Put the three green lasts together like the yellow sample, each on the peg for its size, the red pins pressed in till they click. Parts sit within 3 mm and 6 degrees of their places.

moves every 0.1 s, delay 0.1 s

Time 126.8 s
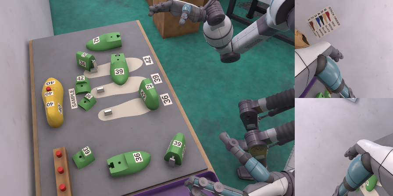C551 R520653477442483420419499558119t521486652i530630654m506630655e624758543 L536637315422489562562504578119t521513652i530370654m506370654e633750330

hold
R500497500e500504482 L500497500e507496495
R501489500e501506454 L501489500e517486488
R501479499e500500436 L501480499e522476484
R501473499e499491436 L502475499e522470484
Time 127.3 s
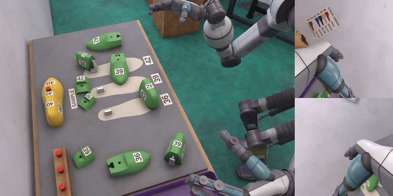C551 R520650477443483420419499558119t521486652i530630654m506630655e624760536 L536634315422488562562504578119t521513652i530370654m506370654e636748328

R500474500e499486443 L500475500e519470486
R499480501e502484450 L499478501e517473489
R498487501e504488456 L499486500e516479492
Re503495464 L499495500e513489494
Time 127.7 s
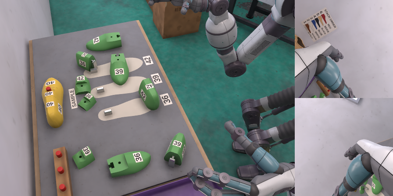C551 R520640477443483420419499558119t521486652i530630654m506630655e623755513 L536624315422489562562504578119t521513652i530370654m506370654e644736322

Le507497496
R500501500
hold
hold
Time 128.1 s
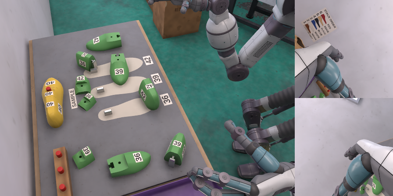C551 R520640477443484420419499558119t521486652i530630654m506630655e624753504 L536624315422489562562504578119t521513652i530370654m506370654e647733320

hold
B501498502
B502494506
B504488512
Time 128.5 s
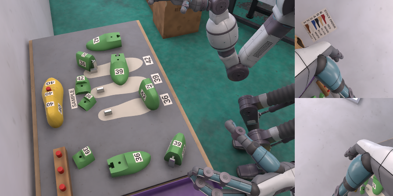C551 R520639477443484420418499558119t521486652i530630654m506630655e624753504 L536624314422488562562504579119t521513652i530370654m506370654e647733320

B506482518
B508477524
B510472528
B511468532
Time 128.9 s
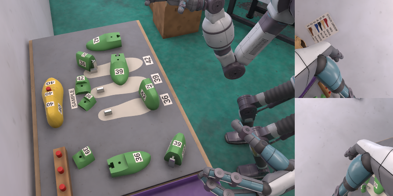C551 R516639475448483416415499553119t521486652i530630654m506630655e617753509 L542624314418488557557504582119t521513652i530370654m506370654e653733328

B512465535
L500500501 B513464538
B514462540
B514462540
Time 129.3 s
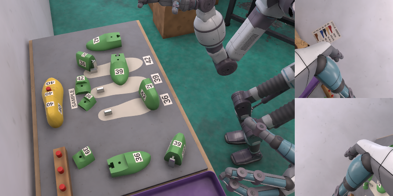C551 R509639472457483411410499543119t521486652i530630654m506630655e607753516 L552624315413488548548504588119t521513652i530370654m506370654e661733340

B514462539
R500500500 B514464537
B513466535
B511469532
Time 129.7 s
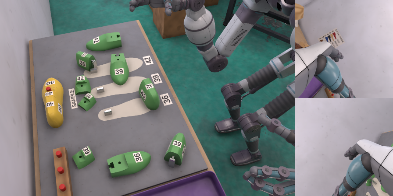C551 R502639469467483407406499534119t521486652i530630654m506630655e595753523 L562624317408489538538504592119t521513652i530370654m506370654e667733353

B509473528
B507478523
B506483517
B504489511
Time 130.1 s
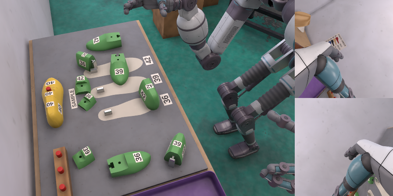C551 R498639466474483405404499527119t521486652i530630654m506630655e587753526 L568624319406489532531504595119t521513652i530370654m506370654e671733362

B502495505
hold
hold
hold
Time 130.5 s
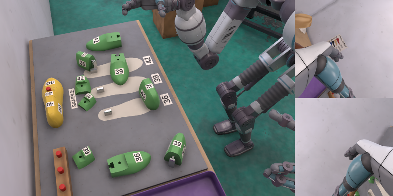C551 R498639465474483405403499526119t521486652i530630654m506630655e586753526 L569624318406488531531504595119t521513652i530370654m506370654e671733363

hold
hold
hold
hold
R498501500502499499500t500502501i500498501m500497500e491498513
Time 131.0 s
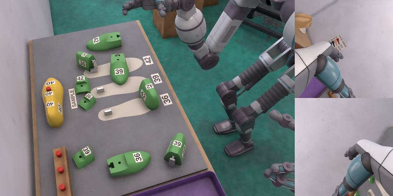C551 R498639465474483405403499526119t521486652i530630654m506630655e586753526 L569624319406489531531504595119t521513652i530370654m506370654e671733363

R496502500505497499500t500506501i500494501m500494500e481495526
R494503501506497499500t500509501i500491501m500491500e476493534
R493503501506496498500t500510501i500490500m500490500e475491536
R491504500509495498500t500510500i500490500m500489500e468485548
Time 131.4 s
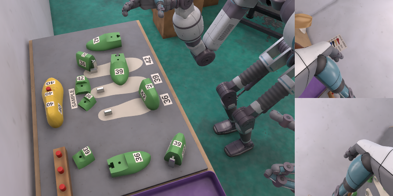C551 R497640465477488403403499524111t522492653i530623655m506625654e580752534 L569624319406489531531504595119t521513652i530370654m506370654e671733363

R489505499512493498500t500511500i500490500m500489500e461477559
R486507501515492498500t500511500i500490500m500489500e457471558
R483507502517491497500t500511500i500489500m500489500e458468549
R483508500518491498500t500504500i500499500m500499500e460465540
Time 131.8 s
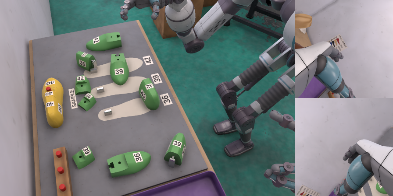C551 R493643465485504401401499515084t522505653i530610655m506611654e566744555 L569624319406489531531504595119t521513652i530370654m506370654e671733363

R483508499519490499500t501517500i500491500m500495500e463464535
R483509500519490499500t499500500i500498500m500498500e465464530
R482507501519490499500t500501500i500496500m500495500
R483508500518491500500t500508499i500493500m500495500
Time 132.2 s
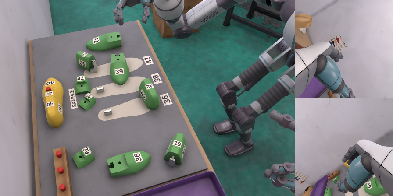C551 R486647465498529404400499501064t522518654i530601655m506604655e551730569 L569624318406488531531504595119t521513652i530370654m506370654e671733363

R483507499518491501500t500500499i500499500m500498500
R483508498519490502500t500499500i500501500
R483508498519490503500
R483509498518491503500t500497500
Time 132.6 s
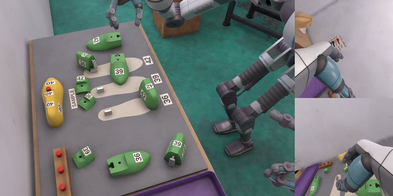C551 R480652465510552415401500488062t521517653i530599655m506601655e539715575 L569624319406489531531504595119t521513652i530370654m506370654e671733363

R484508498518491504500
R484508498518491504500
R484508498518491505500
R484509497517491505500
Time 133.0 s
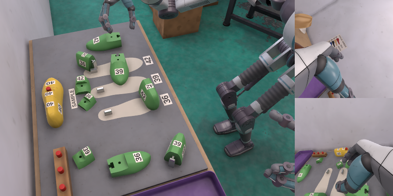C551 R473657465518574436404500473066t521515653i530601655m506601655e528700576 L569624319406489531531504595119t521513652i530370654m506370654e671733363

R484509497517490506500
R485509497517490507500
R485509497517491508500
R485509497516491508500
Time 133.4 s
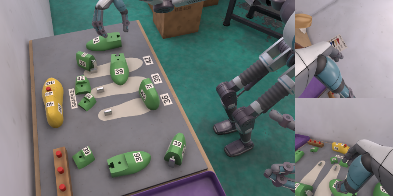C551 R466661465519589458409500459066t521514653i530601655m506601655e521690573 L569624319406489531531504595119t521513652i530370654m506370654e671733363

R485510498516491508500
R486510498516491509500
R486510497516491510500
R486510497515491510500
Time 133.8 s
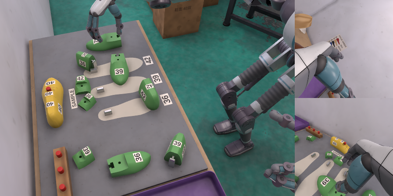C551 R460666466512598481415500448066t521514653i530601655m506601655e517682570 L569624319406489531531504595119t521513652i530370654m506370654e671733363

R486510497515490511500
R487511498514490511500
R487511498514491512500
R487512498514491512500
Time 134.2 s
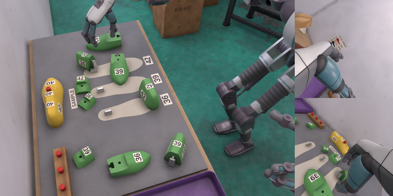C551 R454670465498600502423500436066t521514653i530601655m506601655e515677567 L569624318406489531531504595119t521513652i530370654m506370654e671733363

R487511498513491513500
R488511498513490513500
R488512498512490513500e500501498
R488512499512490514500e501504498
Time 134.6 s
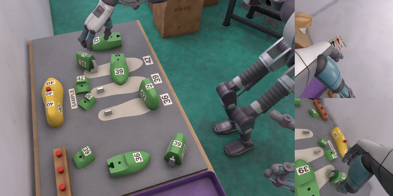C551 R448675465479596520432500427066t521514653i530601655m506601655e514675566 L569624319406489531531504595119t521513652i530370654m506370654e671733363

R488513499511491514500
R488513499511491515500
R488513499510491515500
R488514500509491514500
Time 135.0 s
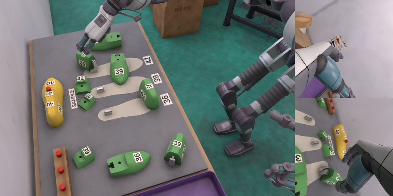C551 R442679465457585530442500418066t521514653i530601655m506601655e515677568 L569624319406489531531504595119t521513652i530370654m506370654e671733363

R489516501508491513500
R490519502506493510500
R491520503503496506500
R494514502501499503500
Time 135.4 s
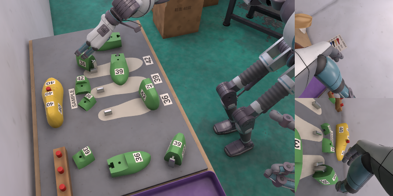C551 R437686466441574533451500413066t521514653i530601655m506602655e517680572 L569624319406489531531504595119t521513652i530370654m506370654e671733363

hold
hold
hold
R500500500
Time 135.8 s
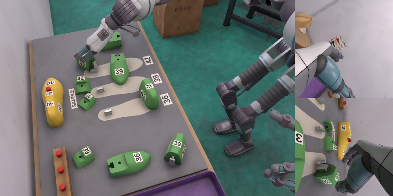C551 R436688466440573533451500413066t521514653i530601655m506601655e517681572 L569624318406489531531504595119t521513652i530370654m506370654e671733363

R498505502
R496514505500500499500
R494523508
R492529508500501499500e505508506
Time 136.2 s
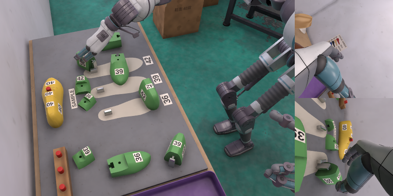C551 R434693468441573533451500413066t521514653i530601655m506602655e518683573 L569624318406489531531504595119t521513652i530370654m506370654e671733363

R491530507
R491526505
R493522504t500504500i500497500m500496500
R496517503t500508500i500493500m500493500
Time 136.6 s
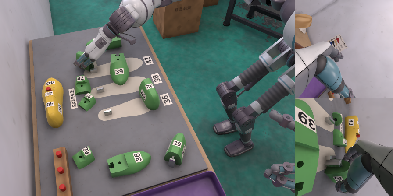C551 R431704470441574534450501413065t521515653i530601655m506601655e520686575 L569624319406489531531504595119t521513652i530370654m506370654e671733363

R498510502t500511500i500490500m500490500
R499504501t500511500i500489500m500489500
Rt500503500i500497500m500498500
Rt501514498i500491498m500498499
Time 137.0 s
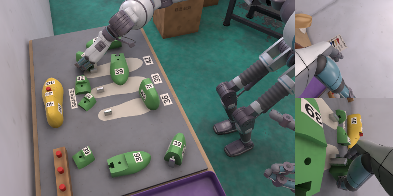C551 R430706471441573534451500413048t521523653i530592655m506590655e521687575 L569624319406489531531504595119t521513652i530370654m506370654e671733363

Rt503528493i500482495m500495497
Rt504536490i500477494m500490497
Ri500477494m500491497
Rt504537489i499473493m500488497
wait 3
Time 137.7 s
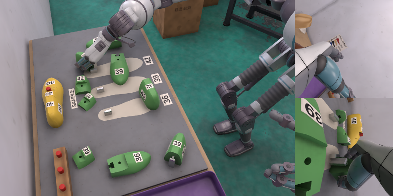C551 R430706471441574534451501413044t521526653i529592654m505589654e521688575 L569624319406489531531504595119t521513652i530370654m506370654e671733363

R500489500
R501478499
R503470494500498500500
R507471487500495500500
R513475476500492500500e493488492
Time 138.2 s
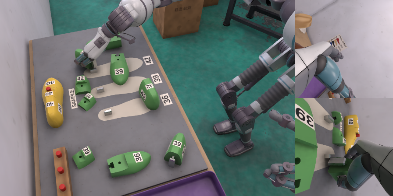C551 R431700470441574533451501413043t521526653i529591654m505589654e520685575 L569624319406489531531504595119t521513652i530370654m506370654e671733363

R518483466500489500500e493491488
R522491458500486500500
R524498454500484500500
R525500453500484500500
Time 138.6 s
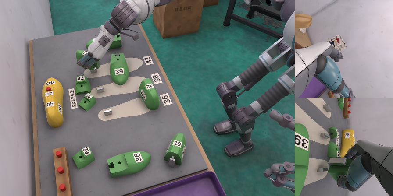C551 R437693457437573525465501406043t521526653i529591654m505589654e517682570 L569624319406489531531504595119t521513652i530370654m506370654e671733363

R525501453499484500500
R524501454499484500500
R524501454500483500500e495498479
R524501454500483500500e494496478
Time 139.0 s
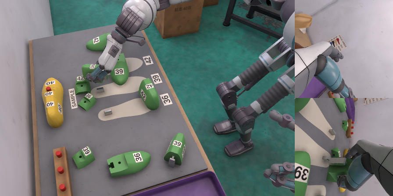C551 R448693435432573508489501401043t521526653i529591654m505589654e515683559 L569624319406489531531504595119t521513652i530370654m506370654e671733363

R524501454500484499500
R524502454499484499500
R522500455499484500500
R520503461500486500500
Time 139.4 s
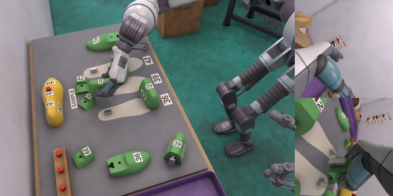C551 R458694415433574492512500401043t521526653i529591654m505589654e513682549 L569624318406489531531504595119t521513652i530370654m506370654e671733363

R517505468500489500500
R510510480500493500500
R506513490499496500500
R502510498
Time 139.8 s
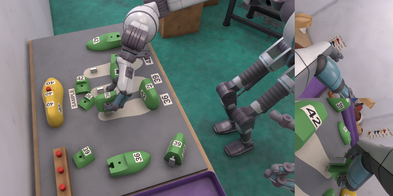C551 R463697403434573483526501403043t521526653i529591654m505589654e513684543 L569624318406489531531504595119t521513652i530370654m506370654e671733363

R501504500
hold
hold
R500500500499498499500
R500501500498498499500
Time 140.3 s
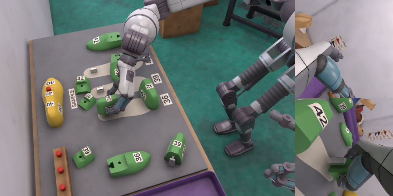C551 R464699403434573482526500404043t521526653i529591654m505588654e514685543 L569624318406489531531504595119t521513652i530370654m506370654e671733363

R500505500498498500500
R501508500
R500511500
R500512500
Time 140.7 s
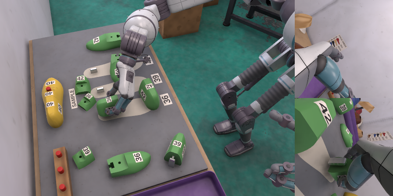C551 R464701403435573479529498404043t521526653i529591654m505588654e515687544 L569624319406489531531504595119t521513652i530370654m506370654e671733363

R500512500
R501509500
hold
hold
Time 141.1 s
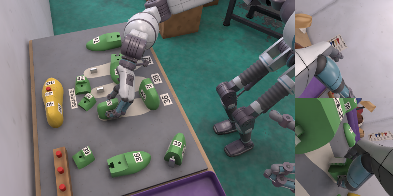C551 R464706403435573479529498404043t521526653i529591654m505588654e515689544 L569624319406489531531504595119t521513652i530370654m506370654e671733363

R500501500
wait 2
Rt501519496i500487498m501495499
R500500500t501500500i500499500m500499500
Rt500499500i500501500m500501500
hold
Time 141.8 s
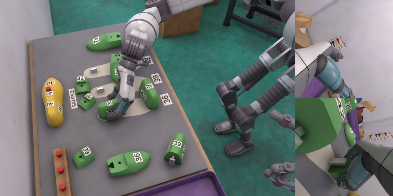C551 R464706403435573479529498404046t521524653i529592655m506589654e515689545 L569624319406489531531504595119t521513652i530370654m506370654e671733363

Rt500501500i500501500m500501500
Rt500500499i500501500m500501500
Rt500496500i500505500m500505500
Rt500491500i500509500m500510500
Rt501492500i500507500m500508500
R500494500t501496500i500503500
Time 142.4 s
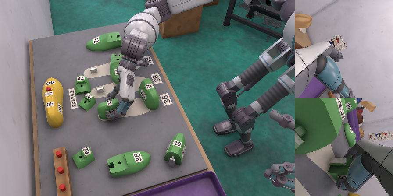C551 R464706403435573479529498404060t521518653i529599655m505597654e515689545 L569624319406489531531504595119t521513652i530370654m506370654e671733363

R500485500t501500500i500499500
R500474500t500502500e493484498
R500466500e492479497
R500463500
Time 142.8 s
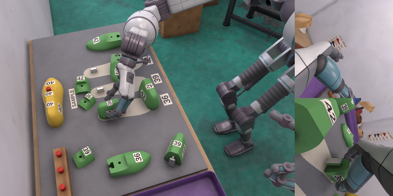C551 R464701403435573479529498404063t522516653i529600655m505599654e514686544 L569624319406489531531504595119t521513652i530370654m506370654e671733363

R500464500
R500472500
R499478500
R500489500
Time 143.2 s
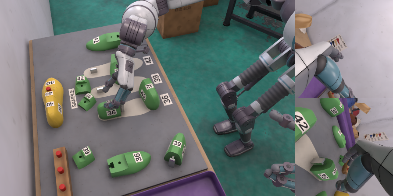C551 R464685403435573479529498404062t522517653i529600655m505599654e511677543 L569624319406488531531504595119t521513652i530370654m506370654e671733363

R500495500
hold
hold
hold
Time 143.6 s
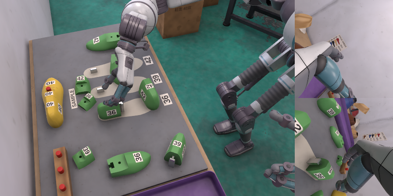C551 R464683403435573479529498404062t522517653i529600655m505599654e511677542 L569624319406489531531504595119t521513652i530370654m506370654e671733363

hold
R500500500500501499500
R502499501501502498500e498494500
R504499501502503497500e496489500
R506498502502505495500e495485500
R507498504502507493500e495482500
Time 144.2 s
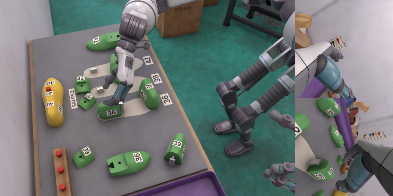C551 R465683403437576482526499403062t522517653i529600655m505599654e510673542 L569624319406489531531504595119t521513652i530370654m506370654e671733363

R508496505503509491500e495478500
R509496507504511490500e494473500
R510496509504513490500e494470502
R510495512504516490500e494466502
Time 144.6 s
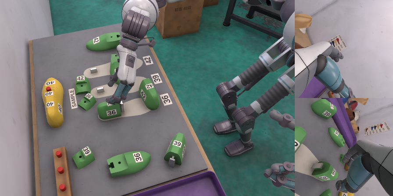C551 R469682406445583494512501401062t522517653i529600655m505599654e508663542 L569624319406489531531504595119t521513652i530370654m506370654e671733363

R509494514504518489500e495464502
R508492517504520489500e495460501
R506492519504523490500e496458502
R504491522504525491500e498456503
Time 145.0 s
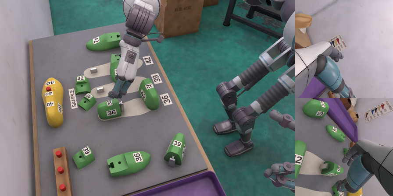C551 R473680413458590511486506401062t522517653i529600655m505599654e506648544 L569624319406489531531504595119t521513652i530370654m506370654e671733363

R502489524503527493500e500455504
R501487526502528494500e502454505
R499487528502530496500e503456504
R497485529501530497500e504457505
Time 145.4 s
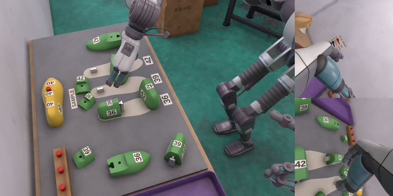C551 R474676424475593527451512414062t522517653i529600655m505599654e506629546 L569624318406488531531504595119t521513652i530370654m506370654e671733363

R496486530501530499500e506460506
R494482529500529501500e507461505
R494483529499528502500e508463506
R493482528498526504500e509464507
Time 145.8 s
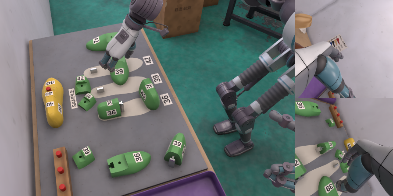C551 R473670436488593535420512441062t522517653i529600655m505599654e509614548 L569624318406488531531504595119t521513652i530370654m506370654e671733363

R493485527498524504500e508471505
R494485524499522504500e508474504
R494486521499519504500e508476503
R495488518499516505500e507480503
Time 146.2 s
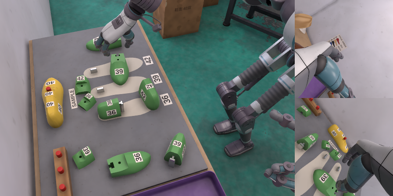C551 R471663447495594535405506470062t522517653i529600655m505599654e512603551 L569624319406489531531504595119t521513652i530370654m506370654e671733363

R496490515499512504500e506484503
R498492511499509503500e505487502
R498496506500505502500
R499499502500502501500
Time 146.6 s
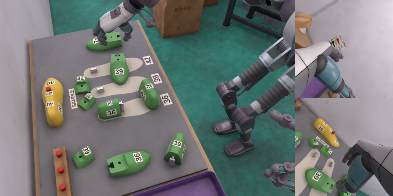C551 R469659453496594534401500486062t522517653i529600655m505599654e514598552 L569624319406489531531504595119t521513652i530370654m506370654e671733363

hold
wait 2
Rt500497500i501503500m500503500
Rt500493500i501506500m500506500
Rt500490500i500509500m500509500
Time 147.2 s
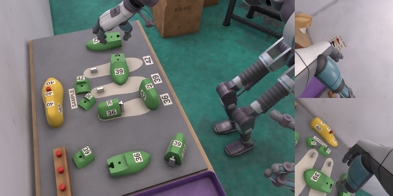C551 R469659453496594534401500487063t522517653i529600655m505600654e514598552 L569624319406489531531504595119t521513652i530370654m506370654e671733363

Rt500489500i500510500m500511500
Rt500488500i500511500m501511500
Rt500490500i500510500m501510500
Rt500493500
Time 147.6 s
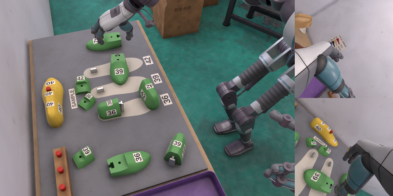C551 R469659453496594534401500487091t521502653i530614655m506614654e514598552 L569624319406489531531504595119t521513652i530370654m506370654e671733363

hold
hold
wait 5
R500503501
R500511502
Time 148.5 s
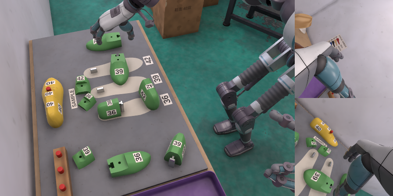C551 R469659453496594534401500487100t521497653i530618655m506618654e514598552 L569624319406489531531504595119t521513652i530370654m506370654e671733363

R500521504
R499530505
R499535506e495516504
R499538506e495516502
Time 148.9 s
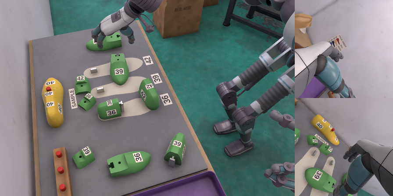C551 R469668455496594534401500487100t521497653i530618655m506618654e512604554 L569624319406489531531504595119t521513652i530370654m506370654e671733363

R499539507500501500500e495517501
R500539507e495518501
R500539507e496517504
R500538506e496517503
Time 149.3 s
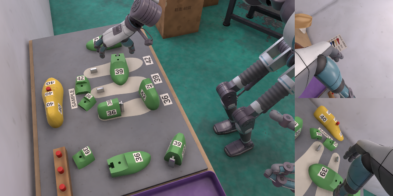C551 R469684457496594534401500488100t521497653i530618655m506618654e510610555 L569624318406489531531504595119t521513652i530370654m506370654e671733363

R499538506e496518503
R499535505
R500532505
R500527504
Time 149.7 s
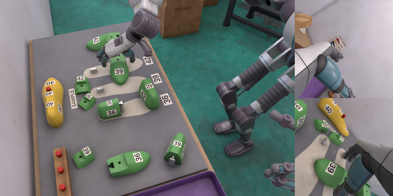C551 R468698459496594534401500488100t521497653i530618655m506618654e509616555 L569624319406489531531504595119t521513652i530370654m506370654e671733363

R500522504t500504501i500498500m500497501
R500515503500500500500t500508501i500495500m500493501e499505499
R500510502t500510500i500491500m500490500
Rt500510500i500490500m500489500
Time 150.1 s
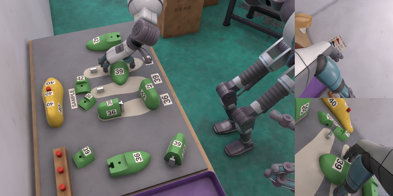C551 R468707461496594534401500488091t521502654i530615655m506614655e508621555 L569624319406489531531504595119t521513652i530370654m506370654e671733363

Rt500509500i500489500m500495500
Rt500503500i500501500m500495500
Rt500498500m500495500
Rm499500500
Rt500509500i500492500m500497499
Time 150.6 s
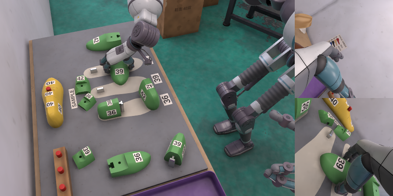C551 R468708461496594534401500488080t521507654i530611655m506605655e508621555 L569624319406489531531504595119t521513652i530370654m506370654e671733363

Rt501524499i500484500m500494499
Rt502535496i500477498m500489498
Rm500489498
Rt502534495i499477498m500487498
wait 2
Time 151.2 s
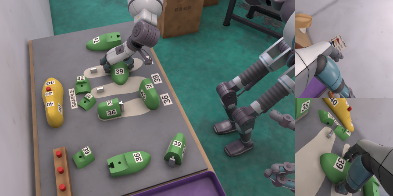C551 R468708461496594534401500488075t521510653i530607655m506604654e508621555 L569624319406489531531504595119t521513652i530370654m506370654e671733363

Ri500477498
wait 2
R498492500500499500500
R496483501500498500500
R486477505500495500500
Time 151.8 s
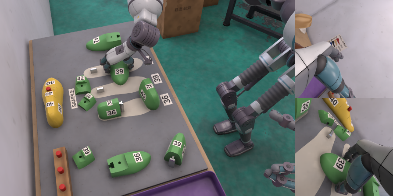C551 R468706461496594534401500487075t522510653i530607655m506604654e508620556 L569624318406489531531504595119t521513652i530370654m506370654e671733363

R476479509500491500500
R463485513500487500500e505496522
R454492515499483500500e506498526
R449497518499481500500e506502527
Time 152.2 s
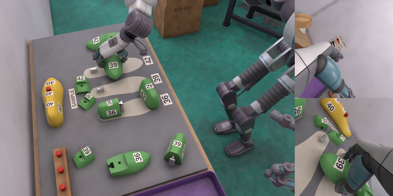C551 R457700465491594534404501473075t522510653i530607655m506604654e510618565 L569624319406488531531504595119t521513652i530370654m506370654e671733363

R447499519499481500500e505507525
R448499519500481500500e504508520
R447499519499481501500e503508516
R447499519499481501500
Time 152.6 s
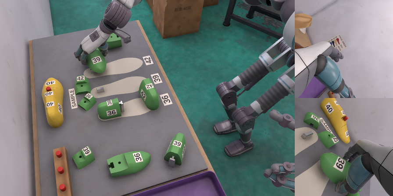C551 R435699472484594531414502449075t522510653i530607655m506604654e512621572 L569624319406489531531504595119t521513652i530370654m506370654e671733363

R447499519499481501500
R447498518499481500500
R448499519499481500500
R453499517499483501500e496515494
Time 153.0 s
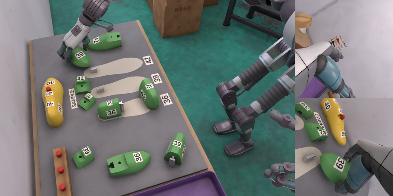C551 R416700478478594525428502430075t522510653i530607655m506604654e512625574 L569624319406489531531504595119t521513652i530370654m506370654e671733363

R460501514499485501500e495515490
R473505509500490501500
R486510505500495501500
R495509502
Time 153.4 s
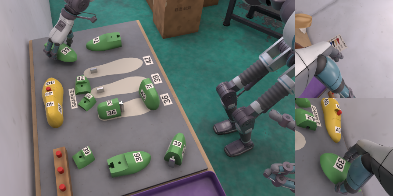C551 R399701484473594520445502416075t522510653i530607655m506604654e510632570 L569624319406489531531504595119t521513652i530370654m506370654e671733363

hold
hold
hold
R501499500
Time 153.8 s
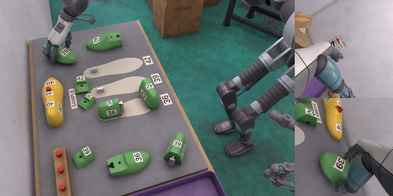C551 R398703485472594519445501416075t522510653i530607655m506604654e510633570 L569624319406489531531504595119t521513652i530370654m506370654e671733363

R501501500
R501504499500499501500
R501508499
R501509500
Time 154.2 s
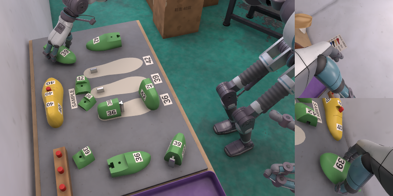C551 R398704484471594519446501416075t522510653i530607655m506604654e510634570 L569624319406489531531504595119t521513652i530370654m506370654e671733363

R501509500
R500506500
R500504499
R500502500
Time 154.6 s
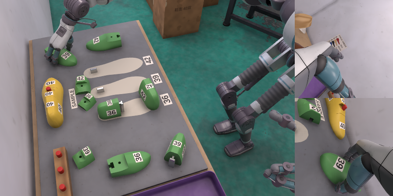C551 R398708484471594519446501416075t522510653i530607655m506604654e510636570 L569624319406489531531504595119t521513652i530370654m506370654e671733363

R501502500
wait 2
R500500500t501529497i500480499m500490499
Rt500512500i500492500m500496500
Rt500499500i500501500m500501500
hold
Ri500501500m500501500
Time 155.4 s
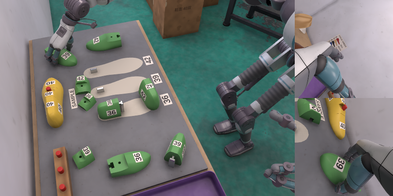C551 R399708484471594519446500416078t521508653i530608655m505605655e510636570 L569624319406489531531504595119t521513652i530370654m506370654e671733363

Rt501500500i500501500m500501500
Rt500499500i500502500m500502500
Rt500494500i500506500m500507500
Rt500491500i500510500m500510500
Rt500493500i500507500
Rt500497500i500502500
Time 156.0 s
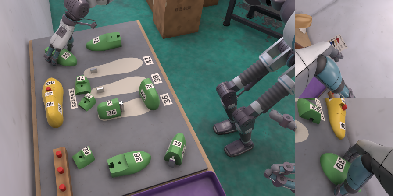C551 R399708484471594519446501416094t521501653i530617655m505613655e510636570 L569624319406489531531504595119t521513652i530370654m506370654e671733363

R500499500t500501500m500498500
R501489501t500505500i500496500m500495500
R503477502i500496500e503486506
R510465506501498503500t500504500i500496500e506478516
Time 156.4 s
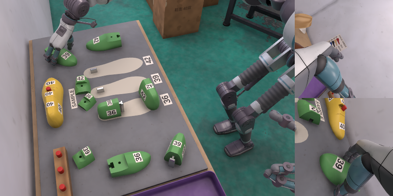C551 R399704485471594519446500416090t521503653i530615655m505611655e510634571 L569624318406489531531504595119t521513652i530370654m506370654e671733363

R520460511503495506500t501500500i500500499e511476529
R530460517505493508500t500506501i500496501m500497500e518475541
R536462522506492509500t500501500i500499500m501500500e521477545
R539462523506491511500t500503500i500496500m500499500e525479548
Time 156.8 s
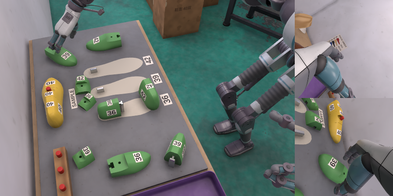C551 R407690489461590521452500412085t522506654i530612655m505610655e514626581 L569624318406488531531504595119t521513652i530370654m506370654e671733362

R540466524505491511500t500508500i500493500m500497500e527485548
R537469522505491510500t500498500i500501500m500501500
R533470520504492509500t500497500i500502500
R526478516503494507500
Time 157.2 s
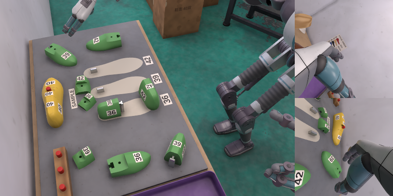C551 R423674500444580521465500406083t521507654i530610655m506610655e527619604 L569624319406488531531504595119t521513652i530370654m506370654e671733363

R518484511502496505500
R509492506
hold
hold
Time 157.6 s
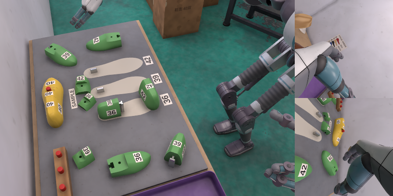C551 R428670503439577520468500405085t521505654i530611655m506611655e531619610 L569624319406488531531504595119t521513652i530370654m506370654e671733363

hold
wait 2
L499500501
L496501502500501500500
L493502504500502499500
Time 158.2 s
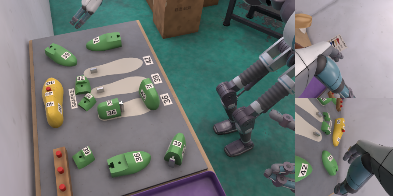C551 R428670503439577520468500405085t521505654i530611655m506611655e531619610 L569624319406489531531504595119t521513652i530370654m506370654e671733363

L490502506501502499500e492501498
L487502508501503499500e488501499
L483503510501504499500e486501499
L480503512500505499500e487499498
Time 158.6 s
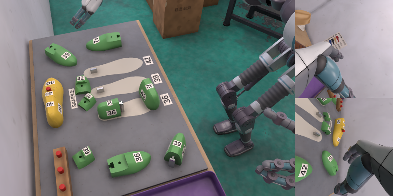C551 R428670503439577520468500405085t521505654i530611655m506611655e531619610 L564625321407489534534503594119t521513652i530370654m506370654e667733362

L478503514501505498500e484500498
L475503517501506498500e482499498
L473503520500507498500e480499498
L470504523500507498500e479499498
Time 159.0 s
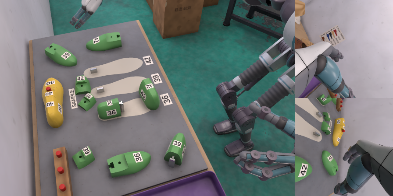C551 R428670503439577520468500405085t521505654i530611655m506611655e531619610 L555626328410491542542501591119t521513652i530370654m506370654e660733362

L468502526500508497500e476497497
L467502529500509497500e474496497
L466501533500509496500e473495496
L464502536499510496500e471495497
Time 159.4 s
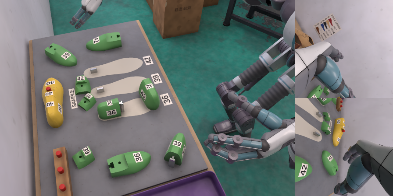C551 R428670503439577520468500405085t521505654i530611655m506611655e531619610 L542627339415494552552500585119t521513652i530370654m506370654e650732360

L463500540498511496500e469493497
L463500543498511496500e468493497
L464499547497511496500e467491497
L465499550496512495500e466489497
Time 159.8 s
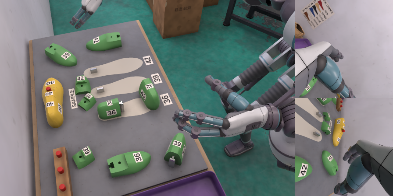C551 R428670503439577520468500405085t521505654i530611655m506611655e531619610 L527627357423500564564498577119t521513652i530370654m506370654e637729359

L466498554496512495500e465487497
L467499556495512495500e464485497
L468499559494513495500e463484498
L471499561493513494500e463481498
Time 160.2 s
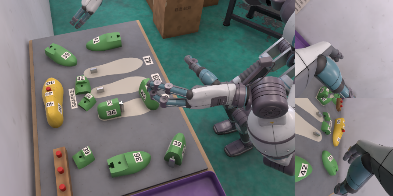C551 R428670503439577520468500405085t521505654i530611655m506611655e531619610 L515627376434508575575498566119t521513652i530370654m506370654e626725358

L474499564492513494500
L477501565490513494500
L479502566489513494500
L482503566489512494500e463474500
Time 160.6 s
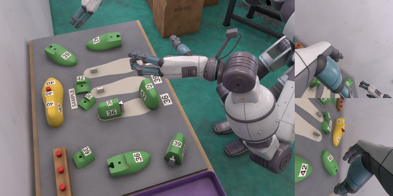C551 R428670503439577520468500405085t521505654i530611655m506611655e531619610 L504628406452524585587498550119t521513652i530370654m506370654e607714358

L485505566488512494500e465472500
L488508564487512494500e466470500
L491510563486512494500e466468500
L494513560485511494500e467467501
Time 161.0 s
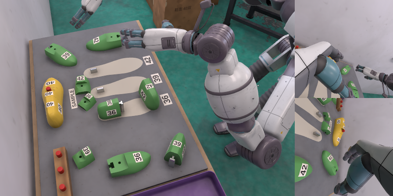C551 R428670503439577520468500405085t521505654i530611655m506611655e531619610 L499631429467540586593497537119t521513652i530370654m506370654e596705358

L497514557484510494500e469464502
L498517553483509494500e471463502
L500520549482509495500e472461503
L502523544481508495500e474461503
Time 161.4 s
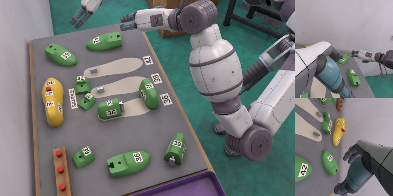C551 R428670503439577520468500405085t521505654i530611655m506611655e531619610 L498639455486562577597495522119t521513652i530370654m506370654e581688359

L503524538481507495500e476460503
L503525533481506495500e478459503
L503527527481505495500e480459504
L503527521480504495500e482459504
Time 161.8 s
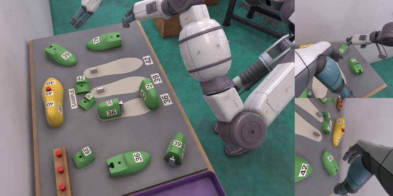C551 R428670503439577520468500405085t521505654i530611655m506611655e531619610 L499650469498581558599493514119t521513652i530370654m506370654e572672360

L503527515480503496500e484458505
L503527509480502496500e486458505
L502526503480502496500e488459505
L501525498480501496500e489460506
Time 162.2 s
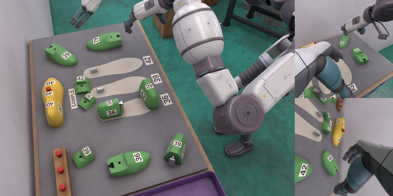C551 R428670503439577520468500405085t521505654i530611655m506611655e531619610 L501662474505594533599490512119t521513652i530370654m506370654e566655362

L501524493480500497500e491461506
Re501497500 L500522489480499497500e493461506
L500519485481499497500e495460506
L499516481482499498500e497461506
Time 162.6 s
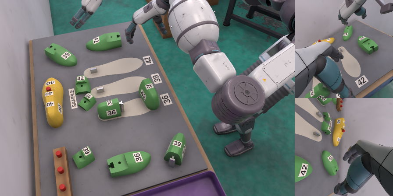C551 R428670503439577520468500405085t521505654i530611655m506611655e531618610 L501672470510599506598489515119t521513652i530370654m506370654e563639365

L499515478482498498500e498466505
L498512476483497498500e498468507
L498510475483497498500e499467507
L498507474484497499500e501468506
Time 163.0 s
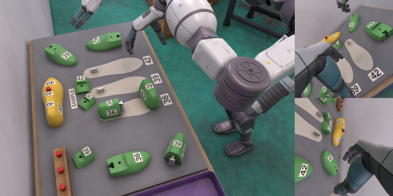C551 R428670503439577520468500405085t521505654i530611655m506611655e531619610 L501677461513598485597490520119t521513652i530370654m506370654e562629366

L498504473485497499500e502468506
L498502473487496499500e502471507
L498500474487496499500e502475506
L498501475488497499500e503477505
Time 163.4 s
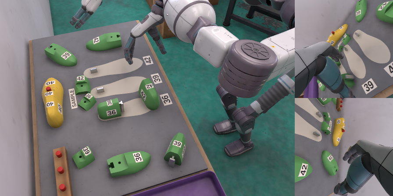C551 R428669503439577520468500405085t521505654i530611655m506611655e531618610 L500679449516593466596494526119t521513652i530370654m506370654e563616368

L497498476489497499500e503479505
L498495477490497499500e503479506
L500496480491497499500e503483504
L499496482493497499500e503484504
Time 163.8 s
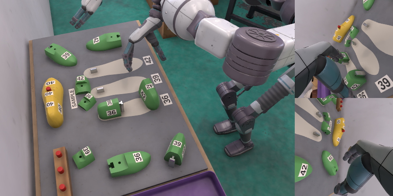C551 R428670503439577520468500405085t521505654i530611655m506611655e531619610 L499678437520585451595497532119t521513652i530370654m506370654e565606371

L499497484494498499500e503486504
L499496486494498500500e503487503
L500496489495498500500e502490503
L499496491496498500500e502491502
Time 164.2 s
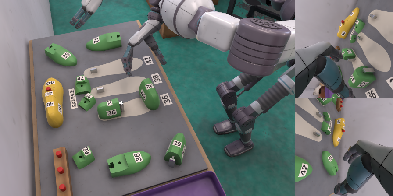C551 R428670503439577520468500405085t521505654i530611655m506611655e531619610 L499676431522581445593499536119t521513652i530370654m506370654e566601372

L500498493
L500500496
L500500498499500500500
hold
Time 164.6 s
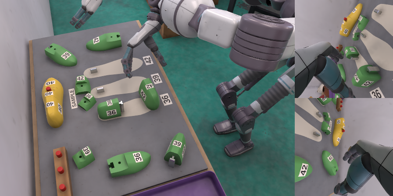C551 R428670503439577520468500405085t521505654i530611655m506611655e531619610 L499676428523579443593500537119t521514652i530370654m506370654e566600372

hold
L501508499t500499500i500501500m500501500e501493503
L502517496t500496501i500504501m500505500e501490505
L503526493t500493501i500507501m500508500e500498501
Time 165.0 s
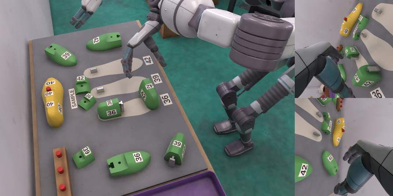C551 R428670503439577520468500405085t521505654i530611655m506611655e531619610 L499678428523578442593500537119t521513652i530372654m506370654e566598373

L503532491t500491501i500509501m500510500e498509497
L504535491t500489500i500510500m500511500
L503533491t500489500i500510500m500511500
L504530492t500489500i500510500m500511500
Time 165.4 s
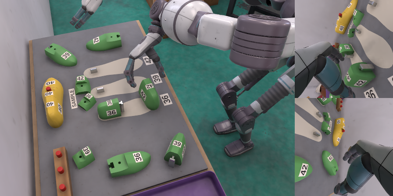C551 R428670503439577520468500405085t521505654i530611655m506611655e531619610 L501690424523578442593500537098t522501653i530383655m506383654e565603372

L503528492t500494500i500509500m500505500e498514495
L503523493t500494500i500504500m500505500e498510498
L502519495t500494500i500504500m500506500
L502514496t500492500i500506500m500509500
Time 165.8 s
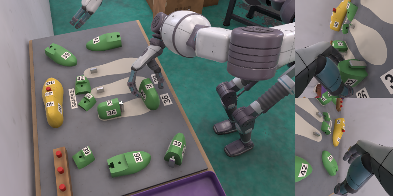C551 R428670503439577520468500405085t521505654i530611655m506611655e531618610 L502701421523578442593500537080t522492653i530393655m506391654e564608370

L501511497t500490500i500509500m500510500
Lt500489500i500510500m500511500
Lt500490500i500511500m500506500
L500500500t500502500i500505500m500505500
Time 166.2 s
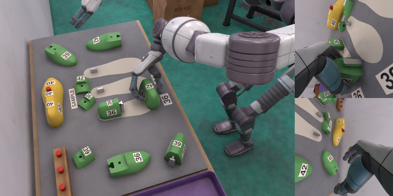C551 R428670503439577520468500405085t521505654i530611655m506611655e531619610 L502704420523579442593500537060t522482653i530401655m506402655e564610370

Li500500499m500505500
hold
Lt500494499i500505499m500501499
Lt501478497i500515498m500505498
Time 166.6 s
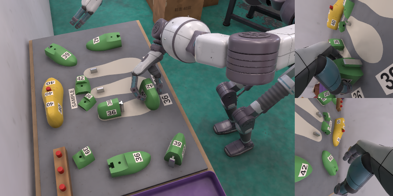C551 R428670503439577520468500405085t521505654i530611655m506611655e531619610 L502704420523579442593500537058t521484653i530404654m506408655e564610370

Lt502464493i500523496m500510497
Lt503461491i500525495m500512497
Lt503460490i499526494m500513496
hold
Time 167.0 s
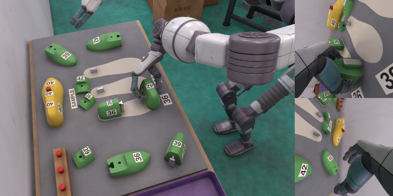C551 R428670503439577520468500405085t521505654i530611655m506611655e531619610 L502705420523579442593500537052t521480653i529407654m505409654e564610370

hold
Lt504461490i500526494
hold
L500498501
L499489501500501499500
L497480503500503500500
L492476506500507500500
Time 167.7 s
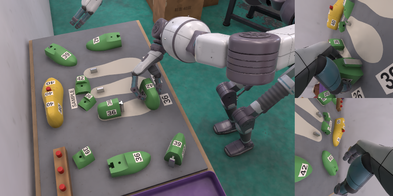C551 R428670503439577520468500405085t521505654i530611655m506611655e531619610 L502704420523579442593500536052t522480653i530407654m505409654e564609369

L487480511500512500500t503462491m501513497e504484503
L482487515500516500500
L479493518500518500500
L477497519500520500500t503464491i500524494m500512496
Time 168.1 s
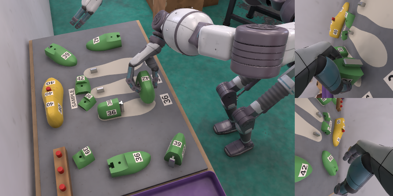C551 R428670503439577520468500405085t521505654i530611655m506611655e531619610 L496696425512578439598500519052t522481653i530407654m506409654e566604370

L477498518500520501500t502465492i500524495m500511497
L478498518500520501500t502466492i500523495e501498499
L477497518501520501500e502498498
L477497518501521500500t502467493e503498497
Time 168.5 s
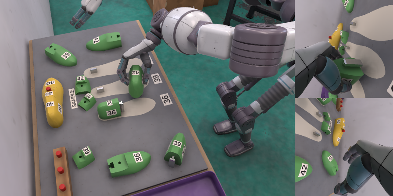C551 R428670503439577520468500405085t521505654i530611655m506611655e531618610 L486695432495578438600500492052t522481653i530407655m506409654e566603371

L477498517501521500500e503501496
L477497517500521501500
L477497517501520501500t502468493i499522495m500510497
L477498517501520501500
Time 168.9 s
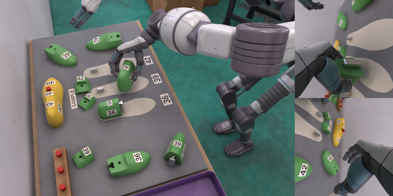C551 R428670503439577520468500405085t521505654i530611655m506611655e531619610 L477695439480578441594499467052t522481653i530407655m506409654e566604370

L476497517501521500500e502502496
L476498517501521500500t502466493i499523495m500511497e501501498
L476497516501520500500e500502499
L477498516501520501500e499503500
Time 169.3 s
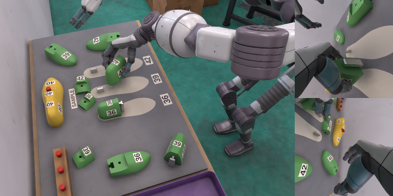C551 R428670503439577520468500405085t521505654i530611655m506611655e531619610 L465694447462578451579500439052t522481653i530407655m506409654e566605369

L477497516501521501500
L476497516501521500500
L476498516501521500500
L476498516501520500500e493491515
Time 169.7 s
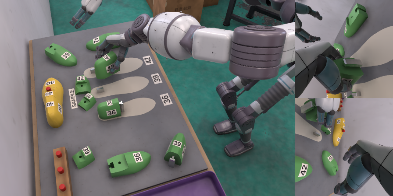C551 R428670503439577520468500405085t521505654i530611655m506611655e531619610 L455693454450579463559500419052t522481653i529407655m505409654e565605371

L477498515500519500500e492483522
L479497514500517500500e493484521
L483501512501515501500e492494517
L489507507501510501500e493510505
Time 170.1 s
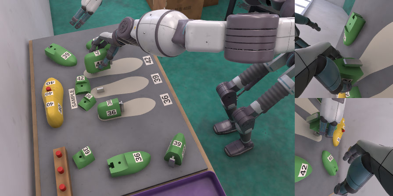C551 R428670503439577520468500405085t521505654i530611655m506611655e531619610 L446693461443579477536500407052t522481653i529407655m505409654e561600380

L494512503e494521496
L498510500500502500500e497517494
Le499507497
hold
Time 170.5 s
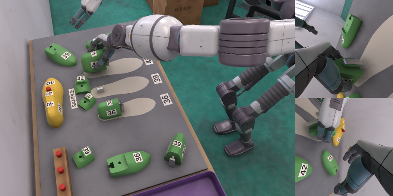C551 R428670502439577520468500405085t521505654i530611655m506611655e531619610 L443697462441578482530500404052t522481653i529407655m505409654e560606378

hold
hold
hold
L500501500500500499500t501467492m501510497e499504499
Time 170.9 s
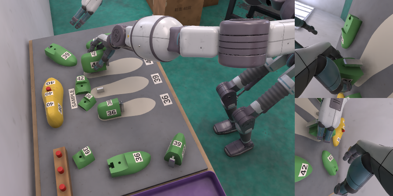C551 R428670503439577520468500405085t521505654i530611655m506611655e531618610 L444697462440578482530500404052t522481653i529407655m505410654e560606378

L500502501500501499500e498507499
L500505502500501499500e498513496
L500508501t501465492i500524494m500511497e498514496
L500511500e497513498
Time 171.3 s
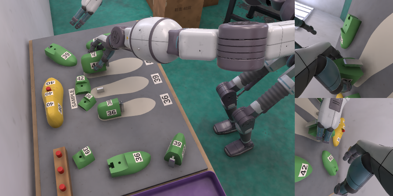C551 R428670503439577520468500405085t521505654i530611655m506611655e531618610 L443699463441579482529500404052t521481653i529407655m506409654e559610377

L501512499
L500510500m501511497
L501508500
hold
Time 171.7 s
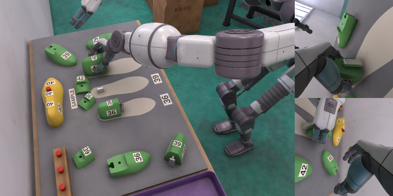C551 R428670503439577520468500405085t521505654i530611655m506611655e531619610 L443704462441579482529500404052t521481653i530407655m506409655e558614377

L501501500
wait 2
Lt501482498i500512498m500506499
L499500500t501500500i500501500m500501500
Lt500501500i500499500m500499500
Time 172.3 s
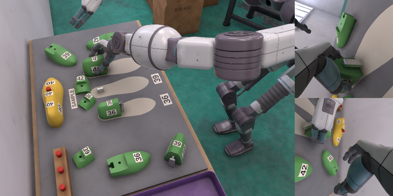C551 R428670503439577520468500405085t521505654i530611655m506611655e531619610 L444704462441579483529500404053t521482653i530407655m506409655e558614376

hold
Lt500499500i500499500m500499500
Lt500500499i500499500m500498500
Lt500503500i500495500m500494500
Lt500506500i500491500m500489500
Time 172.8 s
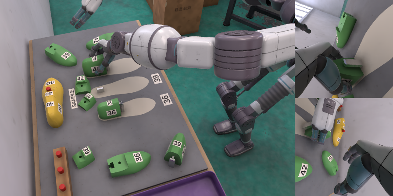C551 R428670503439577520468500405085t521505654i530611655m506611655e531619610 L443704462441579482529500404058t521484653i530405655m506407655e558614377

Li500491500
Lt500502500i500496500
L500497500t500499500
L500487500t500502500i500498500m500496500
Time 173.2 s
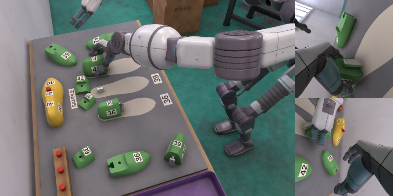C551 R428670503439577520468500405085t521505654i530611655m506611655e531619610 L443704462441579482529500404072t521488653i530396655m506397655e558614377

L500474500t500506500i500494500m500493500e505483500
L501462498t500509500i500491500m500490500e508476499
L503456495t500509500i500491500m500491500e512476494
L507459487e516483485
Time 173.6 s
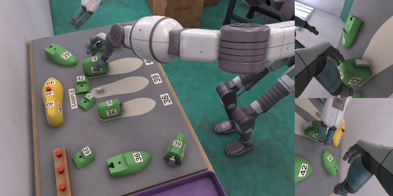C551 R428670503439577520468500405085t521505654i530611655m506611655e531619610 L444691461441579482529500404088t521496653i530388655m506387655e561606376

L510467476e520486479
L514478462500499500500
L518487454500499501500
L521496449500499501500e533503460
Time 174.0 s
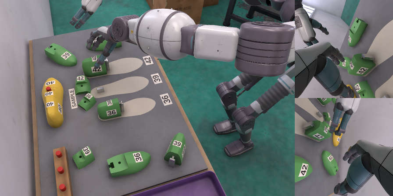C551 R428670503439577520468500405085t521505654i530611655m506611655e531619610 L449681448441578482529500404094t521499653i530385655m506385655e571602364

L522501448e534504462
L522504448500499500500e534507464
L522506448499499500500e534512465
L521506448499499501500e535515466
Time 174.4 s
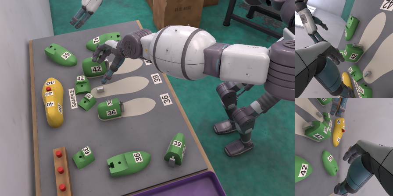C551 R428670503439577520468500405085t521505654i530611655m506611655e531619610 L458681427440578481530500405094t521499653i530385655m506385655e585605349

L521507448e537516467
L522507448e538516469
L522506448500499500500e539517471
L522506448e539520473
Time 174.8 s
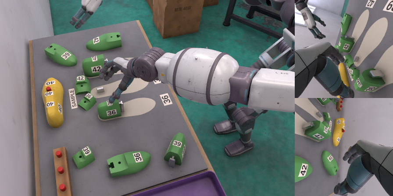C551 R428670503439577520468500405085t521505654i530611655m506611655e531618610 L466683408439577480531500405094t521499653i530385655m506385655e597610339

L522507448500499501500e540520475
L521506448e539519478
L521506447499499501500
L521507447
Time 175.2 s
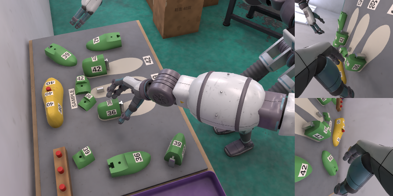C551 R428670503439577520468500405085t521505654i530611655m506611655e531618610 L476686385438576479532500405094t521499653i530385655m506385655e617620327

L521506448e537520485
L521506448500499500500e535515488
L521506449500498501500
L519508452
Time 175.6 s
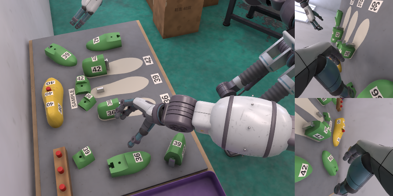C551 R428670503439577520468500405085t521505654i530611655m506611655e531619610 L485688363437575478533500406094t521499653i530385655m506385655e632628322

L516511458499499500500
L507515470e512510496
L501517483e504505499
L498512493
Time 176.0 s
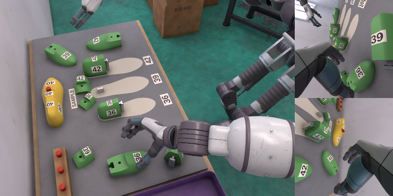C551 R428670502439577520468500405085t521505654i530611655m506611655e531619610 L489693351437575478534500406094t521499653i530385655m506385655e639632320

hold
L500500500
hold
hold
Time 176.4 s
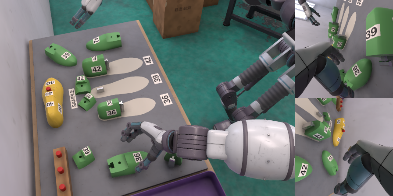C551 R428670503439577520468500405085t521505654i530611655m506611655e531619610 L488695350437575477534500406094t521499653i530385655m506385655e638633320

L499504499500500501500
L497510499
L496517498
L494521497
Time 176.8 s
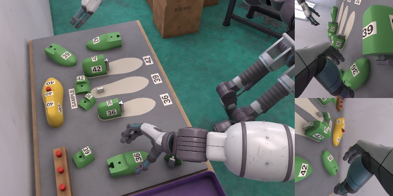C551 R428670503439577520468500405085t521505654i530611655m506611655e531619610 L488699349437574477534500406094t521499653i530385655m506385655e637635320

L493522497
L494520498
L495515498t500497500i500503500m500504500e495503501
L497510498t500493500i500507500m500507500
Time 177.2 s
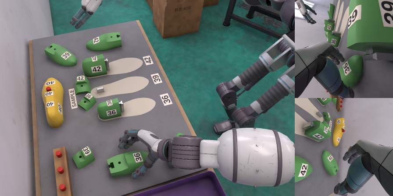C551 R428670503439577520468500405085t521505654i530611655m506611655e531619610 L485706348437574477534500406094t521499653i530385655m506385655e635638320

L498505500t500490500i500510500m500510500
Lt500489500i500511500m500511500
L500501500t500494500i500503500m500501500
Lt501495500i500503500m500501500
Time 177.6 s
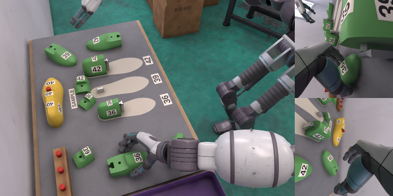C551 R428670503439577520468500405085t521505654i530611655m506611655e531619610 L485708348437574477534500406074t521489653i530395655m506395655e633638321

Lt501485499i500510499m500503499
Lt502475498i500517499m500508499
Lt502475498i500518499
Lt502471496i500523498m500509499
Lm500509498
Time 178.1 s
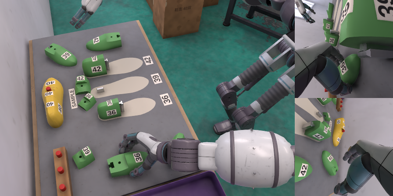C551 R428670503439577520468500405085t521505654i530611655m506611655e531619610 L485708348437574477534500406067t521486654i530396655m506400654e634638321

Li499524497
hold
L500498500t503471495m500508499
L500489502
L501479507
L502472518
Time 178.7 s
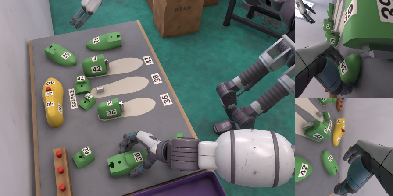C551 R428670503439577520468500405085t521505654i530611655m506611655e531619610 L485706348437574477534500406067t521486653i529396655m506401654e634638321

L505472529e502482500
L506477540500501500500e500480502
L507480547e496478503
L507484550e492480504
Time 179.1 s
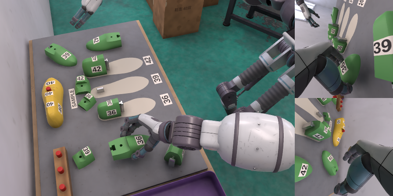C551 R428670503439577520468500405085t521505654i530611655m506611655e531618610 L487696361437574478533500406067t522486653i529396655m506401654e634632321

L508485551500501499500e492481504
L508485550e490480505
L508484551500502500500e488479506
L508485551e486480507
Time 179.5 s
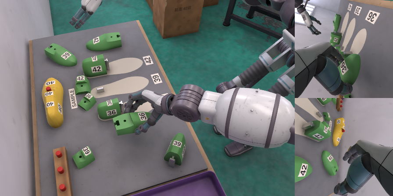C551 R428670503439577520468500405085t521505654i530611655m506611655e531618610 L490689384437574478532499405067t522486653i529396655m506401654e630621323

L508486551e485490506
L506489549501501500500e484497505
L506496545501501499500
L503504535t501471495i500523497
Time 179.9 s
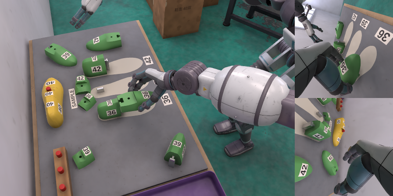C551 R428670503439577520468500405085t521505654i530611655m506611655e531618610 L492685404437575479531500405067t522486653i529396655m506401654e623618326

L500512525500501500500
L498518513
L497518506
L498512501
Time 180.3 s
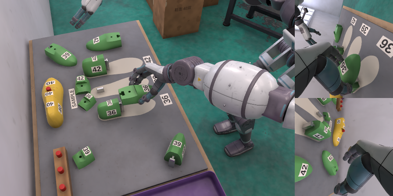C551 R428670503439577520468500405085t521505654i530611655m506611655e531618610 L492691411437575479531499405067t521486653i530396655m506401654e618619327

hold
hold
hold
L500500500
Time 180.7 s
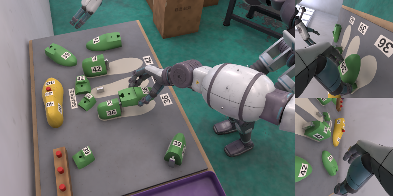C551 R428670503439577520468500405085t521505654i530611655m506611655e531618610 L492693411437575480530500405067t521486653i530396655m506401654e617621327

L497502500500501501500
L494504500500501502500
L495506500
L498508500
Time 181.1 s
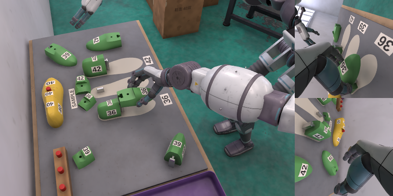C551 R428670503439577520468500405085t521505654i530611655m506611655e531618610 L490695411436574480530500404067t521486653i530396655m506401654e616622327

L501512500
L501515500e499506499
L501517500
L500516500
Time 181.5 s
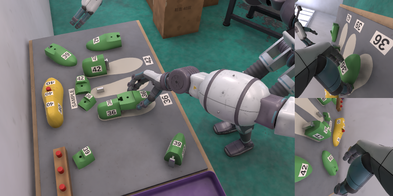C551 R428670503439577520468500405085t521505654i530611655m506611655e531618610 L490699411435574480529500404067t521486653i530396655m506401654e615625327

L500517500
L500516500
L501514500
L501509500
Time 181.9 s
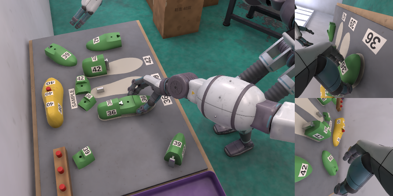C551 R428670503439577520468500405085t521505654i530611655m506611655e531619610 L490707411435574480529500404067t521486653i530396655m506401654e614630327

L501504500
L500501500
L500501500500501500500
hold
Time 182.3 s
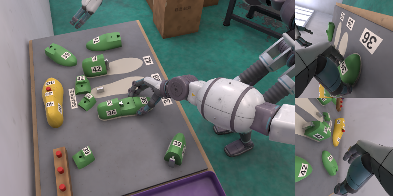C551 R428670503439577520468500405085t521505654i530611655m506611655e531619610 L490708411435574481529501404067t521486653i530397655m506401654e614631327

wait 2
Lt501485499i500511499m500504499
L500500500t501500500i500500501m500501500
Lt500501500i500499500m500499500
hold
Lt500499500i500499500m500499500
Lt500501500i500499500m500498500
Lt500504500i500495500m500494500
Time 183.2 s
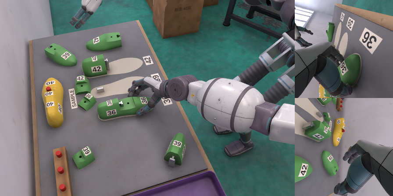C551 R428670503439577520468500405085t521505654i530611655m506611655e531619610 L490708411435574481529500404071t521489653i530395655m505400654e614630327

Lt501508500i500491500m500489500
Lt501508500i500491500m500489500
Li500496500
Lt500502500
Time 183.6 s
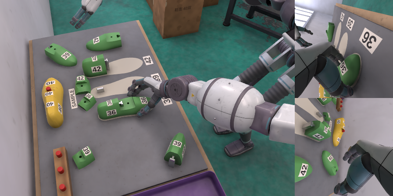C551 R428670503439577520468500405085t521505654i530611655m506611655e531619610 L490708411435574481529500404089t521496653i530385655m505389654e614630327

R501500500500499500500t500497500i500503500m500503500 L500497500t500498500i500501500m500501500
R503502501499498498500t500493500i500506500m500507500 L499486499i500504500
R505505503499496495500t500490500i500509500m500510500 L498474495t500492500i500503500m500502500
R509508504498493491500i500508500m500508500 L495464485t500499500i500500499e507470502
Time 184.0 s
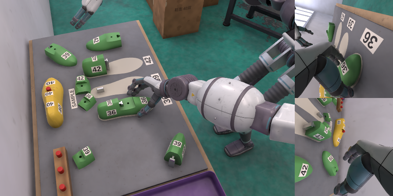C551 R429670503440578519470500405094t521501654i530615655m506615655e532619611 L490705410435574481529500404087t521495653i530388655m505389654e615627327

R512509505497491488500 L491462474500500499500t500499500i500499500e511468501
R513510506497490486500 L487463463t500503500i500501500
R514513506497489484500 L485467457501499498500
R513514505497488484500 L483468454
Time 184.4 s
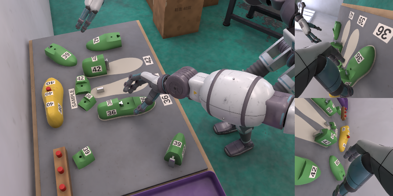C551 R434675505452587509482501402106t521495654i530622655m506621655e533621613 L486690399436574481529500404085t521494653i530388655m505389654e620618326

R514514505498488484500 L483469454500500499500
R514514506499489483500 L484470454500500499500e507505497
R514513505500489483500e492506491 L484469455500500499500e503501499
R514513505500488483500 L484469455500500499500
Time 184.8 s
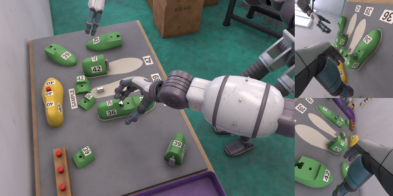C551 R441680506472596500499500400106t521495654i530622655m506621655e531626611 L479677380437575482529501404085t521495653i530389655m505389654e623621325

R514514504501488484500 L485472456
R513516504502489484500 L487480462500499499500
R512517503502491486500 L489490470e495498502
R508521503502494490500 L492502481e496501501
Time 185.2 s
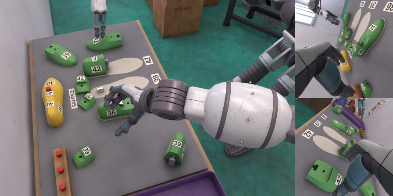C551 R448686508493600499515500401106t521495654i530622655m506621655e526629606 L474668364438577482529501404085t521495653i530389655m505389654e622622325

R505522502502496494500 L496508489499500500500e498504500
R502514501 L499509496
hold
hold
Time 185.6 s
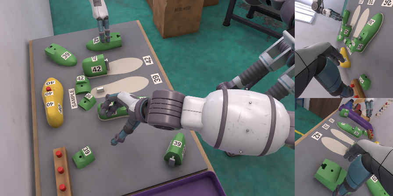C551 R450693509500600500520500402106t521495654i530622655m506621655e525631604 L472670359438577482529500404085t521495653i530389655m505389654e621623325

hold
R500501500
R500507500
R501514500
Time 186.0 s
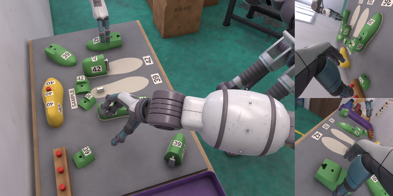C551 R450693509500600500520500402106t521495654i530622655m506621655e525632604 L472670360438576481529500404085t521495653i530389655m505389654e621623325

R501522501
R501525501e499509500
R500525500499500500500e499506499
R500521499i500499500m500499500
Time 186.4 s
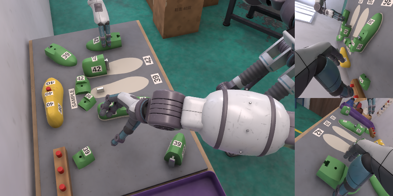C551 R450702509500600500520500402106t521495654i530622655m506621655e525635604 L472670360438576481529500404085t521495653i530389655m505389654e621623325

R500516500t500504500i500495500m500495500
R501514501t500507500i500492500m500492500
R499506500t500510500i500490500m500489500
Rt500509500i500490500m500489500
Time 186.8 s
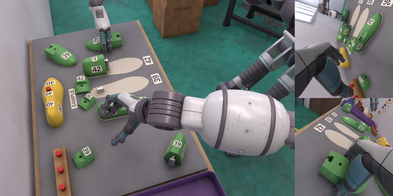C551 R450708509500600500520500402095t522500654i530615655m506615655e525637604 L472670360438576481529500404085t521495653i530389655m505389654e621623325

Rt500509500i500496500m500495500
Rt500497500i500501500m500502500
Rt500511500i500493500m500496499
Rt501526499i500483500m500490499
Rt501538497i500476499m500486499
Rm500487499
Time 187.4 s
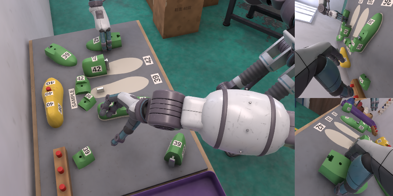C551 R450708509500600500520500402083t522506654i530608655m506610654e524637604 L472670360438576481529500404085t521495653i530389655m505389654e621623325

Rt501537496i499475498m500485499
hold
Rm500486498
Rt502538496
hold
R500494500500501500500
R501484499500502500500
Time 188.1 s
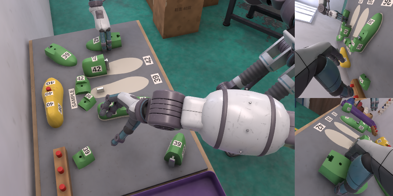C551 R450708509500600500519500402082t522506654i529607655m505610655e525637604 L472670360438576481529500404085t521495653i530389655m505389654e621623325

R502475497500505500500
R504474495500509500500
R505478494500514500500e507487510
R506485492500518500500e509487512
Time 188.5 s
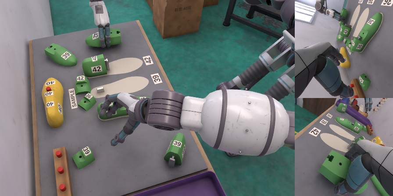C551 R451700507500600500510500401082t522506654i529607655m505610655e526634606 L472670360438576481529500404085t521495653i530389655m505389654e621623325

R506490491500519500500e510487512
R506491491499520501500e510487511
R507492491499520501500
R507493491500520500500
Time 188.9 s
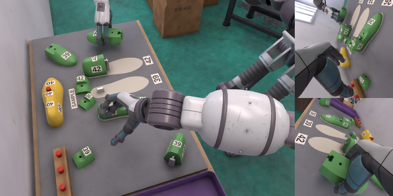C551 R453697503500600500479500402082t522506654i529607655m505610655e530628611 L472670360438577481529500404085t521495653i530389655m505389654e621623325

R506491491500520500500
R506492490500520500500
R507492490499520501500e505482502
R507492490499520501500
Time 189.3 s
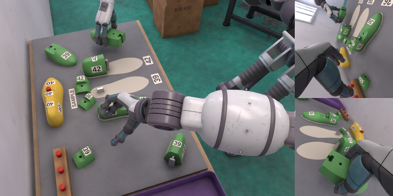C551 R455694500501600500456500410082t522506654i529607655m505610655e532624613 L472670360438576481529500404085t521495653i530389655m505389654e621623325

R506491491500520500500
R506492491500520500500
R506492490500520500500
R506493490500520500500
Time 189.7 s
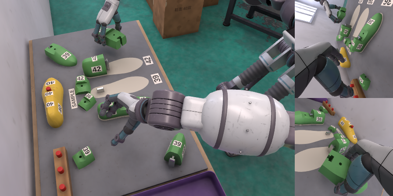C551 R458691496500600500430500429082t522506654i529607655m505610655e533617612 L472670360438576481529500404085t521495653i530389655m505389654e621623325

R506492490500520500500e496487490
R506492491500520500500e496485489
R506491491500520500500
R506492491501520500500
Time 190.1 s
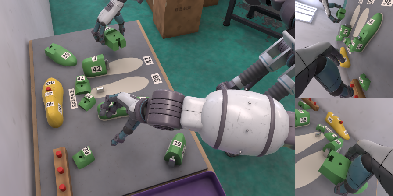C551 R460689492500600499413500451082t522506654i529607655m505610655e532612608 L472670360438576481529500404085t521495653i530389655m505389654e621623325

R505492490501520501500e490496484
R505492490500520500500e489503485
R505493490500520500500
R505493491500520500500
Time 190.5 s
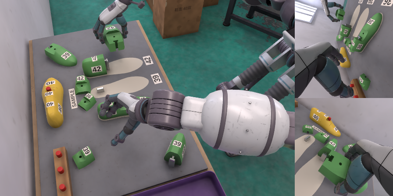C551 R462686488500600499402500478082t522506654i529607655m505610655e528612602 L472670360438577481529500404085t521495653i530389655m505389654e621623325

R506492491501520500500
R506492491501520500500
R506492490501520500500
R505492490501520500500e490486473
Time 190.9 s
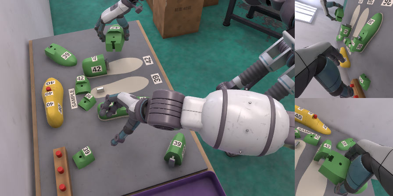C551 R464683485499600499400499506082t522506654i529607655m505610655e523608593 L472670360438576481529500404085t521495653i530389655m505389654e621623325

R505492491501520500500t501538496i500476498e490487471
R505492491501520500500e491487471
R506493491500520499500e491490471
R506493491500520499500e492490471
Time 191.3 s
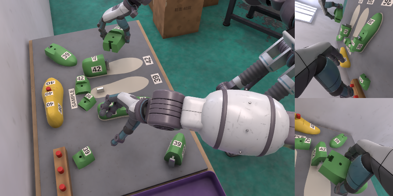C551 R466681481499600499406500534082t521506654i530607655m505610655e520604582 L472670360438576481529500404085t521495653i530389655m505389654e621623325

R505493491501520500500
R505493492501520500500
R505492491501520500500e495488470
R505492492501520499500e496487469
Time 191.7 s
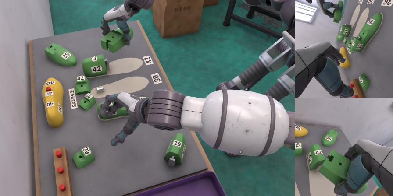C551 R468679478499600500420500559082t521506654i530607655m506610655e517601571 L472670360438576481529500404085t521495653i530389655m505389654e621623325

R506492491501520500500e497487470
R506493492500520500500e496494473
R505493492500520500500e496497475
R505495492500520499500e495501476
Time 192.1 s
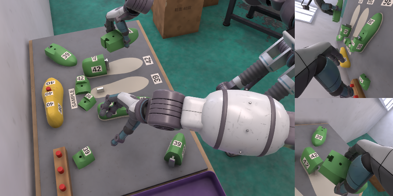C551 R470676475499600500437500577082t521506654i530607655m506610655e516598562 L472670360438576481529500404085t521495653i530389655m505389654e621623325

R504500491501520499500e496498473
R504506491501519500500e497497472
R502516492501517500500e496503475
R500527493500514500500e497502476
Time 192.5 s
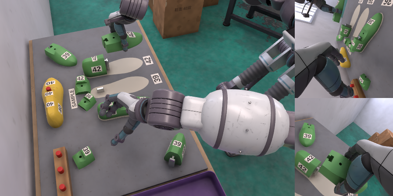C551 R472679471499600500463499593082t521506654i530607655m506610655e514598550 L472670360438576481529500404085t521495653i530389655m505389654e621623325

R498532496500510499500e498501479
R497528497500505500500e497505485
R498520499e496510494
R499509500e498505498
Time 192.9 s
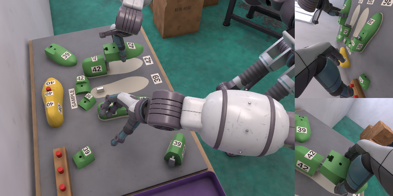C551 R471691469500600501472499596082t521506654i530607655m506610655e513600543 L472670360438576481529500404085t521495653i530389655m505389654e621623325

hold
hold
R501498500
hold
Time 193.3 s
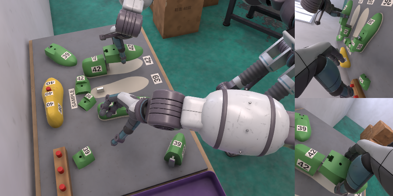C551 R471691469500600501472499596082t521506654i530607655m506610655e512600543 L472670360438576481529500404085t521495653i530389655m505389654e621623325

hold
R497500500499500499500
R495502500
R496506500
R499508500
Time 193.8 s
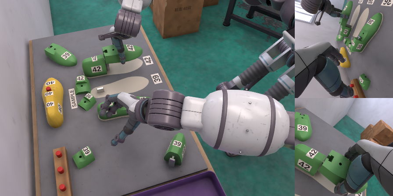C551 R470692469501600500472501596082t521506654i530607655m506610655e512601544 L472670360438576481529500404085t521495653i530389655m505389654e621623325

R500513500
R500516501
R500519501e497509497
R500518500e498506496
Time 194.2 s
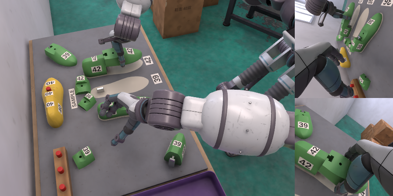C551 R469699470501600500472500596082t521506654i530607655m505610655e511605543 L472670360438576481529500404085t521495653i530389655m505389654e621623325

R501518500
R501517500
R501514500
R500509500
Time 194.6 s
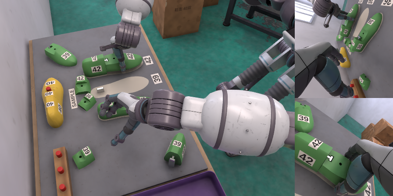C551 R469706470501600500472500596082t521506654i530607655m506610655e510608542 L472670360438576481529500404085t521495653i530389655m505389654e621623325

R500504500
hold
hold
hold
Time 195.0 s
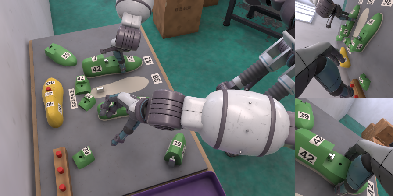C551 R469708470500600500472500596082t521506654i530607655m506610654e510610541 L472670360438576481529500404085t521495653i530389655m505389654e621623325

Rt501529498i499482499m501490499
Rt500510500i500494500m500496500
Rt500499500i500501500m500501500
R500499500
Ri500501500m500501500
R500500500t500501500i500501500m500501500
Rt500498500i500503500m500503500
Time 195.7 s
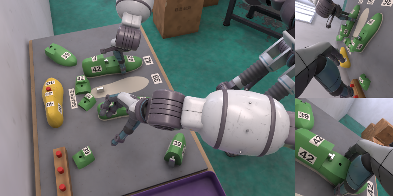C551 R469708470501600500472500596087t521503654i530609655m506611654e510610541 L472670360438576481529500404085t521495653i530389655m505389654e621623325

Rt500493500i500510500m500509500
Rt500491500
Rt500495500m500505500
R500499500t500500499
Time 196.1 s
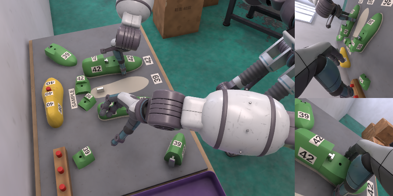C551 R469708470501600500472500596104t521495654i530619655m505620654e510610541 L472670360438576481529500404085t521495653i530389655m505389654e621623325

R500490500t500502500
R500477500t500499500m500499500
R500463500t500502500i500496500m500495500e507478506
R500454500t500506500i500493500m500492500e508475504
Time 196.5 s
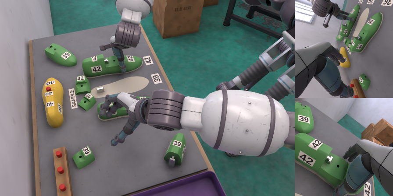C551 R469702469501600500472501596103t521496653i530619655m505619654e510608542 L472670360438576481529500404085t521495653i530389655m505389654e621623325

R498452498500498499500t500510500i500490500m500490500e509474504
R495455496501495498500t500511500i500490500m500495500
R490464492502490497500t500504500i500496500m500495500
R486475489502486495500t500503500i500497500m500496500
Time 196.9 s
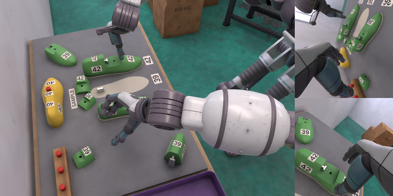C551 R468683469502600500467501594081t522507653i530607655m506610654e513598544 L473670360438576481529500404085t521495653i530389655m505389654e621623325

R483486486503483494500t500499500i500501500m501500500
R482494485503482495500t500508500i500495500m500499500
R482501484503482495500t500499500i500500499m500499500e499502484
R481505484504482495500t500502500i500499500e499504484
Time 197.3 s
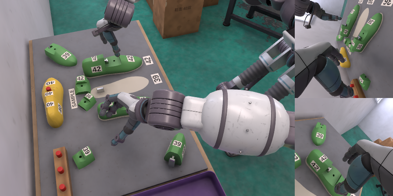C551 R462678463510599506446500584076t522510654i530605655m506608654e514596540 L472670360438576481529500404085t521495653i530389655m505389654e621623325

R482508484504481496500e498505482
R482509484504481496500e498506484
R482509484504481497500
R482509484504481497500
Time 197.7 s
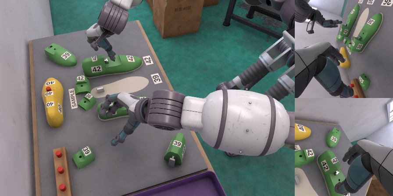C551 R455681457514598515426501567076t522510654i530606655m506606655e513598533 L472670360438576481529500404085t521495653i530389655m505389654e621623325

R482509484505481497500
R482509483505481497500
R483509484505481498500
R483510484505481499500
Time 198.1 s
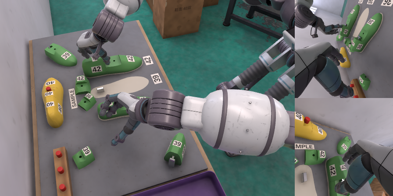C551 R447684450514595527410501543076t522510654i530606655m506606655e513603525 L472670360438576481529500404085t521495653i530389655m505389654e621623325

R483509484506481499500
R484509484506482499500e497516490
R484509483506482499500
R483510484506481500500
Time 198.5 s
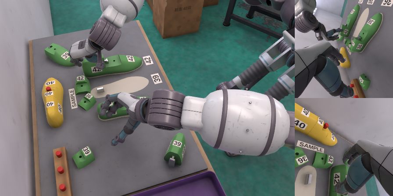C551 R441687445509593537402500522076t522510654i530606655m506606655e512606520 L472670360438576481529500404085t521495653i530389655m505389654e621623325

R483509484506481500500
R485509485506481500500
R486510486505483501500
R487513488504485501500e496519500
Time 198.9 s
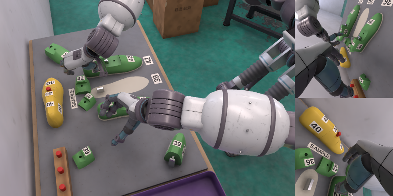C551 R433690439497588547400501493076t522510654i530606655m506606655e512612515 L472670360438576481529500404085t521495653i530389655m505389654e621623325

R490518493503489501500
R493521499502492501500
R496514501
hold
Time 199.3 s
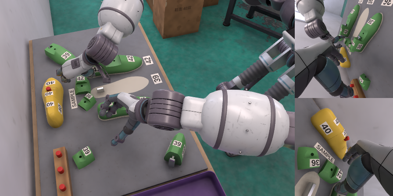C551 R429697437491586549402500481076t522510654i530606655m506606655e510618515 L472670360438576481529500404085t521495653i530389655m505389654e621623325

hold
R501501500
hold
R500501500
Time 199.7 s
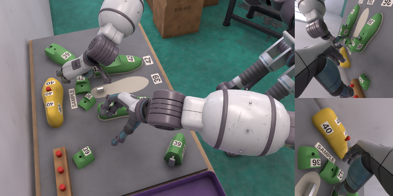C551 R429697437490587549402500481076t522510654i530606655m506606655e510618515 L472670360438576481529500404085t521495653i530389655m505389654e621623325

R500501500
R500506502
R500514504
R499521506
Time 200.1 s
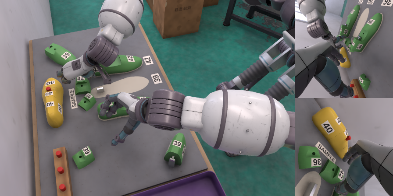C551 R429699438490587549402500481076t522510654i530606655m506606655e510619516 L472670360438576481529500404085t521495653i530389655m505389654e621623325

R498523506m500499500e498509503
R499519505t500504500i500496500m500495500
R500513503t500507500i500493500m500492500
R501507501t500510500i500490500m500489500
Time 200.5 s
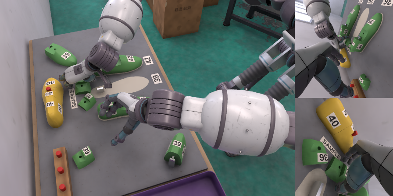C551 R429707440490587549402500481072t522511654i530604655m506604655e509622517 L472670360438576481529500404085t521495653i530389655m505389654e621623325

Rt500510500i500489500m500489500
Rt500510500i500490500m500495500
Rt500509500i500495500m500495500
Rt500497500i500500499m500495500
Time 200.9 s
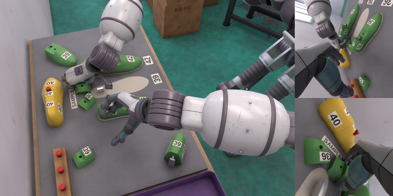C551 R429708440490587549402499481052t521521654i529594655m506593655e509623517 L472670360438576481529500404085t521495653i530389655m505389654e621623325

hold
Rt501507498i500493499m500499499
Rt501519497i500488499m500499499
Rt502526495i500484497m500495498
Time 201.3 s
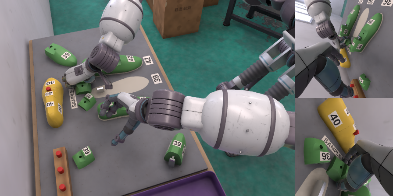C551 R429708440490587549402500481049t521522653i529593655m506589654e509623517 L472670360438576481529500404085t521495653i530389655m505389654e621623325

Rt501523496i500484497m500494498
Rt502522496i500482497m500493498
hold
Rt502523496
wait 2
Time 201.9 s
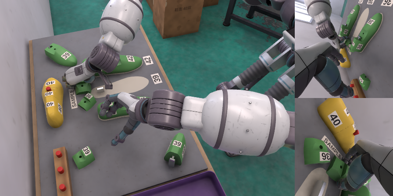C551 R429708440490587549402499481047t521522653i530592655m506588654e509623517 L472670360438576481529500404085t521495653i530389655m505389654e621623325

R499488500
R500475500
R501462501499499500500e502478507
R504459502500496499500e503475512
R507460505500492500500e503472521
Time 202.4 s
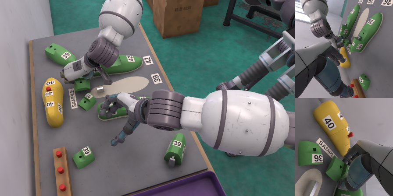C551 R429698440490587548402499480047t521523653i530592655m506588654e510616520 L472670360438576481529500404085t521495653i530389655m505389654e621623325

R510468508500487500500
R513478510500483500500
R515486512500481499500
R516492512500480499500
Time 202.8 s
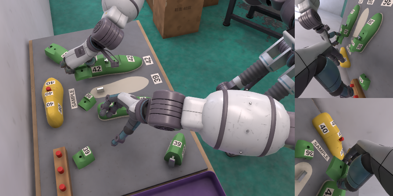C551 R432687443482587547407499464047t521523653i530592655m506588654e510609530 L472670360438576481529500404085t521495653i530389655m505389654e621623325

R516495512500480500500e503491541
R515497512500480500500e504493540
R515497512500480500500e505495541
R515497513499480499500e505499541
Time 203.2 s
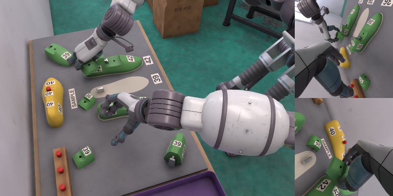C551 R438684447469586540420499440047t521523653i530592655m506588654e511605547 L472670360438576481529500404085t521495653i530389655m505389654e621623325

R516497513499480499500e506500540
R515498513500480499500e507501539
R515498513500480500500e508501537
R515498513500481499500e509502537
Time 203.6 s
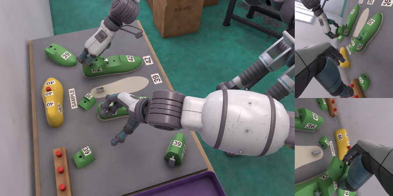C551 R445683452458586528443499418047t521523653i530592655m506588654e514605566 L472670360438576481529500404085t521495653i530389655m505389654e621623325

R515497513499481499500e510502536
R514497513499480499500e511501535
R513497514499480500500
R513498514500480499500
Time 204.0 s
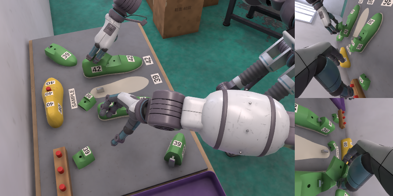C551 R451681457452586515468499405047t521523653i530592655m506588654e518606580 L472670360438576481529500404085t521495653i530389655m505389654e621623325

R513498514500480499500
R513498513500480499500t503523495m500495499
R513498514500480499500
R512500513500480499500
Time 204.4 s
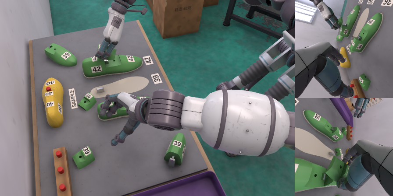C551 R455681461449586503492499400047t521523653i530592655m506588654e521607589 L472670360438576481529500404085t521495653i530389655m505389654e621623325

R510504513500481499500e506516520
R506512510499483500500e503521516
R502520507499487499500e499524509
R497525503500492499500e496523503
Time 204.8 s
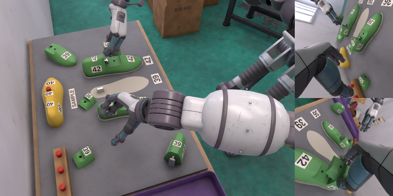C551 R460682465450586489519498402047t521523653i530593655m506588654e524613597 L472670360438576481529500404085t521495653i530389655m505389654e621623325

R495525500500496499500e495517498
R496516499
hold
hold
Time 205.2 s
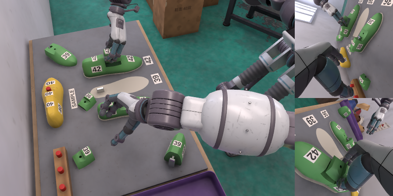C551 R458691466452586485527498404047t521523653i530593655m506588654e522620597 L472670360438577481529500404085t521495653i530389655m505389654e621623325

hold
hold
R497502499501499498500
R495505499502499497500
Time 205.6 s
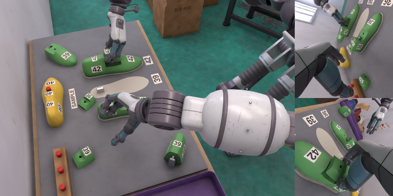C551 R459691466452586485526498404047t521523653i530593655m506588654e523620597 L472670360438576481529500404085t521495653i530389655m505389654e621623325

R496508499
R499510500
R500508500
R501507501
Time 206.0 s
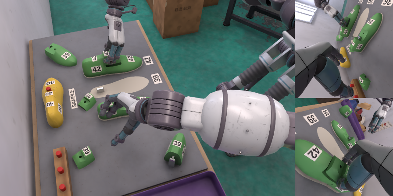C551 R458694466454588486527499404047t522523653i530593655m506588654e521622595 L472670360438576481529500404085t521495653i530389655m505389654e621623325

R501507500
R501507500
R500505500
hold
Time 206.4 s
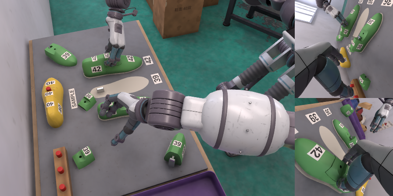C551 R458697466454588486527499404047t522523653i530593655m506588654e521623595 L472670360438576481529500404085t521495653i530389655m505389654e621623325

hold
Rt501511498i500491498m500498499
R500500500t501500500i500499500m500499500
Rt500499500i500501500m500501500
Rm500501500
Rt500501500i500501500m500502500
Rt500499500i500501500
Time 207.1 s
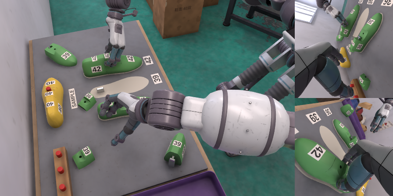C551 R458697466454588486527499404052t521520653i530595655m505590654e521623596 L472670360438576481529500404085t521495653i530389655m505389654e621623325

Rt500496500i500505500m500505500
Rt500492500i500509500m500510500
Rt500491500i500509500m500512501
Rt500495500i500505500
Rt500499500i500501500m500504500
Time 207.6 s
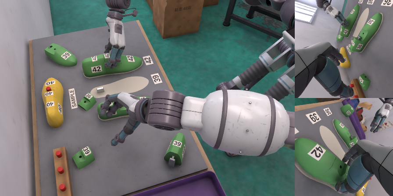C551 R458697466454588486527499404071t521512653i530604655m505602655e521623595 L472670360438576481529500404085t521495653i530389655m505389654e621623325

R499497500m500502500 Lt500497500i500502500m500502500
R499488501t500497500i500503500m500505500e502492501 L504501500501498498500t500494500i500505500m500505500
R497478503t500493500i500507500m500508500e504490504 L508501500501495496500
R493471510500500501500e506492508 L514502499502493494500t500495500i500505500m500505500
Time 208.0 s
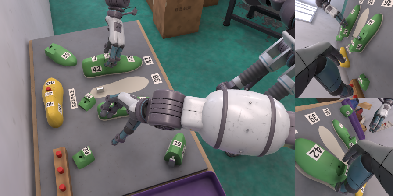C551 R457694466454588486527499404074t521511653i530605655m505606655e521622596 L473670360440578481530500405078t521491653i530392655m505392654e621623325

R486470519499500503500e509495514 L518502499503491492500t500496500i500502500m500501500
R478474530499499504500e511502519 L522504499505488489500t500487500i500508500m500504500
R472478536499499505500e512506521 L524504499506487488500t500498500i500502500m500501500
R469482540499500506500e513507522 L525506499506486487500t500502500
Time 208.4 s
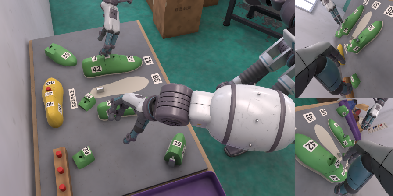C551 R449682477450585484528499404084t521506653i530611655m505611655e526622603 L483672359455586477546500411063t522481653i529399655m506397654e626618325

R469482539499500506500e511506518 L525506498507486488500i500497500
R469482539499500506500e511506517 L526505498507486488500
R470483538499500506500e510506515 L527506497508486489500
R473483534499500506500e509505513 L526505498509486489500t500501500e515507495
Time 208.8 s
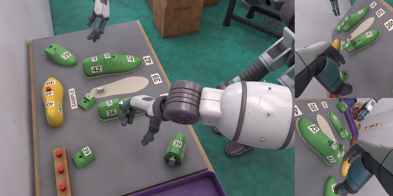C551 R438676491444581483529499404084t521506653i530611655m505611655e529624608 L493674358472594479560500420070t521487653i530397655m505396654e630616324

R477487530499500505500e506505510 L526506497510486489500e516509495
R482491523e504504506 L527507496510487490500
R487494515500500502500e503503504 L526506496510487491500
R494496507e501499501 L527506496510486491500
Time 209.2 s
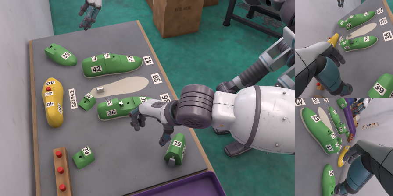C551 R428670502440577481529499404085t521506653i530611655m505611655e532626613 L506677357490599489576500435071t521487653i530396655m505396654e640618322

Re501499501 L527507497511486491500e521512495
L527506496511486492500e524519494
L527507496512487493500e524518495
L525508496511488494500
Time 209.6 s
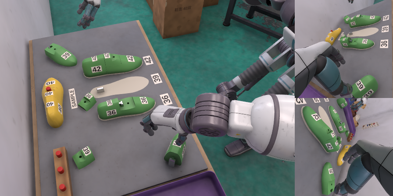C551 R428670503439577481529500404085t521506653i530611655m505611655e532626613 L517680357502600504588500452071t521487653i530396655m505396654e649624320

L522511497510489495500
L516517499507492496500
R500500500 L509519500504496498500
L503512501
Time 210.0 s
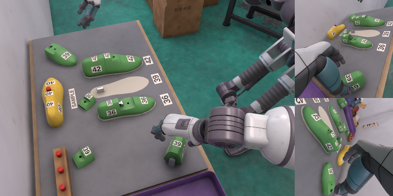C551 R428669503439577481529500404085t521506653i530611655m505611655e532626613 L524685356506599515592500462071t521488653i530396655m505396654e656628319

L501505500
L500500500500500500500
hold
hold
L500505500
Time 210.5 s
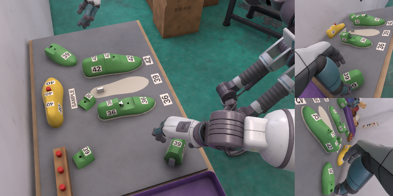C551 R428670503439577481529500404085t521506653i530611655m505611655e532626613 L525687357506599516593500462071t521488653i530396655m505396654e656629319

L500513500500499500500
L501522501
L501527502
L501527502e498503500
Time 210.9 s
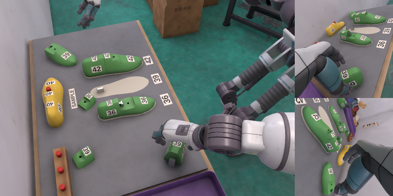C551 R428670503439577481529500404085t521506653i530611655m505611655e532626613 L525694357506599516593500463071t521487653i530396655m505396654e656631319

L500523501t500499500
L500518501t500496500i500504500m500504500
L501514501t500492500i500507500m500507500
L501509501t500490500i500510500m500510500
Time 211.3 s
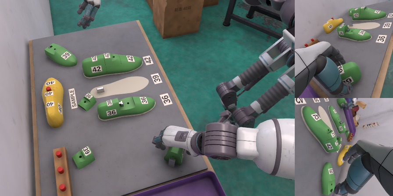C551 R428670503439577481529500404085t521506653i530611655m505611655e532626613 L525703358506599516593500463064t521484653i529400655m506400654e656632319

Lt500489500i500511500m500511500
L500501500t500496500i500503500m500501500
Lt501485497i500509498m500504498
Lt502471493i500517496m501508497
Lt503464490i500522495m501512497
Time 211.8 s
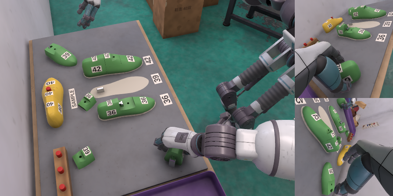C551 R428670503439577481529500404085t521506653i530611655m505611655e532626613 L525704358506599516593500463049t522476653i530408654m506405654e656632319

Lt503466491
Lt503464490i500525494m500516497
hold
Lt503463489
hold
L500498500
L499488501500499500500
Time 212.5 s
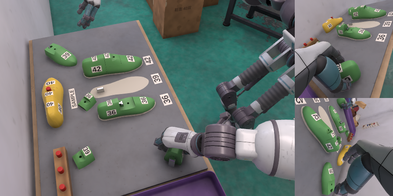C551 R428670503439577481529500404085t521506653i530611655m505611655e532626613 L525703358506599516593500463047t522475653i530409654m506407655e656632319

L497479503500497500500
L492474508500493500500
L487476514501488500500e494489501
L482481519500484500500e488485502
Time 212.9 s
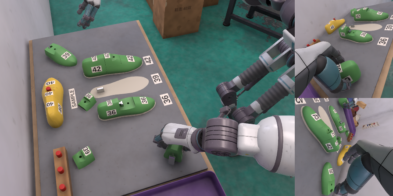C551 R428669503439577481529500404085t521506653i530611655m505611655e532626613 L523696360505599516595500469047t522476653i530409654m506407655e655630319

L479486521500482500500e486484502
L479491523500481500500e482490502
L479490522500480501500e481495502
L479491522499480501500
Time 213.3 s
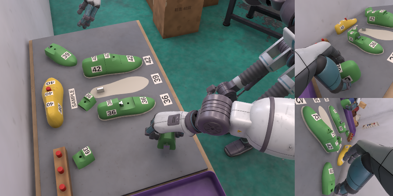C551 R428670503439577481529500404085t521506653i530611655m505611655e532626613 L516691367502598518600500491047t522476653i530409654m506407655e650626319

L480492523499480500500
L478489524500481500500
L479491524500481500500
L479491523500480500500
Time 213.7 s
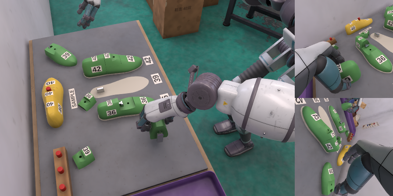C551 R428670503439577482529500404085t521506653i530611655m505611655e532626613 L506687377497598517598500522047t522476653i530409654m506407655e635621322

L479491523499480500500e462483512
L479491523499480500500e461481514
L479491524499480500500e458482517
L479491524500480500500e458484519
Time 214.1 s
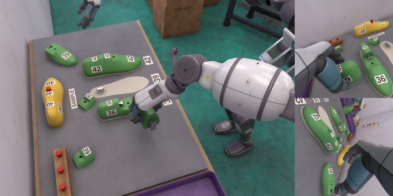C551 R428670503439577482529500404085t521506653i530611655m505611655e532626613 L497684386492599515588500548047t522476653i530409654m506407655e619614328

L479490524500481500500e457484522
L479491523499481500500e456484525
L479490524499480500500e455484528
L479491525499480500500e455484531
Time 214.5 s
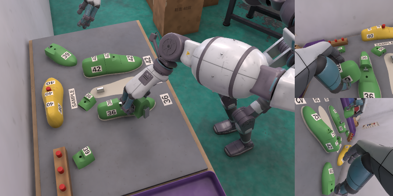C551 R428670503439577482529500404085t521506653i530611655m505611655e532626613 L488681395488599512571500570047t522476653i530409654m506407655e602608337

L478491525500481500500e457487532
L478491524500481500500e458489534
L478491524500480500500e459490536
L479491524499480500500e460491538
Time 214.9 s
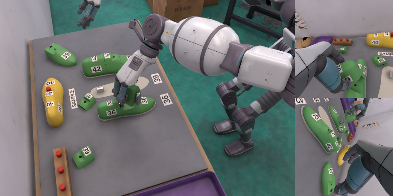C551 R428670503439577482529500404085t521506653i530611655m505611655e532626613 L479678405485598509549499587047t522476653i530409654m506407655e585603350

L478490524499481500500e461493540
L478491524499481500500e463495541
L478492524500480500500e465491545
L478494524500480500500e467491547
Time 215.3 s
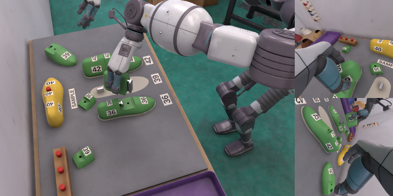C551 R428670503439577482529500404085t521506653i530611655m505611655e532626613 L470675415483598504523500597047t522476653i530409654m506407655e570601367

L478496524499481500500e468497547
L478501525499481500500e468505547
L478509524500481500500
L478518523500481500500
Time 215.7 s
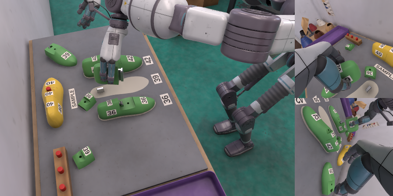C551 R428670503439577482529500404085t521506653i530611655m505611655e532626613 L461674424483599499495500600047t522476653i530409654m506407655e557602385

L480528521500483500500
L484536517499487500500e478528534
L490540510499492500500e484526523
L495536505500496501500e491520511
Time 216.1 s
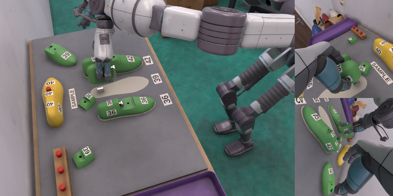C551 R428670503439577482529500404085t521506653i530611655m505611655e532626613 L454687432484599495474500597047t522476653i530409654m506407655e547613399

L499526501500498501500
L501513500
L501503500
hold
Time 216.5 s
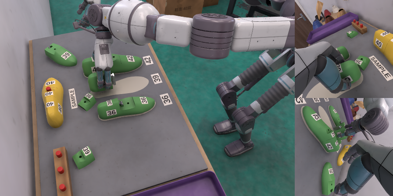C551 R428670503439577481529500404085t521506653i530611655m505611655e532626613 L453696432484599495471500596047t522476653i530409654m506407655e546617400

hold
L500499500
L499501499501501499500
L499504498501501498500
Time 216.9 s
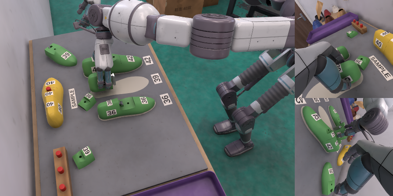C551 R428670503439577481529500404085t521506653i530611655m505611655e532626613 L453697433484599495472500596047t522476653i530409654m506407655e546618400

L500506498
L500508500
L500510500
L500512500
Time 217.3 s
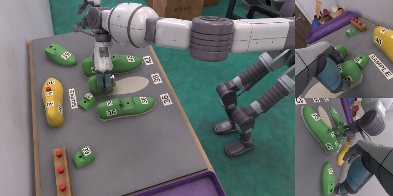C551 R428670503439577481529500404085t521506653i530611655m505611655e532626613 L453700432486599496472500596047t522476653i530409654m506407655e545620400

L500511500
L500509500
hold
hold
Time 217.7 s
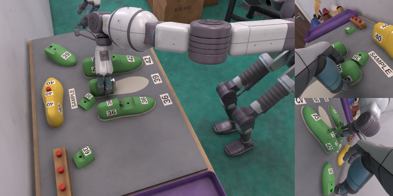C551 R428670503439577481529500404085t521506653i530611655m505611655e532626613 L453704432486599496472500596047t522476653i530409654m506407655e545622400

hold
Lt503471493i499518496m500511497
L500500500t501490498i500506499m500504499
Lt500501500i500499500m500499500
hold
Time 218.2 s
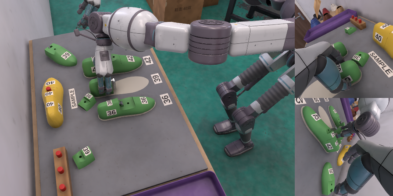C551 R428670503439577481529500404085t521506653i530611655m505611655e532626613 L453704432486599496472500596050t522477653i530408654m506406655e545622400

Li500499500m500499500
Lt499500500m500499500
L500500500t500502500i500497500m500497500
Lt500507500i500493500m500493500
Lt500510500i500490500m500492500
Lt500506500i500494500m500496500
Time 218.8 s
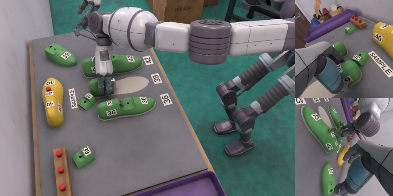C551 R428670503439577481529500404085t521506653i530611655m505611655e532626613 L453704432486599496472500596060t522482653i530402654m506400655e545622400

Lt500502500i500498500
R500500499500501500500t500502500m500498500 L500498500i499500500
R500500497500503500500t500506500i500497500m500495500 L500487500t500503500i500496500m500496500
R501501493500505500500i500493500 L501475499500501500500t500507500i500493500m500493500e503485498
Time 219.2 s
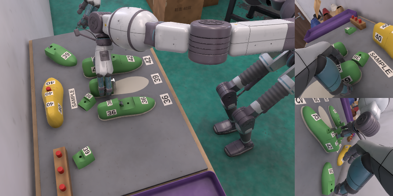C551 R428670503439577482528500404083t521506653i530610655m505610655e532625613 L453703432486599496472500596068t521486653i530398654m506398655e545621400

R502501491500506499500t500505500i500491500m500495500 L502468494501504499500t500508500i500492500m500492500e507476493
R503501490500507499500t500504500i500497500m500495500 L504468489501508497500e510476487
R502501486500510498500i500497500 L505472481501513495500
R503504481501514497500t500505500i500498500 L506479476501517494500
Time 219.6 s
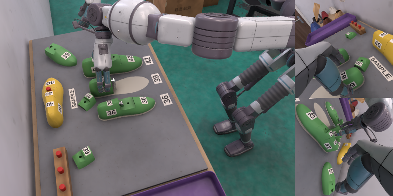C551 R429670499439578488519500402070t521513653i530603655m505603655e531622611 L454691429488599498480500598084t521494653i530390655m506390655e549613395

R503503476500517496500t500500499i500500499 L506484473501518494500
R503503473500519496500t500502500i500499500m500498500e491471477 L507486473500519494500
R503504474500519496500t500499500m500499500e491469474 L507488473500519494500
R503504474500519497500e490473472 L507487474500519493500
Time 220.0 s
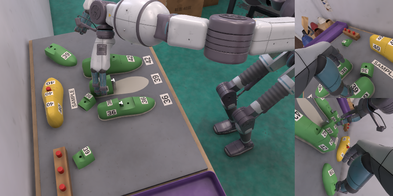C551 R430672490442581503495500400066t521515653i530602655m505601655e528611602 L457684419496600500506500600084t521494653i530390655m506389655e556607383

R503505475500520496500e488483471 L507488474499519493500
R503505474499520496500e485497472 L506488475498520494500
R502504474498520496500e485502473 L506488474498520494500
R502504474498520497500 L507488474498519494500
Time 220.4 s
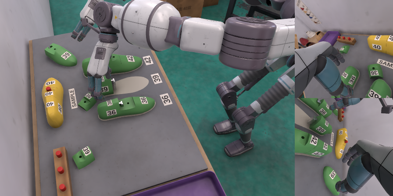C551 R431674481449585517468500405066t521515653i530601655m505601655e522608591 L460679408506600498533500594084t521494653i530390655m506389655e564603373

R501504474498519497500 L507487475498519494500e520489479
R502504474498519497500 L507488475497519495500
R502505475498520497500 L507487475496519495500
R502505475498520497500e489494462 L507488475496519495500
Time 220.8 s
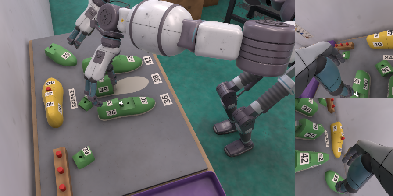C551 R432676471460587527443499418066t521515653i530601655m505601655e517606577 L463674398512599491557500582084t521494653i530390655m506389655e572600365

R500505475498519497500e490494461 L507488475496519495500
R501504475498519497500e491496461 L507489475496519496500
R501504475497519498500e492497461 L507487475496519496500
R501504476497519498500 L508488475495519496500
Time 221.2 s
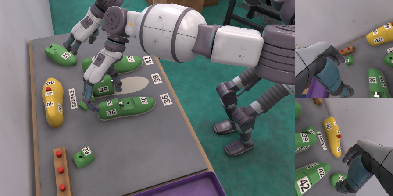C551 R433678461473590534423500436066t521515653i530601655m505601655e513605561 L466669387515597481577500564084t521494653i530390655m506389655e580598357

R501504476497519498500 L508488475495519497500
R501505476497520498500 L508488477495519497500e524495482
R501505476497520499500 L507488476494519497500
R501504476496519499500 L508488476494519498500
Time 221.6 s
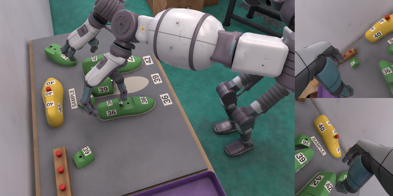C551 R434679453484592535410500457066t521515653i530601655m505601655e511605549 L469665378514595472590500544084t521494653i530390655m506389655e588597351

R501505477496519499500 L509489476494519499500
R501505478497519500500e499504461 L509489476494520499500e526515476
R501504477497519500500e501504460 L508488476494520499500e526517476
R501504477496519500500e501506461 L509489475494519499500e527512479
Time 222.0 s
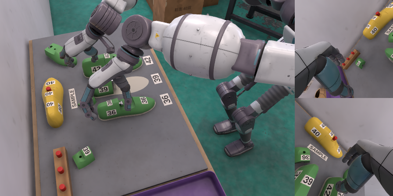C551 R435682443496594533401500486066t521515653i530601655m505601655e510608530 L472659367506591458599500514084t521494653i530390655m506389655e600601341

R501505477496519500500 L509488475494519500500e527505483
R501505479497519501500 L509488476494519500500
R502504479497520501500 L510488476494519501500
R502504478496520501500 L510489476494519501500
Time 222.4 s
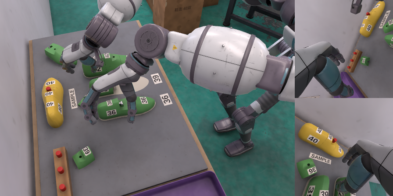C551 R436683434503596528401500510066t521515653i530601655m505601655e511611519 L475655357495587451600500490084t521494653i530390655m506389655e609602335

R502505477496519501500 L510490475494519502500
R502505478497519502500 L509489475494519502500
R502508479497519502500e510514461 L510489475494519502500
R502510479497519502500 L510489475495519503500e527520486
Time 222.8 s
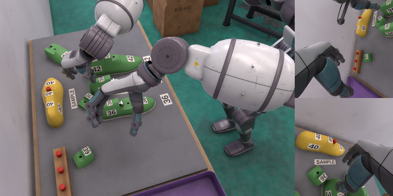C551 R437686424509597520409500541066t521515653i530601655m505601655e515618499 L479649346478582447592500461084t521494653i530390655m506389655e624608328

R503518481497517502500e509526466 L509494477496517503500e523520488
R503524484498514502500e506536475 L507500480496514503500
R501530491499508502500e502535486 L504510488497510501500
R499527497500504501500e501529494 L502514494498506501500
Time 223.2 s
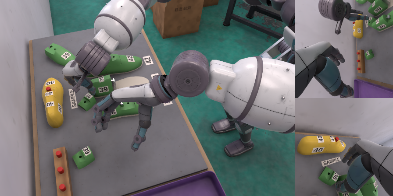C551 R438693416511598514420501560066t521514653i530601655m505601655e517630488 L482647337462577449581500441084t521494653i530390655m506389655e632615324

R500516500 L501511498
hold
R500498500
hold
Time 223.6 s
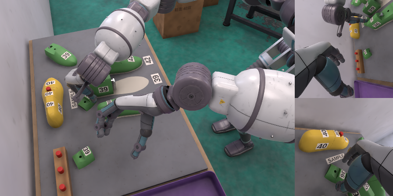C551 R438699416511598514421500562066t521514653i530601655m505601655e517634488 L482651337460576449579500438084t521494653i530390655m506389655e633616323

hold
R500509501e499509505
R500517502e497517505
R501522503e498518507
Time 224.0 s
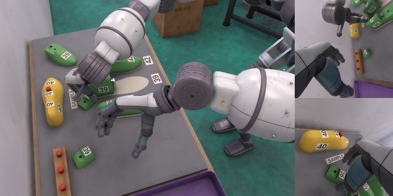C551 R438701416510598514421500561066t521514653i530601655m505601655e517637489 L482651336460576449579500438084t521494653i530390655m506389655e633616323

R501519502t500502500i500498500m500498500
R501513501t500505500i500495500m500494500
R501511501t500509500i500492500m500491500
R500505500499500500500t500511500i500490500m500489500 L500500500
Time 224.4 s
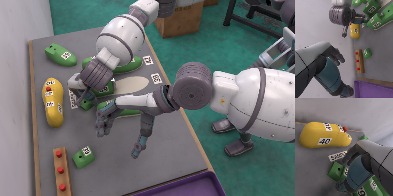C551 R439708417511598514421500561060t521517653i530598655m505597655e516641489 L482651337460576449579500438084t521494653i530390655m506389655e633616323

Rt500511500i500489500m500493500
Rt500508500i500494500m500494500
Rt500497500i500499500m500494500
Ri500499499m500494500
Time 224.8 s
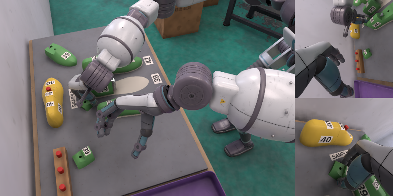C551 R438708417511599513421500561043t521526654i530590655m505588655e516642490 L482651337460576449579500438084t521494653i530390655m506389655e633616323

Rt501508498i500492498m500498499
Rt501520496i500487497m500498498
Rt502527495i500484497m501496498
Rt502524495
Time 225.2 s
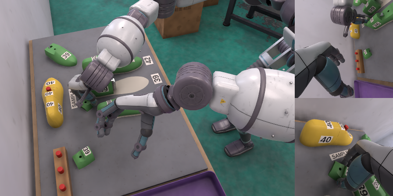C551 R439708417511599513421500561041t521526653i530587654m505586654e516642490 L482651337460576449579500438084t521494653i530390655m506389655e633616323

Ri500484496m500494498
hold
hold
hold
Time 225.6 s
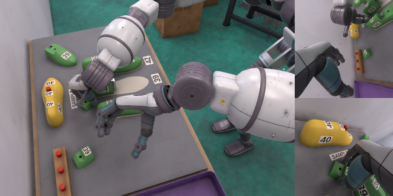C551 R439708417511599513421500561040t521527653i530587655m505586654e516642490 L482651337460576449579500438084t521494653i530390655m506389655e633616323

R500488500
R501475500500499500500
R502465499500496500500
R506466499500492500500
R509473498500487500500
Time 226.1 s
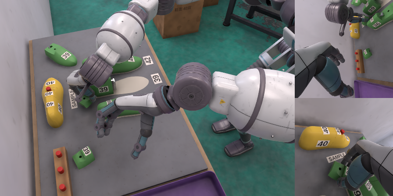C551 R439699417510599514419500559040t521527653i530587655m505586654e515636493 L482651337460576449579500438084t521494653i530390655m506389655e633616323

R510481498500483500500
R512489497500480499500
R513492496500480499500
R513494496500480500500
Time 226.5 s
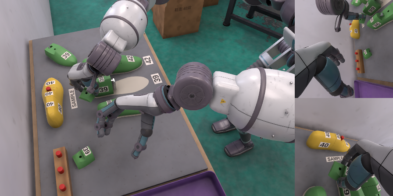C551 R443692416506599516407500537040t521527653i530587655m505586654e511631504 L482651337460576449579500438084t521494653i530390655m506389655e633616323

R513494496500479500500
R513494497499479499500e494492527
R513494498499480499500
R513494498499480499500
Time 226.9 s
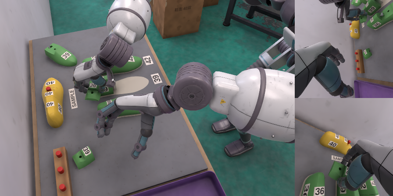C551 R448689414502598517401500512039t521527653i530587655m505586654e509629512 L482651336460576449579500438084t521494653i530390655m506389655e633616323

R513494497500479499500
R513494497500479499500
R513494497500480499500e498496523
R513494497499480499500e498496522
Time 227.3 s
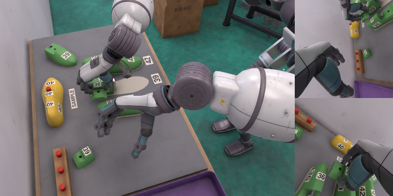C551 R453687413497598517401500483039t521527653i530587655m505586654e507628521 L482651337460576449579500438084t521494653i530390655m506389655e633616323

R513494498499480500500e498497522
R514495499499480499500e498500521
R513494498500479499500e499499521
R512493498500479499500
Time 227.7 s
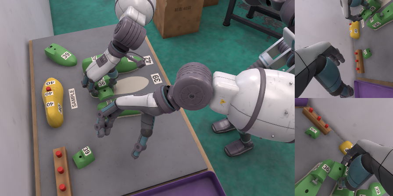C551 R458685412493599516410500456039t521527653i530587655m505586654e507627530 L482651337460576449579500438084t521494653i530390655m506389655e633616323

R513495498500480499500
R512494498499480500500
R513494498499480499500
R512494499500479499500t504523495i499484496m501494498
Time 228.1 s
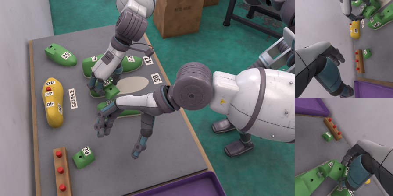C551 R464682411488598512429500429039t521527653i530587655m505586654e506628538 L482651337460576449579500438084t521494653i530390655m506389655e633616323

R512493499500479499500e500500512
R512494498500480500500
R512493498500480500500
R513494498500480499500
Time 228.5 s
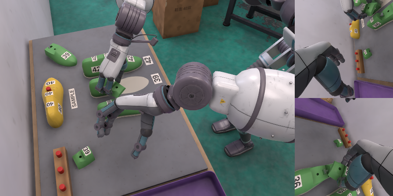C551 R469679410485598509453501412040t522527653i530587655m506586654e506628542 L482651337460576449579500438084t521494653i530390655m506389655e633616323

R512494498500479499500
R512495498500479499500
R512495499500480499500
R511496499500480499500e500506503
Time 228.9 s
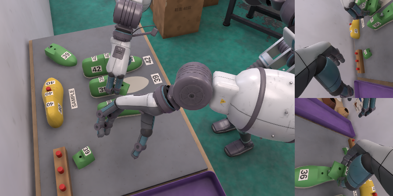C551 R474677409483599504481501402039t522527653i530587655m506586654e506632544 L482651337460576449579500438084t521494653i530390655m506389655e633616323

R510498498500480499500
R509505498500480499500
R508514497500480499500
R504524497500483500500
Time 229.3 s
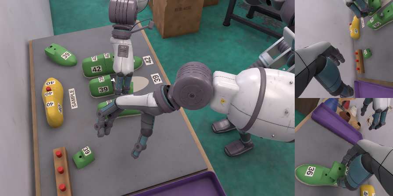C551 R478677408483599500505501400039t522527653i530587655m506586654e506634543 L482651337460576449579500438084t521494653i530390655m506389655e633616323

R501532496500488500500e499521493
R498534497500493500500e500519496
R496529498e500515496
R498516500500499500500
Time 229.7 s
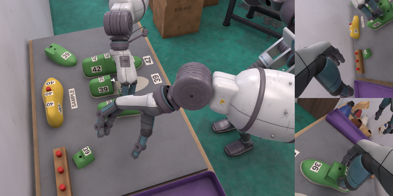C551 R478690407484599497524501403039t522527653i530587655m506586654e505645541 L482651336460576449579500438084t521494653i530390655m506389655e633616323

hold
R500499500
hold
hold
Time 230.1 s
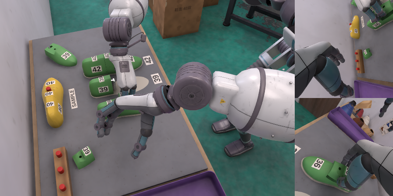C551 R478693407484599497525501403039t522527653i530587655m506586654e506646541 L482651337460576449579500438084t521494653i530390655m506389655e633616323

R496502499501499498500
R494504498502499497500
R495508498t502523495m500495499
R498510498
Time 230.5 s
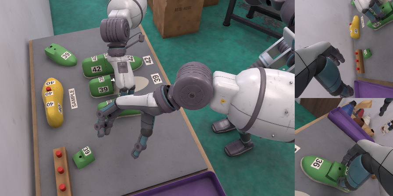C551 R477694407486599498526502403039t522527653i530587655m506586654e506647538 L482651337460576449579500438084t521494653i530390655m506389655e633616323

R500509500
R500507500
R500507500
R500507500
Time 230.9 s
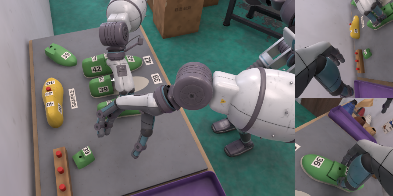C551 R477697406486599498526502403039t522527653i530587655m506586654e506649538 L482651337460576449579500438084t521494653i530390655m506389655e633616323

R500505500
hold
hold
hold
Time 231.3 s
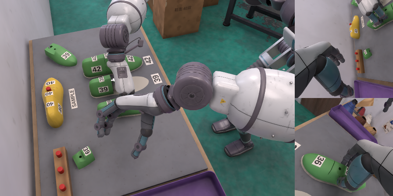C551 R477699406486599498526502403040t522526653i530588655m506586654e506649539 L482651337460576449579500438084t521494653i530390655m506389655e633616323

R500500500t501512498i500492498m500497499
Rt500501500i500499500m500499500
Rt500499500i500501500m500501500
hold
Rt500500499i500501500m500502500
Ri500501500m500502500
Rt500496500i500505500m500506500
Rt500492500i500509500m500509500
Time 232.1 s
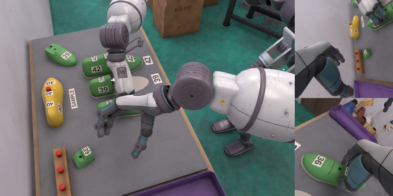C551 R477699406486599498526502403046t522524653i530591655m506589655e506649539 L482651337460576449579500438084t521494653i530390655m506389655e633616323

Rt500492500i500509500m500510500
Rt500496500i500505500m500506500
hold
R500498500
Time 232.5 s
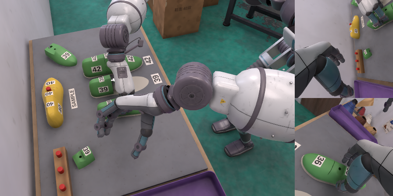C551 R477699406486599498526502403062t521517653i530599655m506599655e506649539 L482651337460576449579500438084t521494653i530390655m506389655e633616323

R500489500t500497500i500503500m500504500
R499477500t500494500i500507500m500507500e499485499
R496469504500501501500t500490500i500510500m500510500
R492469509499503502500t500489500i500511500m500511500
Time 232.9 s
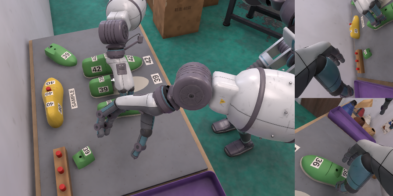C551 R476693406486599498526502403070t521513653i530603655m506604655e506647538 L482651337460576449579500438084t521494653i530390655m506389655e633616323

R483474519499506504500t500488500i500511500m500511500
R473481529499509506500t500490500i500510500m500510500e502486530
R465489537498511508500e503488537
R463496541498512510500e504491540
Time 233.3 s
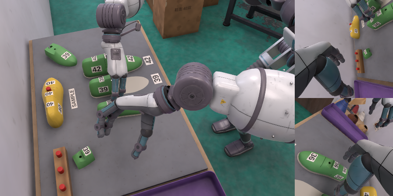C551 R468683415479598499516502401097t521499653i530617655m506617655e506640545 L482651336460576449579500438084t521494653i530390655m506389655e633616323

R462501542499513510500
R462500541500513510500
R461499540500513511500
R461501540500514511500e506493527
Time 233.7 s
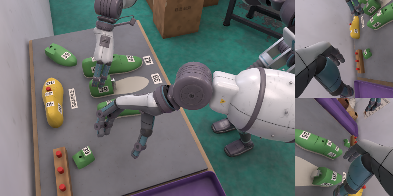C551 R452682432466594502498501400100t521498653i530619655m506619655e507638560 L482651337460576449579500438084t521494653i530390655m506389655e633616323

R462501540501514510500
R462500540502513510500
R462502540502513510500
R461502540502513511500e505498517
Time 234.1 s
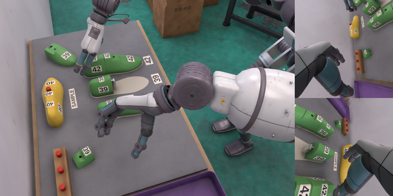C551 R434682451453588512476501403100t521498653i530619655m506619655e510637572 L482651337460576449579500438084t521494653i530390655m506389655e633616323

R461502539503513511500
R460501540504513510500
R461503539504513510500
R461507538504513510500e501503504
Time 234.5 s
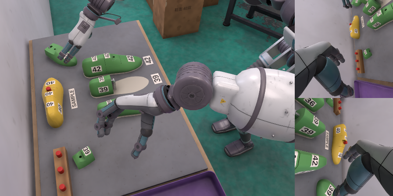C551 R417683468445580525459500409100t521498653i530619655m506619655e512637577 L482651337460576449579500438084t521494653i530390655m506389655e633616323

R464515535504512509500
R468522530504510507500
R478526520503506504500
R487525511502503503500
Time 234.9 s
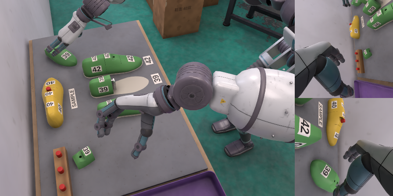C551 R405689480442573536447500415100t521498653i530619655m506619655e512639577 L482651337460576449579500438084t521494653i530390655m506389655e633616323

R495516504
R499508501
R500500499500500500500
hold
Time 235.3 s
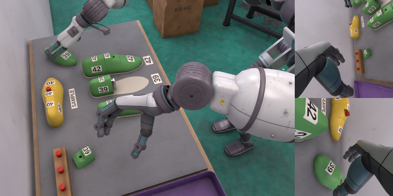C551 R403694481441572537446500416100t521498653i530619655m506619655e512643577 L482651337460576449579500438084t521494653i530390655m506389655e633616323

hold
R498506502
R497513503
R495521505e500507500
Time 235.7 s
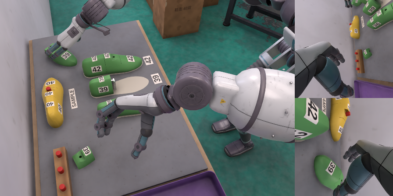C551 R402696482442572538446500416100t521498653i530619655m506619655e512644577 L482651337460576449579500438084t521494653i530390655m506389655e633616323

R493524504e499508497
R493523504e499509497
R495520503t500503500i500499500m500499500e500509498
R496515503t500506500i500496500m500495500
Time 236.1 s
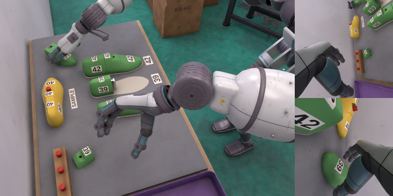C551 R400705484442572538446500416100t521498653i530618655m506618655e511648576 L482651337460576449579500438084t521494653i530390655m506389655e633616323

R497510502t500509500i500493500m500492500
Rt500510500i500490500m500489500
R500502500t500510500i500489500m500489500
Rt500505500i500491500m500495500
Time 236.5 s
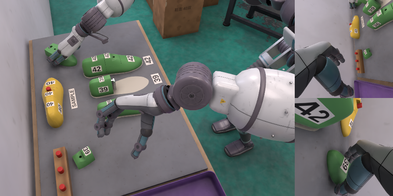C551 R399708484442572538446500416079t521508653i530609655m506607655e511649576 L482651337460576449579500438084t521494653i530390655m506389655e633616323

Rt500499500i500502500m500495500
Rt500501500i500501500m500499500
Rt501513500i500493500m500496499
Rt502526498i499483499m500493498
Rt502535496i499477499m500489498
hold
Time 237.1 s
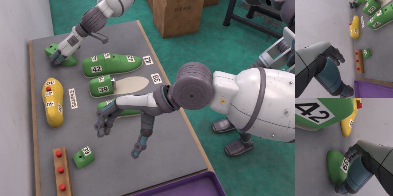C551 R399708484442572538446500416074t521511653i530608655m506603654e511649576 L482651337460576449579500438084t521494653i530390655m506389655e633616323

Rt503535495i500476498m500487498
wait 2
R500488500
R500475500
R503461498
R509457496500498500500e501479506
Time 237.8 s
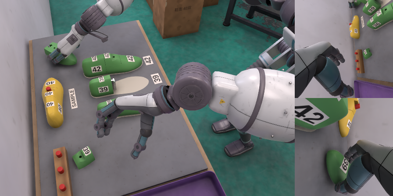C551 R399704484442572537446500416073t522511653i530607655m505602654e511647576 L481651337460576449579500438084t521494653i530390655m506389655e633616323

R520458491500495500500e504478512
R529463487500492500500e506481516
R540472482500489500500e507487518
R546479479500487500500e507488517
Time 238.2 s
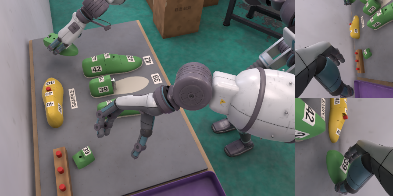C551 R408687480439572532453500412073t522511653i530607655m505602654e513639582 L482651337460576449579500438084t521494653i530390655m506389655e633616323

R551486477500486499500
R552490476500486499500
R552492476500486499500
R551492476500485500500
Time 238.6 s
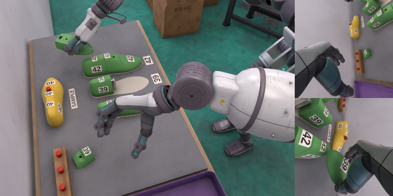C551 R428682470434572520471500404073t522511653i530607655m505602654e516636588 L482651337460576449579500438084t521494653i530390655m506389655e633616323

R551492476500485500500t500535495m501489498e504493508
R552492476500485499500e503491505
R552491476500485499500e502493503
R552492476500486499500e501495501
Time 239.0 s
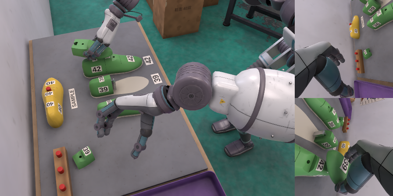C551 R448679460431572506491500400073t521511653i530607655m506602654e518634591 L482651337460576449579500438084t521494653i530390655m506389655e633616323

R552495476500486500500e500496499
R551496475500485500500e499497497
R550504476500485499500e498500495
R546512477500486499500e497504494
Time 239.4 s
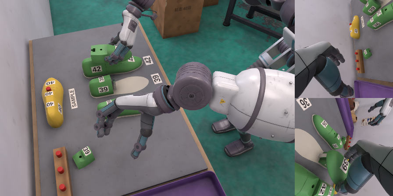C551 R469677450431572492512501401073t521511653i530607655m506602654e517633591 L482651337460576449579500438084t521494653i530390655m506389655e633616323

R536522480500488499500e496510492
R524530485500491500500e496515492
R511531491e497516494
R504527496500498500500e498514496
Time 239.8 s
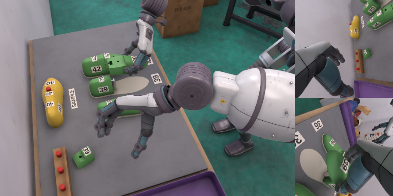C551 R482686442433572483526501403073t521511653i530607655m506602654e516638588 L482651337460576449579500438084t521494653i530390655m506389655e633616323

R500515499
hold
R500498500
hold
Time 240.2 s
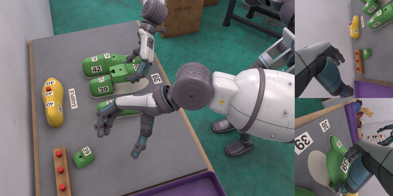C551 R482692441433572482527501404073t521511653i530607655m506602654e516641588 L482651337460576449579500438084t521494653i530390655m506389655e633616323

hold
R498501499499500500500
R497504498
R498507498499500500500
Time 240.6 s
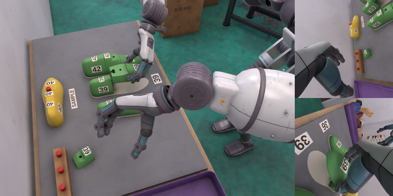C551 R482692441433572482527501404073t521511653i530607655m506602654e516641588 L482651337460576449579500438084t521494653i530390655m506389655e633616323

R500509499
R500512500
R500515501
R500518500t502535495
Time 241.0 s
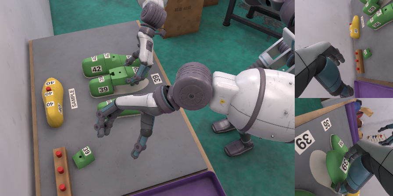C551 R481697440433572481527500404073t521511653i530607655m506602654e515645587 L482651337460576449579500438084t521494653i530390655m506389655e633616323

R501519500
R501518500
R501516501e501508500
R501513501e501506501
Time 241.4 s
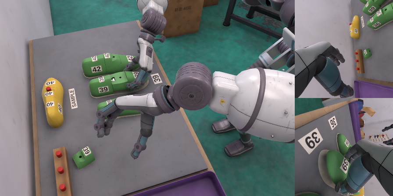C551 R481705441433572481527500404073t521511653i530607655m506602654e516650587 L482651337460576449579500438084t521494653i530390655m506389655e633616323

R501509500e500503499
R501506500e500503500
hold
hold
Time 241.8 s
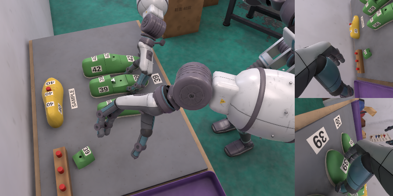C551 R481708441433572481527500404073t521511653i530607655m506602654e516651587 L482651337460576449579500438084t521494653i530390655m506389655e633616323

hold
Rt502527497i499483499m500492499
R500500500t501509500i500494500m500497500
Rt500499500i500501500m501500500
Rm500501500
Ri500501500
Rt501500500i500501500m500501500
Rt500498500i500503500m500503500
Rt501493500i500507500m500509500
Rt501490500i500510500m500512500
Rt501493500i500507500
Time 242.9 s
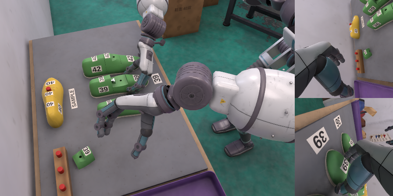C551 R481708441433572481527500404083t520506653i530612655m506607655e516651587 L482651337460576449579500438084t521494653i530390655m506389655e633616323

Ri500502500
R500496500t500503500i500497500m500496500 L498502501501501499500t500497500i500503500m500502500
R500485500t500505500i500496500 L493508503503502497500t500495500i500505500m500505500
R498473502i500496500 L487515507506504495500t500495500i500505500
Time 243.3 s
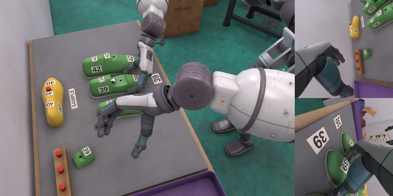C551 R481707441433572481527500404094t521500653i530617655m506614655e516650587 L481651337461577450578500438082t521493653i530391654m506390655e631616324

R494465507t500504500i500496500 L479523510509505493500t500495500i500504500m500505500
R487463514i500496500 L473530513511507491500t500494500i500504500m500502499
R477466526500500499500t500504500i500498500m500498500e510470520 L469535515512508488500t500501500i500501500m500501500
R469472535500499498500t500499500i499500500m500499500 L467537516513509487500t500501500
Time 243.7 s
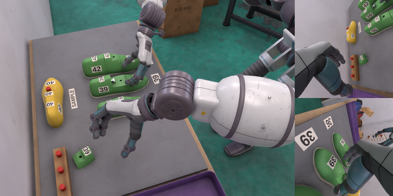C551 R478693444433572481527500404086t521505653i530612655m506611655e518640592 L473662342466587464573500432070t522487653i530397654m506396654e617620327

R465478541t500499500i500499500m499500500 L465537517513509487500t500501500m500501500
R463483543501500498500t500499500m500501500 L465538517512508487500
R463484543501500498500 L465538516511508486500e437521535
R464485541i500499500 L467537515511508486500e433520543
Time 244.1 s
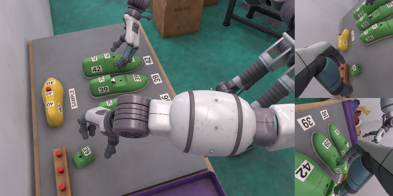C551 R466685459434573481528500404086t521505653i530611655m506611655e523634601 L461676348478596482565500424072t522488653i530396654m506396654e599626334

R467486538500500499500 L471535514509507488500
R469488535501500499500 L475532512507506489500
R470488536501500498500 L482531509505504492500
R466485539 L487529506503503495500
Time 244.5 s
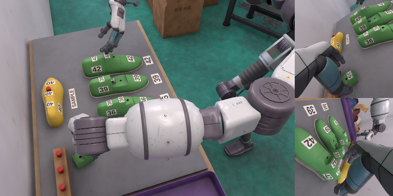C551 R451679476436575481528500404085t521505653i530611655m506611655e529633610 L449692356496600499555501417071t522488653i530396654m506396654e569637358

R464485542e508501511 L494521501500501497500
R464485543501500499500 L498509500
R467485539
R472485533501500499500
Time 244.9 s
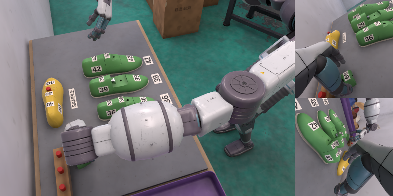C551 R436673493438576481529499404085t521505653i530611655m506611655e531634613 L447699357500600500554500416071t522488653i530396654m506396654e564641363

R478491525
R484495518e500498500
R491498510
R497498504
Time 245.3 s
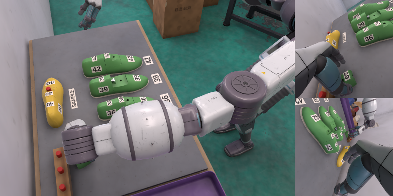C551 R429670502439577481529500404085t521505653i530611655m506611655e531635613 L447699357500600500554500416071t522488653i530396654m506396654e564641363

hold
hold
hold
R500500500500500499500 L499508500501500500500
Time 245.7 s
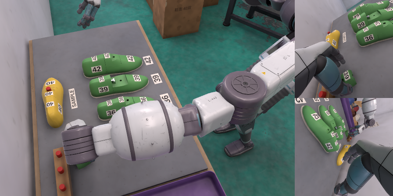C551 R428669503438576481529500404085t521505653i530611655m506611655e531634613 L447699357500600500554500416071t522488653i530396654m506396654e564641363

R500500500 L499516500e497506504
L500523501e498509502
L500521500t500498500i500502500m500502500e500509501
L500518500t500495500i500505500m500505500e499509502
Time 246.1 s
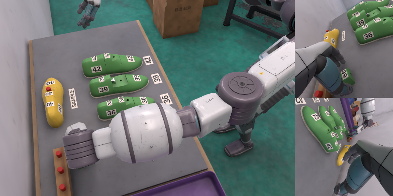C551 R428669503439577481529500404085t521505653i530611655m506611655e531634613 L447705357500600501554500416071t522488653i530396654m506396654e563644364

L500512500t500492500i500509500m500508500
R500500500 L500506500t500490500i500511500m500510500
Lt500489500i500511500m500511500
L500500500t500490500i500505500m500505500
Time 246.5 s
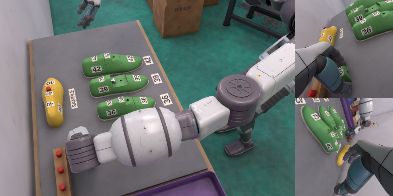C551 R428669503439577481529500404085t521505653i530611655m506611655e531634613 L447709357500600500554500416053t522479653i530406655m506406654e563646364

Lt500503500i500505500m500499500
Lt500497499i500503499m500502499
Lt500488498i500508499m500506499
Lt501478496i500511498m500508498
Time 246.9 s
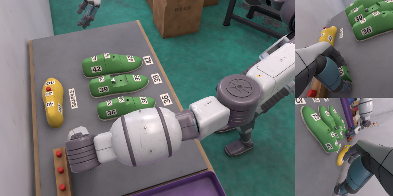C551 R428669503439577481529500404085t521505653i530611655m506611655e531634613 L447709357500600500554500416049t522479653i530410654m506408654e563646364

Lt502477495i500512497
Lt502476495i500514497m501509498
Li500515497m501510498
Lt501478496
hold
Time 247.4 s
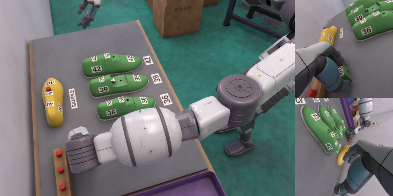C551 R428669503439577481529500404085t521505653i530611655m506611655e531634613 L447709357500600501554501416046t522476653i530412654m506409655e563646364

hold
L500490501500499500500
L500479502500497500500
L501474506500493500500
L504478511500489500500
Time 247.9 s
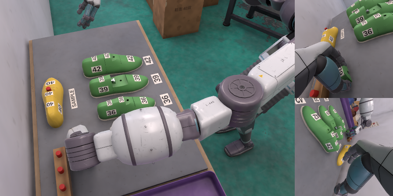C551 R428670503439577481529500404085t521505653i530611655m506611655e531634613 L447704357500600500556500417046t522477653i530412654m506409655e566642360

L505484515500484500500e530482468
L506490517501482501500t502476495i499513497e531482469
L506493519501481501500
L506494519501480501500
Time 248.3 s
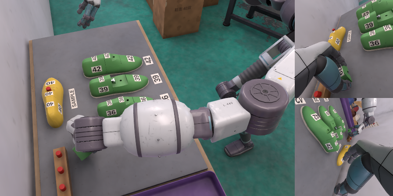C551 R428669503439577481529500404085t521505653i530611655m506611655e531634613 L449699364500600500573500432046t522477653i530412654m506409655e578635348

L505493520500480501500
L506493519500480500500
Re499500500 L506493519500480500500e513471493
L506493519501480500500e509468498
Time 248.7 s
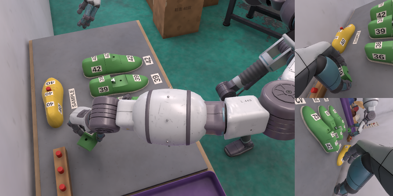C551 R428669503439577481529500404085t521505653i530611655m506611655e531634613 L451696371500600500589500455046t522477653i530412654m506409655e585626344

L506493519500480501500
L506492519500480501500
L507494519500480500500
L506493519500480500500e500474508
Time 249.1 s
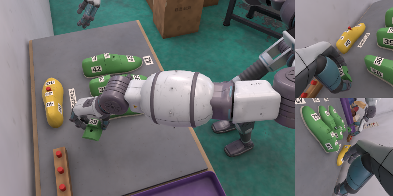C551 R428669503439577481529500404085t521505653i530611655m506611655e531634613 L453693379499600500598501482046t522477653i529412654m506409655e587612345

L505493519500480500500e497482508
L506494520500480500500e497489506
L506493519500480500500e496495505
L506492520500480500500
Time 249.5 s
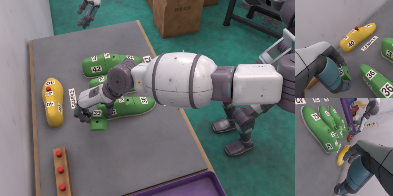C551 R428670503439577481529500404085t521505653i530611655m506611655e531634613 L456691386499600500600501506046t522477653i529412654m506409655e587607347

L506493520500480499500
L505492520500480499500
L506493520500480500500
L506494520500480500500e487499512
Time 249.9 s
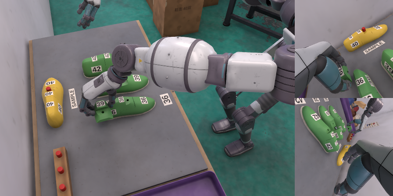C551 R428669503439577481529500404085t521505653i530611655m506611655e531634613 L458688394500600500593500537046t522477653i529412654m506409655e583603353

L506493520500480499500e485501513
L506494520500480499500e484496517
L506494521499480499500e483490522
L506494521499480499500e483490523
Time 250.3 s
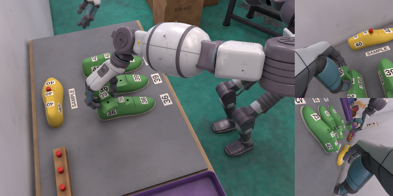C551 R428669503439577481529500404085t521505653i530611655m506611655e531634613 L461685402499600501579500562046t522477653i529412654m506409655e577601359

L506493521500480499500e483490524
L506493520500480499500
L506494520500480499500
L505493520500480499500
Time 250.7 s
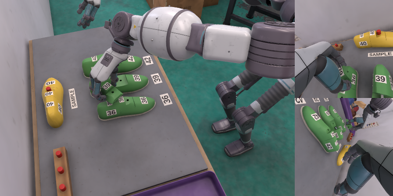C551 R428670503439577481529500404085t521505653i530611655m506611655e531634613 L463683410500600500558500581046t522477653i529412654m506409655e570598368

L505493520500480499500e483493527
L505493521499481499500
L506493521499481499500
L506494521500480499500
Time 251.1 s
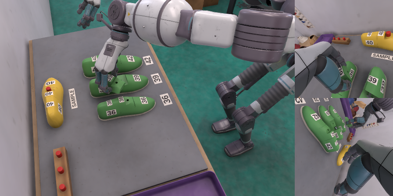C551 R428669503439577481529500404085t521505653i530611655m506611655e531633613 L465680419500600500534500594046t522477653i529412654m506409655e564596378

L505494520500480499500
L505494520500480499500e485500527
L504496521500480499500e486501527
L504498521500480500500e486498530
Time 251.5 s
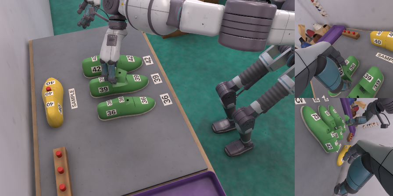C551 R428670503439577481529500404085t521505653i530611655m506611655e531634613 L468678427500600500506500600046t522477653i529412654m506409655e558596388

L503505520500481500500e486501529
L502512518500482499500e486508525
L499524513500485499500e485517520
L496532509500488499500e485523516
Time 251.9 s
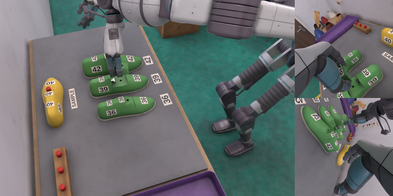C551 R428669503439577481529500404085t521505653i530611655m506611655e531633613 L469680435500600501480500598046t522477653i529412654m506409655e552599398

L495534505500493500500e488523510
L495528501e492518505
L497515500e496509502
L500504500500500500500e499502501
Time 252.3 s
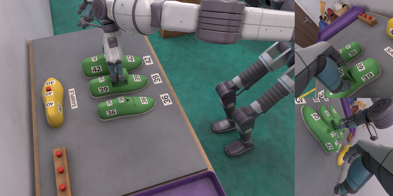C551 R428670503439577481529500404085t521505653i530611655m506611655e531634613 L467692436501600500471500596046t522477653i529412654m506409655e549606401

L501499500
hold
hold
hold
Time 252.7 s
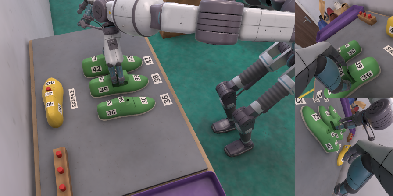C551 R428669503439577481529500404085t521505653i530611655m506611655e531634613 L467693436500600500471500596046t522477653i529412654m506409655e549606401

L497502498501500499500
L494504496
L495507497501500499500
L498509499
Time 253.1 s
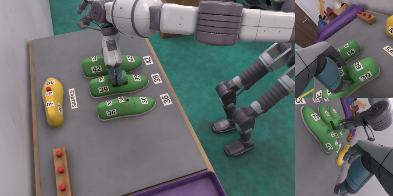C551 R428669503439577481529500404085t521505653i530611655m506611655e531634613 L466694435502600501471499596046t522477653i529412654m506409655e548608401

L500509500t503477495m500509497
L500507500
L500506500
L500507500
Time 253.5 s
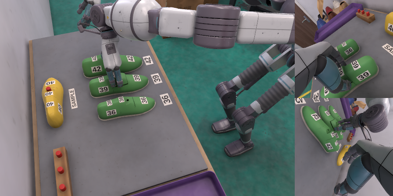C551 R428669503439577481529500404085t521505653i530611655m506611655e531634613 L465698435502600502471499596046t522477653i529412654m506410655e547610401

hold
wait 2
L500501500t502482497i500510498m500507498
L500500500t500494499i500503499m500502499
Lt500501500i500499500m500499500
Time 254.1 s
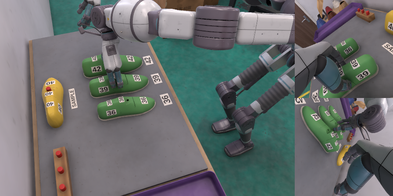C551 R428669503439577481529500404085t521505653i530611655m506611655e531634613 L466699435502600502471499596048t522478653i529411654m506409654e547611401

hold
Li500499500m500499500
Lt500501500i500499500m500499500
Lt500502500i500497500m500497500
Lt500506500i500491500m500494500
Lt499507500i500489500m500492500
Lt499504500i500492500
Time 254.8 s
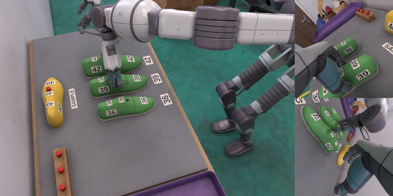C551 R428669503439577481529500404085t521505653i530611655m506611655e531634613 L466699435502600502471499596061t522484653i530402655m506403655e547611401

Li500497500
hold
L500494500
L500486500
L500481500e503488501
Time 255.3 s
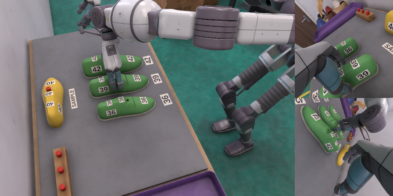C551 R428670503439577481529500404085t521505653i530611655m506611655e531634613 L466698435502600502471499596066t521485653i530399655m506399655e548610401

L500482500e503488502
L500488500
L500495500
hold
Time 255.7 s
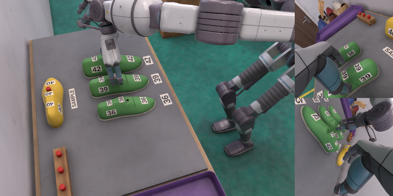C551 R428669503439577481529500404085t521505653i530611655m506611655e531634613 L466692435502600502471499596066t521485653i530399655m506399655e549606401

hold
hold
Li500499500
Lt500504500i499494501m500508497
Lt500514501i496484501m501531481
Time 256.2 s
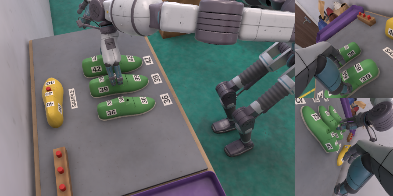C551 R428669503439577481529500404085t521505653i530611655m506611655e531634613 L466691435502600502471499596066t521486653i529397655m506401654e549606401

Lt500523500i494478500m502543458
Lt500523498i493480498m502534449
Lt500515497i496488497m502516460
Lt500507498m501502482
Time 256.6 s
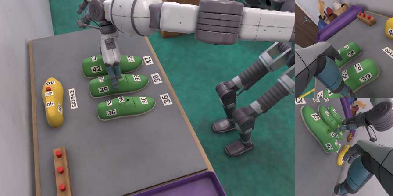C551 R428669503439577481529500404085t521505653i530611655m506611655e531634613 L466691435502600502471499596082t521511653i522373654m508445601e549606401

Lm501501492
hold
hold
hold
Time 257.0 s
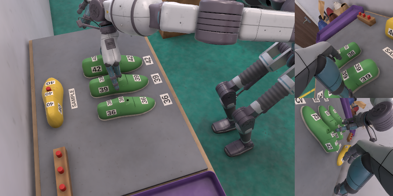C551 R428669503439577481529500404085t521505653i530611655m506611655e531634613 L466691435502600502471499596085t521514652i522371653m509446594e549606401

L499491498500502499500t500492502i499508502
L497483494500504499500t500489502i499512502
L494482488500508499500t500486501i499514501
L492489483500512498500t500488500i500512500
L489496478500516497500t500490500i500510500
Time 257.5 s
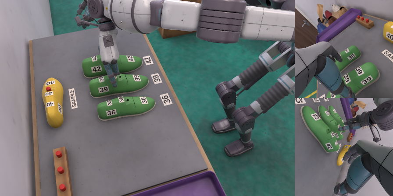C551 R428669503439577481529500404085t521505653i530611655m506611655e531634613 L464686432503600501479499598065t521501654i521385655m509446593e550603399

L487499475499518497500t500491500i500510500e507495487
L486500473499519497500t500490500i500510500e507495487
L487500474499520497500t500489500i500511500e507496486
L487500473499520497500t500490500i500511500e508497484
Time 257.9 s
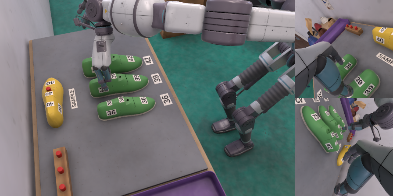C551 R428670503439577481529500404085t521505653i530611655m506611655e531634613 L459685422509600499504501600047t521489653i521398655m509446593e553602394

L486499473499519498500t500490500i501511500e508498483
L486500473498519498500t500491500i501511500e507506480
L487501473498519498500t500491500i501506500e507512476
L487502474498519498500t500491500i501505500
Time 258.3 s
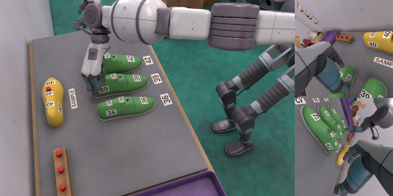C551 R428669503439577481529500404085t521505653i530611655m506611655e531633613 L454685412512599495528501596031t521479653i522410655m509446593e555603389

L486500474498519498500t500497499i501506499m500500499
L487501474498520498500t500501500i500502500
L486500475498520498500t500499500
L487501474497519499500t500497500i500502500
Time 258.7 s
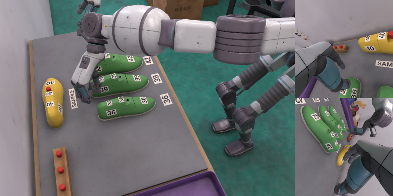C551 R428669503439577481529500404085t521505653i530611655m506611655e531633613 L448685400514598488556502583022t521473653i523416655m509446592e559606379

L487501475497519499500t501487498i501512498m500500497
L487501474497519499500t500498500i500499500m500500501e509501485
L486500475497519499500e510502485
L487500474497519500500i499493501e510504483
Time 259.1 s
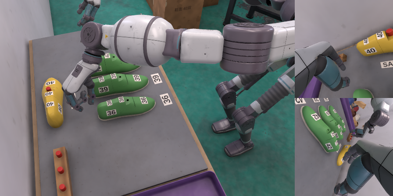C551 R428669503439577481529500404085t521505653i530611655m506611655e531634613 L443685391513597481574504567011t522465652i523422654m509446591e561607375

L487500475498519500500e510505483
L488501475497520500500e509505484
L488501475497520500500e510507483
L488501475497519500500e509509484
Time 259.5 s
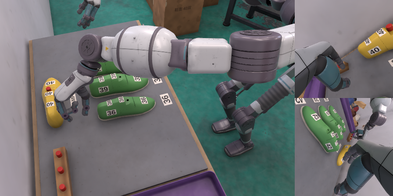C551 R428669503439577481529500404085t521505653i530611655m506611655e531634613 L437685379507596473591505542019t521469653i523415655m509446593e566609367

L487501474497519500500e509508486
L488502476497519501500
L488500475497519501500
L489501475498520501500
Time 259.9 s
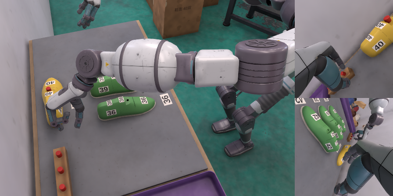C551 R428669503439577481529500404085t521505653i530611655m506611655e531633613 L432685370500595468598506519019t521469653i523415655m509446593e568612363

L488502474498519501500
L489503475497518502500
L490506479497515501500
L493512484498511501500
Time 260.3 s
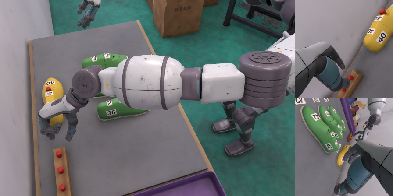C551 R428669503439577481529500404085t521505653i530611655m506611655e531633613 L427686359489593465599507489019t521469653i523415655m509446593e571620358

L495516490500507501500e499514497
L498513494e500507498
hold
hold
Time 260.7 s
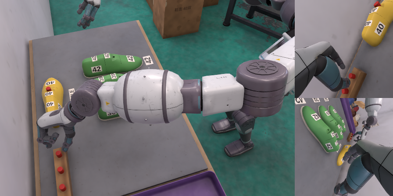C551 R428670503439577481529500404085t521505653i530611655m506611655e531634613 L425691354486593465598508481019t521469653i523415655m509446593e570624357

hold
hold
L499509499499500500500
L498516499
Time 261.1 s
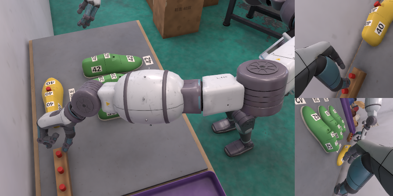C551 R428669503439577481529500404085t521505653i530611655m506611655e531634613 L425691355486593465598508481019t521469653i523415655m509446593e570624357

L498520498
L498515498t500497500i500502500
L499512498t500494500i500505500
L500508499t500491500i501508500
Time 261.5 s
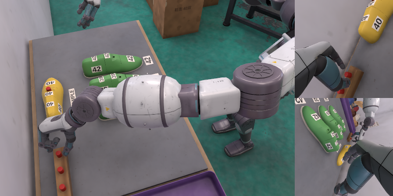C551 R428670503439577481529500404085t521505653i530611655m506611655e531634613 L424697354486592464598508481018t521469653i523415655m509446593e569627358

L500504499t500490500i501510500
Lt501492498i502509498m500500498
Lt500501500i500501500m499500500
Lt501491497i502510497m500500499
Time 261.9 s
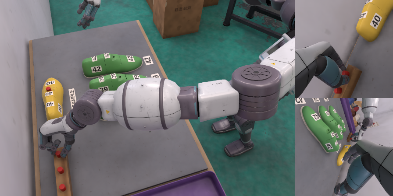C551 R428669503439577481529500404085t521505653i530611655m506611655e531634613 L424700353486592464598508481004t522460653i524425654m509446592e569629358

Lt503476492i504523492m500500497
Lt505462484i507535483m500501496
Lt505462483i506535482m500500496
Li506535483m500500496
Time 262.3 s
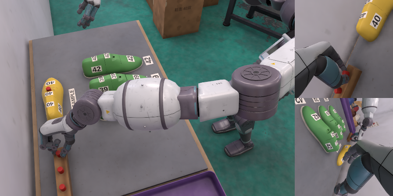C551 R428669503439577481529500404085t521505653i530611655m506611655e531634613 L424700353486592464598508481001t521458652i524427654m509446589e569629358

Lm500500496
Lt506464484m500500496
Lm500500496
hold
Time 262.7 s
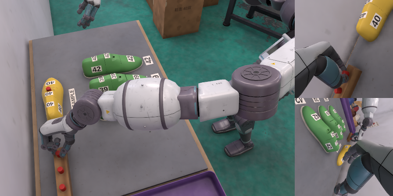C551 R428669503439577481529500404085t521505653i530611655m506611655e531634613 L424700353486592464598508481000t520457652i524427654m509446585e569629358

Lm500500496
L500493500
L500481500e501490500
L500471501t507464484m500499498e503485500
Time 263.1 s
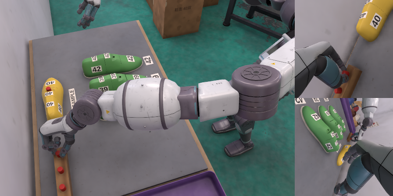C551 R428670503439577481529500404085t521505653i530611655m506611655e531634613 L424698353486592464598508481001t520457652i524427654m509446580e569627358

L502468503500501500500e503485499
L506471510500504500500e508484495
L513476520500507500500
L520484532500511500500
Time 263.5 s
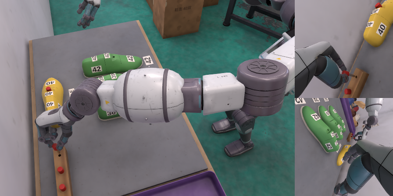C551 R428669503439577481529500404085t521505653i530611655m506611655e531634613 L426686356484592465597508477001t520457652i524427654m509445579e573621356

L526487541501515500500
L530491547501517499500e522491482
L531492549501518499500e521491484
L530493550500518499500e518493487
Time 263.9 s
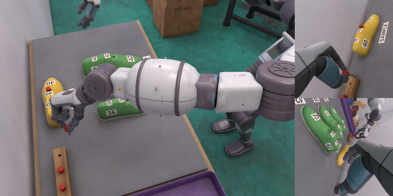C551 R428669503439577481529500404085t521505653i530611655m506611655e531634613 L434681370478592468592508461001t520457652i524427654m509445579e580618350

L530493549501518499500e515498488
L530494550501518499500e514501489
L530493549501518499500e512500491
L530494550501518499500e509502493
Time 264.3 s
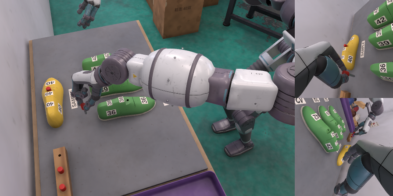C551 R428669503439577481529500404085t521505653i530611655m506611655e531633613 L448678393470592475577508437001t520457652i524427654m509445579e587615344

L530493549501518499500e506502495
L530493549501518499500t508464484m500499500e504504496
L529493549501518500500e502502498
L529495549501518499500
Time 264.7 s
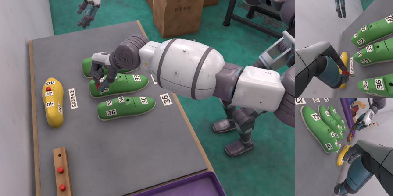C551 R428669503439577481529500404085t521505653i530611655m506611655e531634613 L460675413465592483560508420001t521457652i524427654m509444579e590616343

L529496549501518499500
L526503545501517499500
L521512538501514500500e494510502
L513520526501510499500e493509503
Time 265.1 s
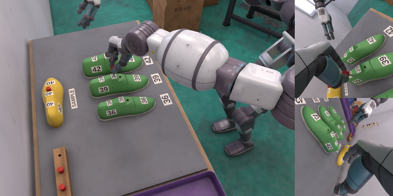C551 R428669503439577481529500404085t521505653i530611655m506611655e531634613 L471675432462592492539508408002t521457652i524427654m509444579e588619343

L505524514500506499500e494511502
L500520505
L500511501
L500502500501500500500
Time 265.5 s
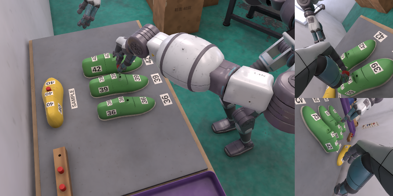C551 R428670503439577481529500404085t521505653i530611655m506611655e531634613 L473683438462592494532508406002t521457652i524427654m509444579e586622344

hold
hold
L500501501
L499503501501500500500
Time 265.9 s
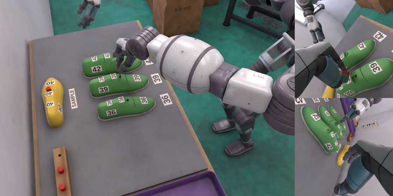C551 R428669503439577481529500404085t521505653i530611655m506611655e531634613 L473683438462592495532508406002t521457652i524427654m509444579e586623343

L500505501
L500507499
L500508499501500500500
L500509499502500500500
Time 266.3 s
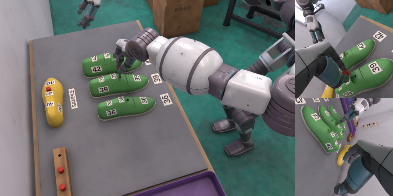C551 R428669503439577481529500404085t521505653i530611655m506611655e531634613 L473685438462592496532509406002t521457652i524427654m509444579e586625343

L500506499t509464484
hold
hold
hold
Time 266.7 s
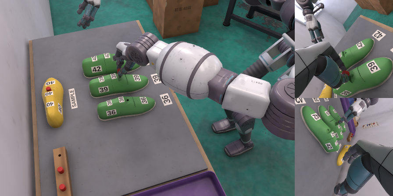C551 R428670503439577481529500404085t521505653i530611655m506611655e531634613 L473687438462592498532511406002t522457652i524427654m509444579e586626343

L501503500500500501500
L501507500499500501500
L500509500
L500508500t505472489i505527489
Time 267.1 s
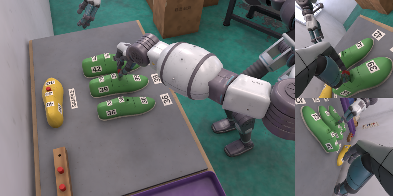C551 R428669503439577481529500404085t521505653i530611655m506611655e531634613 L473689438461592497532510406002t523458652i524427654m509444579e586627342

Lt502490497i502510497
L500503500t501500500i501500500
L499500500t501501500i501500500e499495501
L499496500t501501500i500499500e499494501
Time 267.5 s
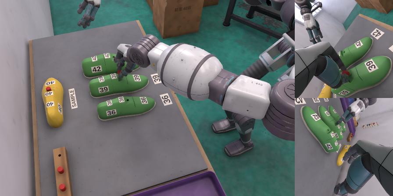C551 R428669503439577481529500404085t521505653i530611655m506611655e531634613 L473689438461592497532510406004t522459653i524425655m509444579e587626343

L500490500
L500484500t500501500i499499500
L501487500i499499499
L500494501t499502500m500502503
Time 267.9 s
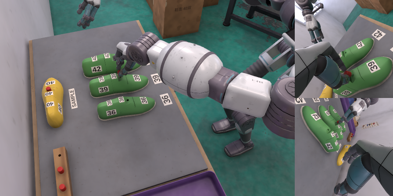C551 R428669503439577481529500404085t521505653i530611655m506611655e531634613 L473685438461592497532510406006t523460653i524424655m509444579e587624343

Li500499500m500501504
Li500499501m500501509
Li500499501m500499506
L501499496501500497500t499501500m500500504
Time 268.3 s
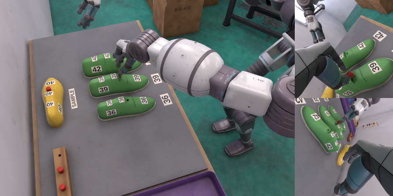C551 R428670503439577481529500404085t521505653i530611655m506611655e531634613 L473685438461592497532510406008t523462653i524422655m509445583e587624343

L502498489503500492500m500500503
L502499486504500491500m500500503
L501501489504500492500
L501505494m500500503
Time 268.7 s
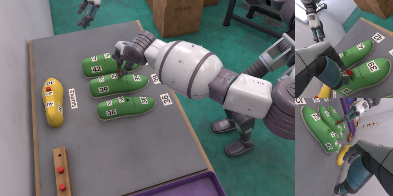C551 R428669503439577481529500404085t521505653i530611655m506611655e531634613 L474684434470595500533511406009t522463653i524422655m509445589e587627342

L500509498501500498500e498502501
L500512500m500500502
L500516499m500500502
L500521498i500501500
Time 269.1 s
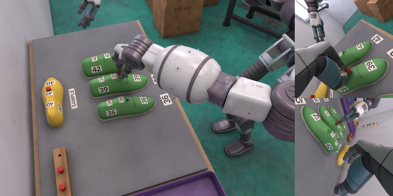C551 R428669503439577481529500404085t521505653i530611655m506611655e531634613 L474686434472596503534513407010t522463653i523420655m509445592e587629342

L499525497
L499530497
L498535497i501504499
L497532498
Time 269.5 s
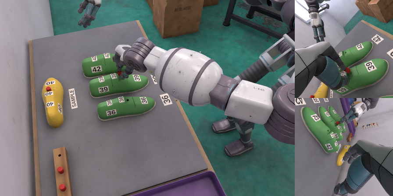C551 R429669503439577481529500404085t521505653i530611655m506611655e531634613 L475688434471595504533515407010t522463653i523419655m509445593e588631341

Li501504500
L499520498
L498509498e496491504
L498499499e494486506
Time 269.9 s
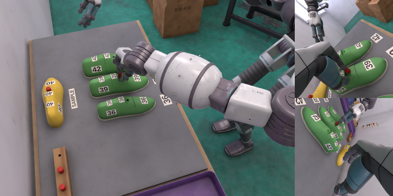C551 R429669503439577481529500404085t521505653i530611655m506611655e531634613 L474689434470595505533516407010t522463653i523420655m509445593e588633341

L498488499i501505499
L499484500
L501487500i500499500
Li499497500
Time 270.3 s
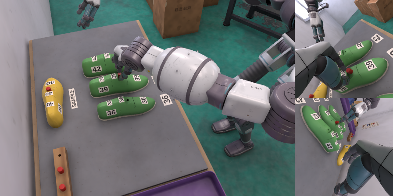C551 R428670503439577481529500404085t521505653i530611655m506611655e531633613 L474685433472596502534512407007t522463653i524425654m509445593e587628342

hold
hold
L499500500
hold
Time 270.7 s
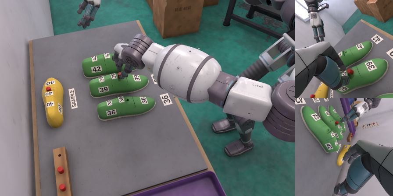C551 R428669503439577481529500404085t521505653i530611655m506611655e531633613 L474685433473596502534512407009t522463653i523422654m509445593e587628342

L498499497t499505500i499495500
L496500490499498500500t500506500i499493500
L491501481499497501500
L487501472499495501500e507500495
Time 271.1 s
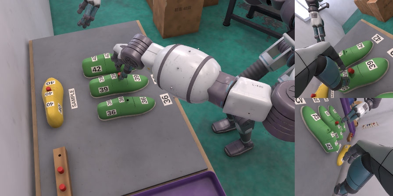C551 R428669503439577481529500404085t521505653i530611655m506611655e531633613 L473685431472596501535511407016t521467653i523417654m509445593e588628341

L483501462500494501500e505501496
L479500455499493501500e507502495
L477500451499492502500e505503496
L477501451498492502500e504502497
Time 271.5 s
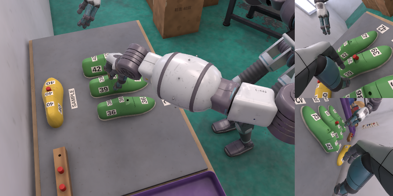C551 R428669503439577481529500404085t521505653i530611655m506611655e531634613 L465685415471596498543511410018t522468653i523415654m509445593e590629340

L476500450498492502500e503502498
L477502450498491502500e501502499
L477501450498491502500
L477501450498492502500
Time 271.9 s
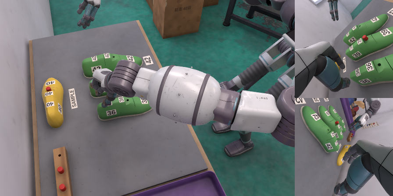C551 R428669503439577481529500404085t521505653i530611655m506611655e531633613 L457685397469595493551510415018t522468653i523415654m509445593e591630339

L476501450498492501500
L476501451498491501500e493502505
L476500451498491502500e491500506
L476500451497492502500e490501508
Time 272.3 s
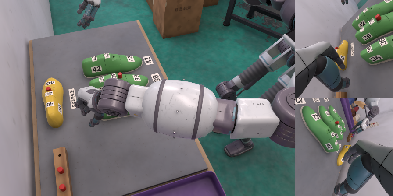C551 R428669503439577481529500404085t521505653i530611655m506611655e531633613 L448685376469594488561510421018t522469653i523415654m509445593e588632341

L476500450497492502500e487503510
L476501451497492501500e485505513
L477503453498492501500e482505515
L478504456498492502500
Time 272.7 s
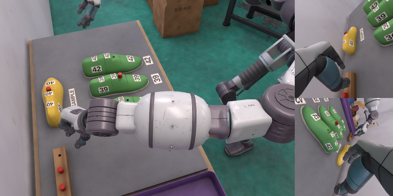C551 R428670503439577481529500404085t521505653i530611655m506611655e531634613 L437686353470593481570509429018t522469653i523415654m509445593e581634346

L481508465498493502500
L487516477498496501500
L492515488
L496508496
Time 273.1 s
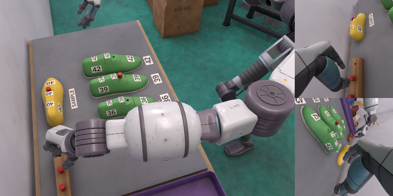C551 R428669503439577481529500404085t521505653i530611655m506611655e531634613 L431690340470593478575509434018t522469653i523415654m509445593e574638352

hold
L500499501499499500500
hold
hold
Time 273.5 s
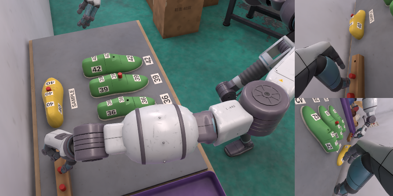C551 R428669503439577481529500404085t521505653i530611655m506611655e531634613 L430691340470593477575508435018t522469653i523415654m509445593e574638352

L499509500
L498516499
L498520498
L497517498t500499500i500501500
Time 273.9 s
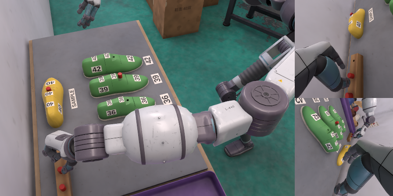C551 R428669503439577481529500404085t521505653i530611655m506611655e531634613 L430695339470593477575508435018t522469653i523415654m509445593e573641353

L498513499t500496500i501504500
L498509500t500492500i501507500
Lt500490500i501510500
L500502499t500498500i500503500m500500499
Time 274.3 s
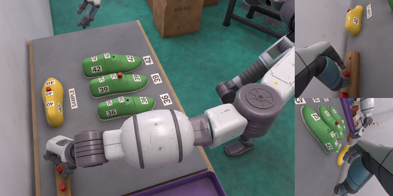C551 R428669503439577481529500404085t521505653i530611655m506611655e531634613 L429699339470593477575508435013t522465653i523418655m509445593e572643354

Lt501486496i502514496m500500497
Lt502476492i504524491m500501496
Lt504463484i507536483m500501496
Li507534484m500500496
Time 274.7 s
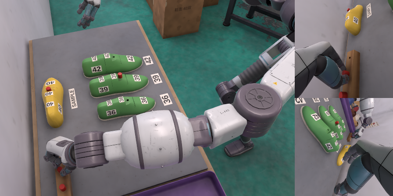C551 R428669503439577481529500404085t521505653i530611655m506611655e531634613 L429700339470593477575508435002t522458652i524426654m509446590e572644354

Lm500500496
Li507534484m500500496
Lm500500496
Lt505466485m500500496
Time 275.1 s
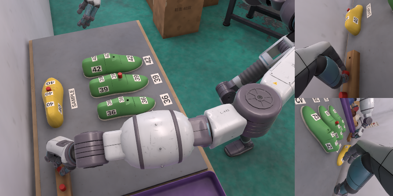C551 R428669503439577481529500404085t521505653i530611655m506611655e531634613 L429700339470593477575508435000t521457652i524426654m509446585e572644354

L500498500
L500488500m500500496e500490500
L500476500e503484499
L502466502500501501500e502481496
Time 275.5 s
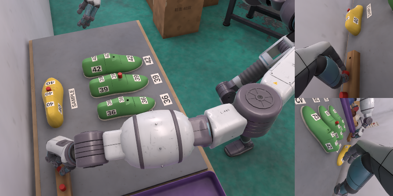C551 R428669503439577481529500404085t521505653i530611655m506611655e531633613 L429697339470593477575508435001t521457652i524426654m509446581e573640353

L505468506500502500500t506466485m500499498
L512471515500503500500
L521480526501505500500
L529486535501508500500
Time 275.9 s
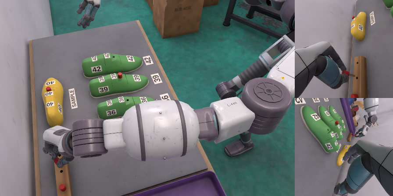C551 R428669503439577481529500404085t521505653i530611655m506611655e531633613 L431686342469592477574508433001t521457652i524426654m509445578e575635351

L534490541501510500500e531488475
L536492545500510500500
L537492546500510500500
L537493547501510499500
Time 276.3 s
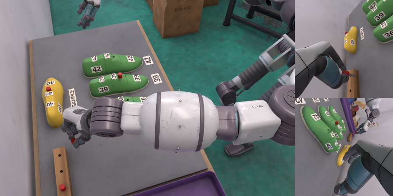C551 R428669503439577481529500404085t521505653i530611655m506611655e531633613 L445680359466592481564508424001t521457652i524426654m509445578e592630338

Re500499500 L536493546501511499500e522495487
L536493546501511499500e519493489
L536493546501511499500e518494490
L537494546501510499500e516498491
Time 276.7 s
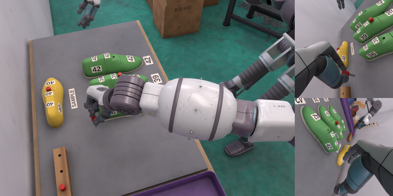C551 R428669503439577481529500404085t521505653i530611655m506611655e531633613 L458678376463592485554508416001t521457652i524426654m509445578e599628334

L535492546501510499500e514498493
L535494546501510499500e513497494
L534498544501510499500e509497496
L529506537501509499500e508501496
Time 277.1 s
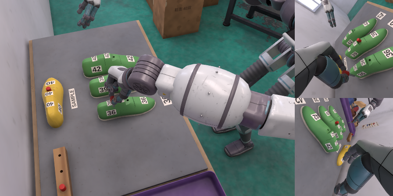C551 R428669503439577481529500404085t521505653i530611655m506611655e531634613 L474675397462592491541508409001t521457652i524426654m509445578e606626331

L521515529501508499500e502506498
L511523518
L504524509
L501517502
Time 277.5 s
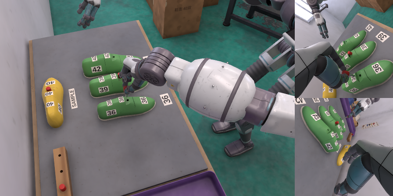C551 R428669503439577481529500404085t521505653i530611655m506611655e531634613 L482681407462592495533508406001t521457652i524426654m509445578e606629330

L500506500501501500500
L500499500
hold
hold
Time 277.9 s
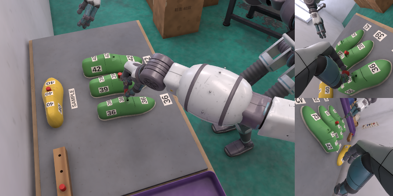C551 R428669503439577481529500404085t521505653i530611655m506611655e531634613 L482684408462592496532509406001t521457652i524426654m509445578e607630330

L500503500500500499500
L500505500
L500506501
L500507500
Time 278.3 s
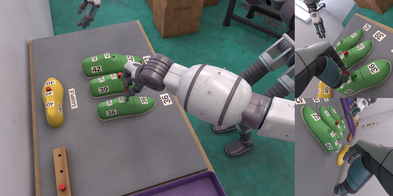C551 R428669503439577481529500404085t521505653i530611655m506611655e531634613 L482685408463593496532509406001t521457652i524426654m509445578e606630330

L500508500501500499500
L499509499501500498500
L499506500501500498500
hold
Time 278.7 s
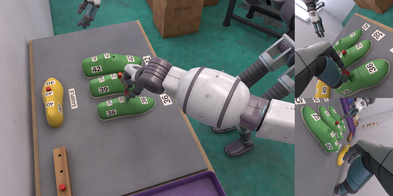C551 R428669503439577481529500404085t521505653i530611655m506611655e531634613 L482688408464593497533509406001t521457652i524426654m509445578e606632330

hold
hold
L500503500500500501500e502499499
L500507500e502500499
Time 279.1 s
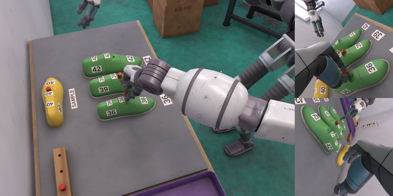C551 R428669503439577481529500404085t521505653i530611655m506611655e531634613 L482688408464593497533509406001t521457652i524426654m509445578e605632330

L501509499501500501500e502502499
L501511499t505474490i505527489e502504499
L500510499t502491497i501509497e499505500
L499504500t500501500i499500500
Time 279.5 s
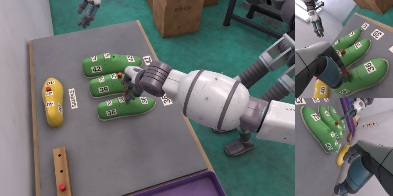C551 R428669503439577481529500404085t521505653i530611655m506611655e531633613 L482690408463593498532511406001t521457652i524426654m509445578e606633330

L499500500i499500500
L499495499t501501500i500500499
L500489499t501500500i500500499
L500483500
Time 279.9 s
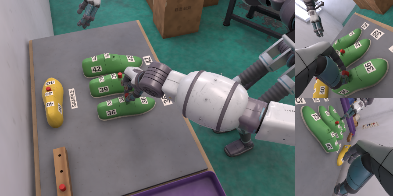C551 R428670503439577481529500404085t521505653i530611655m506611655e531634613 L482690408463593498532511406005t520460652i524424654m509445578e606633330

L500486500
Lt501503501i499495501m499501515
Lt501498500i500500501m500501514
Lt500503501i499497501m500500512
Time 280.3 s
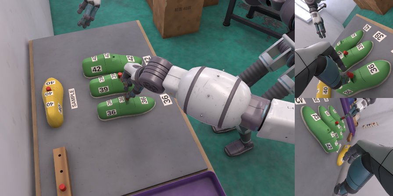C551 R428669503439577481529500404085t521505653i530611655m506611655e531634613 L482686408463593498533511406006t521460652i523422654m509446586e606632330

Lt500499500i500501500
L501500497500500498500t500503501i500499501
L502498490502500494500
L501498487503500492500
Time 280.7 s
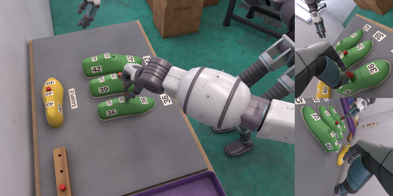C551 R428669503439577481529500404085t521505653i530611655m506611655e531634613 L482686407464593498533510406007t521460653i523421655m509446593e606632330

L501501489503500493500e498500501
L500506494502500496500e498500501
L500512498
L500517500
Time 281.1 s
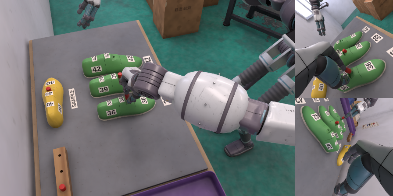C551 R428669503439577481529500404085t521505653i530611655m506611655e531634613 L483686403472596501534511406008t521462653i523421655m509446593e605632330

L501523500i500502499
L500529498
L500536498i501504499
L499537497
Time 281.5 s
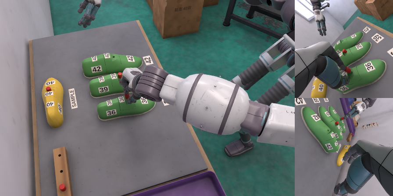C551 R429669503439577481529500404085t521505653i530611655m506611655e531634613 L483690404471596503534513407009t521462653i523419655m509445593e606636330

L499527498i500503500
L499521498e494497503
L498511498
L498500498i501504500
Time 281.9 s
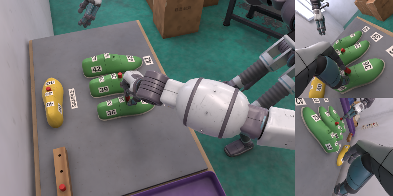C551 R429669503439577481529500404085t521505653i530611655m506611655e531634613 L483690404470595504534515407009t521462653i523421655m509445593e606635330

L499489498
L499484500
L501487501i500499500
L501496501
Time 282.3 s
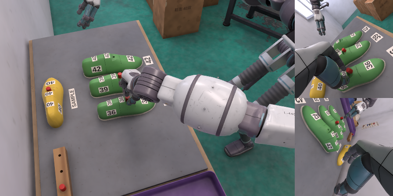C551 R428670503439577481529500404085t521505653i530611655m506611655e531634613 L482686403472596502534512407007t521462653i524424654m509445593e605633330

Li499497501
hold
hold
hold
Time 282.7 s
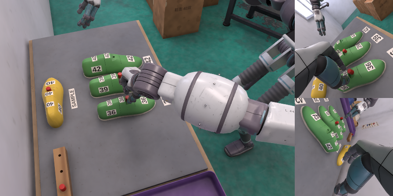C551 R428669503439577481529500404085t521505653i530611655m506611655e531634613 L483686403473596502534511407009t521462653i523421655m509445593e605633330

L497500494499497500500t500502500i500498500
L491500486499494500500t500506500i499495499e501494500
L485500476499491501500t500507500i499494499e501494500
L480499469499488502500e503495499
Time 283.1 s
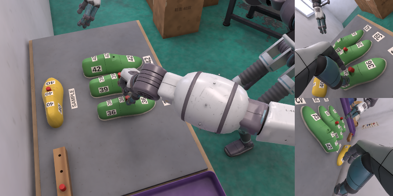C551 R428669503439577481529500404085t521505653i530611655m506611655e531634613 L481686401473596500537510408011t521464653i523419655m509445593e605632330

L476500462499485502500e501495500
L473500457499483502500e499494501
L470498455498482502500
L470501455498481502500
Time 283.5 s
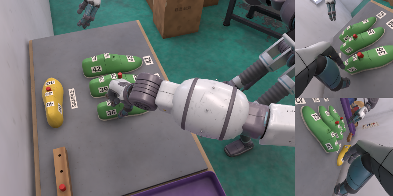C551 R428669503439577481529500404085t521505653i530611655m506611655e531634613 L470686383472596492557510418019t521469653i523415654m509445593e605629331

L470500455498481502500
L470500455497481502500e489491506
L470499454497481502500e487487509
L470498455497482502500
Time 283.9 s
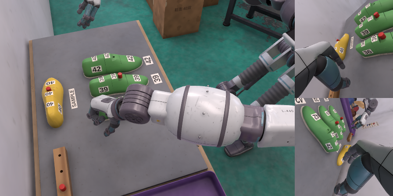C551 R428669503439577481529500404085t521505653i530611655m506611655e531633613 L458686365474595483576509436019t521469653i523415654m509445593e600626334

L470499454497482501500
L469500455497481501500
L469500454496481501500e476494517
L469501455496482501500e474494520
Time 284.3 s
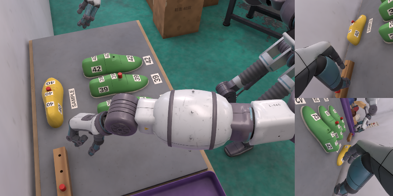C551 R428669503439577481529500404085t521505653i530611655m506611655e531634613 L448686348478594475588508454019t521469653i523415654m509445593e594625337

L471501458497483501500e472498521
L474505463497485501500e472502521
L481512472497489501500
L488516482498493501500
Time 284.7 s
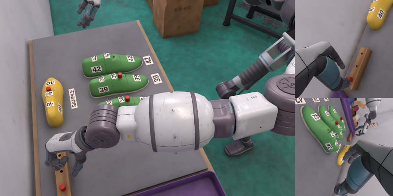C551 R428669503439577481529500404085t521505653i530611655m506611655e531634613 L436687329485593467597508477019t521469653i523415654m509445593e581626347

L494511492
L498505498
L500500500
L501500500499500500500
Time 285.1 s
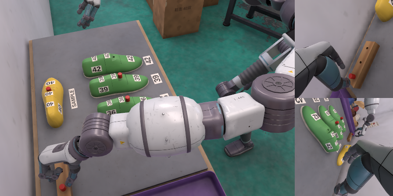C551 R428669503439577481529500404085t521505653i530611655m506611655e531634613 L434691326486593465598508481019t521469653i523415654m509445593e579628349

hold
hold
L499508499
L498515498
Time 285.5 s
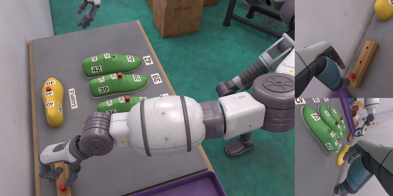C551 R428669503439577481529500404085t521505653i530611655m506611655e531634613 L434691326486592465598508481019t521469653i523415654m509445593e579628349

L498520497
L498518497t500496500i500501500
L499514498t500493500i500504500
L499509499t500490500i501507501
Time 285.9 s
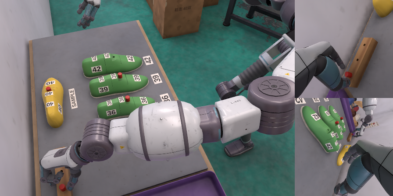C551 R428670503439577481529500404085t521505653i530611655m506611655e531634613 L433698325486593465598508481017t521468653i523415655m509445593e577632349

L500503499t500494500i501510501
L500502500t500495500i501505500
Lt500496500i501505500
Lt500493498i501509497
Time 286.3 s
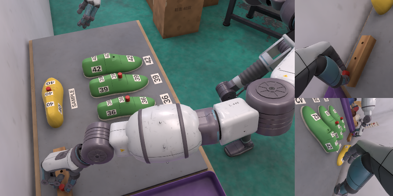C551 R428669503439577481529500404085t521505653i530611655m506611655e531634613 L433700325486592465598508481005t521460654i524424655m509445593e577633349

Lt502479492i504524491m500500497
Lt505466485i507536483m500501496
Lt505462483i507537482
Lm500500496
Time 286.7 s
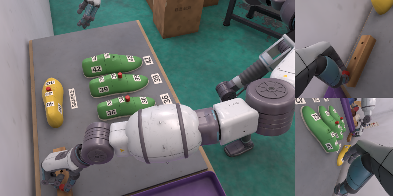C551 R428669503439577481529500404085t521505653i530611655m506611655e531634613 L433700325486593465598508481001t521458653i524427654m509446590e577633349

Lt506463483m500500496
Lm500500496
Lm500500496
hold
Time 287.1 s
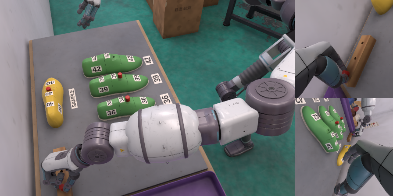C551 R428669503439577481529500404085t521505653i530611655m506611655e531634613 L433700325486592465598508481000t520457652i525427655m509446586e577633349

Lt507465484m500500496
L500493500
L500481500t507466485i506535483m500499497e503489500
L501471501e504484499
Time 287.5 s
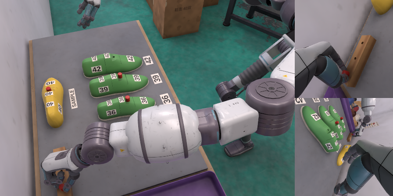C551 R428670503439577481529500404085t521505653i530611655m506611655e531634613 L433699325486593465598508481000t520457652i525427655m509446581e577633349

L501467504500501500500e504481500
L503471513500503500500m500499499
L505475524500505500500
L510485537500508500500
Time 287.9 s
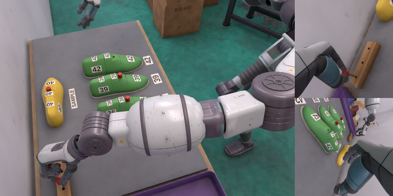C551 R428669503439577481529500404085t521505653i530611655m506611655e531634613 L434686328484592465597508478001t520457652i524426655m509444579e580624348

L512490548500510500500
L513493555500511500500e514489491
L513494557501512499500e511487495
L514494557501512499500
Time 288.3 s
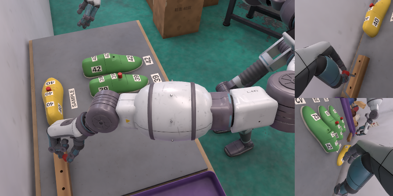C551 R428669503439577481529500404085t521505653i530611655m506611655e531634613 L438682344480592466594508467001t520457652i524426655m509444579e585621345

L514496557501512499500t508466485i506534484
L513494556501512500500
L513495556501512500500e503495499
L514495557501512500500e500494501
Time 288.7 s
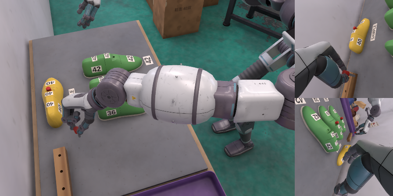C551 R428669503439577481529500404085t521505653i530611655m506611655e531634613 L443680368475592470587508452001t521457652i525426655m509444579e588618343

L513494558500513499500e497493504
L513496557500513499500e497495504
L513495557501512499500e495496505
L513495556501512500500e493497506
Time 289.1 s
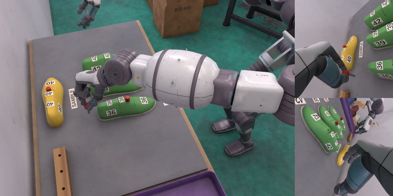C551 R428669503439577481529500404085t521505653i530611655m506611655e531634613 L449678394470592475576508436001t521457652i525426655m509444579e587614345

L513495556501512500500e492497507
L513494556501512500500e490496509
L514494557501512499500e489497510
L513495556500512499500t509466485e487497512
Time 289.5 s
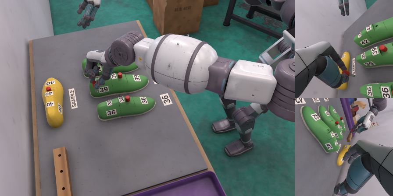C551 R428669503439577481529500404085t521505653i530611655m506611655e531634613 L453676414466592480566508426001t521457652i525426655m509444579e585613347

L512495556500512500500e486497513
L513495556501512500500e485498514
L513494556501512500500e485500514
L513496555500512499500e482501517
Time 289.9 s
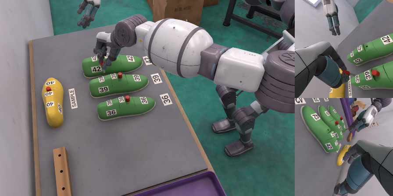C551 R428669503439577481529500404085t521505653i530611655m506611655e531634613 L459673440464592487551508415002t523457653i525426655m509444579e578611354

L512497556500512500500e481500519
L510504550500511500500e482503518
L508512542501510500500e483508516
L505520529501507499500
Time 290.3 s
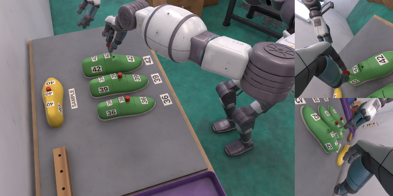C551 R428670503439577481529500404085t521505653i530611655m506611655e531634613 L463673461462592492537508407002t523457653i525426655m509444579e570612361

L501524515
L499520505500501500500
L499511500
hold
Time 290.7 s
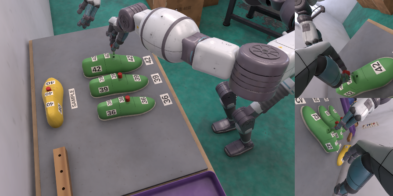C551 R428670503439577481529500404085t521505653i530611655m506611655e531634613 L464682467462592494533508406002t523457653i525426655m509444579e567616363

hold
hold
L499502500
L498505500
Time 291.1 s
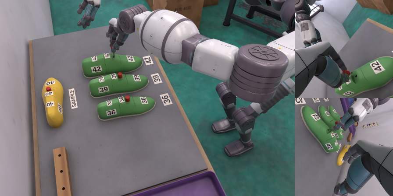C551 R428669503439577481529500404085t521505653i530611655m506611655e531634613 L464682467462592495533508406002t523457653i525426655m509444579e567616363

L499507500500501501500
L500507500
L500507500
L500508500
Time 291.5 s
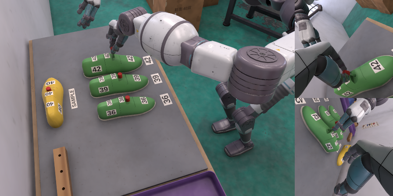C551 R428669503439577481529500404085t521505653i530611655m506611655e531634613 L464684467461592495532508406002t523457653i525426655m509444579e567618363

hold
hold
hold
hold
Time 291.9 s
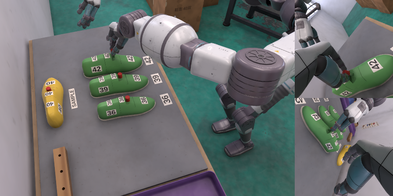C551 R428669503439577481529500404085t521505653i530611655m506611655e531634613 L463686467461592495532508406002t523457653i525426655m509444579e567619363

L500503500
L500507499501500501500e501499499
L500510499e500503499
L500511499t505474490i504527489e499504500
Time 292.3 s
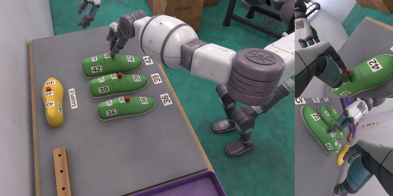C551 R428669503439577481529500404085t521505653i530611655m506611655e531634613 L463687467460592496532509406002t523457653i525426655m509444579e567619362

L499510500t502491497i501510497
L498504500t500501500i499500500
L500501499i495499500
L500496499t501500500i499499500
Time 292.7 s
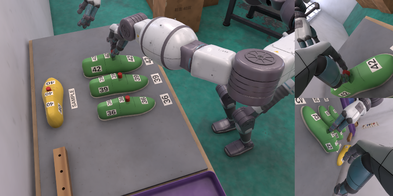C551 R428670503439577481529500404085t521505653i530611655m506611655e531634613 L463688468460592496532510406003t521458653i527426655m509444579e567620362

L500489499t502500500i499499500
L499484500t501502499i499498499
L500487500i499498499
Lt500503500m500501505
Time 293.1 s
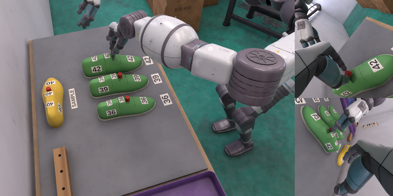C551 R428669503439577481529500404085t521505653i530611655m506611655e531634613 L463685467460592496532509406005t523460653i525424655m509444579e567619362

Lt499502501i499499500m500502509
Lm500502509
L500500500m500500507
L501499496501500497500i499500500m500500505
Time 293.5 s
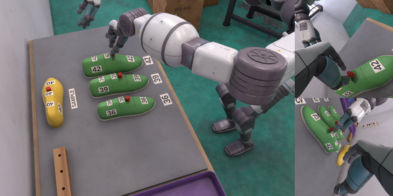C551 R428669503439577481529500404085t521505653i530611655m506611655e531634613 L463684467460592496532509406008t522463653i524422654m509446588e567618362

L502498490504500492500
L502499487505500489500m500500502
L502501489505500491500e502509496
L501506494503500495500e500506498
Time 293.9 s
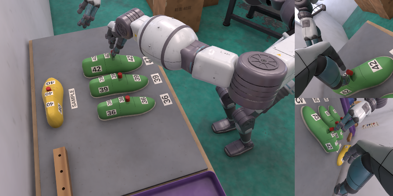C551 R428669503439577481529500404085t521505653i530611655m506611655e531634613 L465683464470595500533511406009t522463653i523422654m509446592e568623360

L500511498
L500516501m499500501
L501522500
L500528498i500501500
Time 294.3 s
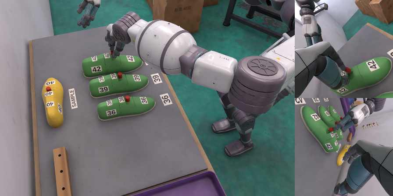C551 R428669503439577481529500404085t521505653i530611655m506611655e531634613 L465685463472596503533513407009t522463653i523420655m509446592e568624360

L499535498i500501501
L498538498
L497533499
L497504500499500499500t500501500i500500501
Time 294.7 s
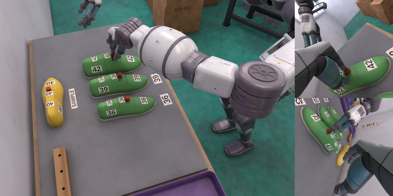C551 R429669503439577481529500404085t521505653i530611655m506611655e531634613 L465688463471595505533515407009t522463653i523421655m508446593e569628358

Li500499500
L497504500i500499500
hold
Li500498500
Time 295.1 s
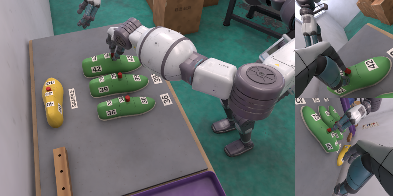C551 R428669503439577481529500404085t521505653i530611655m506611655e531634613 L465688463471596506533516407009t522464653i523422655m508446593e569628358

L500503500
L500501500t499501500i499496500
L501491500t500505500i499492500
R500501500 L504477500t500508500i498488500e504486498
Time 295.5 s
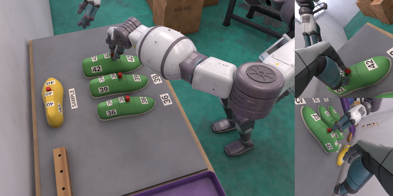C551 R428669503439577481529500404085t521505653i530611655m506611655e531634613 L465688463471596505533515407011t521464653i523420655m508446593e569628358

L511462499t500510500i498489500e510477494
L518454498t500511500i499491500e513473492
L523454497t500511500i499491500e516474490
L523458497t500512500i500490500e517478489
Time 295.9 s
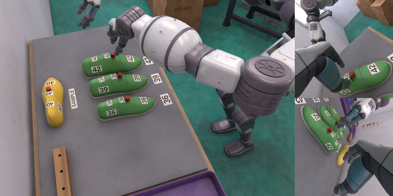C551 R428669503439577481529500404085t521505653i530611655m506611655e531634613 L470672463471596504533514407029t521476653i522407655m508446593e574618356

L519468497t500510500i500491500e514484491
L513475498i500495500e510488494
L507488499e505494497
Le502497499
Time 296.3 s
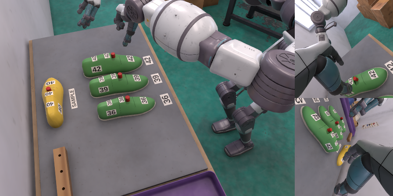C551 R428669503439577481529500404085t521505653i530611655m506611655e531634613 L477661462471596504533514407044t521486653i522397655m508446593e578613353

hold
hold
L500500500
hold
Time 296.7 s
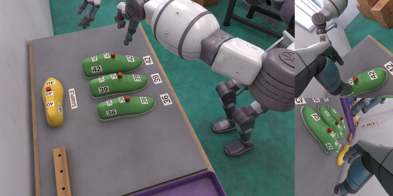C551 R428670503439577481529500404085t521505653i530611655m506611655e531634613 L477660462471596504533514407045t521487653i521397655m508446593e578612353

hold
hold
hold
hold
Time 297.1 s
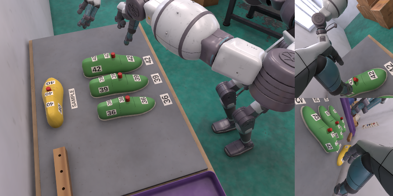C551 R428670503439577481529500404085t521505653i530611655m506611655e531634613 L477660462471596504533514407045t521487653i521397655m508446593e578612353

hold
hold
hold
hold
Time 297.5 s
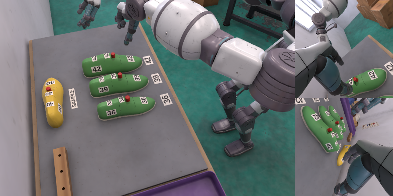C551 R428670503439577481529500404085t521505653i530611655m506611655e531634613 L477660462471596504533514407045t521487653i521397655m508446593e578612353

done
